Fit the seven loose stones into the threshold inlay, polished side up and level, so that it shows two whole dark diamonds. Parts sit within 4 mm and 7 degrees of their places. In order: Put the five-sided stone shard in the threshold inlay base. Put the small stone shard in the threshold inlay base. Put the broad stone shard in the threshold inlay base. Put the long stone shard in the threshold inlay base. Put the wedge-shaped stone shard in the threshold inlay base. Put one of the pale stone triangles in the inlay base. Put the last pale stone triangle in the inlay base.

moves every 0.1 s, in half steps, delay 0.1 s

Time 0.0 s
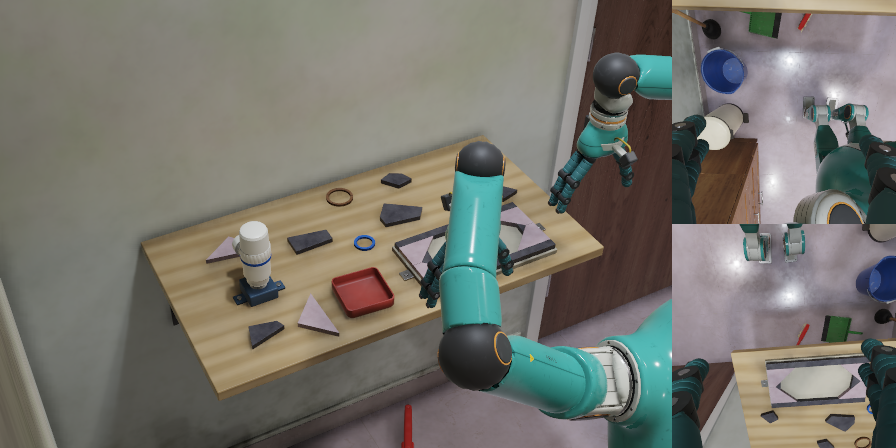C540 R611759578499600500409499458126t500425646i512574647m488574647e679725598 L552767530500600500591500542126t500575645i512426647m488426647e543732460

hold
B501501500
B502504500
B504508500
B507511500
B509515500
B510519500
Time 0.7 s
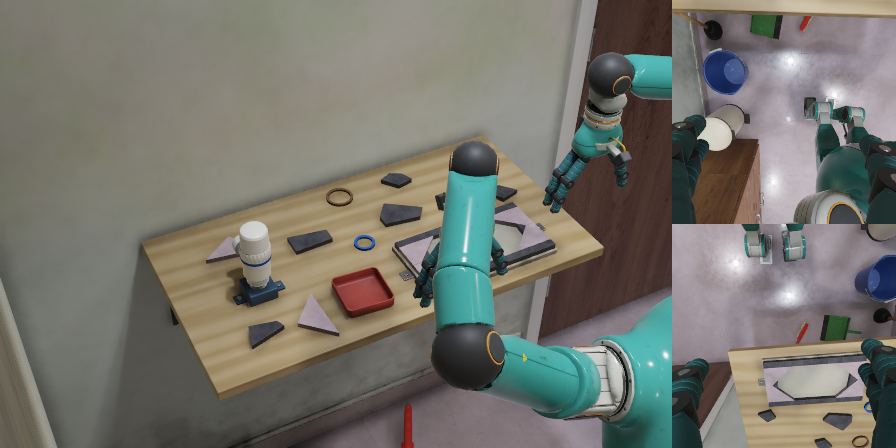C540 R608758579499600500409499458126t500425646i512574647m488574647e675725599 L549767530500600500591500542126t500575645i512426647m488426647e540732460

B512522500
B514524500
B516527500
B518530500
B519532500
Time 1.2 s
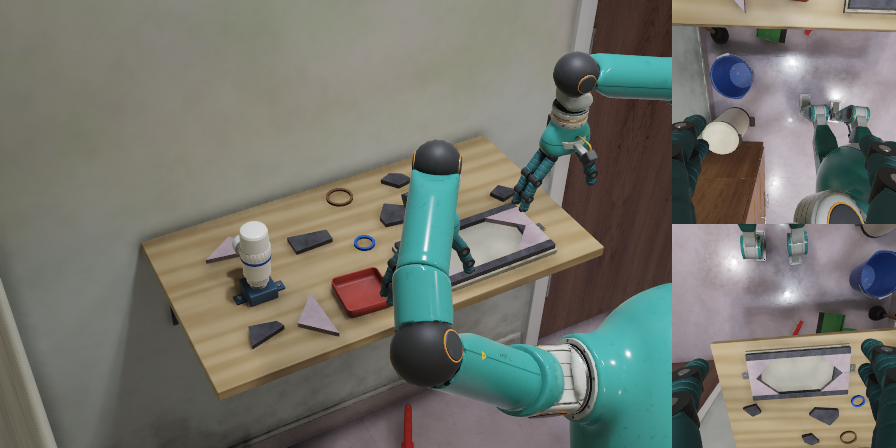C540 R593759580499600500409499458126t500425646i512574647m488574647e661725600 L534767532500600500591500542126t500575645i512426647m488426647e525732461

B519534500
B520536500
B521537500
B522537500
B522538500
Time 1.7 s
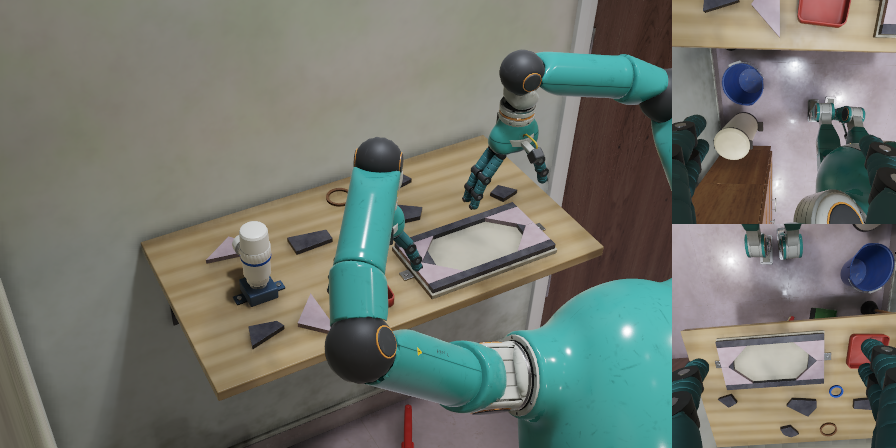C540 R571759582499600500409499458126t500425646i512574647m488574647e639725602 L512767534500600500591500542126t500575645i512426647m488426647e503732463

B522538500
B522537500
B521536500
B520536500
B519535500
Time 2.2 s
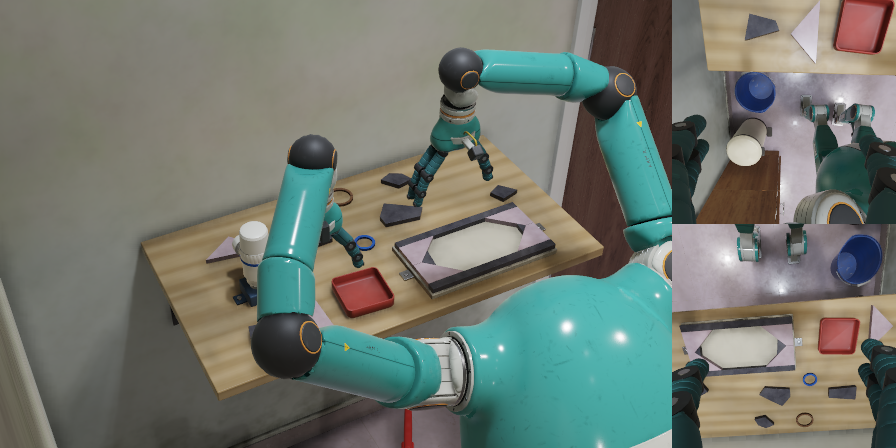C540 R547759585499600500409500458126t500425646i512574647m488574647e615725605 L488767536500600500591500542126t500575645i512426647m488426647e479732466

B519533500
B518530500
B516528500
B515525500
B513522500
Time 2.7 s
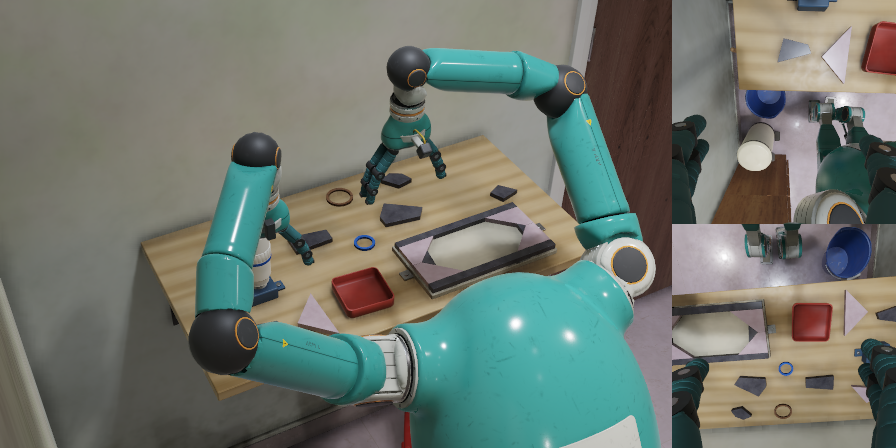C540 R527759587499600500409500458126t500425646i512574647m488574647e595725606 L468767538500600500591500542126t500575645i512426647m488426647e459732468

B511519500
B509516500
B507513500
B505509500
B503505500
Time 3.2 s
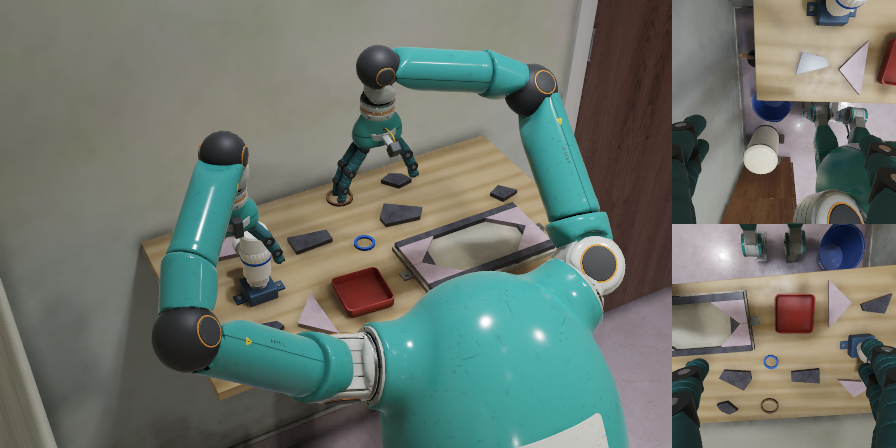C540 R515759588500600500409500458126t500425646i512574647m488574647e584725607 L456767539500600500591500542126t500575645i512426647m488426647e448732469

hold
hold
hold
hold
hold
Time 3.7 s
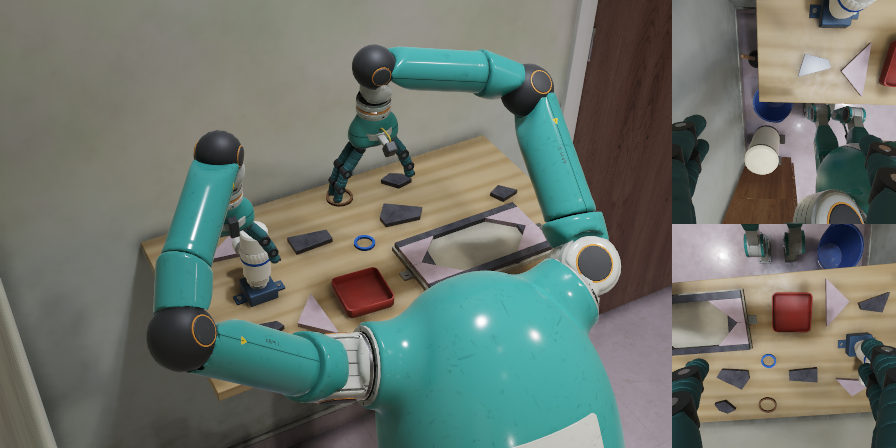C540 R514759588499600500409499458126t500425646i512574647m488574647e582725608 L455767540500600500591500542126t500575645i512426647m488426647e446732469

R503508513500494500500t500506500i500494500m500494500
R506516526500490500500t500512500i500488500m500488500
R508524543500484500500t500511500i500489500m500489500
R510532558500478500500t500509499i500490499m500490499
R514544576500474500500t500507500i500489500m500489500
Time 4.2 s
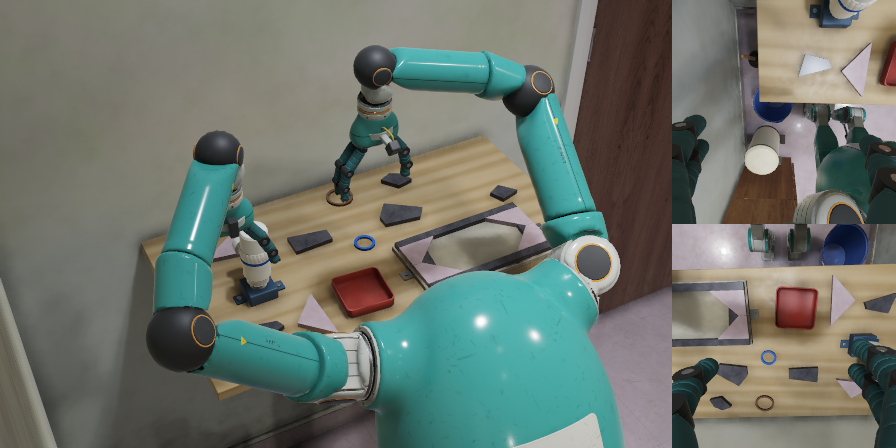C540 R515762593499600500413499451110t500435646i512563647m488563647e584728611 L455767539500600500591500542126t500575645i512426647m488426647e446732469

R518550587500470500500t500506500i500489500m500489500e528542538
R520554595500468500500t500506500i500488500m500488500e530542536
R519556599500468500500t500507500i500489500m500489500e524546535
R519558599500466500500t500507500i500489500m500489500e525546531
R519558599500466498500t500508500i500488500m500488500
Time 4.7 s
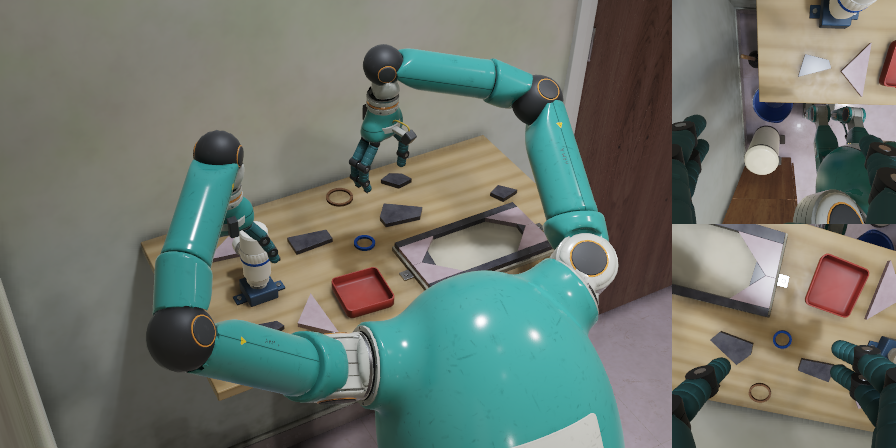C540 R520775617499600499430499429084t500445646i512547647m488547647e591740621 L455767540500600500591500542126t500575645i512426647m488426647e446732469

R519556599502466500500t500508500i500488500m500488500
R519558599502466500500t500509500i500488500m500488500
R521558600502466500500t500509500i500488500m500488500
R521558600500466500500t500509500i500493500m500493500
R519558599500466500500t500512500i500494500m500494500e498532510
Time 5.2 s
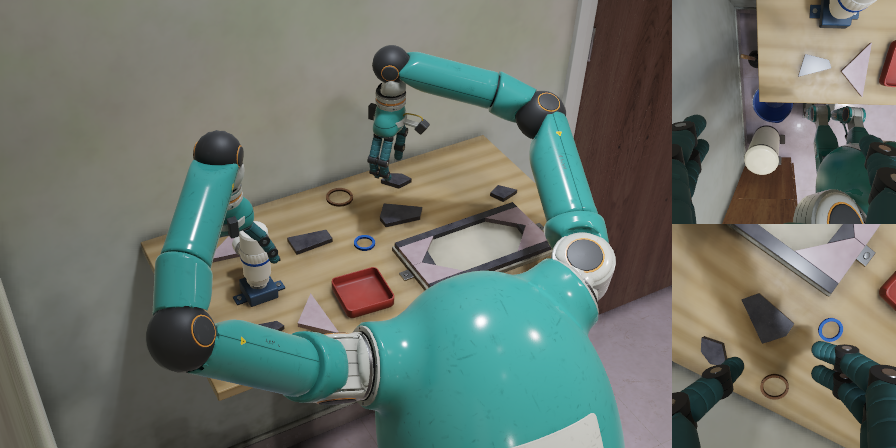C540 R525791645500600500456499410055t500458646i512530647m488530647e595753628 L455767540500600500591500542126t500575645i512426647m488426647e446732469

R517558597502466500500t500512500i500496500m500496500
R517558591502466499500t500512500
R515558580502466499500t500507498i500493498m500493498
R510554560502472500500t500504500i500499500m500499500
R506548541502476500500t500502500
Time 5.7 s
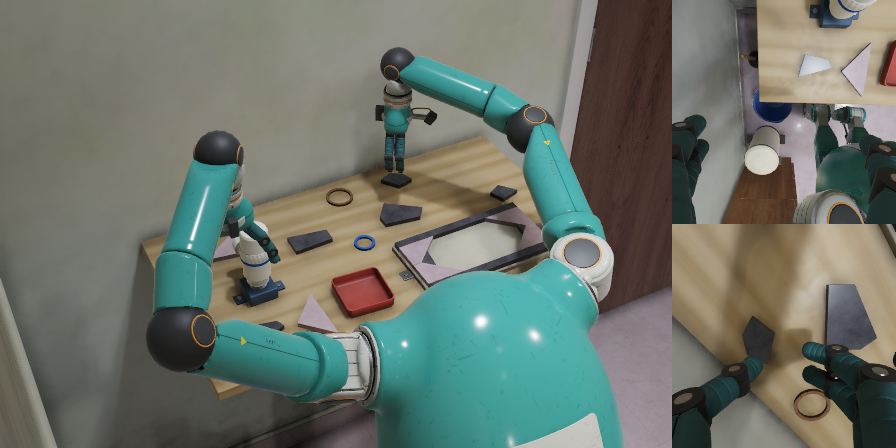C540 R530807671500600499487499401031t500474646i512523647m488523647e591763630 L455767540500600500591500542126t500575645i512426647m488426647e446732469

R503538521502482500500
R501528506500488500500
R500514500500494500500
hold
hold
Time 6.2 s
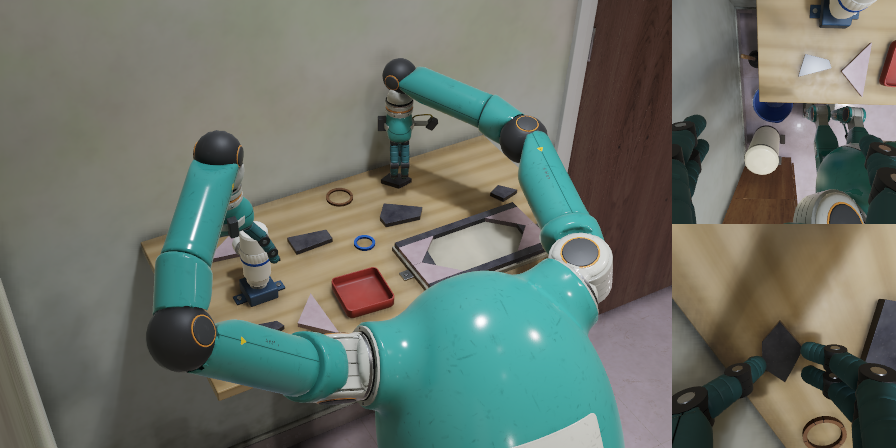C540 R531817676500600499501499400029t500476646i512522647m488522647e589768631 L455767540500600500591500542126t500575645i512426647m488426647e446732469

hold
R500506500
R500512502500498500500
R501520502500498502500
R500522500
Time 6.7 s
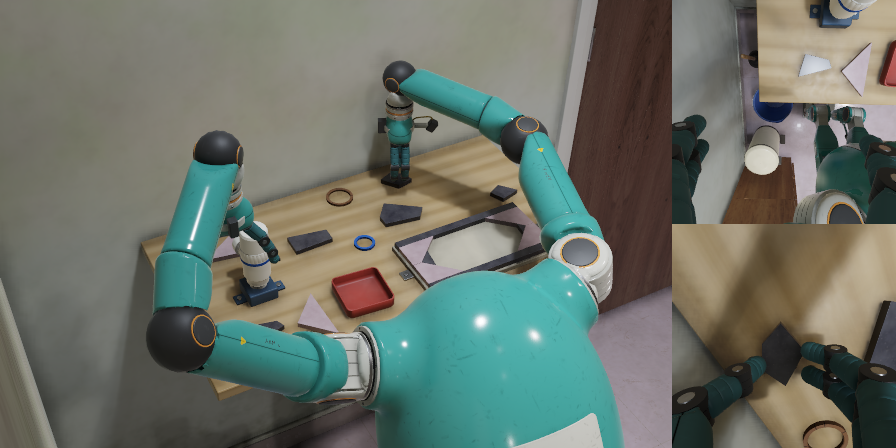C540 R531818677500600500502500400029t500476646i512522647m488522647e590769631 L455767540500600500591500542126t500575645i512426647m488426647e446732469

R500518500
R500510500
R500506500
hold
hold
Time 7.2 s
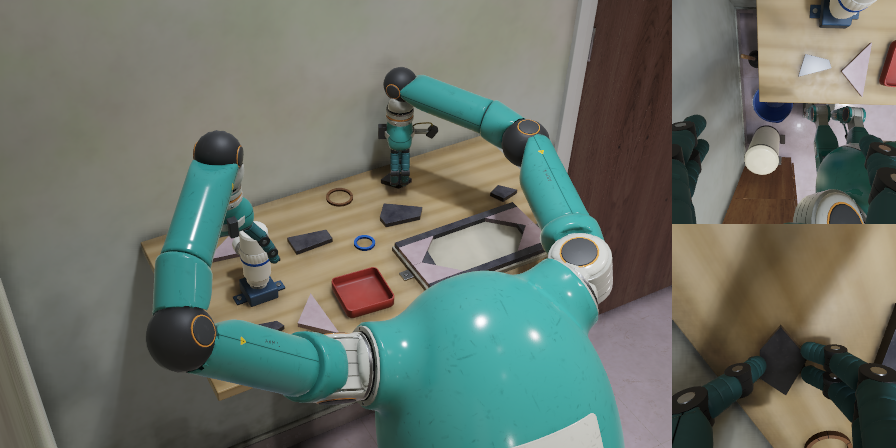C540 R531822677499600500502500400029t500476646i512522647m488522647e591771632 L455767540500600500591500542126t500575645i512426647m488426647e446732469

Rt500504500i500495500m500495500
Rt500505500
Rt500505500i500494500m500494500
Rt500505500i500494500m500494500
Rt500505500i500499500m500499500
Rt500503499i500497499m500497499
Rt500507497i500493497m500493497
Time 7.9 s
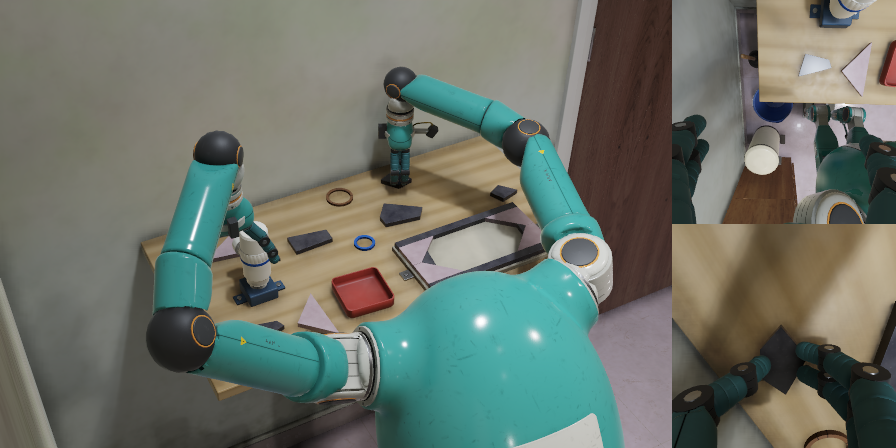C540 R531821677499600500502500400021t500480646i512519648m488519648e591771632 L455767539500600500591500542126t500575645i512426647m488426647e446732469

Rt500512495i500489496m500489496
Rt500514494i500488495m500488495
R500502500
R500500500t500514495
Ri500488496m500488496
R500496500
R500486500
R502474499500502500500e501478496
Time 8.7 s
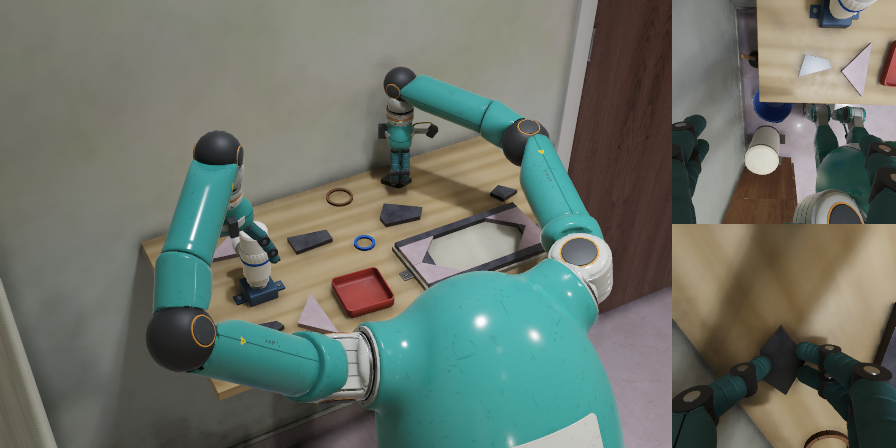C540 R531821677499600500502500400021t500480646i512518647m488518647e591771632 L455767540500600500591500542126t500575645i512426647m488426647e446732469

R508458492502508500500
R521448482502516500500
R545454460500524500500
R568466441498532500500
R586480428498540500500
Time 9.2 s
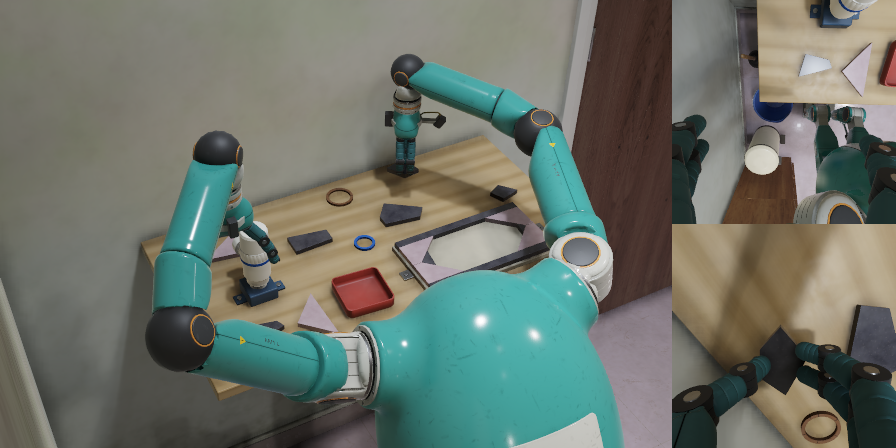C540 R536811672499600500491500400021t500480646i512518647m488518647e599764631 L455767540500600500591500542126t500575645i512426647m488426647e446732469

R591492422498546500500e622482481
R594498418500550500500
R593500416498552500500
R592498418498552500500
R592500420498552500500
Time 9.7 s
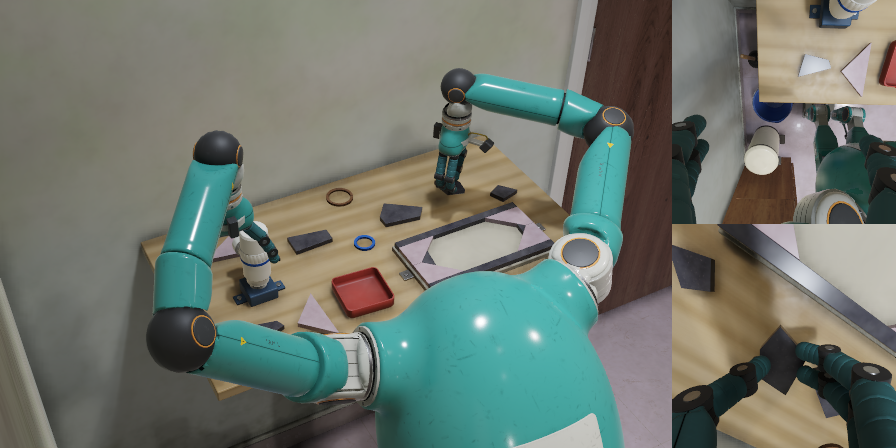C540 R561808650499600501450501414021t500480646i512518647m488518647e631760625 L455767540500600500591500542126t500575645i512426647m488426647e446732469

R587502423498552500500
R579502429496550499500
R566504440498542500500
R553508453498536500500
R532514471498528500500
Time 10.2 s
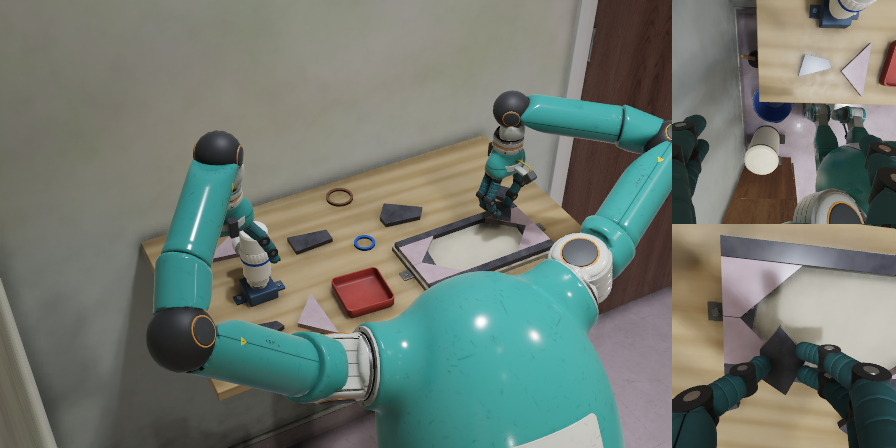C540 R583809630500600501417500445021t500480646i512518647m488518647e655759610 L455767540500600500591500542126t500575645i512426647m488426647e446732469

R515516487498520500500
R507510496
R502504499
hold
hold
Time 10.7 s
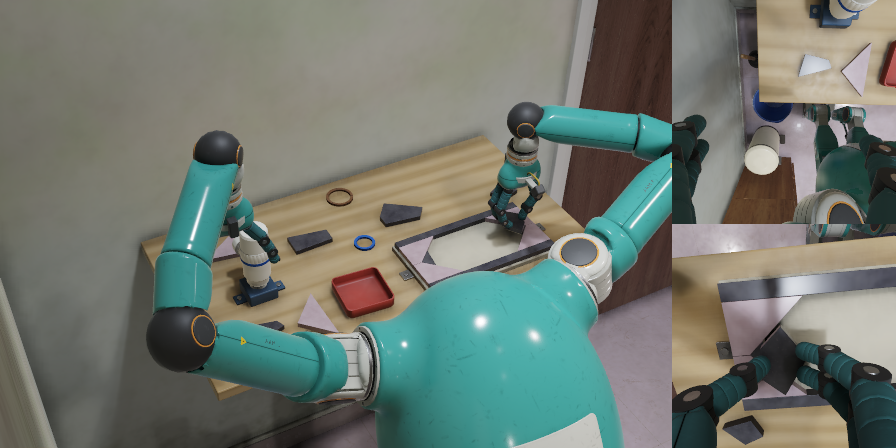C540 R588812626500600500409500459021t500480646i512518647m488518647e660759606 L455767540500600500591500542126t500575645i512426647m488426647e446732469

hold
R498504501
R498508501
R498510500
R498512500
R498512500
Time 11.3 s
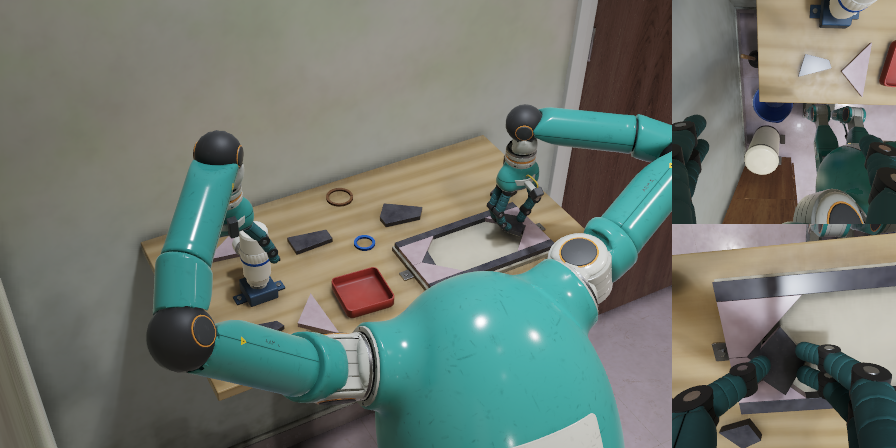C540 R587814626500600500409500458021t500480646i512518647m488518647e660760606 L455767540500600500591500542126t500575645i512426647m488426647e446732469

R498508500498500500500
R500508500
R500508500
R500508500
R502508500
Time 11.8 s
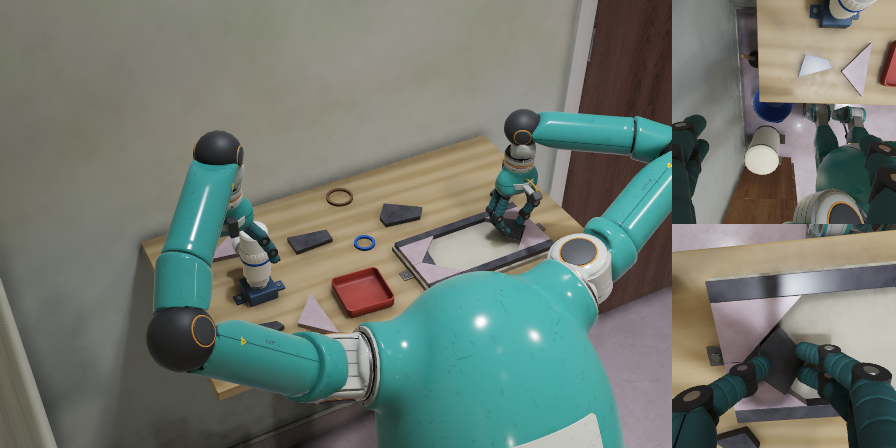C540 R587816626500600499409500458021t500480646i512518647m488518647e659760607 L455767540500600500591500542126t500575645i512426647m488426647e446732469

R501508502
R501506502
R502504500
hold
hold
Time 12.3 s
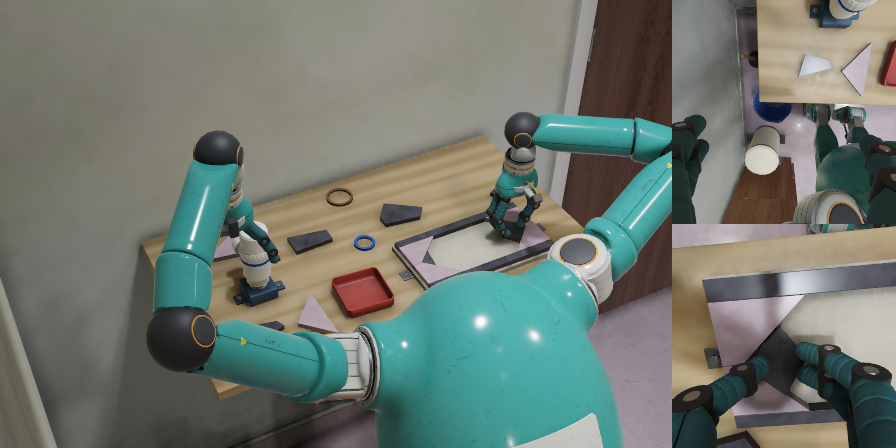C540 R588818627500600499409500458021t500480646i512518647m488518647e660761607 L455767540500600500591500542126t500575645i512426647m488426647e446732469

R500500500
Rt500512496i500491497m500491497
Rt500505498i500497498m500497498
R500500500t500498499i500503499m500503499
Rt500497500i500505500m500504500
Rt500496500i500505500m500505500
Ri500503500m500503500
R500492500t500499500i500501500m500501500
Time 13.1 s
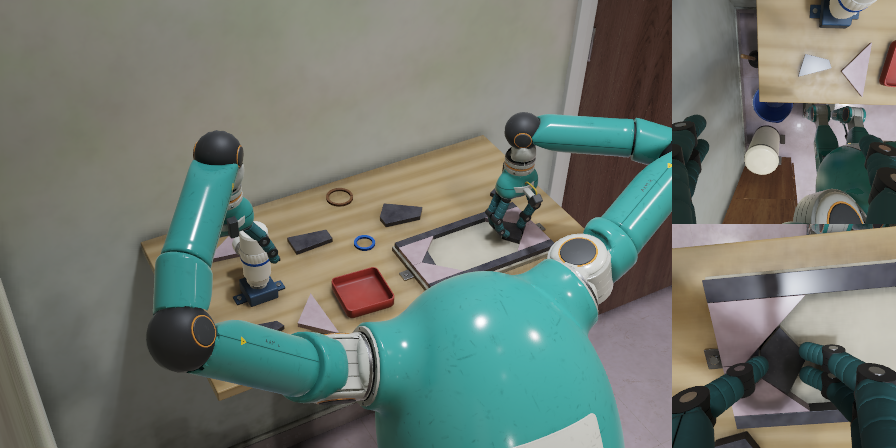C540 R588818627500600499409500458027t500477645i512522647m488522646e660761607 L455767540500600500591500542126t500575645i512426647m488426647e446732469

R500480500
R499468512500498500500e498488500
R500460527500492500500
R500466551500486500500
R498478576500482500500
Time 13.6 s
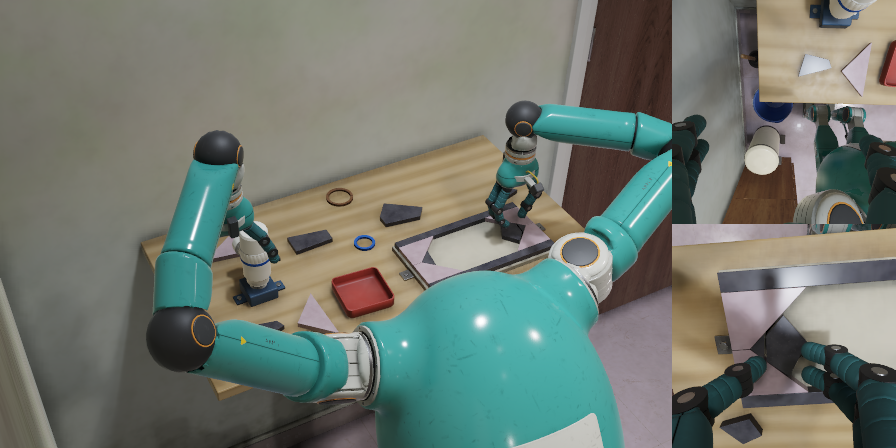C540 R588812629500600499410500456029t500476645i512523647m488523646e659759607 L455767539500600500591500542126t500575645i512426647m488426647e446732469

R498488590500476500500
R499496597502472500500
R500506593502470500500
R499512586502470499500e464504528
R499520570502472499500
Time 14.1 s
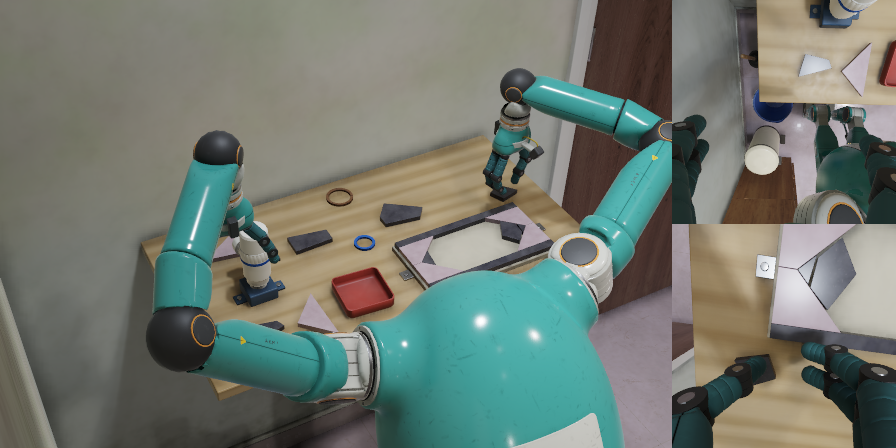C540 R587809653499600499423499437029t500476645i512523647m488523646e651761615 L455767540500600500591500542126t500575645i512426647m488426647e446732469

R498526551502476500500
R500530527502480500500
R501524511502486500500
R500514500502492500500
hold
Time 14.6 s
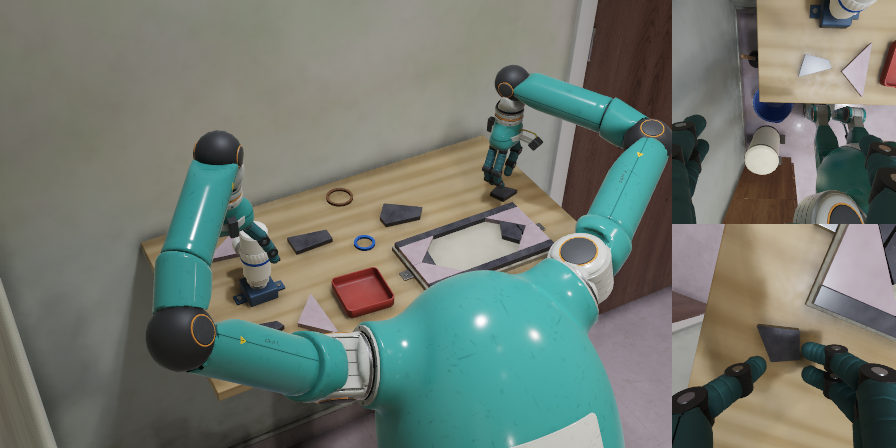C540 R587815665500600500438500422029t500476645i512523647m488523646e646763619 L455767540500600500591500542126t500575645i512426647m488426647e446732469

R500500500
hold
hold
R500506500
R500514500
R500522500
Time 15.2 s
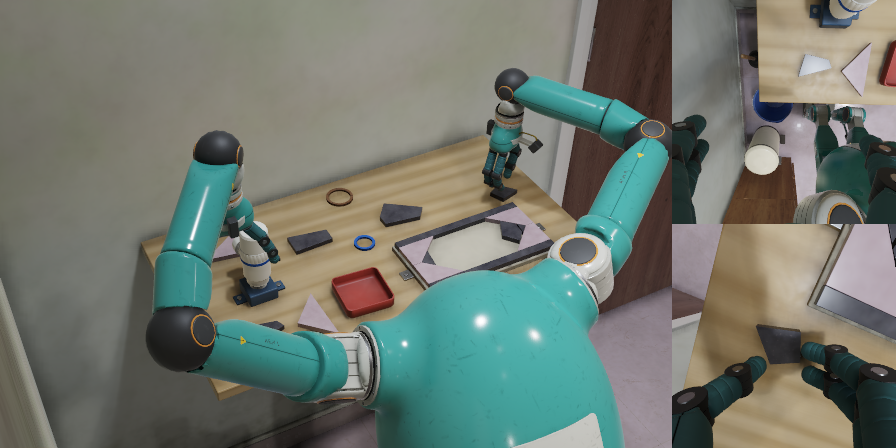C540 R587817665500600500439500421029t500476645i512523647m488523646e646763619 L455767540500600500591500542126t500575645i512426647m488426647e446732469

R500528500
R500524500
R500516500
hold
hold
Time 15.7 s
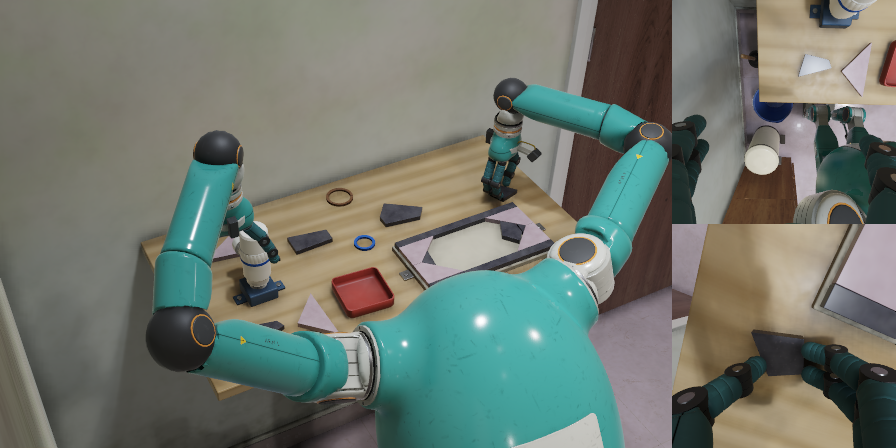C540 R587822665500600500438500421029t500476645i512523647m488523646e647765619 L455767540500600500591500542126t500575645i512426647m488426647e446732469

Rt500501500i500498500m500499500
Rt500505500i500495500m500495500
hold
Rt500505500i500501500m500495500
Rt500505500m500501500
Rt500505500i500502500
Rt500504499i500495499m500497499
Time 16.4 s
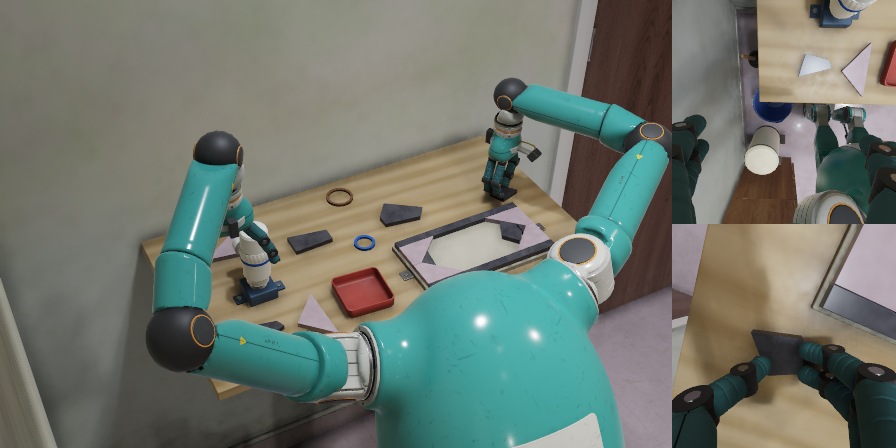C540 R587822665500600501439500421023t500481646i512521647m488519647e647765619 L455767539500600500591500542126t500575645i512426647m488426647e446732469

Rt500508497i500491498m500492498
Rt500512495i500488497m500488497
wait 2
R500502500
hold
R500494500
R500486500
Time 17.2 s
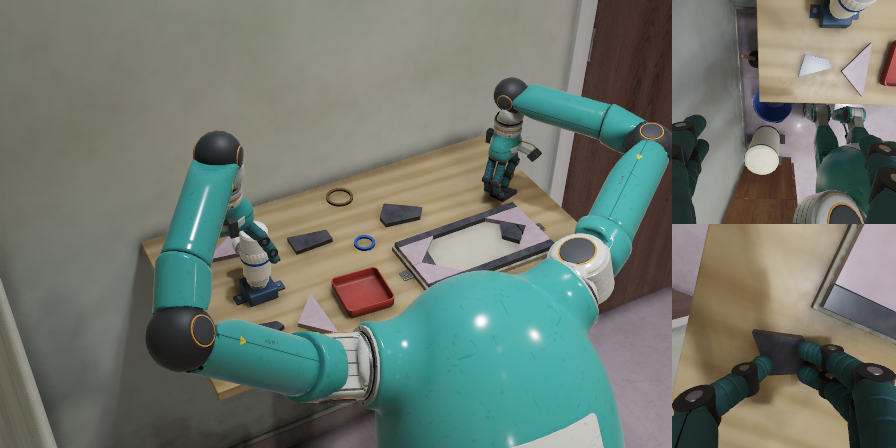C540 R587822665500600500438500421021t500481646i512520647m488519647e647765619 L455767540500600500591500542126t500575645i512426647m488426647e446732469

R499470498500508500500t500510496i500492497m500492497
R498456493500520500500t500509496m500493497
R492452475502534500500
R485458451500546500500i500493498
R480470429500560500500m500493498
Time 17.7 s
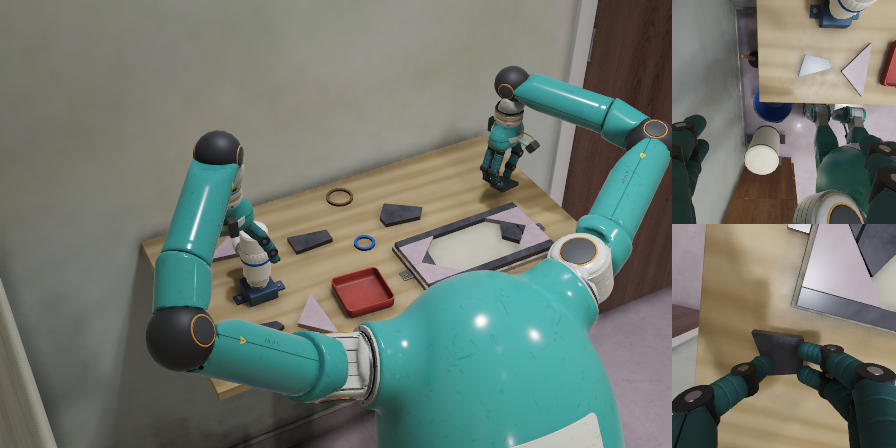C540 R586812661500600501425500434021t500481646i512520647m488519646e647762618 L455767540500600500591500542126t500575645i512426647m488426647e446732469

R475484416500572500500t500510496i500492497m500492497e512480484
R475494416500576500500t500511496i500491497m500491497
R478500421498578500500t500513495i500490497m500490497
R481508434498572500500
R484512449498560500500
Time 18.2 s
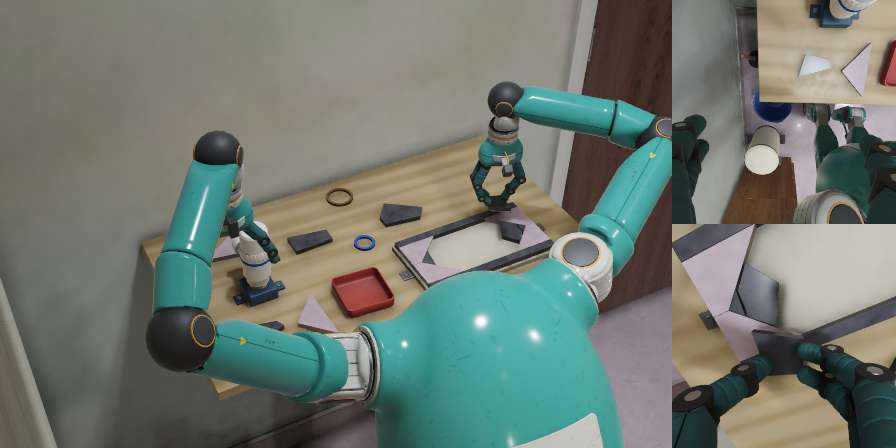C540 R580809639500600501400500496021t500481645i512520647m488519647e650759614 L455767539500600500591500542126t500575645i512426647m488426647e446732469

R490516467500548500500
R496518484500536500500
R501514496498522501500t500510496i500492497m500492497
Rt500509497i500493498m500493498
hold
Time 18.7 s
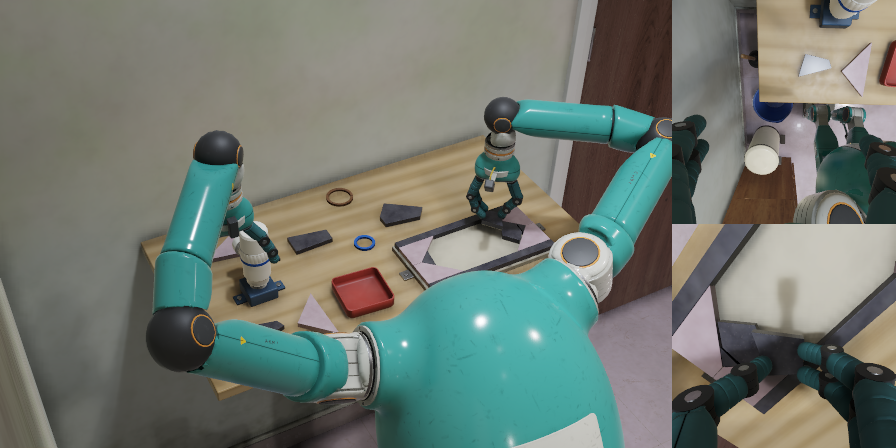C540 R578813633500600500405500530021t500481645i512520647m488519647e650759614 L455767540500600500591500542126t500575645i512426647m488426647e446732469

R500498500500500500500
hold
R498502500
R497506497
R495510495501500502500
R497508497
R500508500
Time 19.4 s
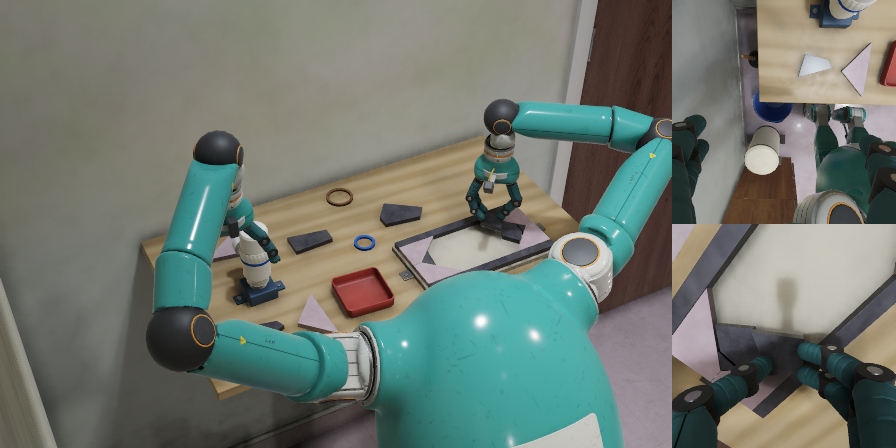C540 R578814632499600500405499530021t500481645i512520647m488519647e651759614 L455767540500600500591500542126t500575645i512426647m488426647e446732469

R500508500
R500508500
R502508500
R503508503
R503508503
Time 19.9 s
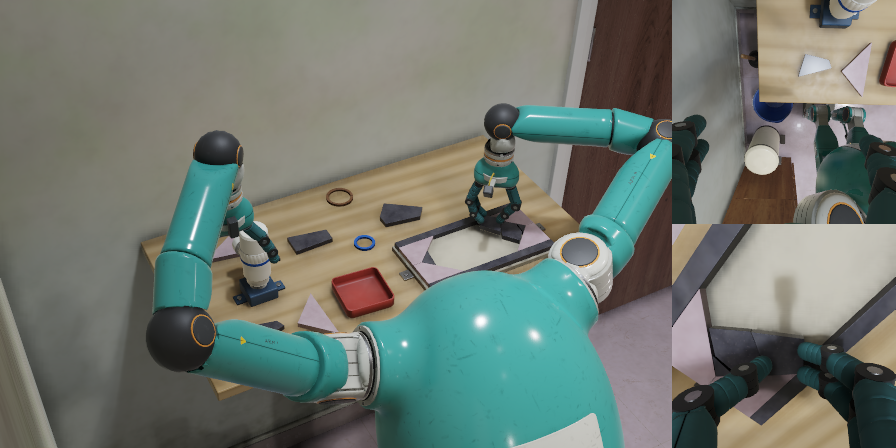C540 R578817632499600500405499530021t500481645i512520647m488519647e651760614 L455767540500600500591500542126t500575645i512426647m488426647e446732469

R501506502
R500504500
hold
hold
hold
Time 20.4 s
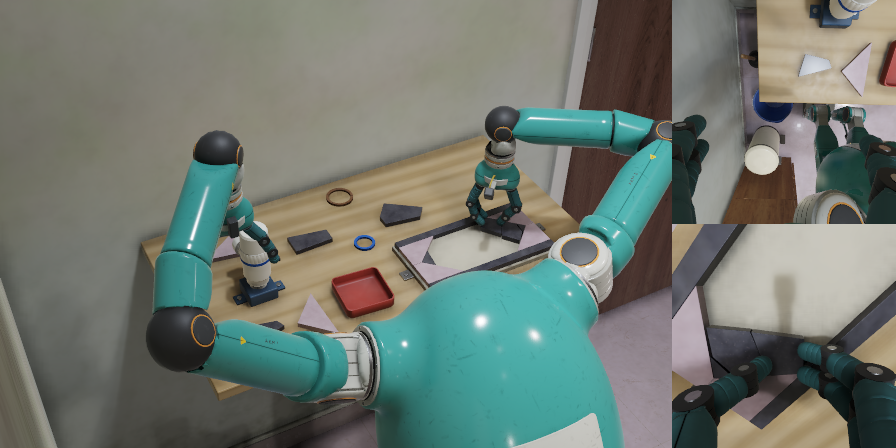C540 R578818633499600500405499530021t500481645i512520647m488519647e651760614 L455767540500600500591500542126t500575645i512426647m488426647e446732469

Rt500503499i500498499m500498499
Rt500488500i500511500m500512500
Rt500476500i500522500m500523500
Rt500475500i500523500m500524500
hold
hold
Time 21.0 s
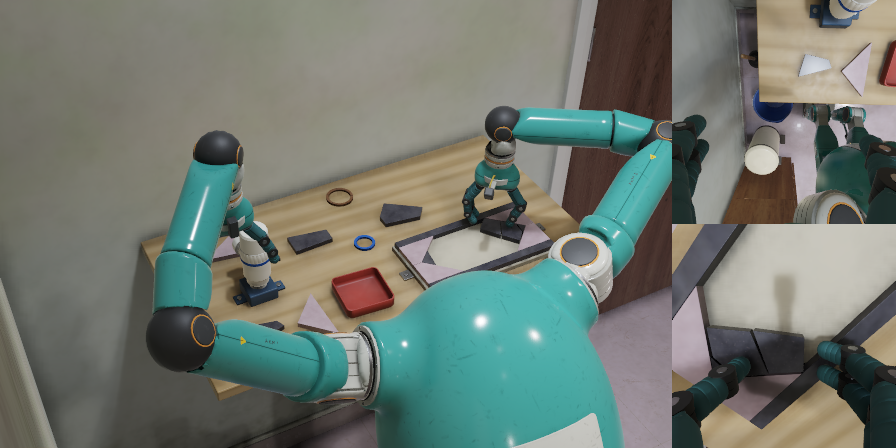C540 R578818633499600500405499530063t500459646i512539647m488539647e651760614 L455767540500600500591500542126t500575645i512426647m488426647e446732469

Ri500503500
R500498500
R500488500
R498474501500498500500
R478466507500496500500e477484511
R455466514500496498500
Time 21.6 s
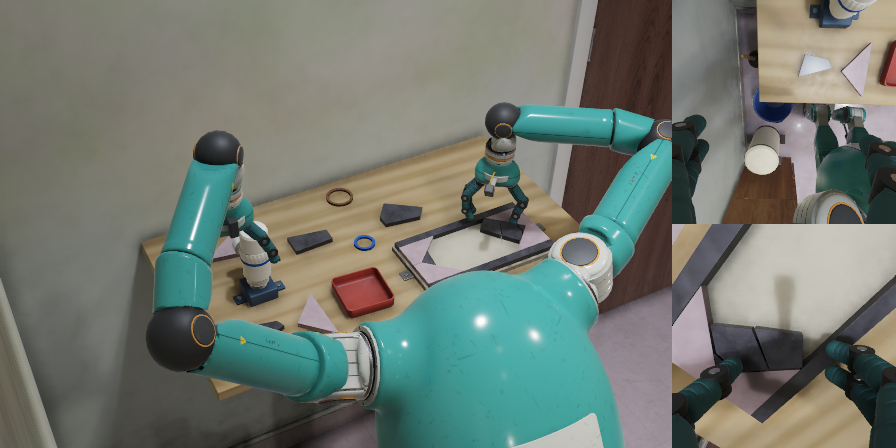C540 R578815633499600501405499530071t500455645i512544647m488544647e651760614 L455767540500600500591500542126t500575645i512426647m488426647e446732469

R428472524500494498500
R406484530500494500500
R391494533500494500500
R387500534500494500500
R393504533500492500500
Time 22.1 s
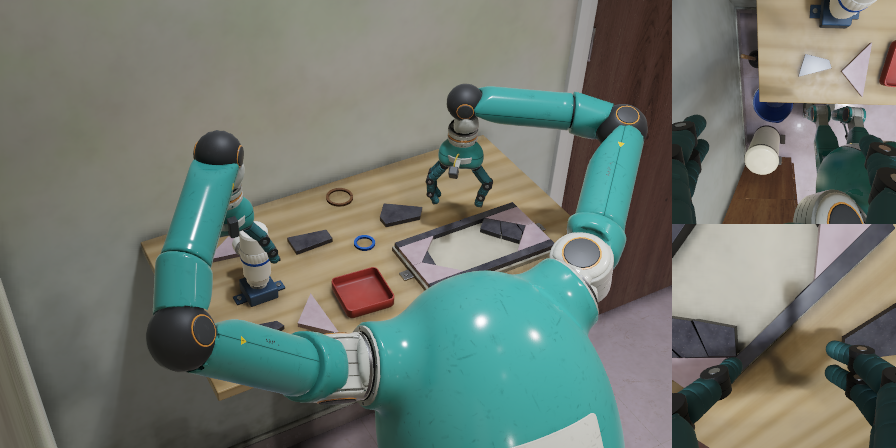C540 R557809640500600500403500525071t500455645i512544647m488544647e630758625 L455767540500600500591500542126t500575645i512426647m488426647e446732469

R400510531502492500500e399500518
R420518526502494500500
R439526520502494500500
R466530512
R489526503
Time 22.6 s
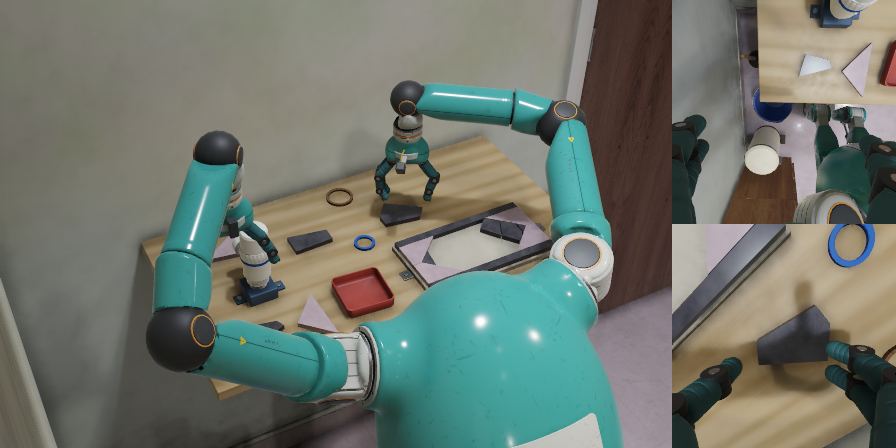C540 R532813647501600500402501518071t500455645i512544647m488544647e605760630 L455767539500600500591500542126t500575645i512426647m488426647e446732469

R500516500502498500500
hold
hold
R500508500500500502500
R500514498
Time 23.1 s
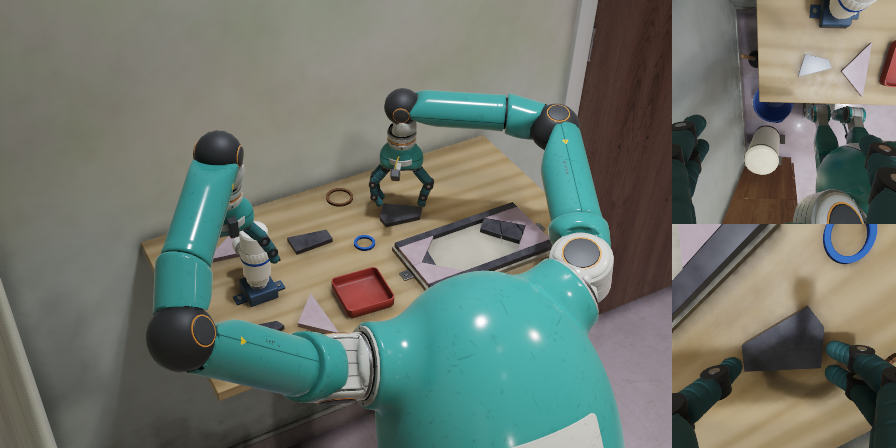C540 R531816648500600501401500517071t500455645i512544647m488544647e604761631 L455767540500600500591500542126t500575645i512426647m488426647e446732469

R500522498
R500524498501500502500
R500520498
R500510500
hold
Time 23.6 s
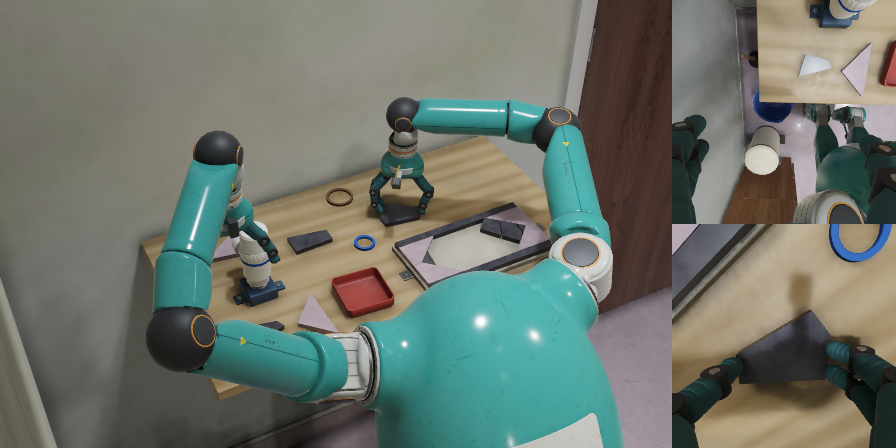C540 R531821647499600501402499517071t500455645i512544647m488544647e605764631 L455767540500600500591500542126t500575645i512426647m488426647e446732469

R500502500
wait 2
Rt500505500i500495500m500495500
hold
Rt500505500m500495500
Rt500505500i500495500m500495500
Rt500505500i500495500m500495500
Rt500500501i500495500m500495500
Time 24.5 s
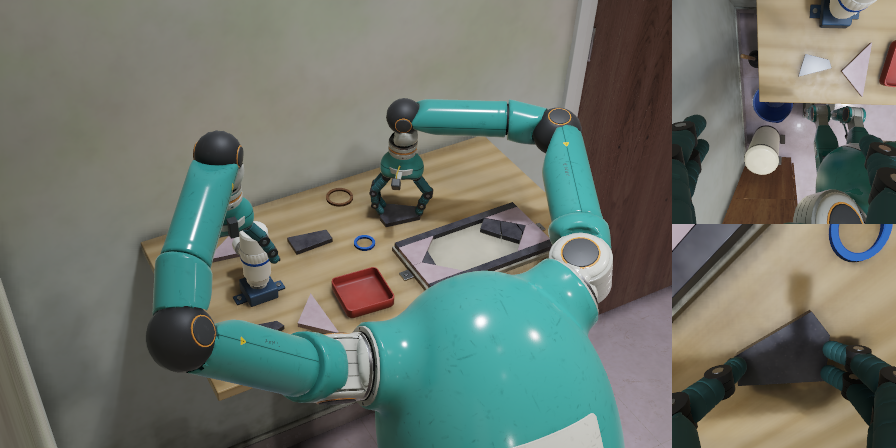C540 R531822647498600501402498517064t500459645i512540647m488539647e605764631 L455767539500600500591500542126t500575645i512426647m488426647e446732469

Ri500499500m500499500
Rt500506500i500496500m500496500
Rt500512498i500492499m500492499
Rt500515497i500489498m500489498
R500498500
R500488500i500489499
R502470499
R506452493500502500500
R518448476500504500500
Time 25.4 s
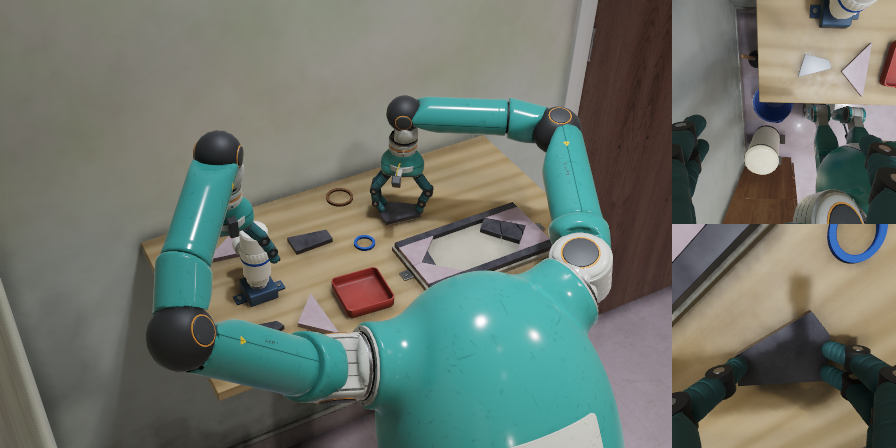C540 R531819647499600501401498517063t500459645i512540647m488539647e605763631 L455767540500600500591500542126t500575645i512426647m488426647e446732469

R535454451500504498500e540470489
R550466432499506498500e555470487
R561482420498508500500e563478485
R561494418498510500500
R559502420498510500500
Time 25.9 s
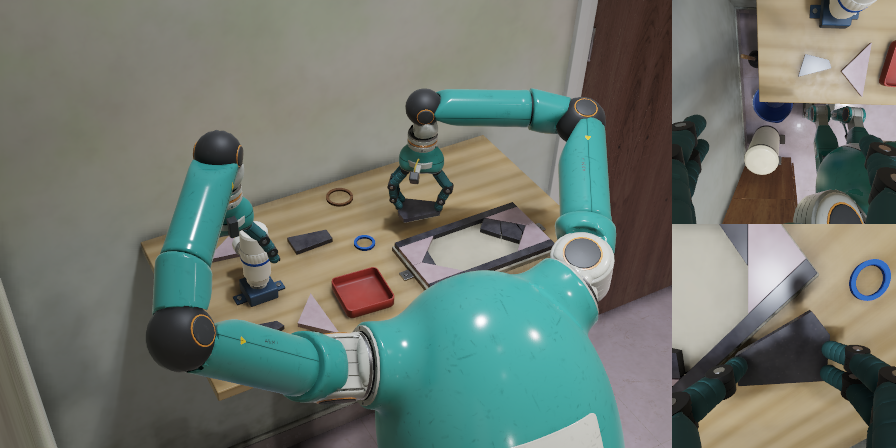C540 R542809633499600501402499522063t500459645i512540647m488539647e617756628 L455767540500600500591500542126t500575645i512426647m488426647e446732469

R550504432498508500500
R541510444499506498500
R528516464499506498500
R514520483498504500500
R506516493498502500500
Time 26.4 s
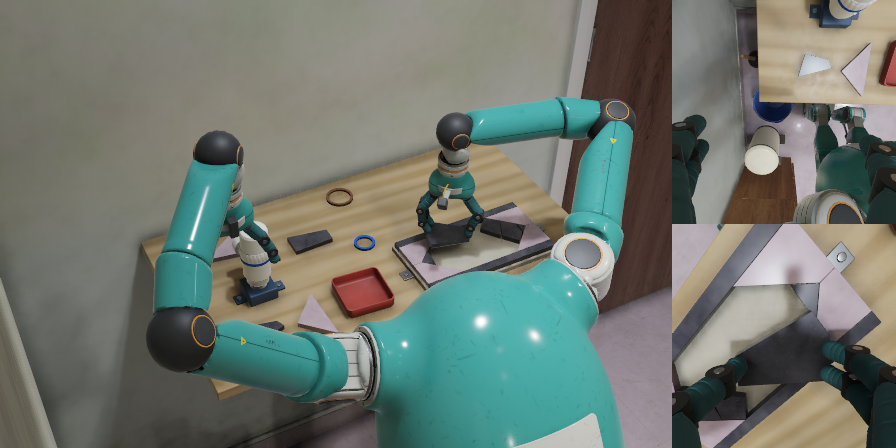C540 R554811616500600501404500529063t500459645i512540647m488539647e628755625 L455767539500600500591500542126t500575645i512426647m488426647e446732469

hold
hold
hold
R500502500
R500506498500500502500
R500510498499502504500
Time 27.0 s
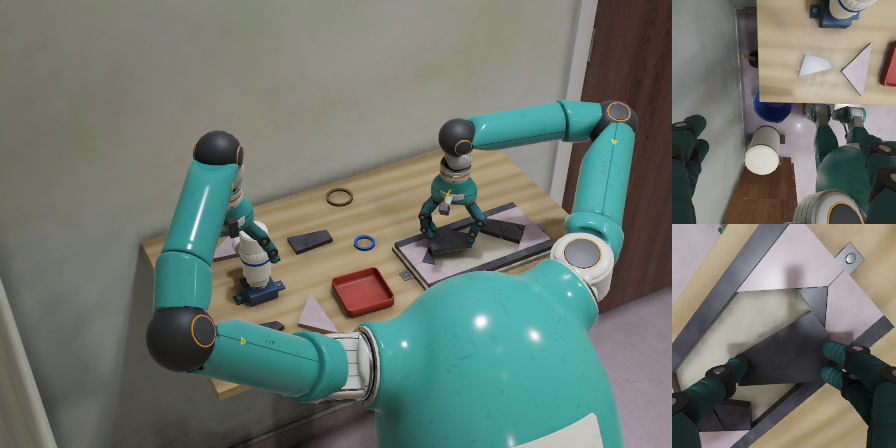C540 R555813615500600500405500530063t500459645i512540647m488539647e629756625 L455767540500600500591500542126t500575645i512426647m488426647e446732469

R502508499
R502508499
R500508500
R498508500
R498508501
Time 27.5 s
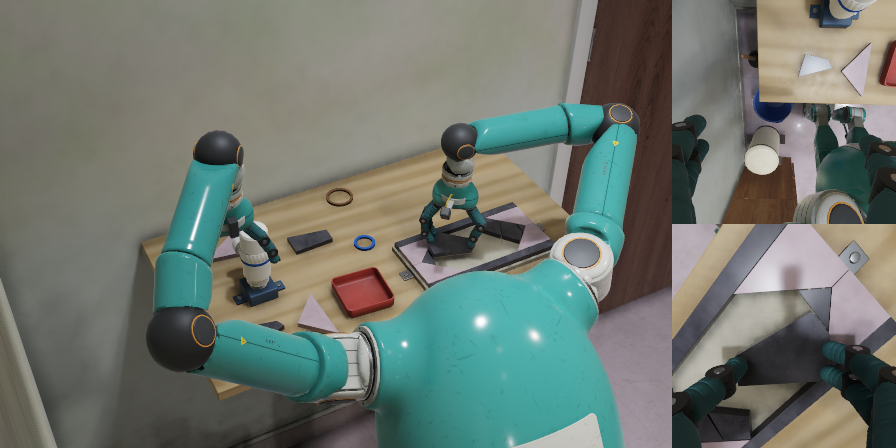C540 R555816615499600500405499531063t500459645i512540647m488539647e630757625 L455767540500600500591500542126t500575645i512426647m488426647e446732469

R498508501e498496500
R498506501
R498504500
hold
R500500500
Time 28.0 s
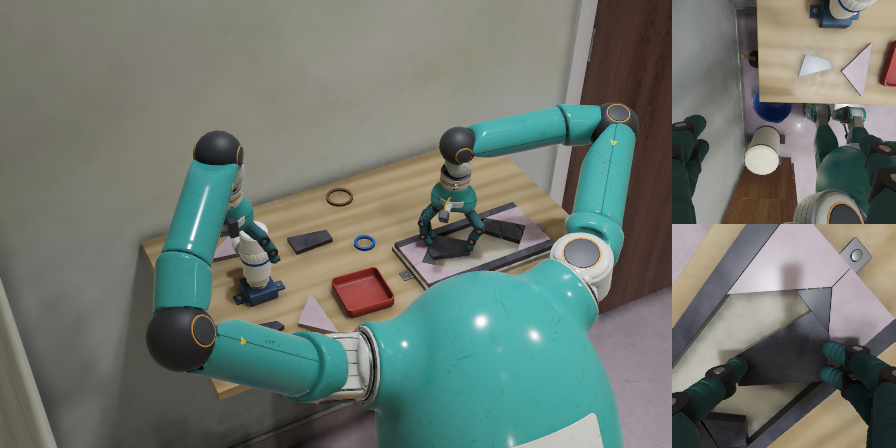C540 R555818615499600500405499531063t500459645i512540647m488539647e630757625 L455767540500600500591500542126t500575645i512426647m488426647e446732469

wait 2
R500500500t500513498i500490499m500490499
Rt500506499i500496499m500496499
Rt500499500i500502500m500502500
Rt500496500i500504500m500504500
Rt500495500i500504500m500505500
Rt500496500
Ri500501500m500502500
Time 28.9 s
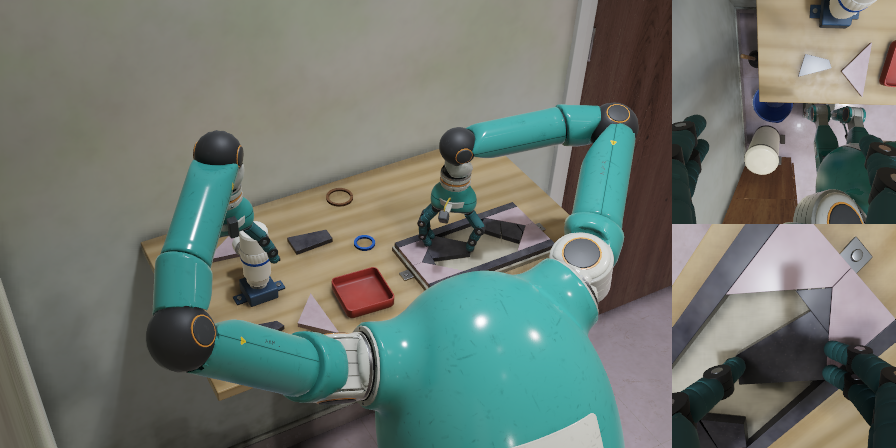C540 R555818615499600500405499531069t500457645i512543647m488542647e630758625 L455767540500600500591500542126t500575645i512426647m488426647e446732469

hold
R500492500
R500478500
R487468503500496500500
R466464506500492500500
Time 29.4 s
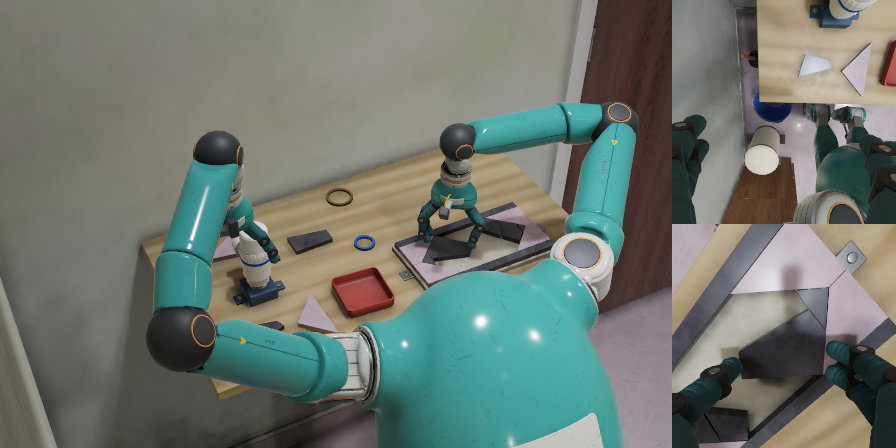C540 R554815615498600500405499531072t500455645i512544647m488544647e630757625 L455767540500600500591500542126t500575645i512426647m488426647e446732469

R438468509500486500500
R412478513500482500500
R395488515500478498500e393494515
R387496515500472498500e385500509
R385500517502468500500e388506501
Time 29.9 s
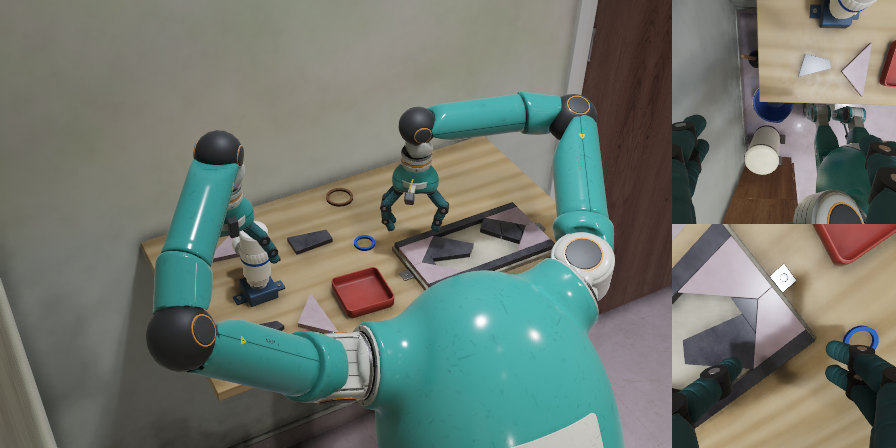C540 R533808618500600499401500514072t500455645i512544647m488544647e610755628 L455767540500600500591500542126t500575645i512426647m488426647e446732469

R387502517502466500500e390512494
R387500517502466500500e389508483
R385502517501466502500
R389504516501466502500
R397510516502468500500
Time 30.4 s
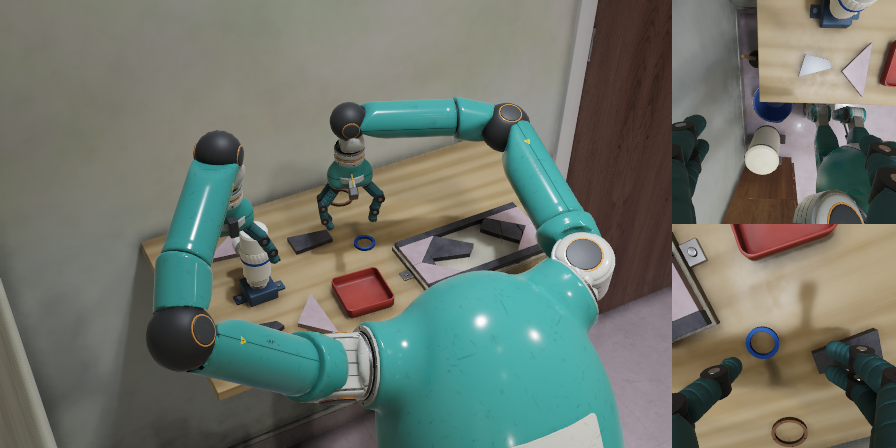C540 R501809623500600499402500482072t500455645i512544647m488544647e579757626 L455767540500600500591500542126t500575645i512426647m488426647e446732469

R412516515502470500500
R433524512502474500500
R459528508501480502500
R483528504501484502500
R497520503501490502500
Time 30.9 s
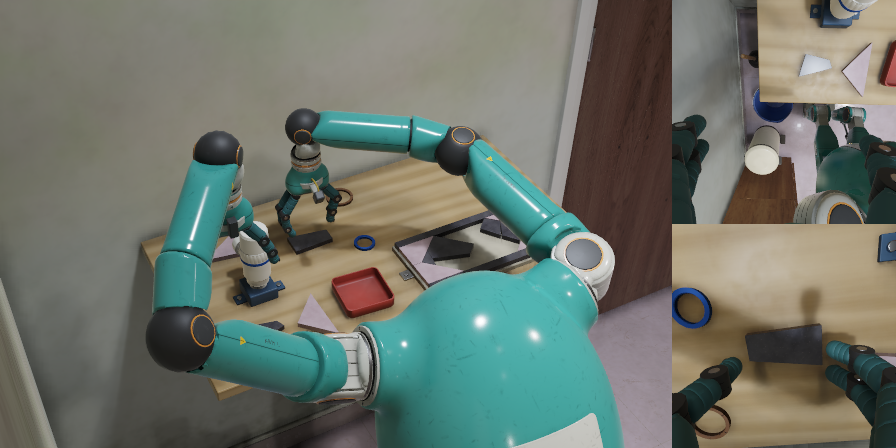C540 R483814626501600499409500459072t500455645i512544647m488544647e556763616 L455767539500600500591500542126t500575645i512426647m488426647e446732469

R500510500502496500500
hold
hold
hold
R500506500500500502500
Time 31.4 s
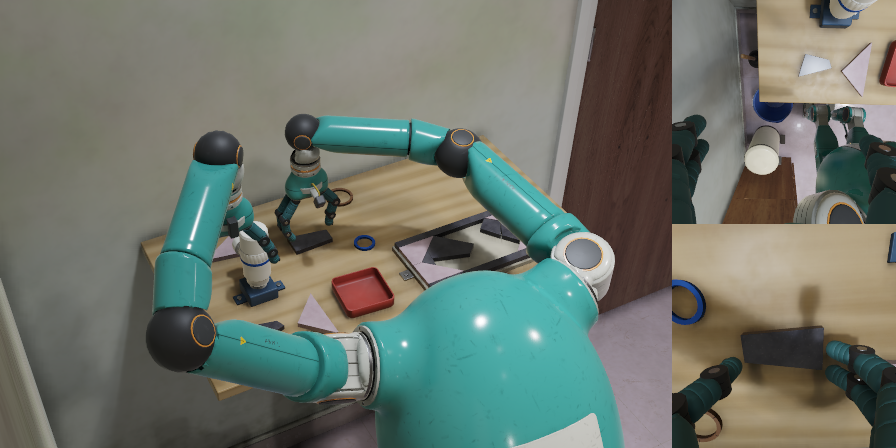C540 R483816626500600500410500456072t500455645i512544647m488544647e556765616 L455767540500600500591500542126t500575645i512426647m488426647e446732469

R500514498
R500522498e507504504
R500526500502500500500
R500520500
R502512500
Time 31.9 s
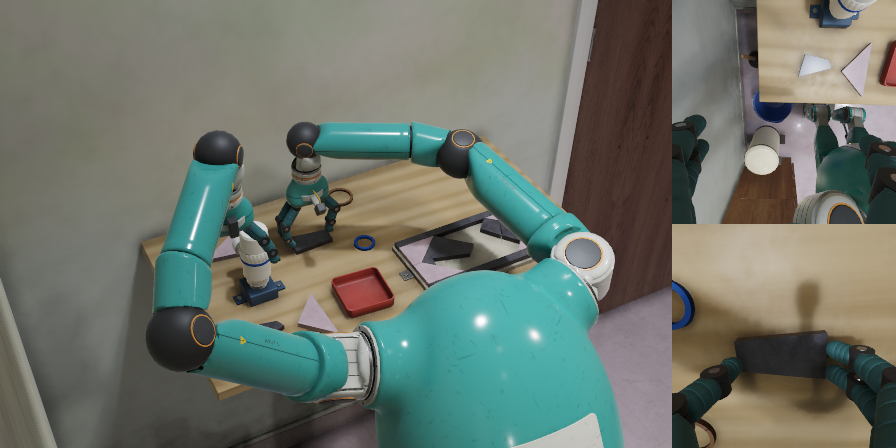C540 R482821626499600501410500456072t500455645i512544647m488544647e557766617 L455767540500600500591500542126t500575645i512426647m488426647e446732469

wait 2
R500502500t500504500i500496500m500496500
Rt500505500i500495500m500495500
Rt500505500
Rt500505500i500495500m500495500
Rt500505500i500495500m500495500
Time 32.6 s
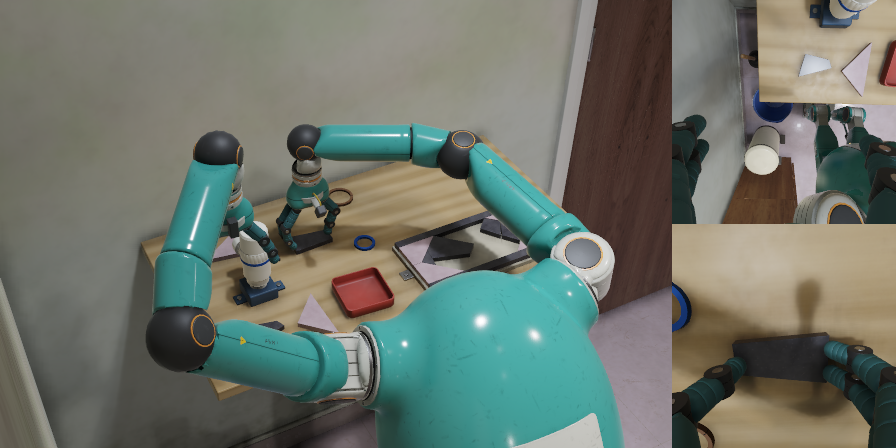C540 R483822626499600501410499456066t500459645i512542647m488542647e557767617 L455767539500600500591500542126t500575645i512426647m488426647e446732469

Rt500501500i500495500m500495500
R500502500500500500500i500495500m500495500
Ri500495500m500499500
Ri500495500
Ri500499500m500499500
Rt500506500i500495500m500495500
Rt500512498i500491499m500491499
Rt500515498i500489499m500489499
R502492500
R502478500
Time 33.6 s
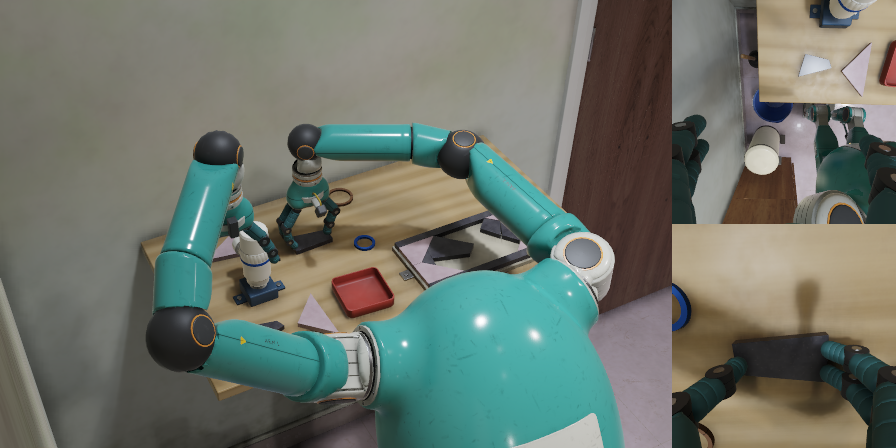C540 R483822626499600501410499456063t500459646i512539647m488539647e558767618 L455767540500600500591500542126t500575645i512426647m488426647e446732469

R508458500500504500500
R523446497500508500500
R554452497500512500500
R585464496500516500500e585470539
R606478495498520500500e605470540
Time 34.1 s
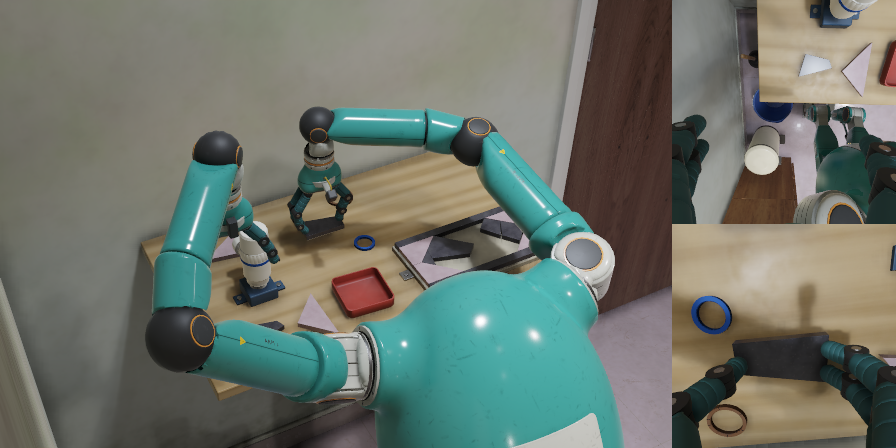C540 R491811625499600501407499463063t500459646i512539647m488539647e564761620 L455767539500600500591500542126t500575645i512426647m488426647e446732469

R615488493498524500500
R617496492499526498500
R619500492499526498500
R619500492499526498500
R621500493498528500500e617492500
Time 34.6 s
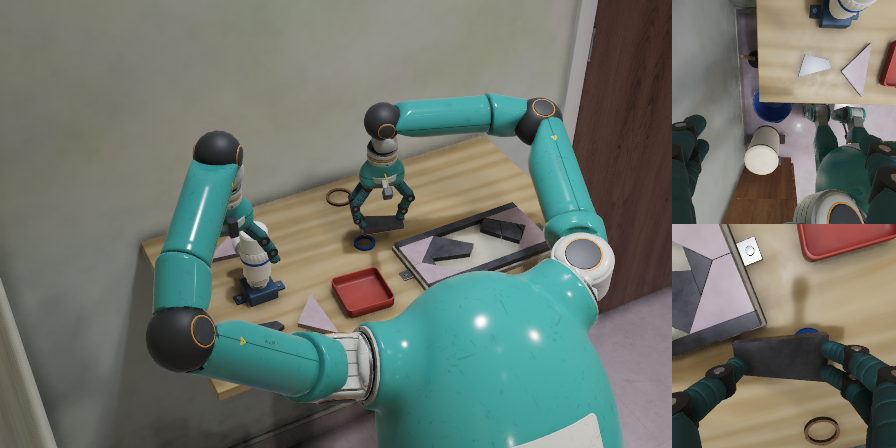C540 R523808623499600501401499485063t500459646i512539647m488539647e594757629 L455767540500600500591500542126t500575645i512426647m488426647e446732469

R619500492498528500500e620492490
R617500492499526498500e616494481
R619500494499526498500
R617500494499526498500
R611500492498526500500
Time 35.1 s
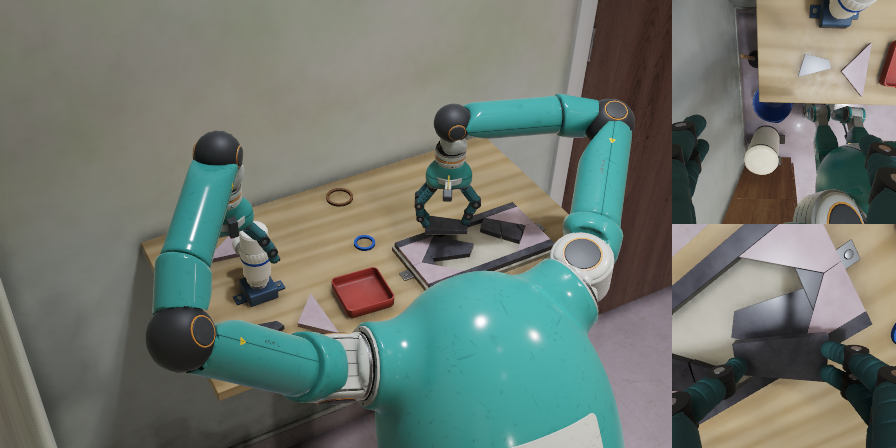C540 R556809621499600501401499510063t500459646i512539647m488539647e627755625 L455767540500600500591500542126t500575645i512426647m488426647e446732469

R602504494498526500500
R583510496499522498500
R563514495499518498500
R538518497499514498500
R516518500500510500500
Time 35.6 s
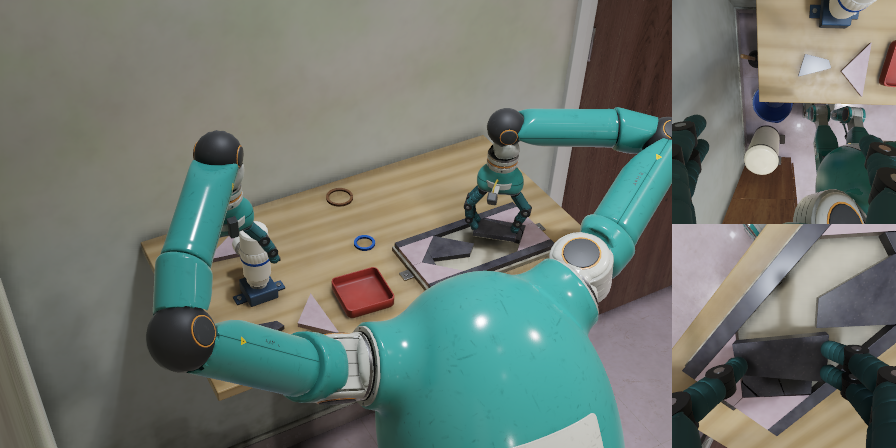C540 R579811620500600500405500531063t500459646i512539647m488539647e652757612 L455767540500600500591500542126t500575645i512426647m488426647e446732469

R504512501
R500504500
hold
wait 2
R496502499
R494506499500500502500
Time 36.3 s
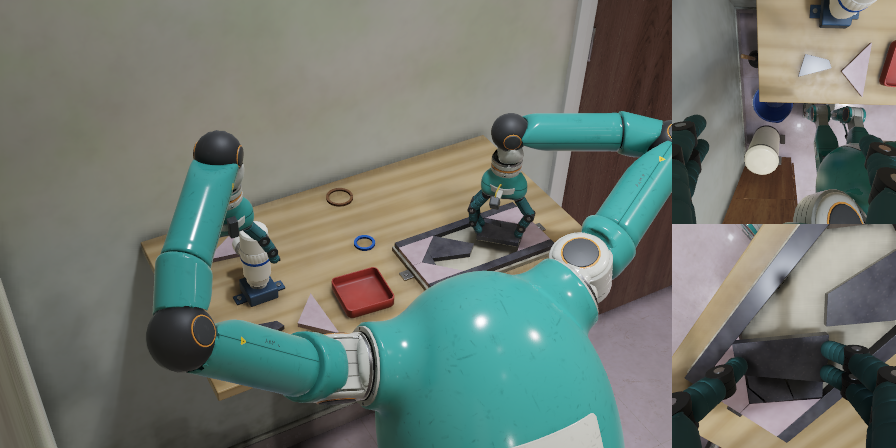C540 R580814620500600500406500534063t500459646i512539647m488539647e654758611 L455767540500600500591500542126t500575645i512426647m488426647e446732469

R496508499
R500508500
R500508500
R500508500
R500508500
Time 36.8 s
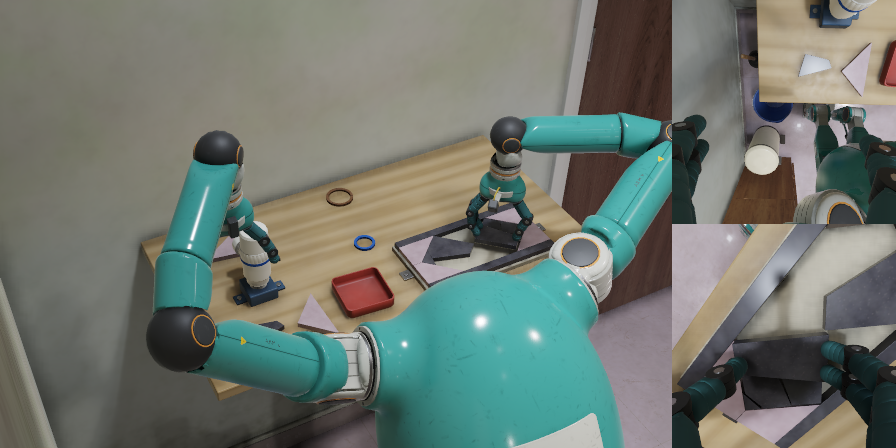C540 R579816619499600500406499534063t500459646i512539647m488539647e654759611 L455767540500600500591500542126t500575645i512426647m488426647e446732469

R502508500
R504508501
R502506500
R500504500
hold
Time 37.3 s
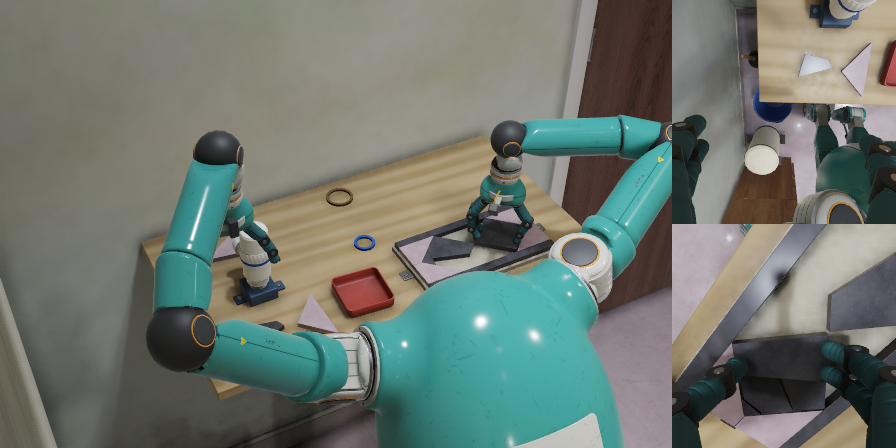C540 R579818620499600500406499534063t500459646i512539647m488539647e654759611 L455767540500600500591500542126t500575645i512426647m488426647e446732469

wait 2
Rt500513498i500490499m500490499
Rt500507499i500495499m500495499
Rt500500499i500501500m500501500
Rt500497500i500503500m500503500
Rt500496500i500504500m500504500
hold
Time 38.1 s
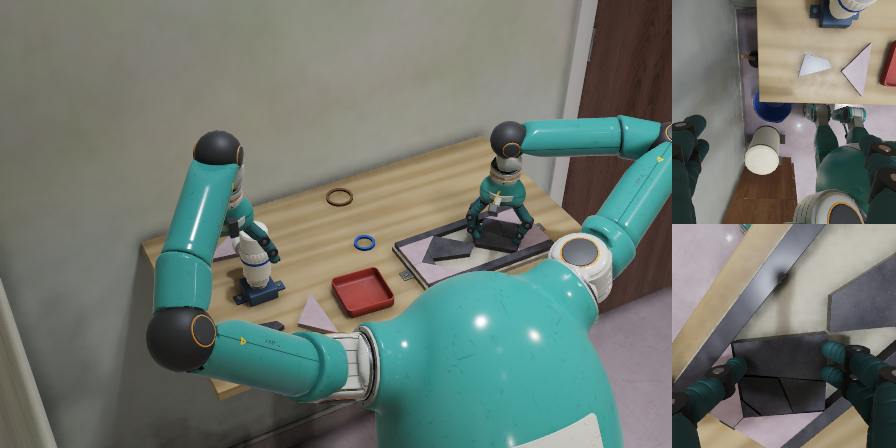C540 R579818620499600500406499534065t500458645i512541647m488541647e654760611 L455767540500600500591500542126t500575645i512426647m488426647e446732469

Ri500501500
hold
R500494500
R500480500
R500468500
R500466500
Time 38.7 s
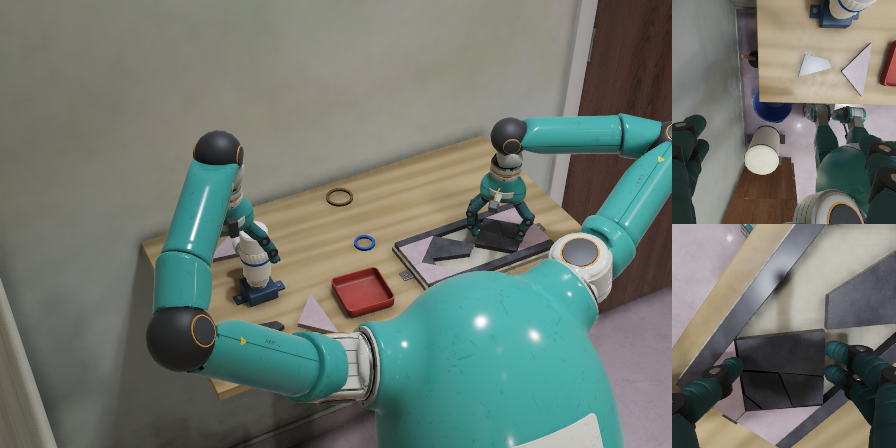C540 R579815620499600500406499534070t500456645i512543647m488543647e654759611 L455767540500600500591500542126t500575645i512426647m488426647e446732469

R500474500
R500488500
hold
hold
R494494492t500508500i500493500m500493500 L492506508500506500500t500492500i500508500m500508500
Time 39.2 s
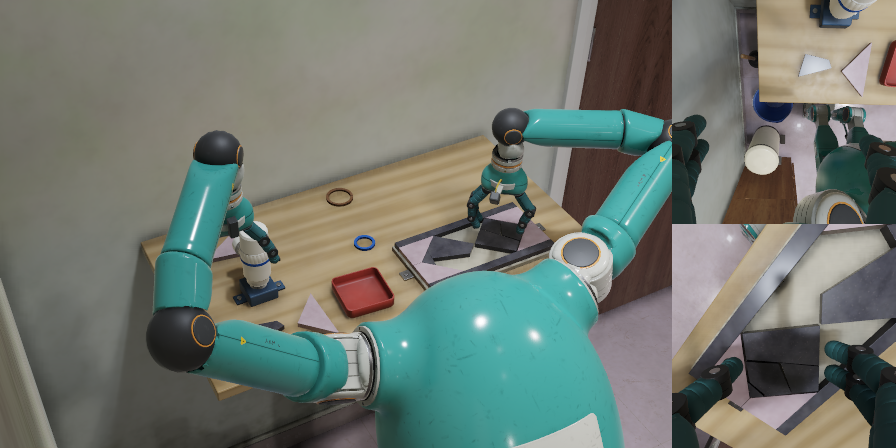C540 R579811620499600500406499534070t500456645i512543647m488543647e654758611 L455767540500600500591500542126t500575645i512426647m488426647e446732469

R484488480500502500500t500512500i500488500m500488500e484486506 L483514520500514500500t500488500i500512500m500512500
R470490462500504500500t500512500i500488500m500488500 L472524532500522500500t500489500i500511500m500511500
R460494445500504500500t500512500i500488500m500488500 L462532544500530500500t500491500i500511500m500511500
R448496427500504500500t500502500i500498500m500498500 L451542556500536500500t500493500i500511500m500511500
R436498416500504500500t500506499i500495499m500495499 L443548566500542500500t500494500i500511500m500511500
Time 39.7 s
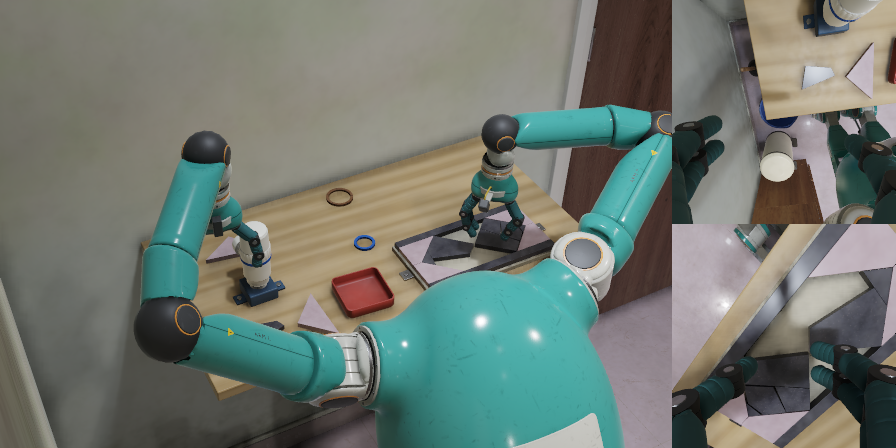C540 R572809610499600500407499536042t500470646i512529647m488530647e649755614 L448773548500600500597500523103t500561646i512441647m488441647e441734475

R430500407498504500500t500502500i500499500m500498500e400470539 L437552573500544500500t500494500i500511500m500511500
R429500402498506500500t500506499i500495499m500495499e387462532 L436552575501546502500t500494500i500511500m500511500e497488561
R429498402500506500500t500502500i500497500m500497500e375460523 L436552575501548502500t500493500i500511500m500511500e502486566
R429498402500506502500t500503500e368462509 L436552575502546500500t500492500i500511500m500511500e501492572
R426500406498506501500t500507498i500494499m500494499e363464495 L434556576502546500500t500491500i500512500m500512500e501500579
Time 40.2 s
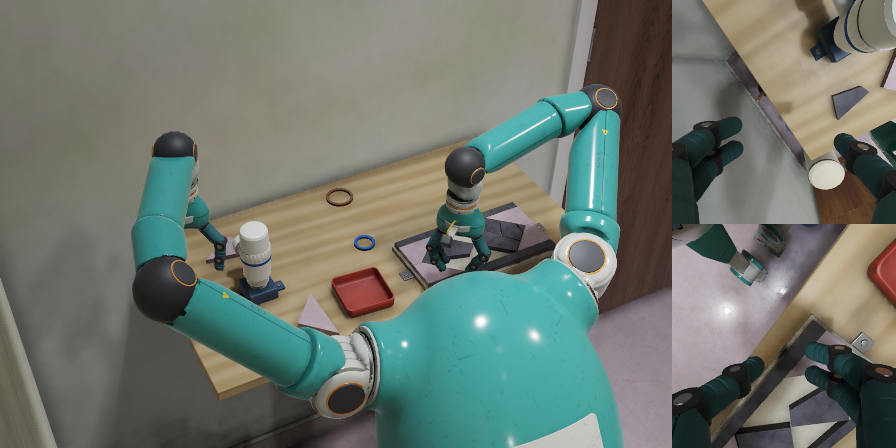C540 R553808584500600501409499540034t500475645i512525646m488525646e619746624 L431787568501600499598499480076t500551646i512458647m488458647e438732492

R419500410498506501500t500501500i500499500m500499500e361466480 L436554577502544500500t500491500i500512500m500512500e500508582
R408500420498506501500t500498500e364472469 L446546567502538500500t500491500i500505500m500505500e493522572
R399500434498506501500t500496502e374482461 L455538557502532500500t500491500i500505500m500505500e488532559
R390500452500506502500t500498501e389494458 L467530543504526501500t500489500e488530542
R384500469500504502500e401506459 L476522531502518500500t500497499i500505499m500505499e491526529
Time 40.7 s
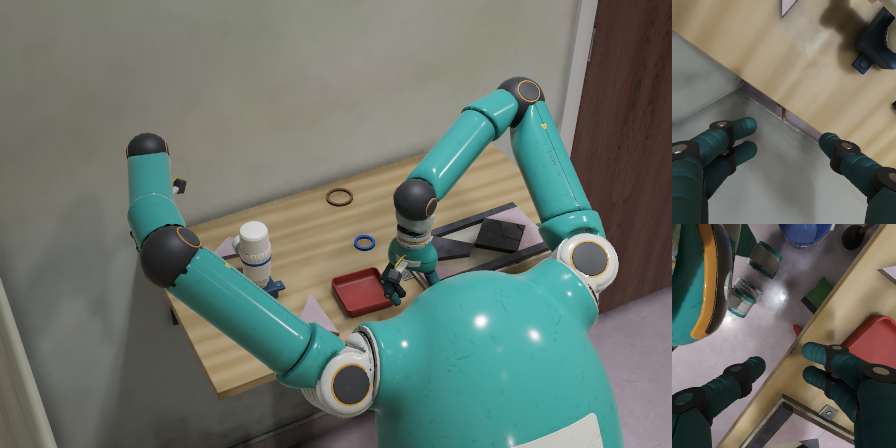C540 R529808562500600500411500546032t500475645i512523646m488524646e582738617 L416800585501600499585499447051t500538646i512470647m488470647e437736514

R380500487500504502500e413514460 L488510516501510502500t500488497i500511497m500511497
R379502499500506502500e421518460 L497502505t500497499i500501499m500501499
R378500503500506502500e426520457 Lt500490498i500505499m500505499
R377500505500504502500e426524451 Lt500501501i500494501m500494501
R377502505501504502500e427528445
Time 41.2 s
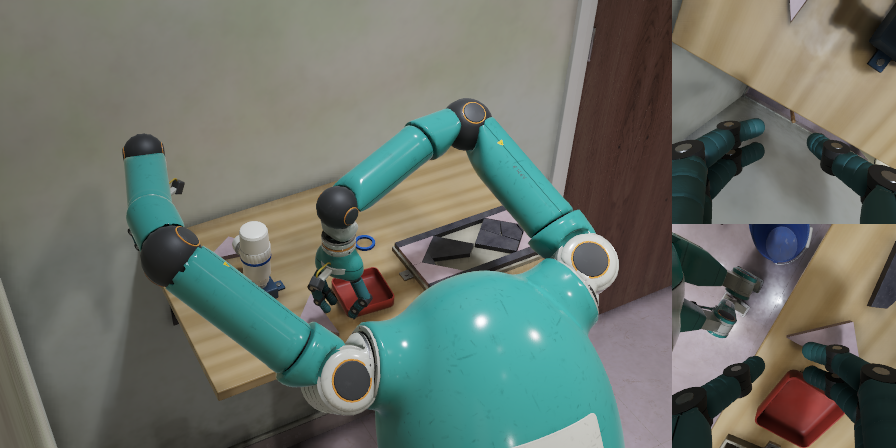C540 R496809559501600500413501550032t500475646i512524646m488524646e557741605 L414802588500600500581500442034t500527644i512476645m488476645e436740518

R377502505501506502500e427532437 Li500495501m500495501
R385504507501506502500e430536431
R395510507501504502500e439540429
R416518506501504502500e448542436
R439526506e463538450
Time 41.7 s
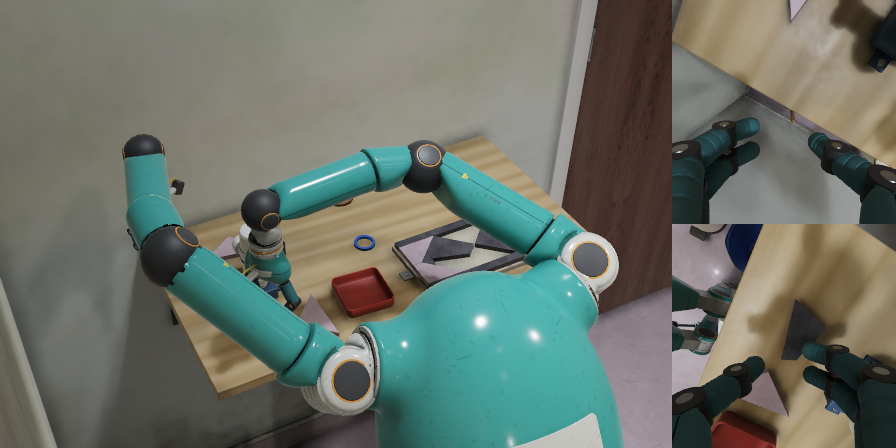C540 R465810559501600500416501554032t500475646i512524646m488524646e537751587 L413802588500600500581500442041t500530645i512471646m488471646e436740518

R468528504500502502500e480526474
R489524503500502502500
R497514503
hold
hold
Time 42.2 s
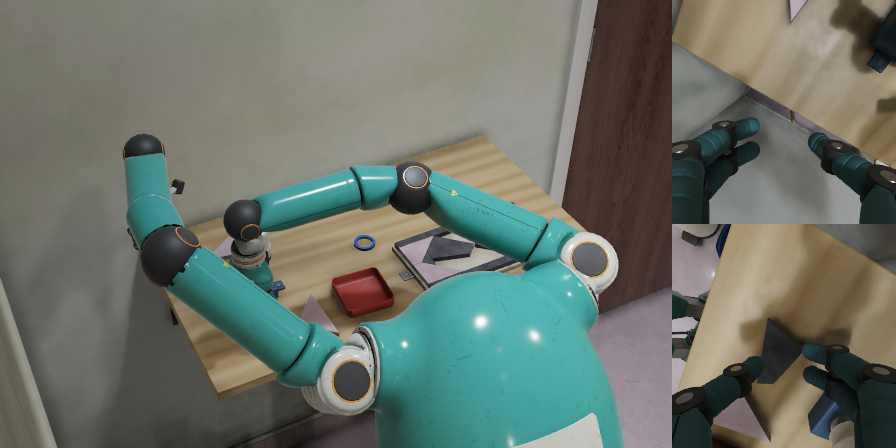C540 R459816560500600500417500555032t500475646i512524646m488524646e531757580 L414802589500600500581500442041t500530645i512471646m488471646e436740518

R502508500
R506516501
R506524501501500502500
R504528501
R502522500
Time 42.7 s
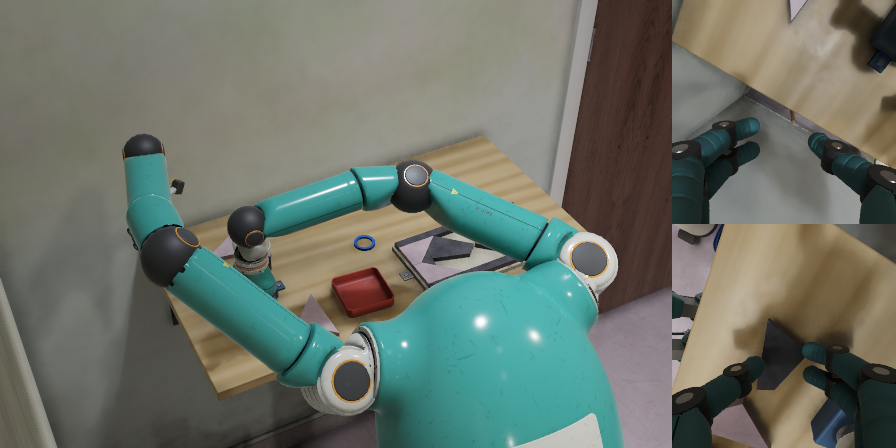C540 R460820560499600500417499555032t500475646i512524646m488524646e532758582 L414802589500600500581500442041t500530645i512471646m488471646e436740518

R500512500
R500506500
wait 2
Rt500504500i500496500m500497500
Rt500505500m500496500
Ri500496500m500496500
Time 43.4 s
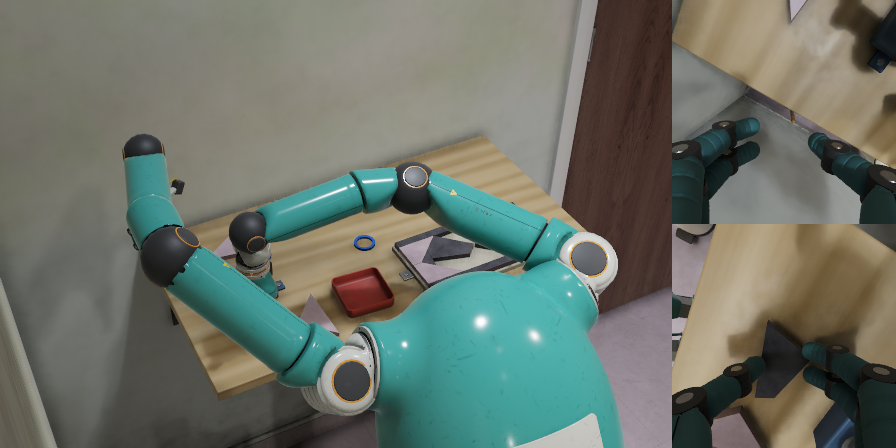C540 R460822560499600500417499555031t500475645i512523646m488524646e532760583 L414802588500600500581500442041t500530645i512471646m488471646e436740518

Rt500505500i500496500m500496500
Rt500506500i500495500m500496500
Ri500499500m500495500
Rt500507499m500501500
Rt500507499i500500499m500500499
Rt500507499
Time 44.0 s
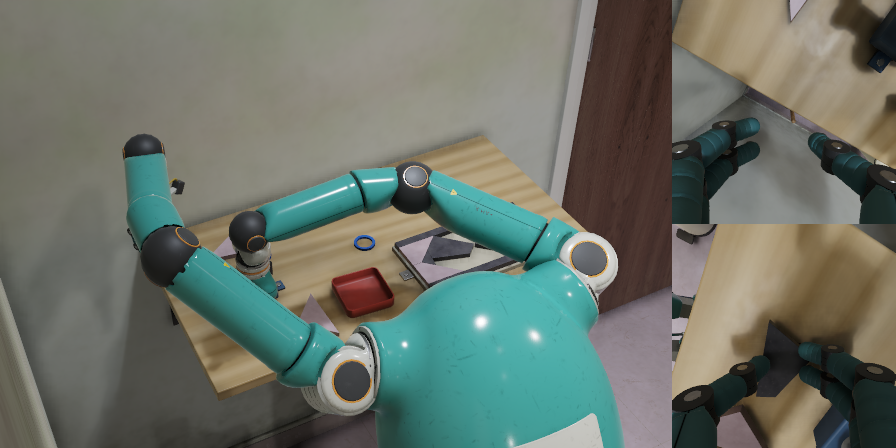C540 R460822560499600500417499555023t500481646i512521647m488521647e532760583 L414802588500600500581500442041t500530645i512471646m488471646e436740518

Rt500504499i500496499m500496499
Rt500508497i500492498m500492498
Rt500513495i500488497m500488497
Rt500514494i500488496m500488496
R498504500
hold
R498502500
R500500500
R500490500
R502476500500498500500
R510458502500490500500
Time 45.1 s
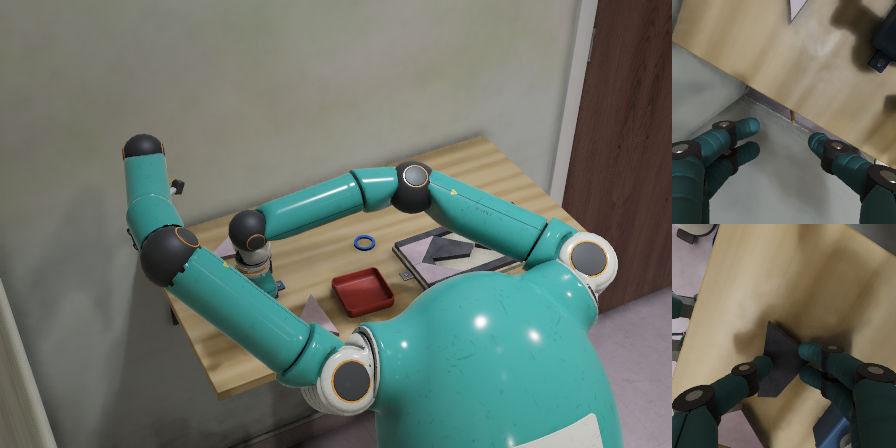C540 R460821560499600500417499555022t500481646i512520647m488521647e532759583 L413802589500600500581500442041t500530645i512471646m488471646e436740518

R524448504500478500500
R556454506500464500500e538456546
R586468509500454500500e558456572
R604480511498442500500e567468580
R615492512499432498500e573484582
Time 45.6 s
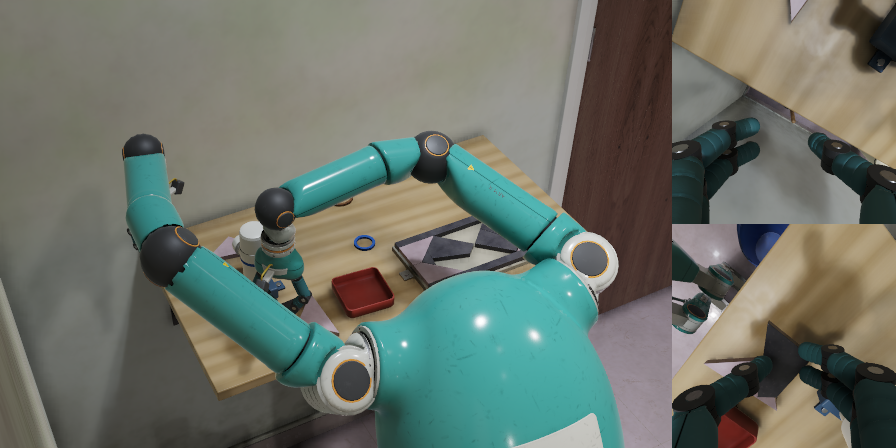C540 R475810561498600501404498527022t500481646i512520647m488521647e540750593 L414802588500600500581500442041t500530645i512471646m488471646e436740518

R616498512499426498500e575496578
R617500517499424498500e575504572
R616500522499424496500e576510566
R614500530499424498500e583516564
R611500542499424498500e592522562
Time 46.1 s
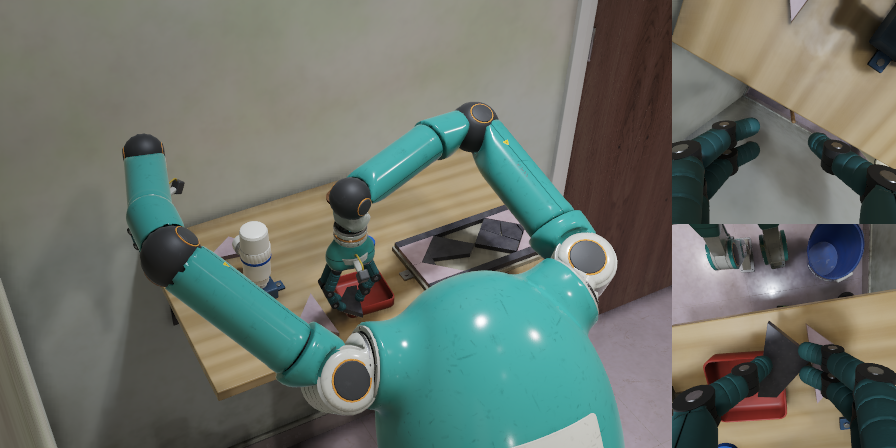C540 R507809566499600500409499458022t500481646i512520647m488521647e562748614 L414802588500600500581500442041t500530645i512471646m488471646e436740518

R606500553500424498500e598526555
R600502564500422498500e607534551
R596500571500422498500e615536543
R592500576499424496500e619538533
R586500579500424498500e619534519
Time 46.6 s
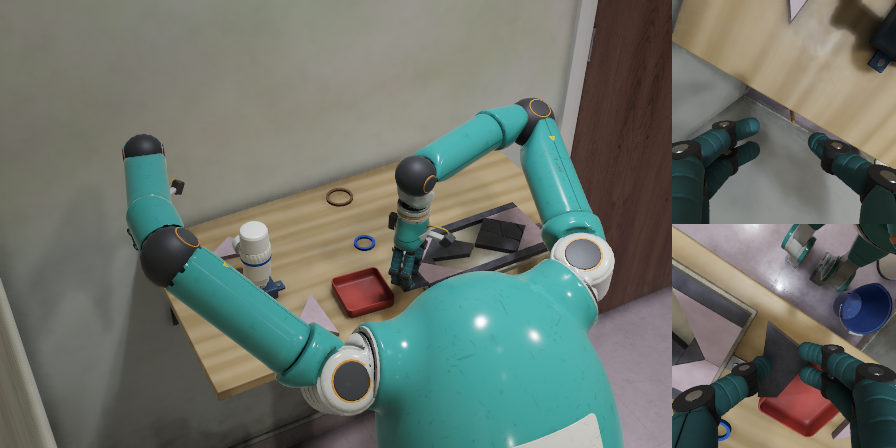C540 R535809583499600500460499408022t500481646i512520647m488521647e591756628 L414802589500600500581500442041t500530645i512471646m488471646e436740518

R582504576500424498500
R576506568500428498500
R562508557500438498500
R549510545500448498500
R528516528500458498500
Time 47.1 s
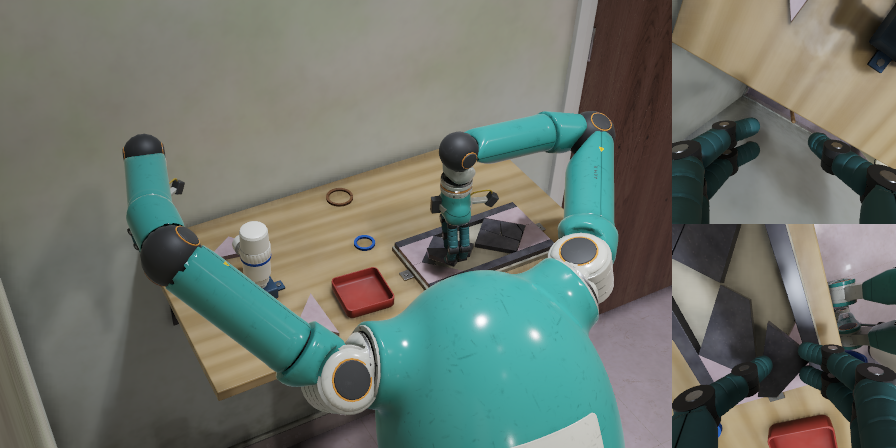C540 R555810601500600500523500403022t500481646i512520647m488521647e621765630 L414802589500600500581500442041t500530645i512471646m488471646e436740518

R512518511500470500500 L500500500
R503512503500484500500
hold
hold
hold
R502502500
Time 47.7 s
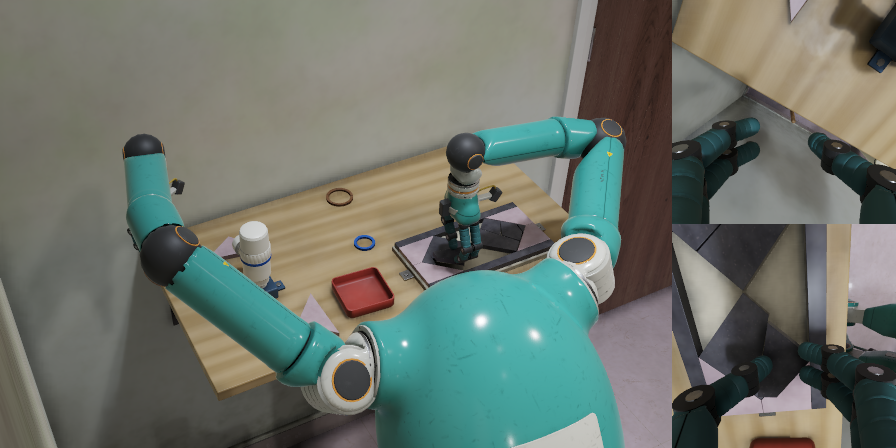C540 R557813603500600500541500409022t500481646i512520647m488521647e627769629 L414802588500600500581500442041t500530645i512471646m488471646e436739518

R504506501502504500500
R504508501501506502500
R504508501
R502508500
R500508500
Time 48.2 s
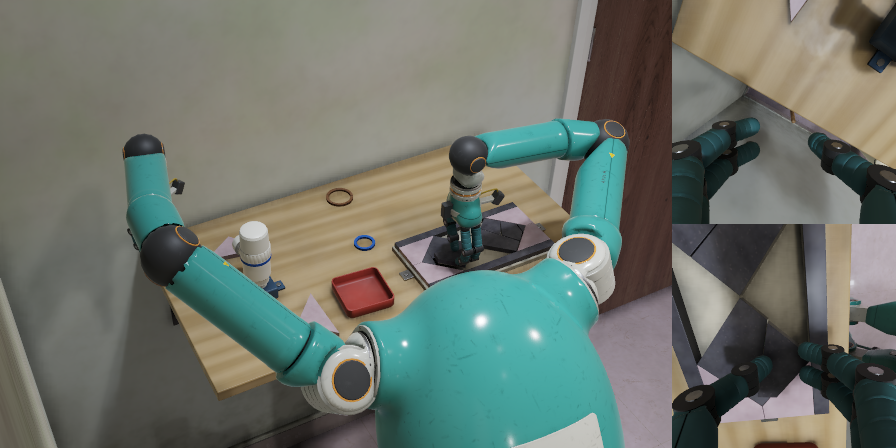C540 R558815604499600501539501408022t500481646i512520647m488521647e628769629 L414802589500600500581500442041t500530645i512471646m488471646e436739518

R498508500
R498508500
R500508500
R500508500
R498506500
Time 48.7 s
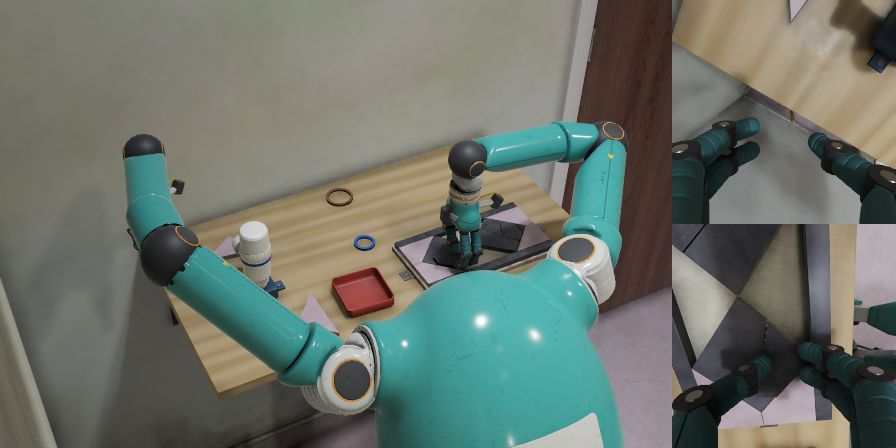C540 R558818604499600500539501408022t500481646i512520647m488521647e628771629 L414802589500600500581500442041t500530645i512471646m488471646e436739518

R498504500
hold
hold
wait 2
L500498498500498500500
L499496494500496500500
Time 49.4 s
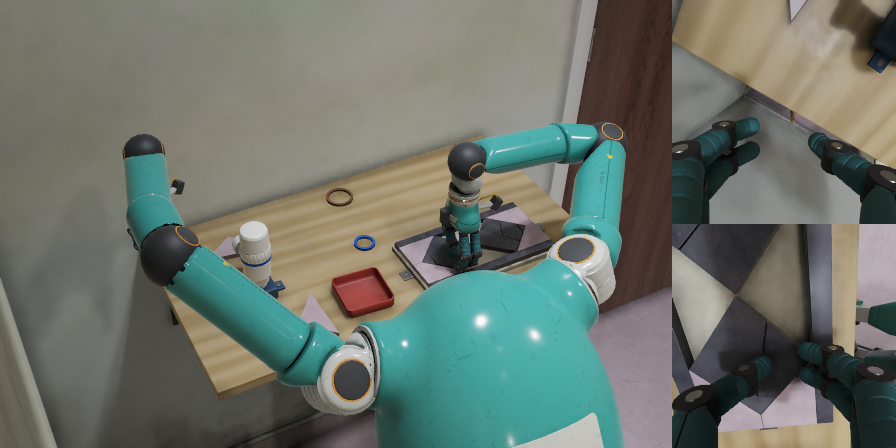C540 R558818604499600500539501408022t500481646i512520647m488521647e628771629 L414802588500600500582500442041t500530645i512471646m488471646e436739518

L498492491500494500500
L499488487502490499500
L500484482502488499500
L499482477500486500500
L500482475500482500500e502492476
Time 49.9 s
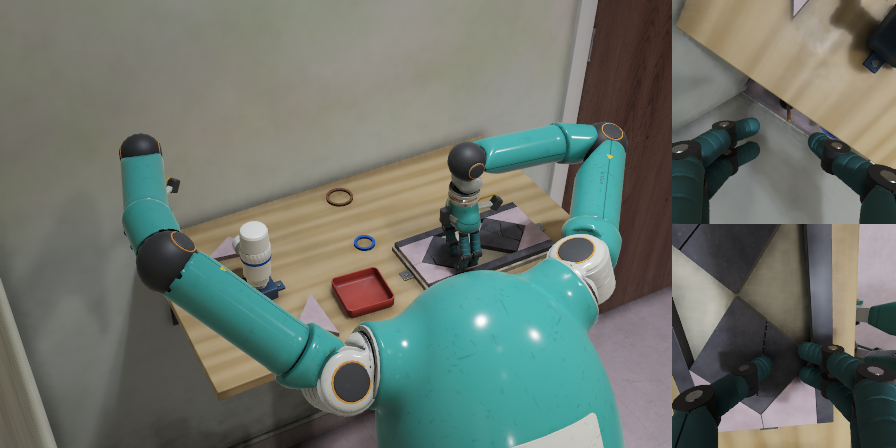C540 R558818604499600500539501408022t500481646i512520647m488521647e628771629 L413799585500600501586501449041t500530645i512471646m488471646e435739514

L502482474502480499500e501492469
L503480470502478499500e498494465
L504480466503476497500e495496462
L507484465501474496500e495498460
L511486464501472494500e494502459
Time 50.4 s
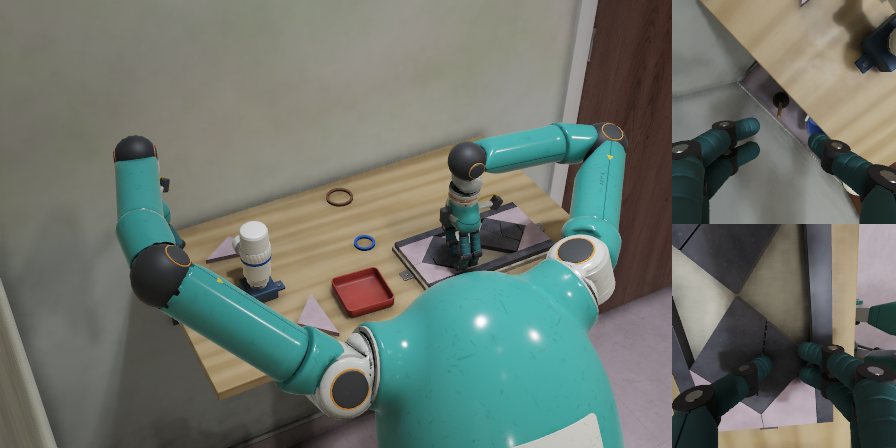C540 R558818604499600501539501408022t500481646i512520647m488521647e628771629 L414794577501600504595500468041t500530645i512471646m488471646e434737505

L513488464501472494500e492508457
L515492463502472492500e492510457
L519496464500472492500e492514459
L525498467500472492500e489518460
L528502470499472489500e488522464
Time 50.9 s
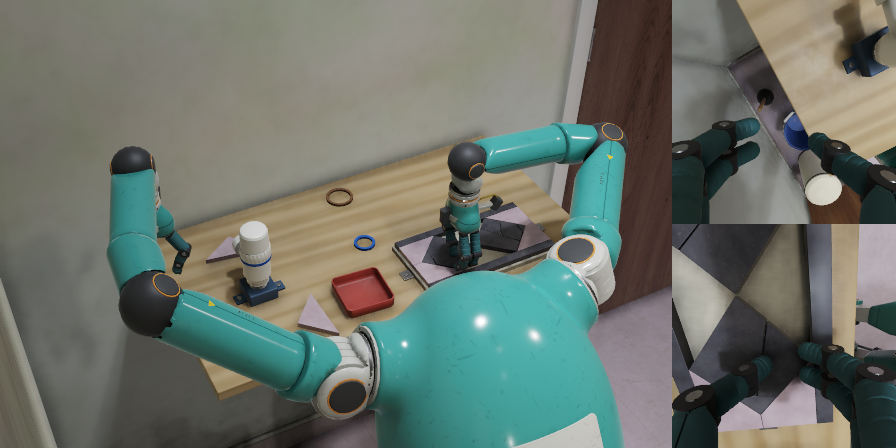C540 R558818604499600500539501408022t500481646i512520647m488521647e628771629 L419792567507600506600494494041t500530645i512471646m488471646e432740493

L533506473499474489500e487526468
L537510476499476489500e486530472
L540510479497476489500
L543510484497478489500
L547510487496482491500e482536489
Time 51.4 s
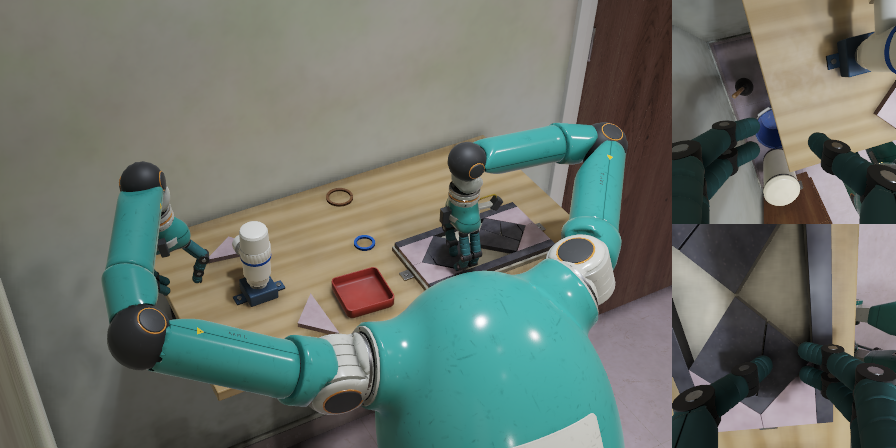C540 R558818604499600500539501408022t500481646i512520647m488521647e628771629 L430794561515599507597484518041t500530645i512471646m488471646e428748484

L550512490494484490500e482536498
L551512492494484492500e483536504
L553510494493486494500e483534510
L552506496495488497500e484532515
L552508496494490499500e485528521
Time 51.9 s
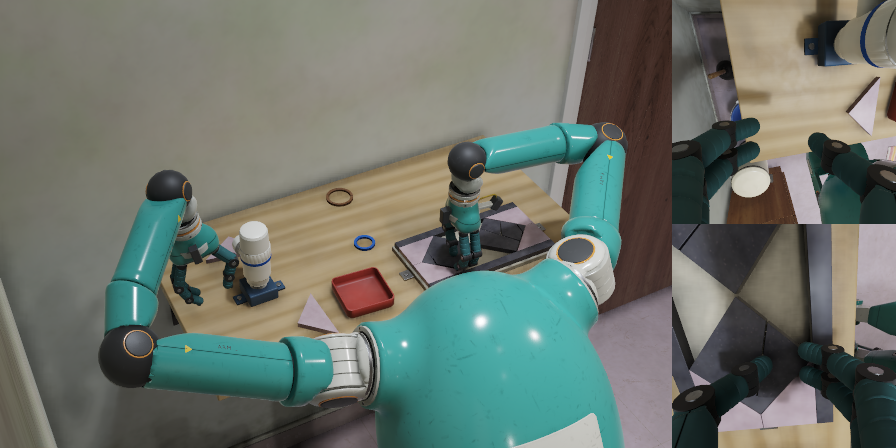C540 R558818604499600501539501408022t500481646i512520647m488521647e628771629 L444796558520598504592480533041t500530645i512471646m488471646e423757484

L552506498494492501500e485524527
L552504496493492502500
L547502495495494505500e489516528
L542502496497494505500e491512527
L540502495496496507500e492508531
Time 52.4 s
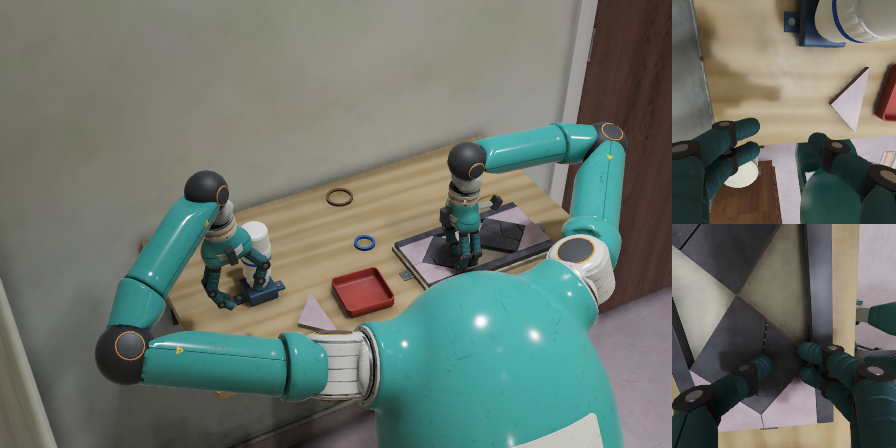C540 R558818604499600501539501408022t500481646i512520647m488521647e628771629 L457797557516599501590485541041t500530645i512471646m488471646e420763490

L538502495496496507500e494504532
L532500496498496508500e498500533
L528500495498496508500e497500528
L524498494500498508500e500496525
L520500493500498508500e503494523
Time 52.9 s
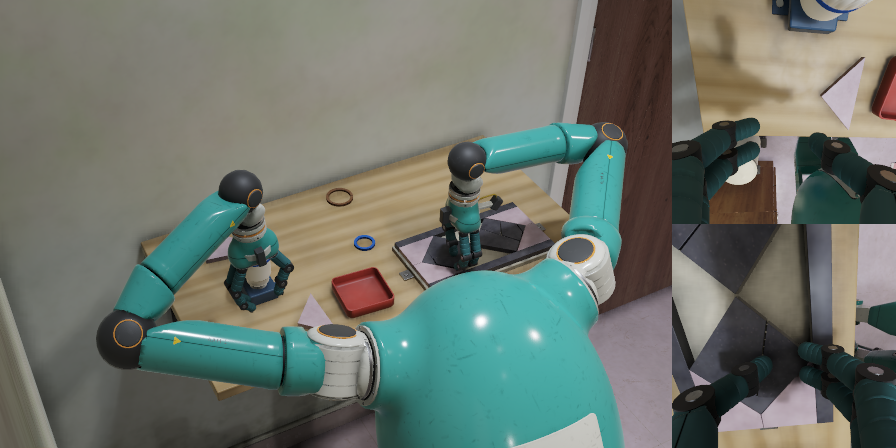C540 R558818604499600501539501408022t500481646i512520647m488521647e628771629 L466798555508600499589493545041t500530645i512471646m488471646e418764499

L518500494500498508500e499498520
L513500497501498506500e502494517
L509500496501498506500
L507500498
L504500499500500502500
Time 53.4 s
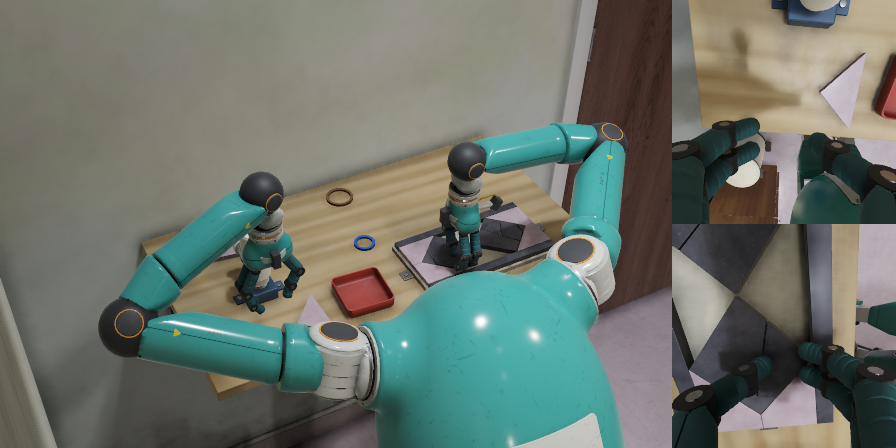C540 R558818604499600500539501408022t500481646i512520647m488521647e628771629 L470798554501600500589499546041t500530645i512471646m488471646e418763504

L502500499500500502500
hold
hold
L510502511
Rt500510496i500492497m500491497 L523508524
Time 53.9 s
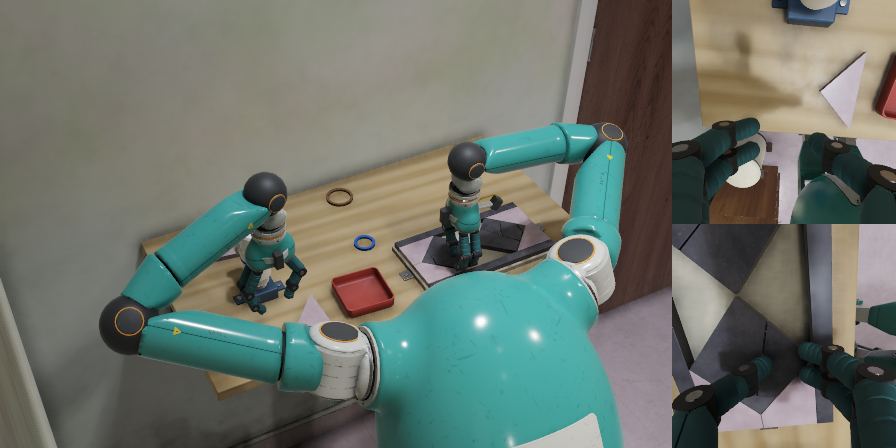C540 R558818604499600501539501408022t500481646i512520647m488521647e628771629 L470798554500600500589500546041t500530645i512471646m488471646e418763505

Rt500502498i500497499m500497499 L536514538
Rt500496500i500501500m500501500 L546522548e509516589
Rt500495500i500502500m500502500 L552538556e514520592
R500498500500502500500i500503500 L553556554
R500488500500506500500i500502500 L536564538
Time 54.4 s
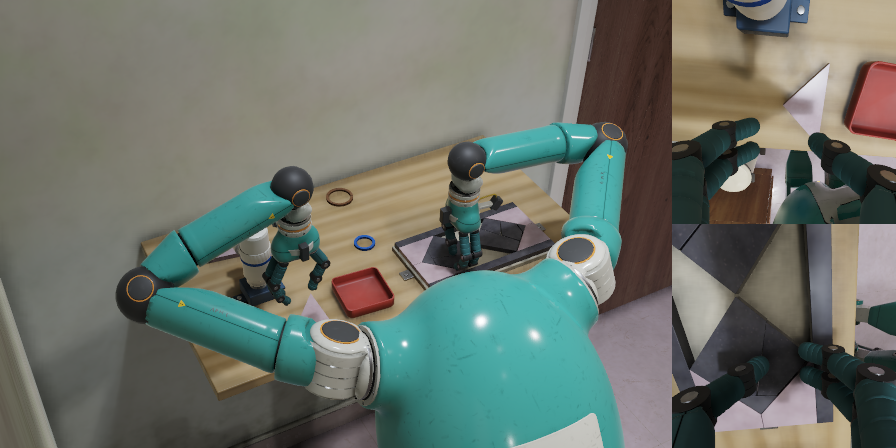C540 R558818604499600501539501408026t500478645i512521647m488522647e628771629 L482805566500600500589500546041t500530645i512471646m488471646e420768526

R503474503500512500500 L516562518
R515464516500520500500 L505548503
R529462532500528500500 L500532498
R549466551500534500500 L500516500
R564474567500540500500e578480457
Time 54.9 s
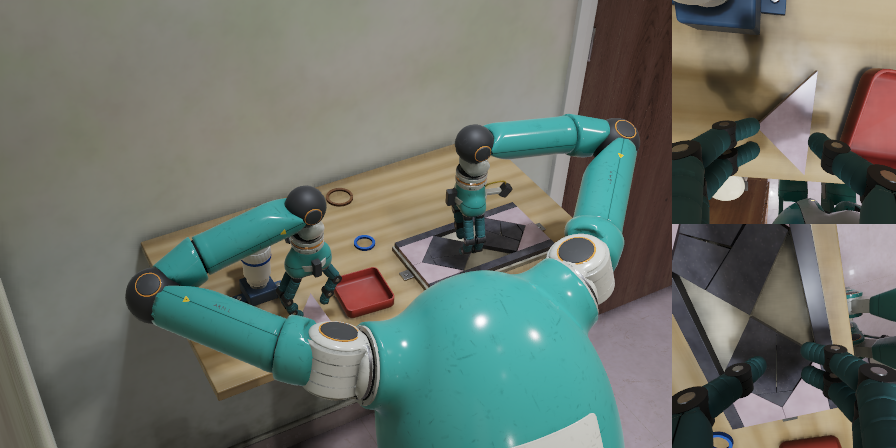C540 R562810609499600501521501402029t500476646i512522647m488523647e633767627 L486818569500600500589500546041t500530645i512471646m488471646e422776534

R572482577500542500500e580484452
R575488580500542498500e572488452
R575490580500544498500
R575490582500544498500
R575490582500544498500
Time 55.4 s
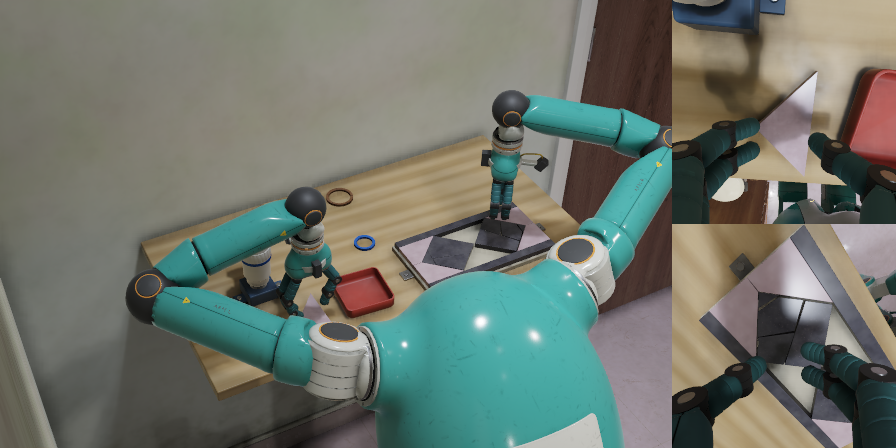C540 R582806630499600500480500402029t500476646i512522647m488523647e653764614 L486818570500600500589500546041t500530645i512471646m488471646e422776533

R575492580500544498500t500501500
R575490580500542498500
R575490580502542499500
R575490580502542499500
R574490578500542500500
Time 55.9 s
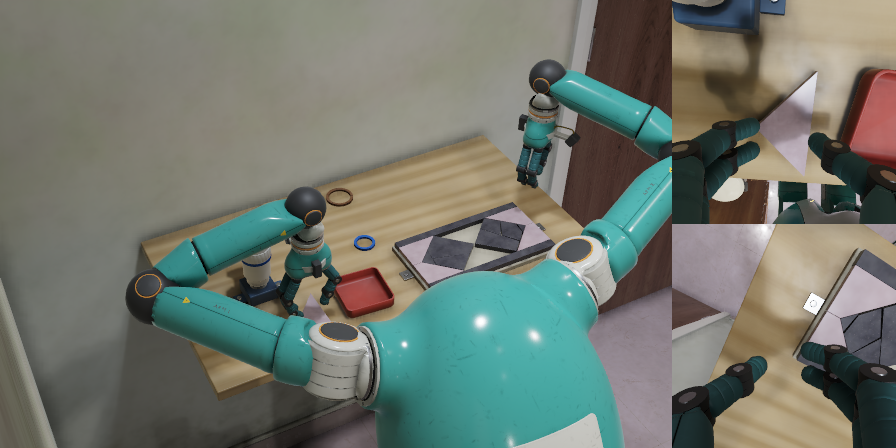C540 R603803653500600500442500418028t500477645i512522647m488523647e660763607 L486818570500600500589500546041t500530645i512471646m488471646e422776533

R563492569500536498500
R552494558502528499500
R538496544502522499500
R529496532500518498500e492496506
R515498516
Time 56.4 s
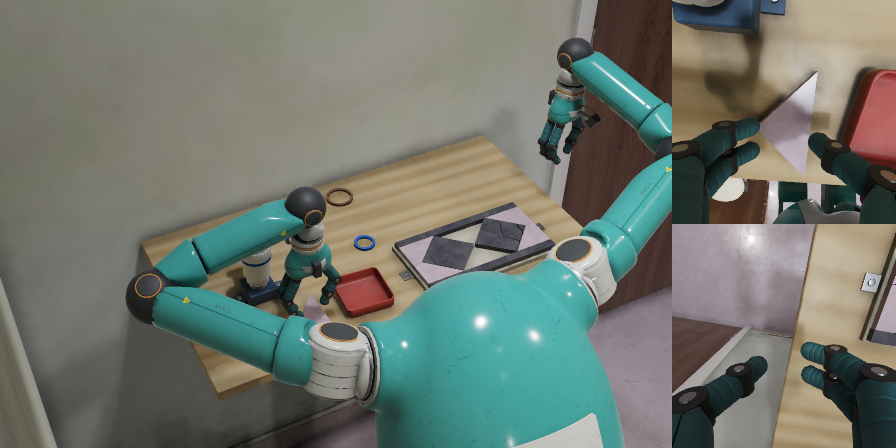C540 R618801668500600499421499438028t500477645i512522647m488523647e659764609 L486818570500600500589500546041t500530645i512471646m488471646e422776533

hold
R500502500
hold
L500500500
L500506498
L501514496
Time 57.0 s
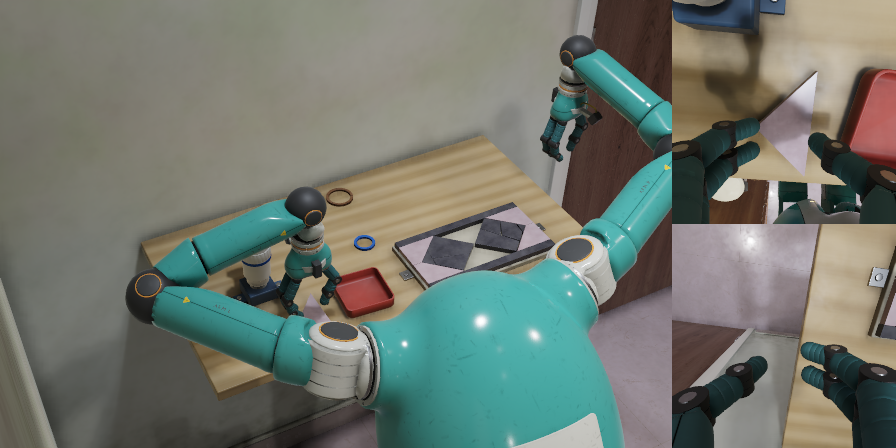C540 R620801670500600500420500440028t500477645i512522647m488523647e658764609 L486818570500600500589500546041t500530645i512471646m488471646e422776533

L500520498
L500524498
L500520498
L500512500
hold
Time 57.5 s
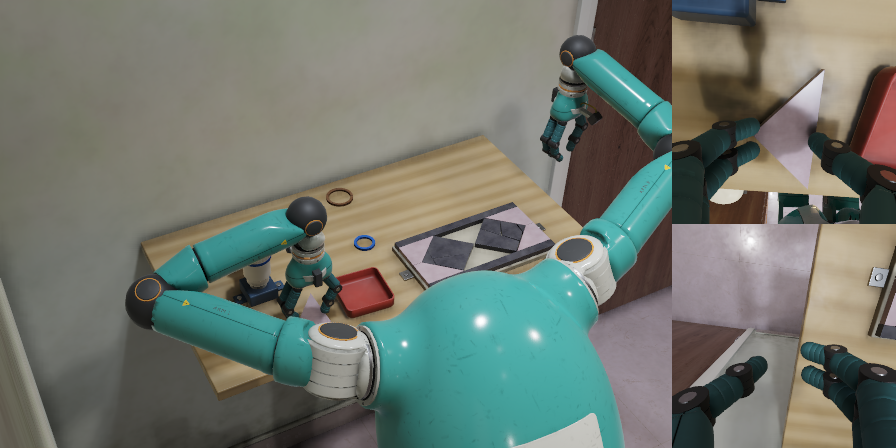C540 R620801670500600500420500440028t500477645i512522647m488523647e658764609 L486823569500600500589500546041t500530645i512471646m488471646e421779533

hold
L500502500t500497500i500504500m500504500
Lt500496500
Li500505500m500505500
Lt500496500i500504500m500504500
Lt500496500i500504500m500505500
Lt500496500i500500501m500499500
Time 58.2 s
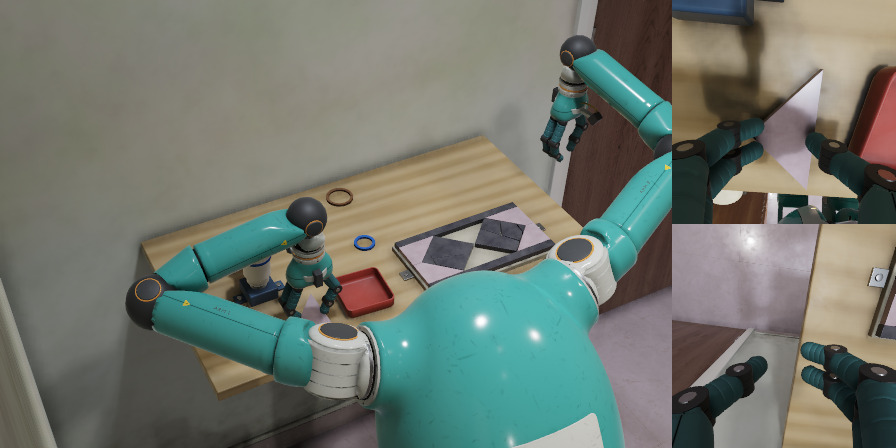C540 R620801670500600500420500440028t500477645i512522647m488523647e658764609 L486823569501600500589499546035t500527645i512475647m488475647e421779533

Lt500496500i500499500m500499500
Lt500495500
hold
Lt500499500i500501500m500501500
Lt500495499i500505499m500505499
Lt500490497i500509498m500509498
Lt500486495i500511497m500511497
Li500511497
L498502500
hold
L498498500
L498488500
L502476500500498500500
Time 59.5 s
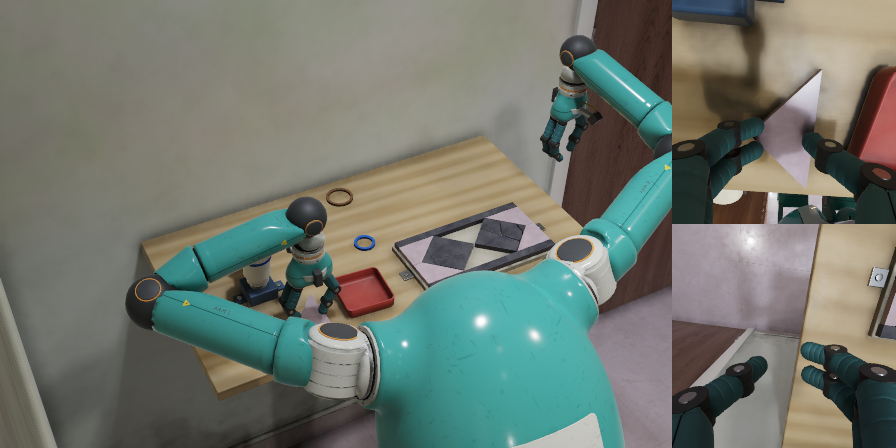C540 R620801670500600500420500440028t500477645i512522647m488523647e658764609 L486823569501600500589499546033t500524646i512475647m488474647e421779533

L511460507500492500500
L521448515500486500500e517470533
L545452534500476500500e531462559
L568462550500468500500e548452580
L586478562500460500500e562460591
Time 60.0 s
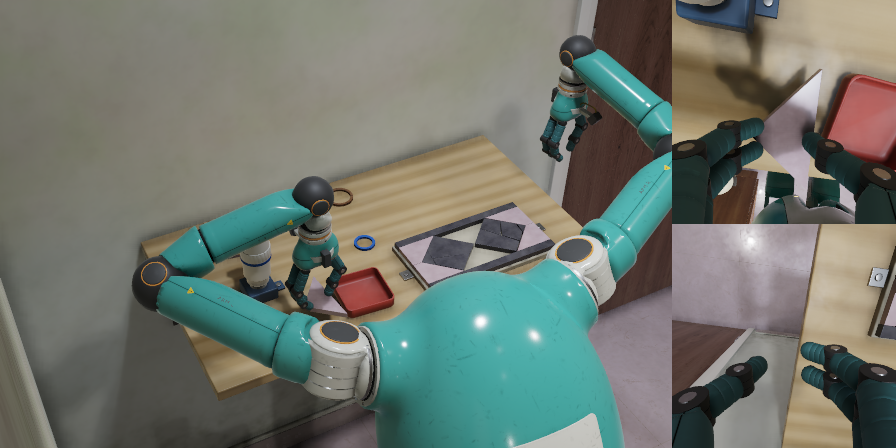C540 R620801670500600500420500440028t500477645i512522647m488523647e658764609 L491812573501600500583499556033t500524646i512475647m488474647e425772541

L592490568500454500500e574474594
L594496570500452500500
R500500500 L594500570502450500500
L594500570502448500500
L594498569502448500500
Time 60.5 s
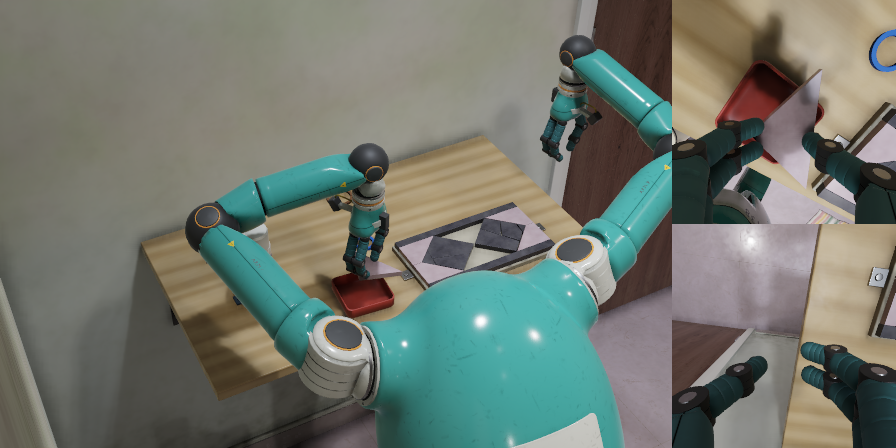C540 R620801670500600500420500440028t500477645i512522647m488523647e658764609 L516809591500600499552500585033t500524646i512475647m488474647e447765565

L594498569502448499500
L594500570502448499500
L592500570502450499500
L592500568502450499500
L589500565502450500500
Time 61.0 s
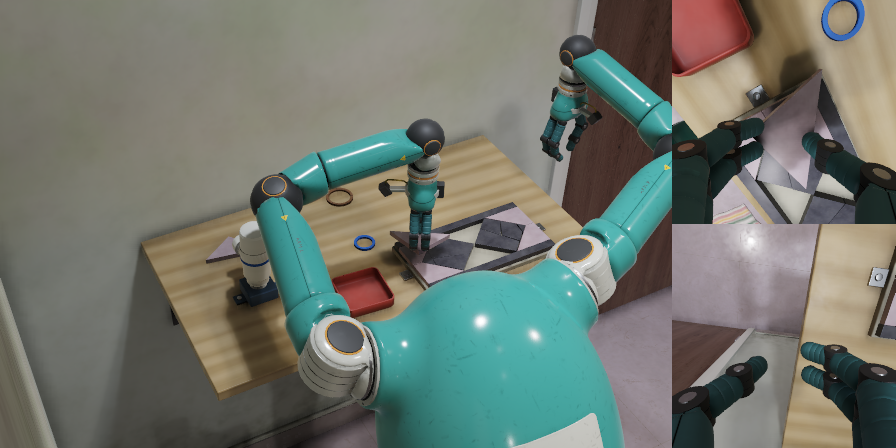C540 R620801670500600500420500440028t500477645i512522647m488523647e658764609 L543809609500600500505500600033t500524646i512475647m488474647e474762579

L582500561502452500500
L566504551502458499500
L550508539502464499500
L531512524500472498500
L516514512500482498500
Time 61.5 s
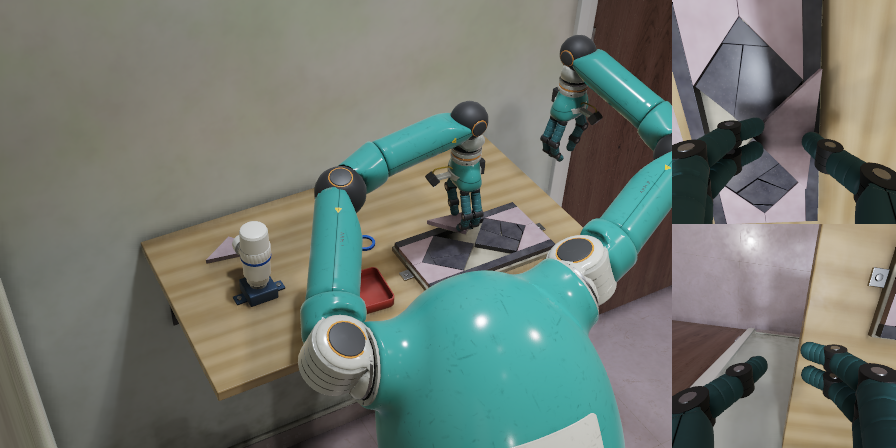C540 R620801670500600500420500440028t500477645i512522647m488523647e658764609 L563811624499600500464500593033t500524646i512475647m488474647e501761582

L505510505502490499500
hold
hold
hold
L500504498503500503500
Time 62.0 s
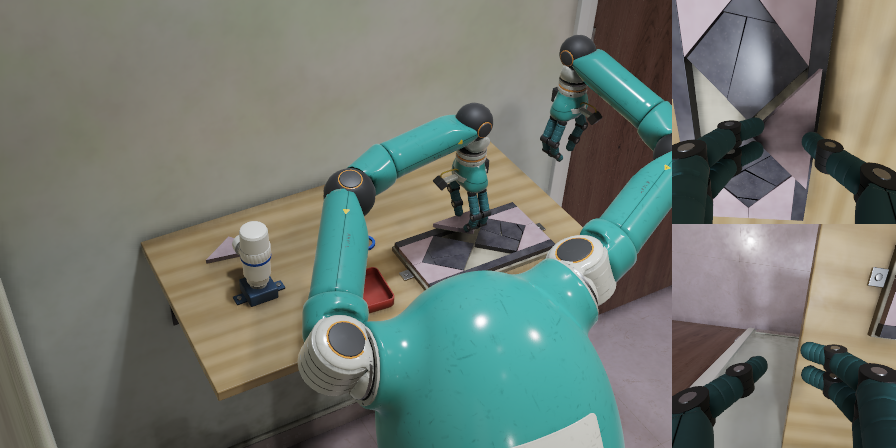C540 R620801670500600500420500440028t500477645i512522647m488523647e658764609 L566813625500600500455500589033t500524646i512475647m488474647e504762583

L503508495505500503500
L504508493507502504500
L503508495507500504500
L503508495507500504500
L501508496505500503500
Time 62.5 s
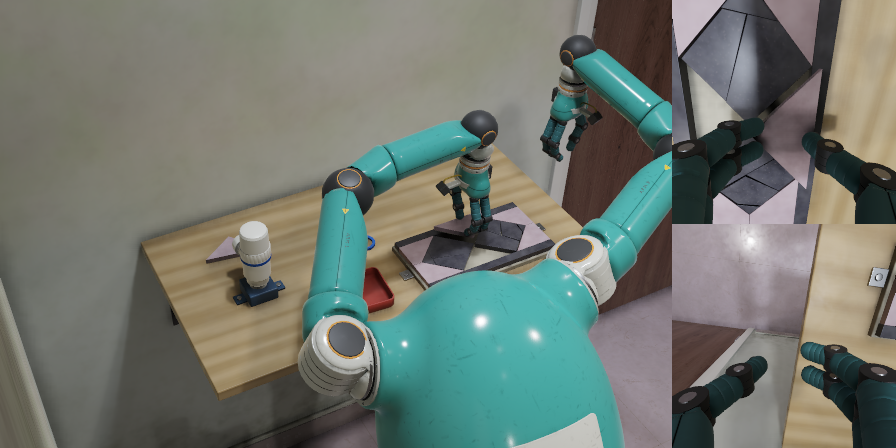C540 R620801670500600500420500440028t500477645i512522647m488523647e658764609 L566815624497600505456494589033t500524646i512475647m488474647e503762583

L500508498
L500508500
L500506500
L500502498
L503500495
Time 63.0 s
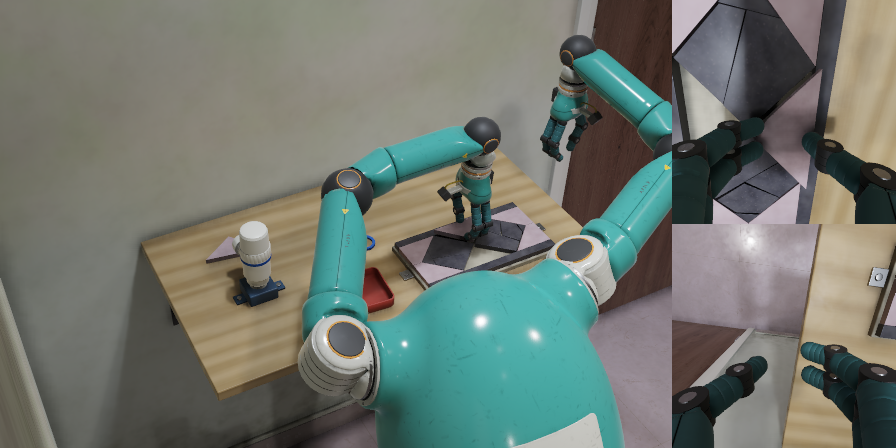C540 R620801670500600500420500440028t500477645i512522647m488523647e658764609 L566817624496600508456491589033t500524646i512475647m488474647e503762583

L503502497498500500500
L500504500494500499500
L497506503491500496500
L497506503491500496500
L500506502495500497500
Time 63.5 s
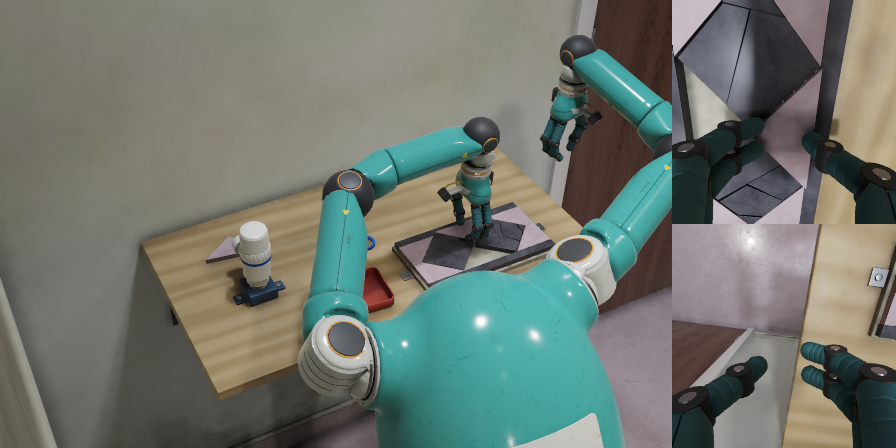C540 R620801670500600500420500440028t500477645i512522647m488523647e658764609 L567818623497600504455496589033t500524645i512475647m488474647e503764583

L500504502497500497500
L500502502
L500502500498500500500
hold
hold
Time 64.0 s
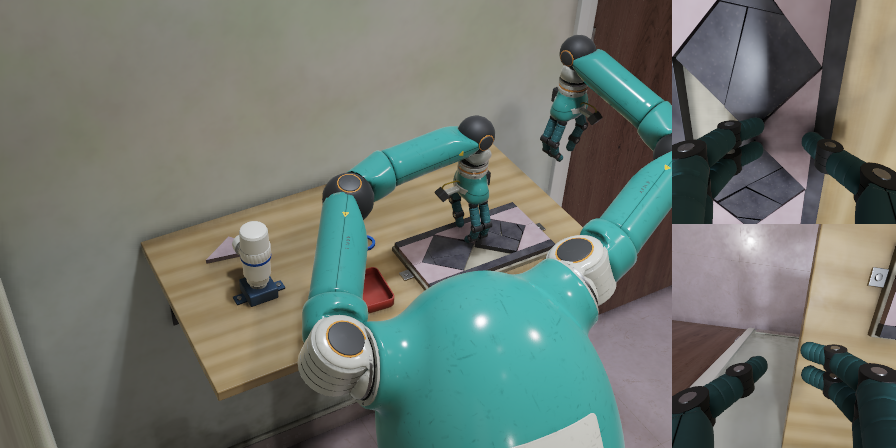C540 R620801670500600500420500440028t500477645i512522647m488523647e658764609 L566819624499600500456500590033t500524645i512475647m488474647e503765583

hold
Lt500489496i500509497m500509497
Lt500497499i500503499m500503499
Lt500504500i500498500m500498500
Lt500506500i500496500m500497500
Lt500506500i500495500m500496500
Lt500503500i500497500
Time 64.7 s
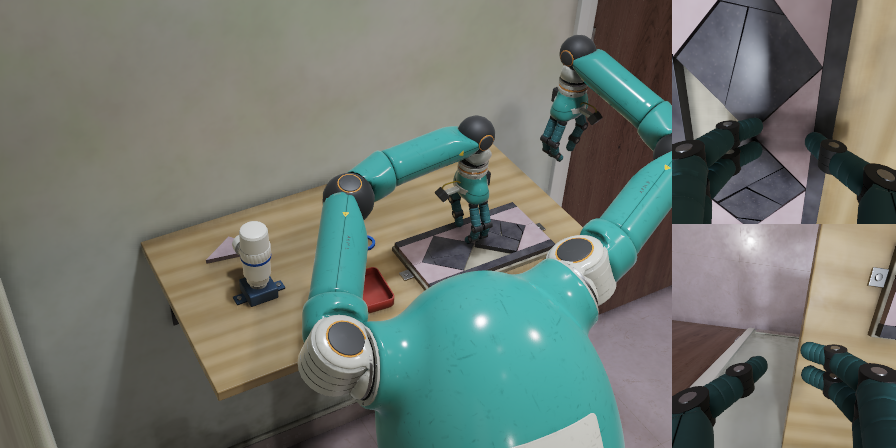C540 R620801670500600500420500440028t500477645i512522647m488523647e658764609 L566819624499600500456500590038t500528645i512473647m488473647e503765583

Lm500499500
hold
L500488500
L500474500
L494454501500510500500
L482440500500522500500
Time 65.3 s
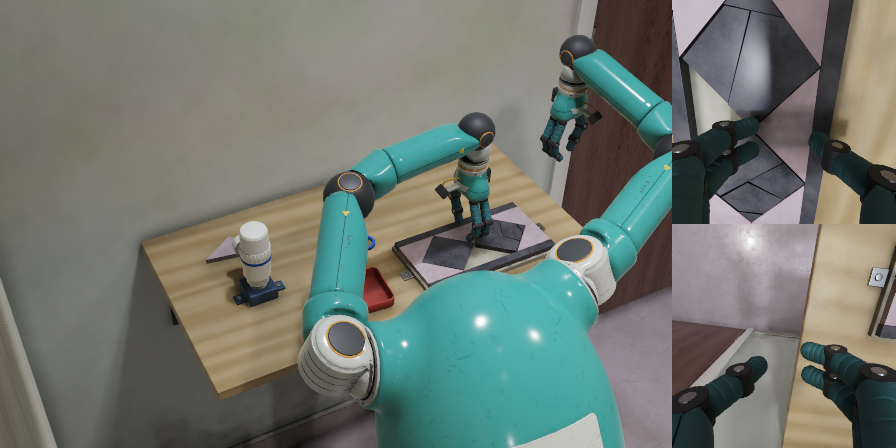C540 R620801670500600500420500440028t500477645i512522647m488523647e658764609 L566816624499600500456500590042t500530645i512471647m488471647e504764583

L453438499500536500500
L418448498500550500500
L391468498500564500500
L379486497498574500500
L375496498498582500500
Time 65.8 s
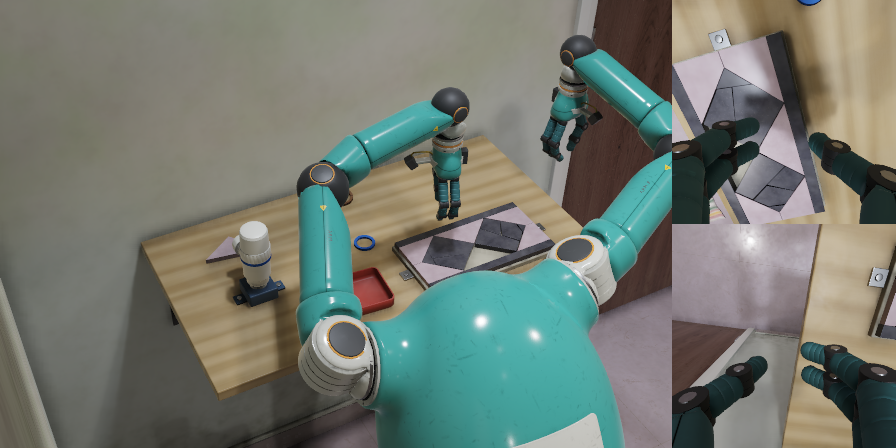C540 R620801670500600500420500440028t500477645i512522647m488523647e658764609 L550802624499600501494499600042t500530645i512471647m488471647e489758581

L375500498500586500500e398508473
L375502496500588500500e406494464
L375500496498588500500e413498460
L375498496500588500500
L375502496500588502500
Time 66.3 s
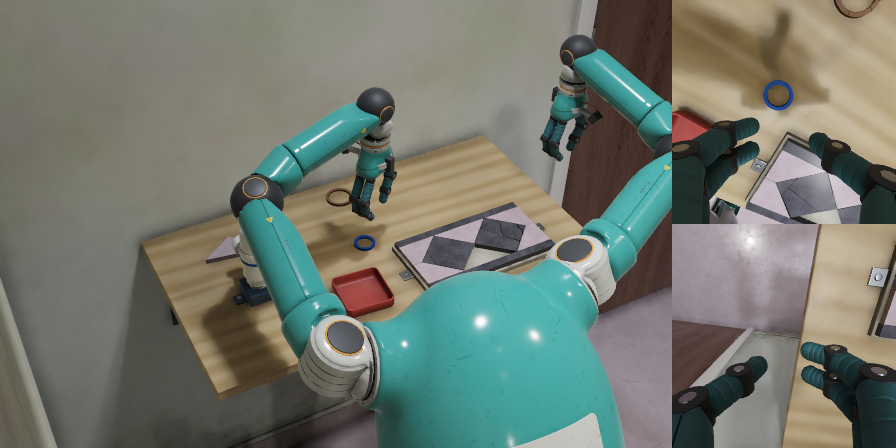C540 R620801670500600500420500440028t500477645i512522647m488523647e658764609 L515802624500600501568499573042t500530645i512471647m488471647e461759573

L375500498500588502500e434498451
L375500496500588500500e440494450
L377500497500586500500
L375502498500588500500
L375502496500588500500
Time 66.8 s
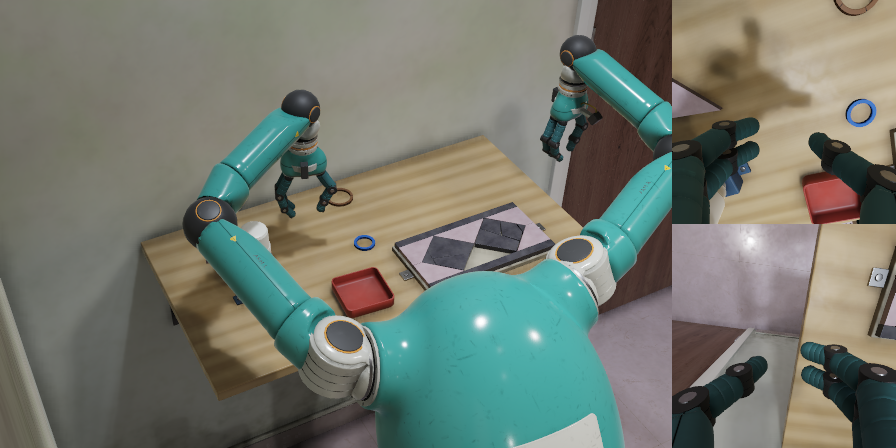C540 R620801670500600500420500440028t500477645i512522647m488523647e658764610 L481802623500600501600500499042t500530645i512471647m488471647e443761560

L375504496500588500500
L386516497500586500500
L398532497500584502500
L426546498500576502500
L461556499500566502500
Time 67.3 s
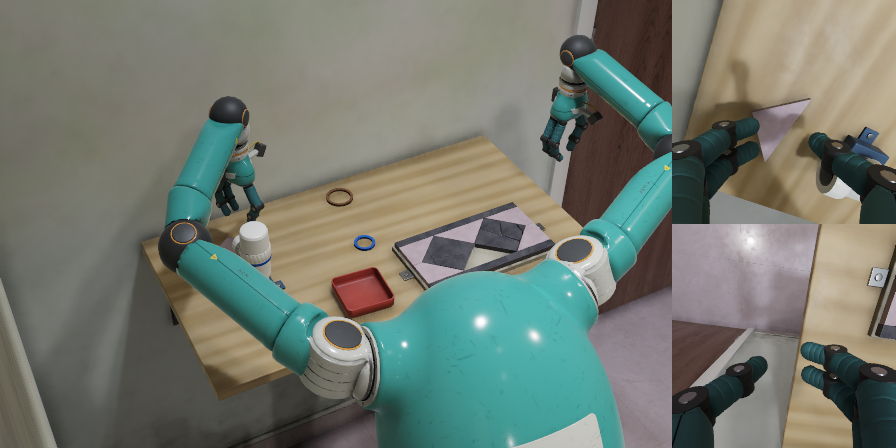C540 R620801670500600500420500440028t500477645i512522647m488523647e658764609 L448806623501600500568499427042t500530645i512471647m488471647e434766552

L484550500502552500500
L496536501500538500500
L500520500500522500500
L502508500500510500500
hold
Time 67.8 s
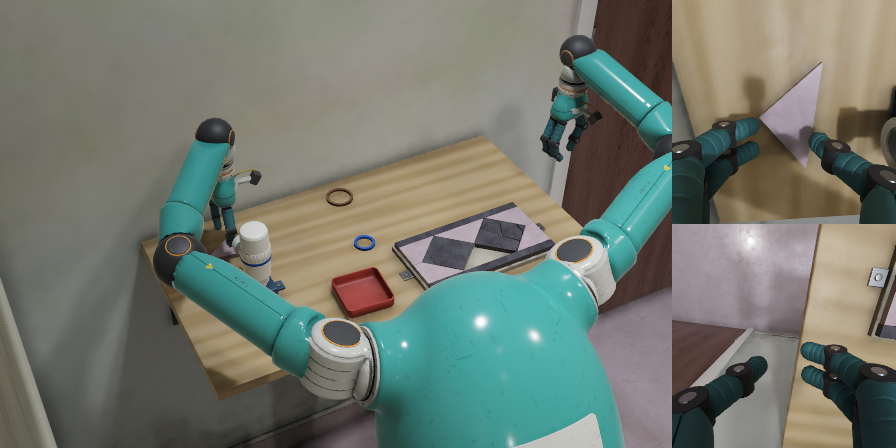C540 R620801670500600500420500440028t500477645i512522647m488523647e658764610 L443817623500600500531500405042t500530645i512471647m488471647e431772550

hold
L504506499
L509512498
L508520500
L506526499
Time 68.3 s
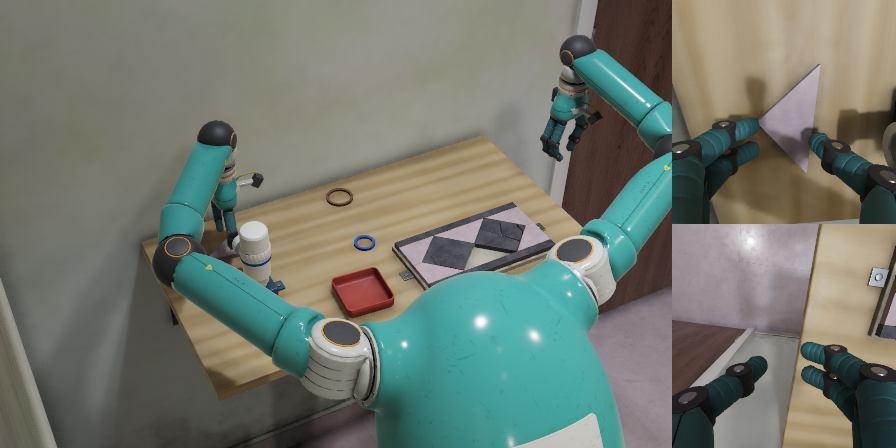C540 R620801670500600500420500440028t500477645i512522647m488523647e658764610 L444818623500600500530500404042t500530645i512471647m488471647e431772550

L504522499
L502512500
hold
L500502500
hold
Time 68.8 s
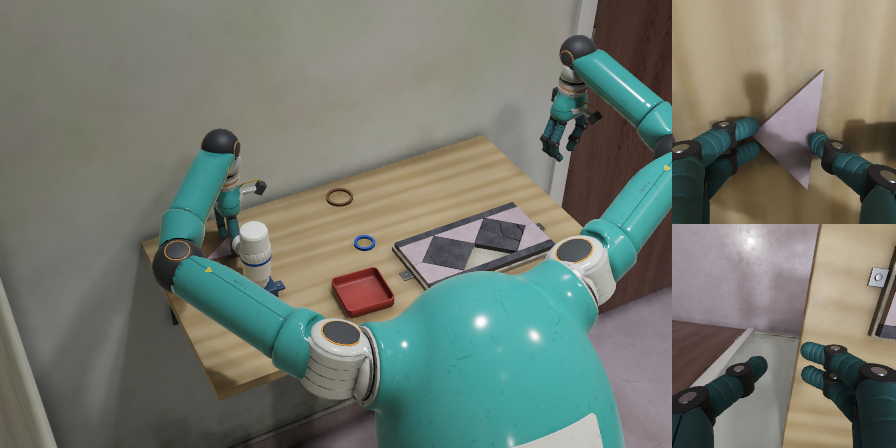C540 R620801670500600500420500440028t500477645i512522647m488523647e658764610 L445823623500600500530500405042t500530645i512471647m488471647e431774550

hold
Lt500495500i500505500m500505500
hold
Lt500495500i500505500m500505500
Lt500495500i500505500m500505500
Lt500495500i500505500m500505500
Lt500499500i500501500m500501500
Lt500494498i500504498m500505498
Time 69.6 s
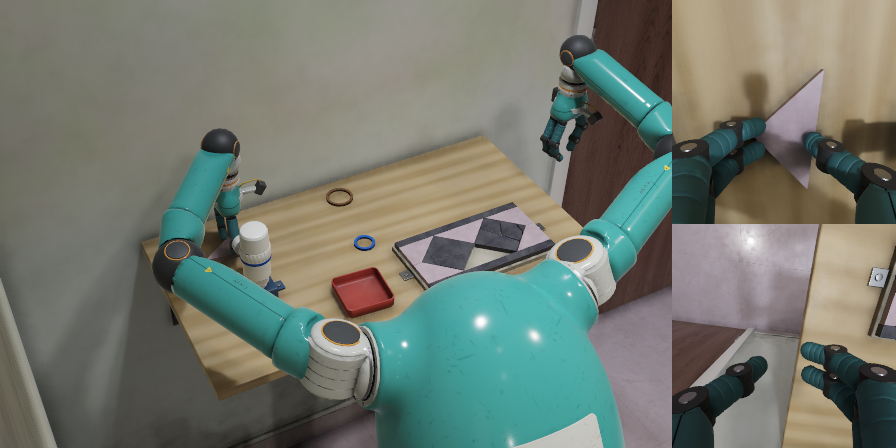C540 R620801670500600500420500440028t500477645i512522647m488523647e658764610 L445822623500600500530500405033t500526646i512476647m488476647e431774550

Lt500489496i500508497m500508497
Lt500486495i500511496m500511496
Li500511497
L500494500m500511497
L500484500
L502464500502500500500e502476499
L505446503
L524436510
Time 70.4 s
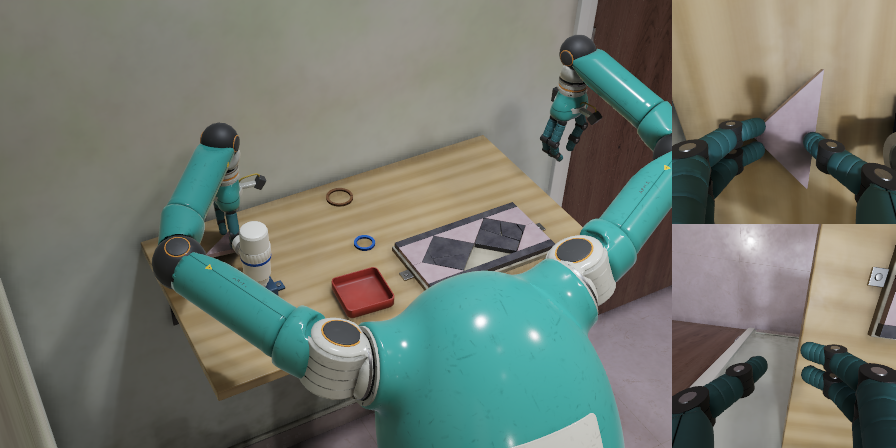C540 R620801670500600500420500440028t500477645i512522647m488523647e658764610 L445817623500600500530500405033t500525646i512476647m488476647e431772550

L554438524500498500500
L578452536
L599470543500496500500
L606486545
L610494548500496500500
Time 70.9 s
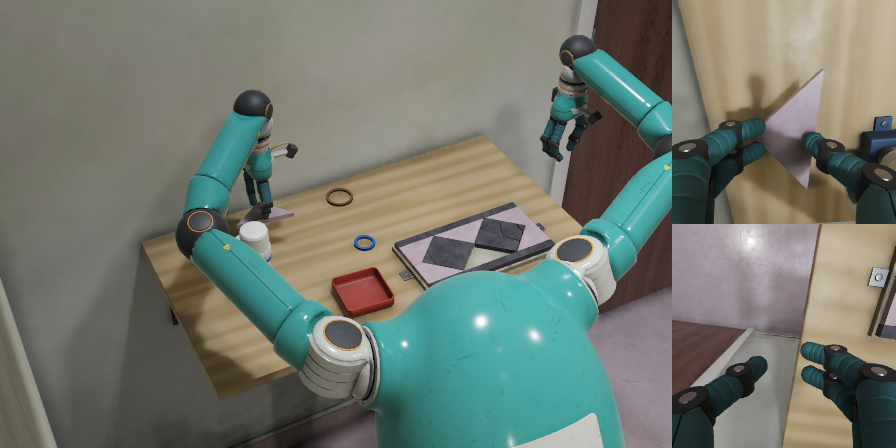C540 R620801670500600500420500440028t500477645i512522647m488523647e658764610 L464805631500600500532500405033t500525646i512476647m488476647e440766560

L610500548
L610500548500496500500
L611498544
L612498538500496500500
L615500528
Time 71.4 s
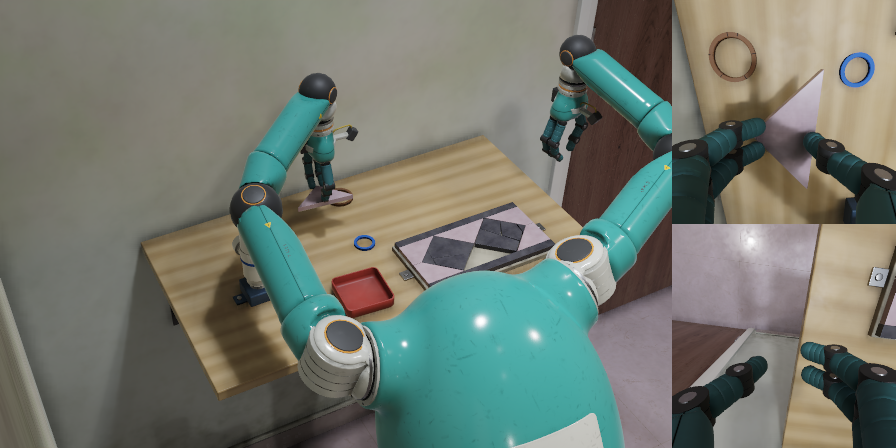C540 R620801670500600500420500440028t500477645i512522647m488523647e658764610 L495805643500600500535500406033t500525646i512476647m488476647e463764575

L616500512502498500500
L615498491502496500500
L614498472
L608498456500496498500
L602498445
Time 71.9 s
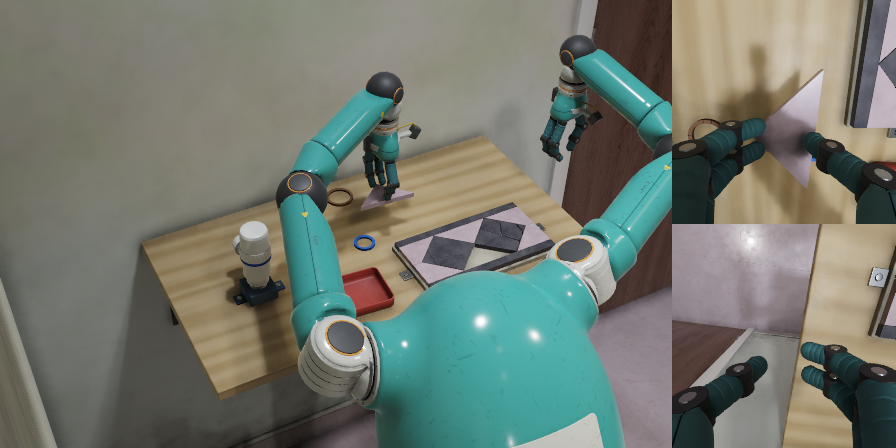C540 R620801670500600500420500440028t500477645i512522647m488523647e658764610 L527805641500600500538500407033t500525646i512476647m488476647e483763582

L602500438500496500500
L600500436
L601498434500498500500
L598498436498496500500
L596504437498496500500
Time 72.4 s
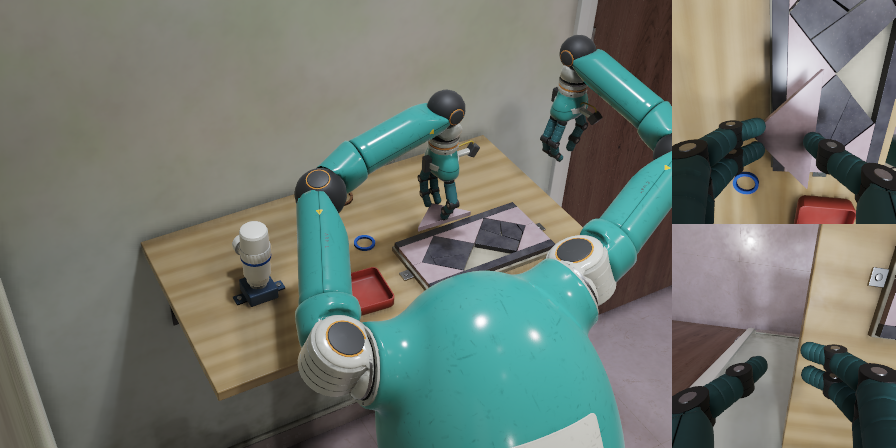C540 R620801670500600500420500440028t500477645i512522647m488523647e658764610 L554805623499600501541501409033t500525646i512476647m488476647e491762582

L589512441500496498500
L572520452
L551532467500498500500e531504499
L529536482e518508500
L512532493498498500500
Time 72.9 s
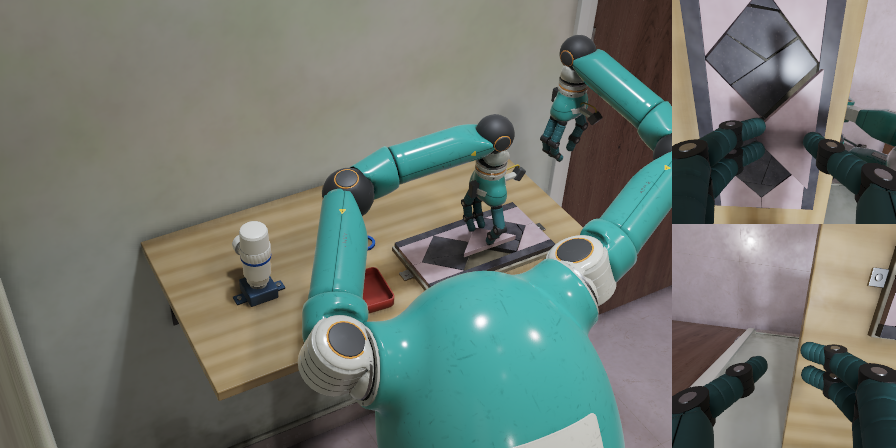C540 R620801670500600500420500440028t500477645i512522647m488523647e658764610 L573811610499600500544501410033t500525646i512476647m488476647e503762583

L500520498
L500508500
hold
hold
hold
L498502500
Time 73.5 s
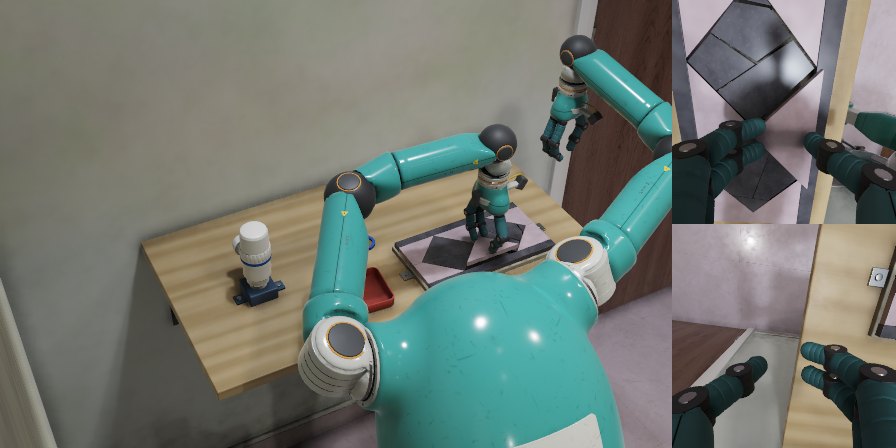C540 R620801670500600500420500440028t500477645i512522647m488523647e658764610 L574814609500600500544500410033t500525646i512476647m488476647e504764583

L496506501502500499500
L496508501
L496508501502500500500
L498508501
L500508500
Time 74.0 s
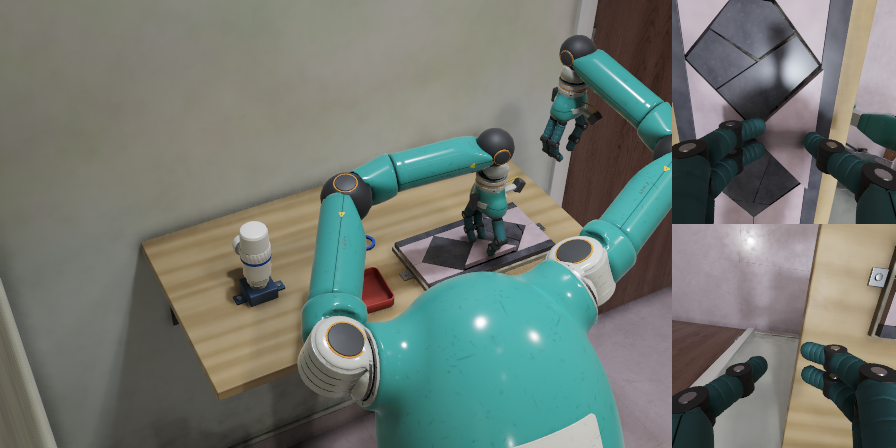C540 R620801670500600500420500440028t500477645i512522647m488523647e658764610 L573816609500600501544501410033t500525646i512476647m488476647e502765583

L500508500
L500508500
L500508500
L500506500
L500504500
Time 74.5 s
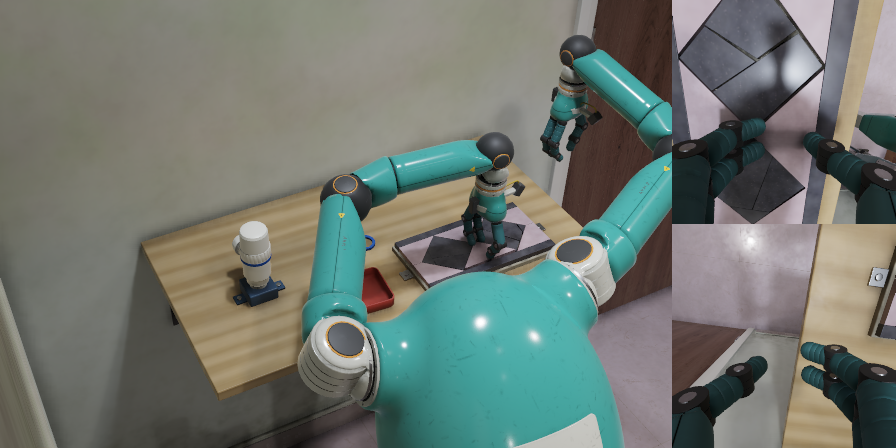C540 R620801670500600500420500440028t500477645i512522647m488523647e658764610 L573819609500600501544501410033t500525646i512476647m488476647e502766584

L500502500
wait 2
L500500500t500489497i500508498m500508498
Lt500503500i500495500m500496500
Lt500518500i500481500m500481500
Lt500524500i500476500m500477500
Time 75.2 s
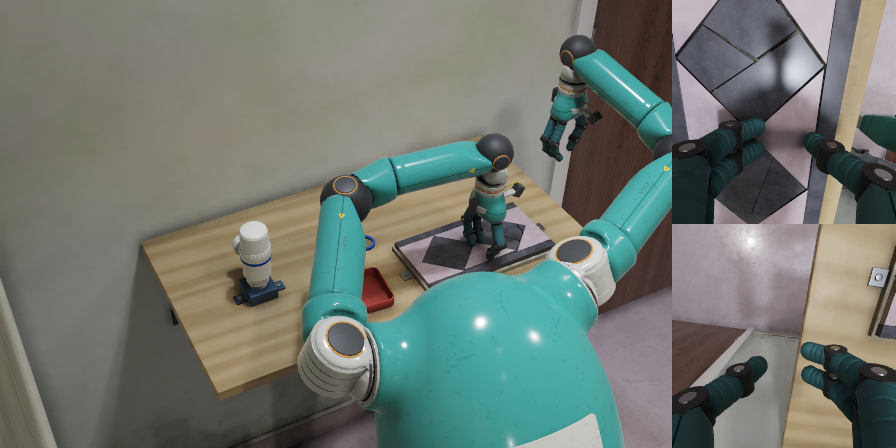C540 R620801670500600500420500440028t500477645i512522647m488523647e658764610 L573819610500600501544501410034t500526645i512475647m488475647e502767584

Lm500480500
Lm500490499
hold
hold
L500492500
L500480500
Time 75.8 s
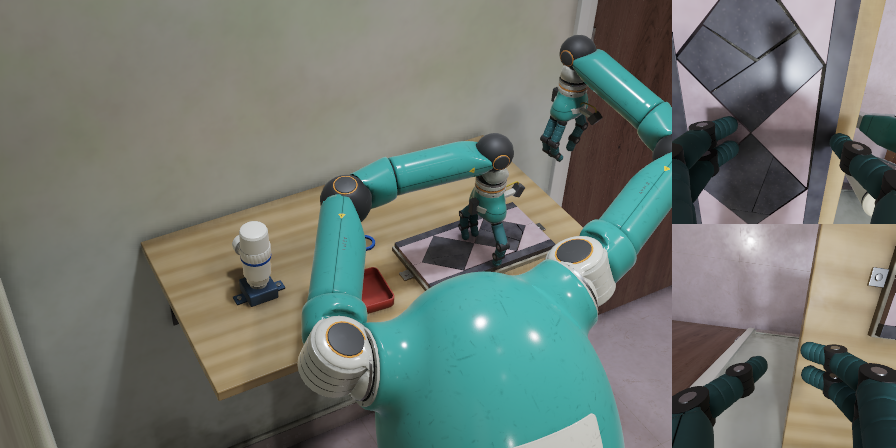C540 R620801670500600500420500440028t500477645i512522647m488523647e658764610 L573819609500600501544501410080t500549646i512452647m488452647e502767584

L491466496
L474454489500498500500
L449450479500496500500
L425456471498492500500
L408462465498490500500
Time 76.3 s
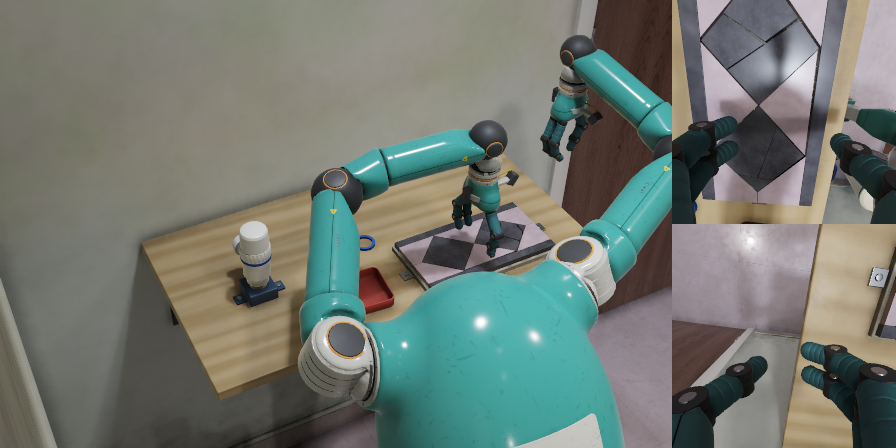C540 R620801670500600500420500440028t500477645i512522647m488523647e658764610 L567809607500600502546501411080t500549646i512452647m488452646e496762583

L401466459498490500500
L397470458498490501500e399472467
L395472460498488501500e398464454
L395470458498486500500e401474449
L395472458498488500500e406490446
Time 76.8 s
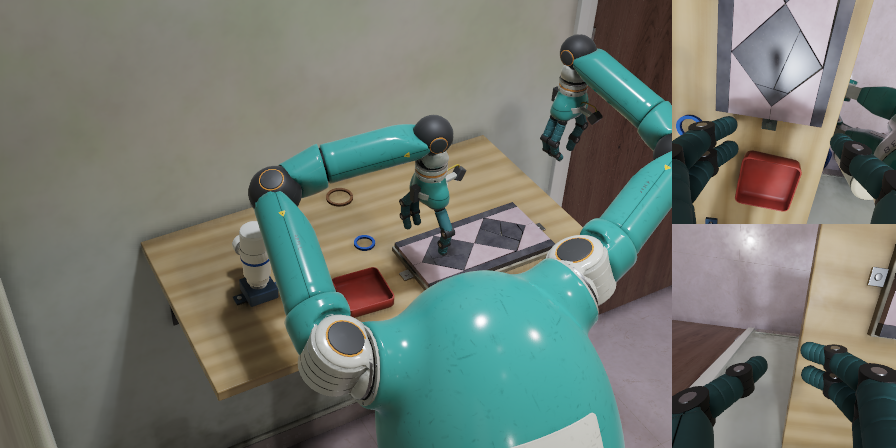C540 R620801670500600500420500440028t500477645i512522647m488523647e658763609 L540800597500600501554501416080t500549646i512452647m488452646e468755575

L395470460498488501500e410490439
L395472458498488501500
L395472458498488501500e419482418
L395472460498488501500e426478408
L404472462498488500500e437488412
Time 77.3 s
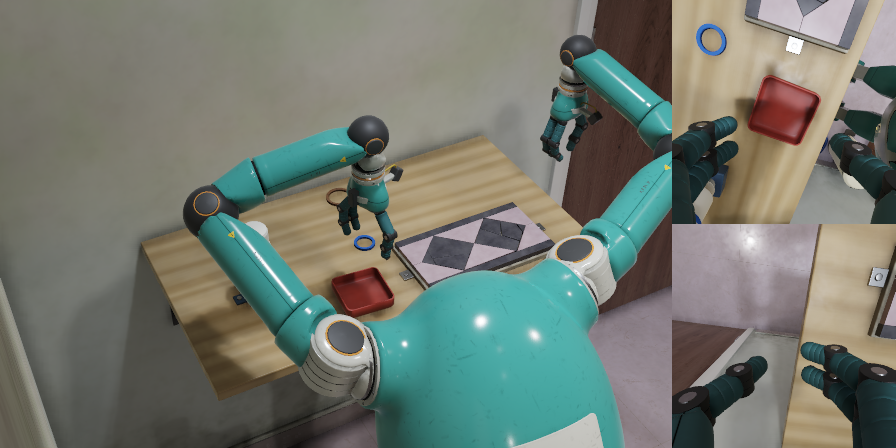C540 R620801670500600500420500440028t500477645i512522647m488523647e658764609 L511792586500600501564501423080t500549646i512452647m488452646e443752557

L418476465498490500500e450500426
L434480474498494501500e465500442
L451486482498496501500
L470492488500496500500
hold
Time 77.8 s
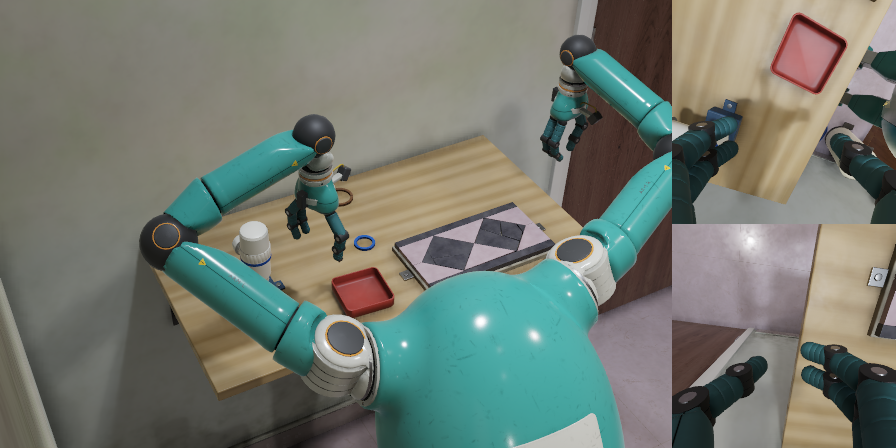C540 R620801670500600500420500440028t500477645i512522647m488523647e658764609 L490786578500600500570500429080t500549646i512452647m488452646e430751537

hold
hold
hold
hold
hold
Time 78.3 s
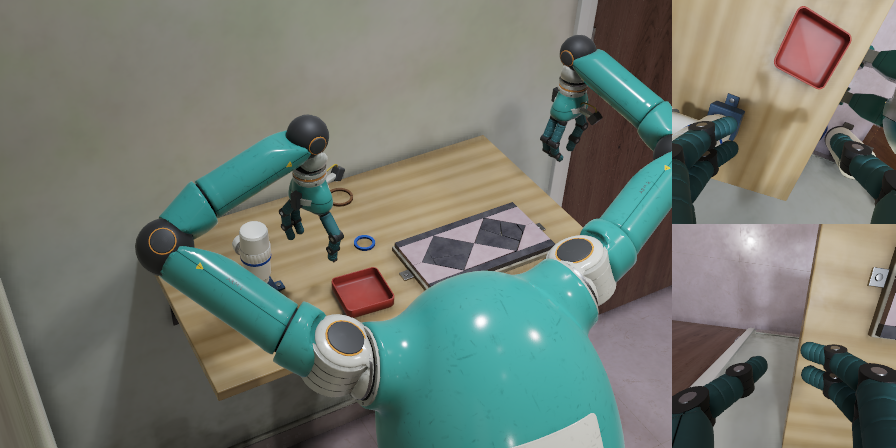C540 R620801670500600500420500440028t500477645i512522647m488523647e658764609 L488786577500600500571500429080t500549646i512452647m488452646e429751536

hold
hold
hold
hold
hold
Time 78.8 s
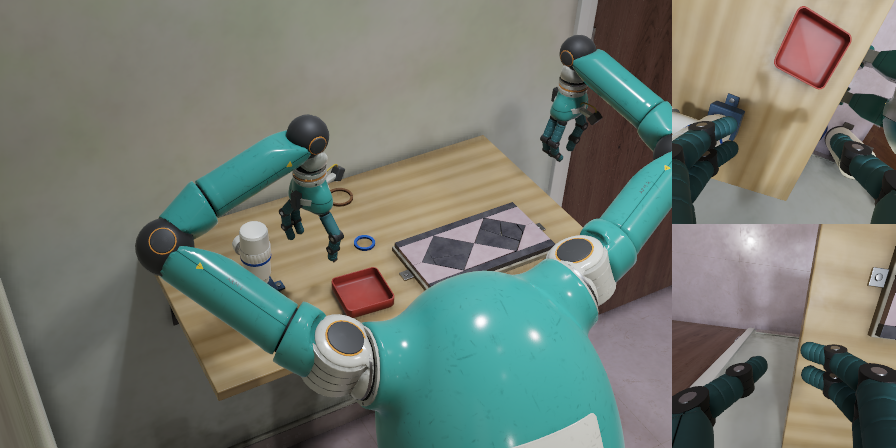C540 R620801670500600500420500440028t500477645i512522647m488523647e658764610 L488786577500600500571500429080t500549646i512452647m488452646e429751536

hold
hold
hold
hold
hold
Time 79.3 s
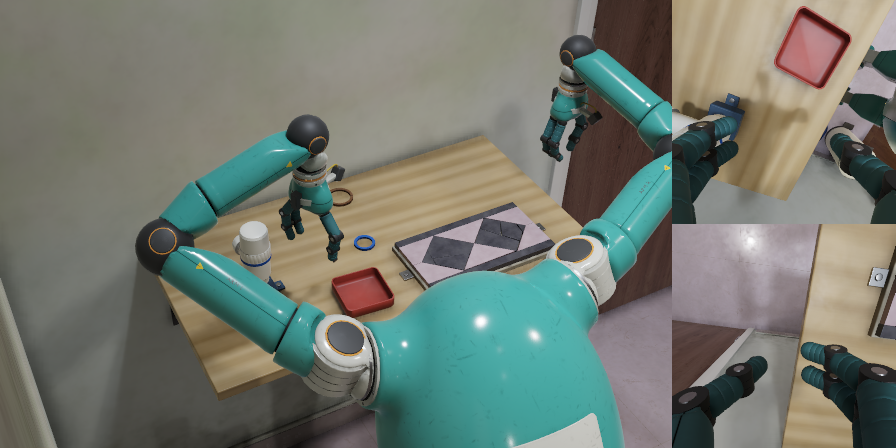C540 R620801670500600500420500440028t500477645i512522647m488523647e658764610 L488786577500600500571500429080t500549646i512452647m488452646e429751536

done
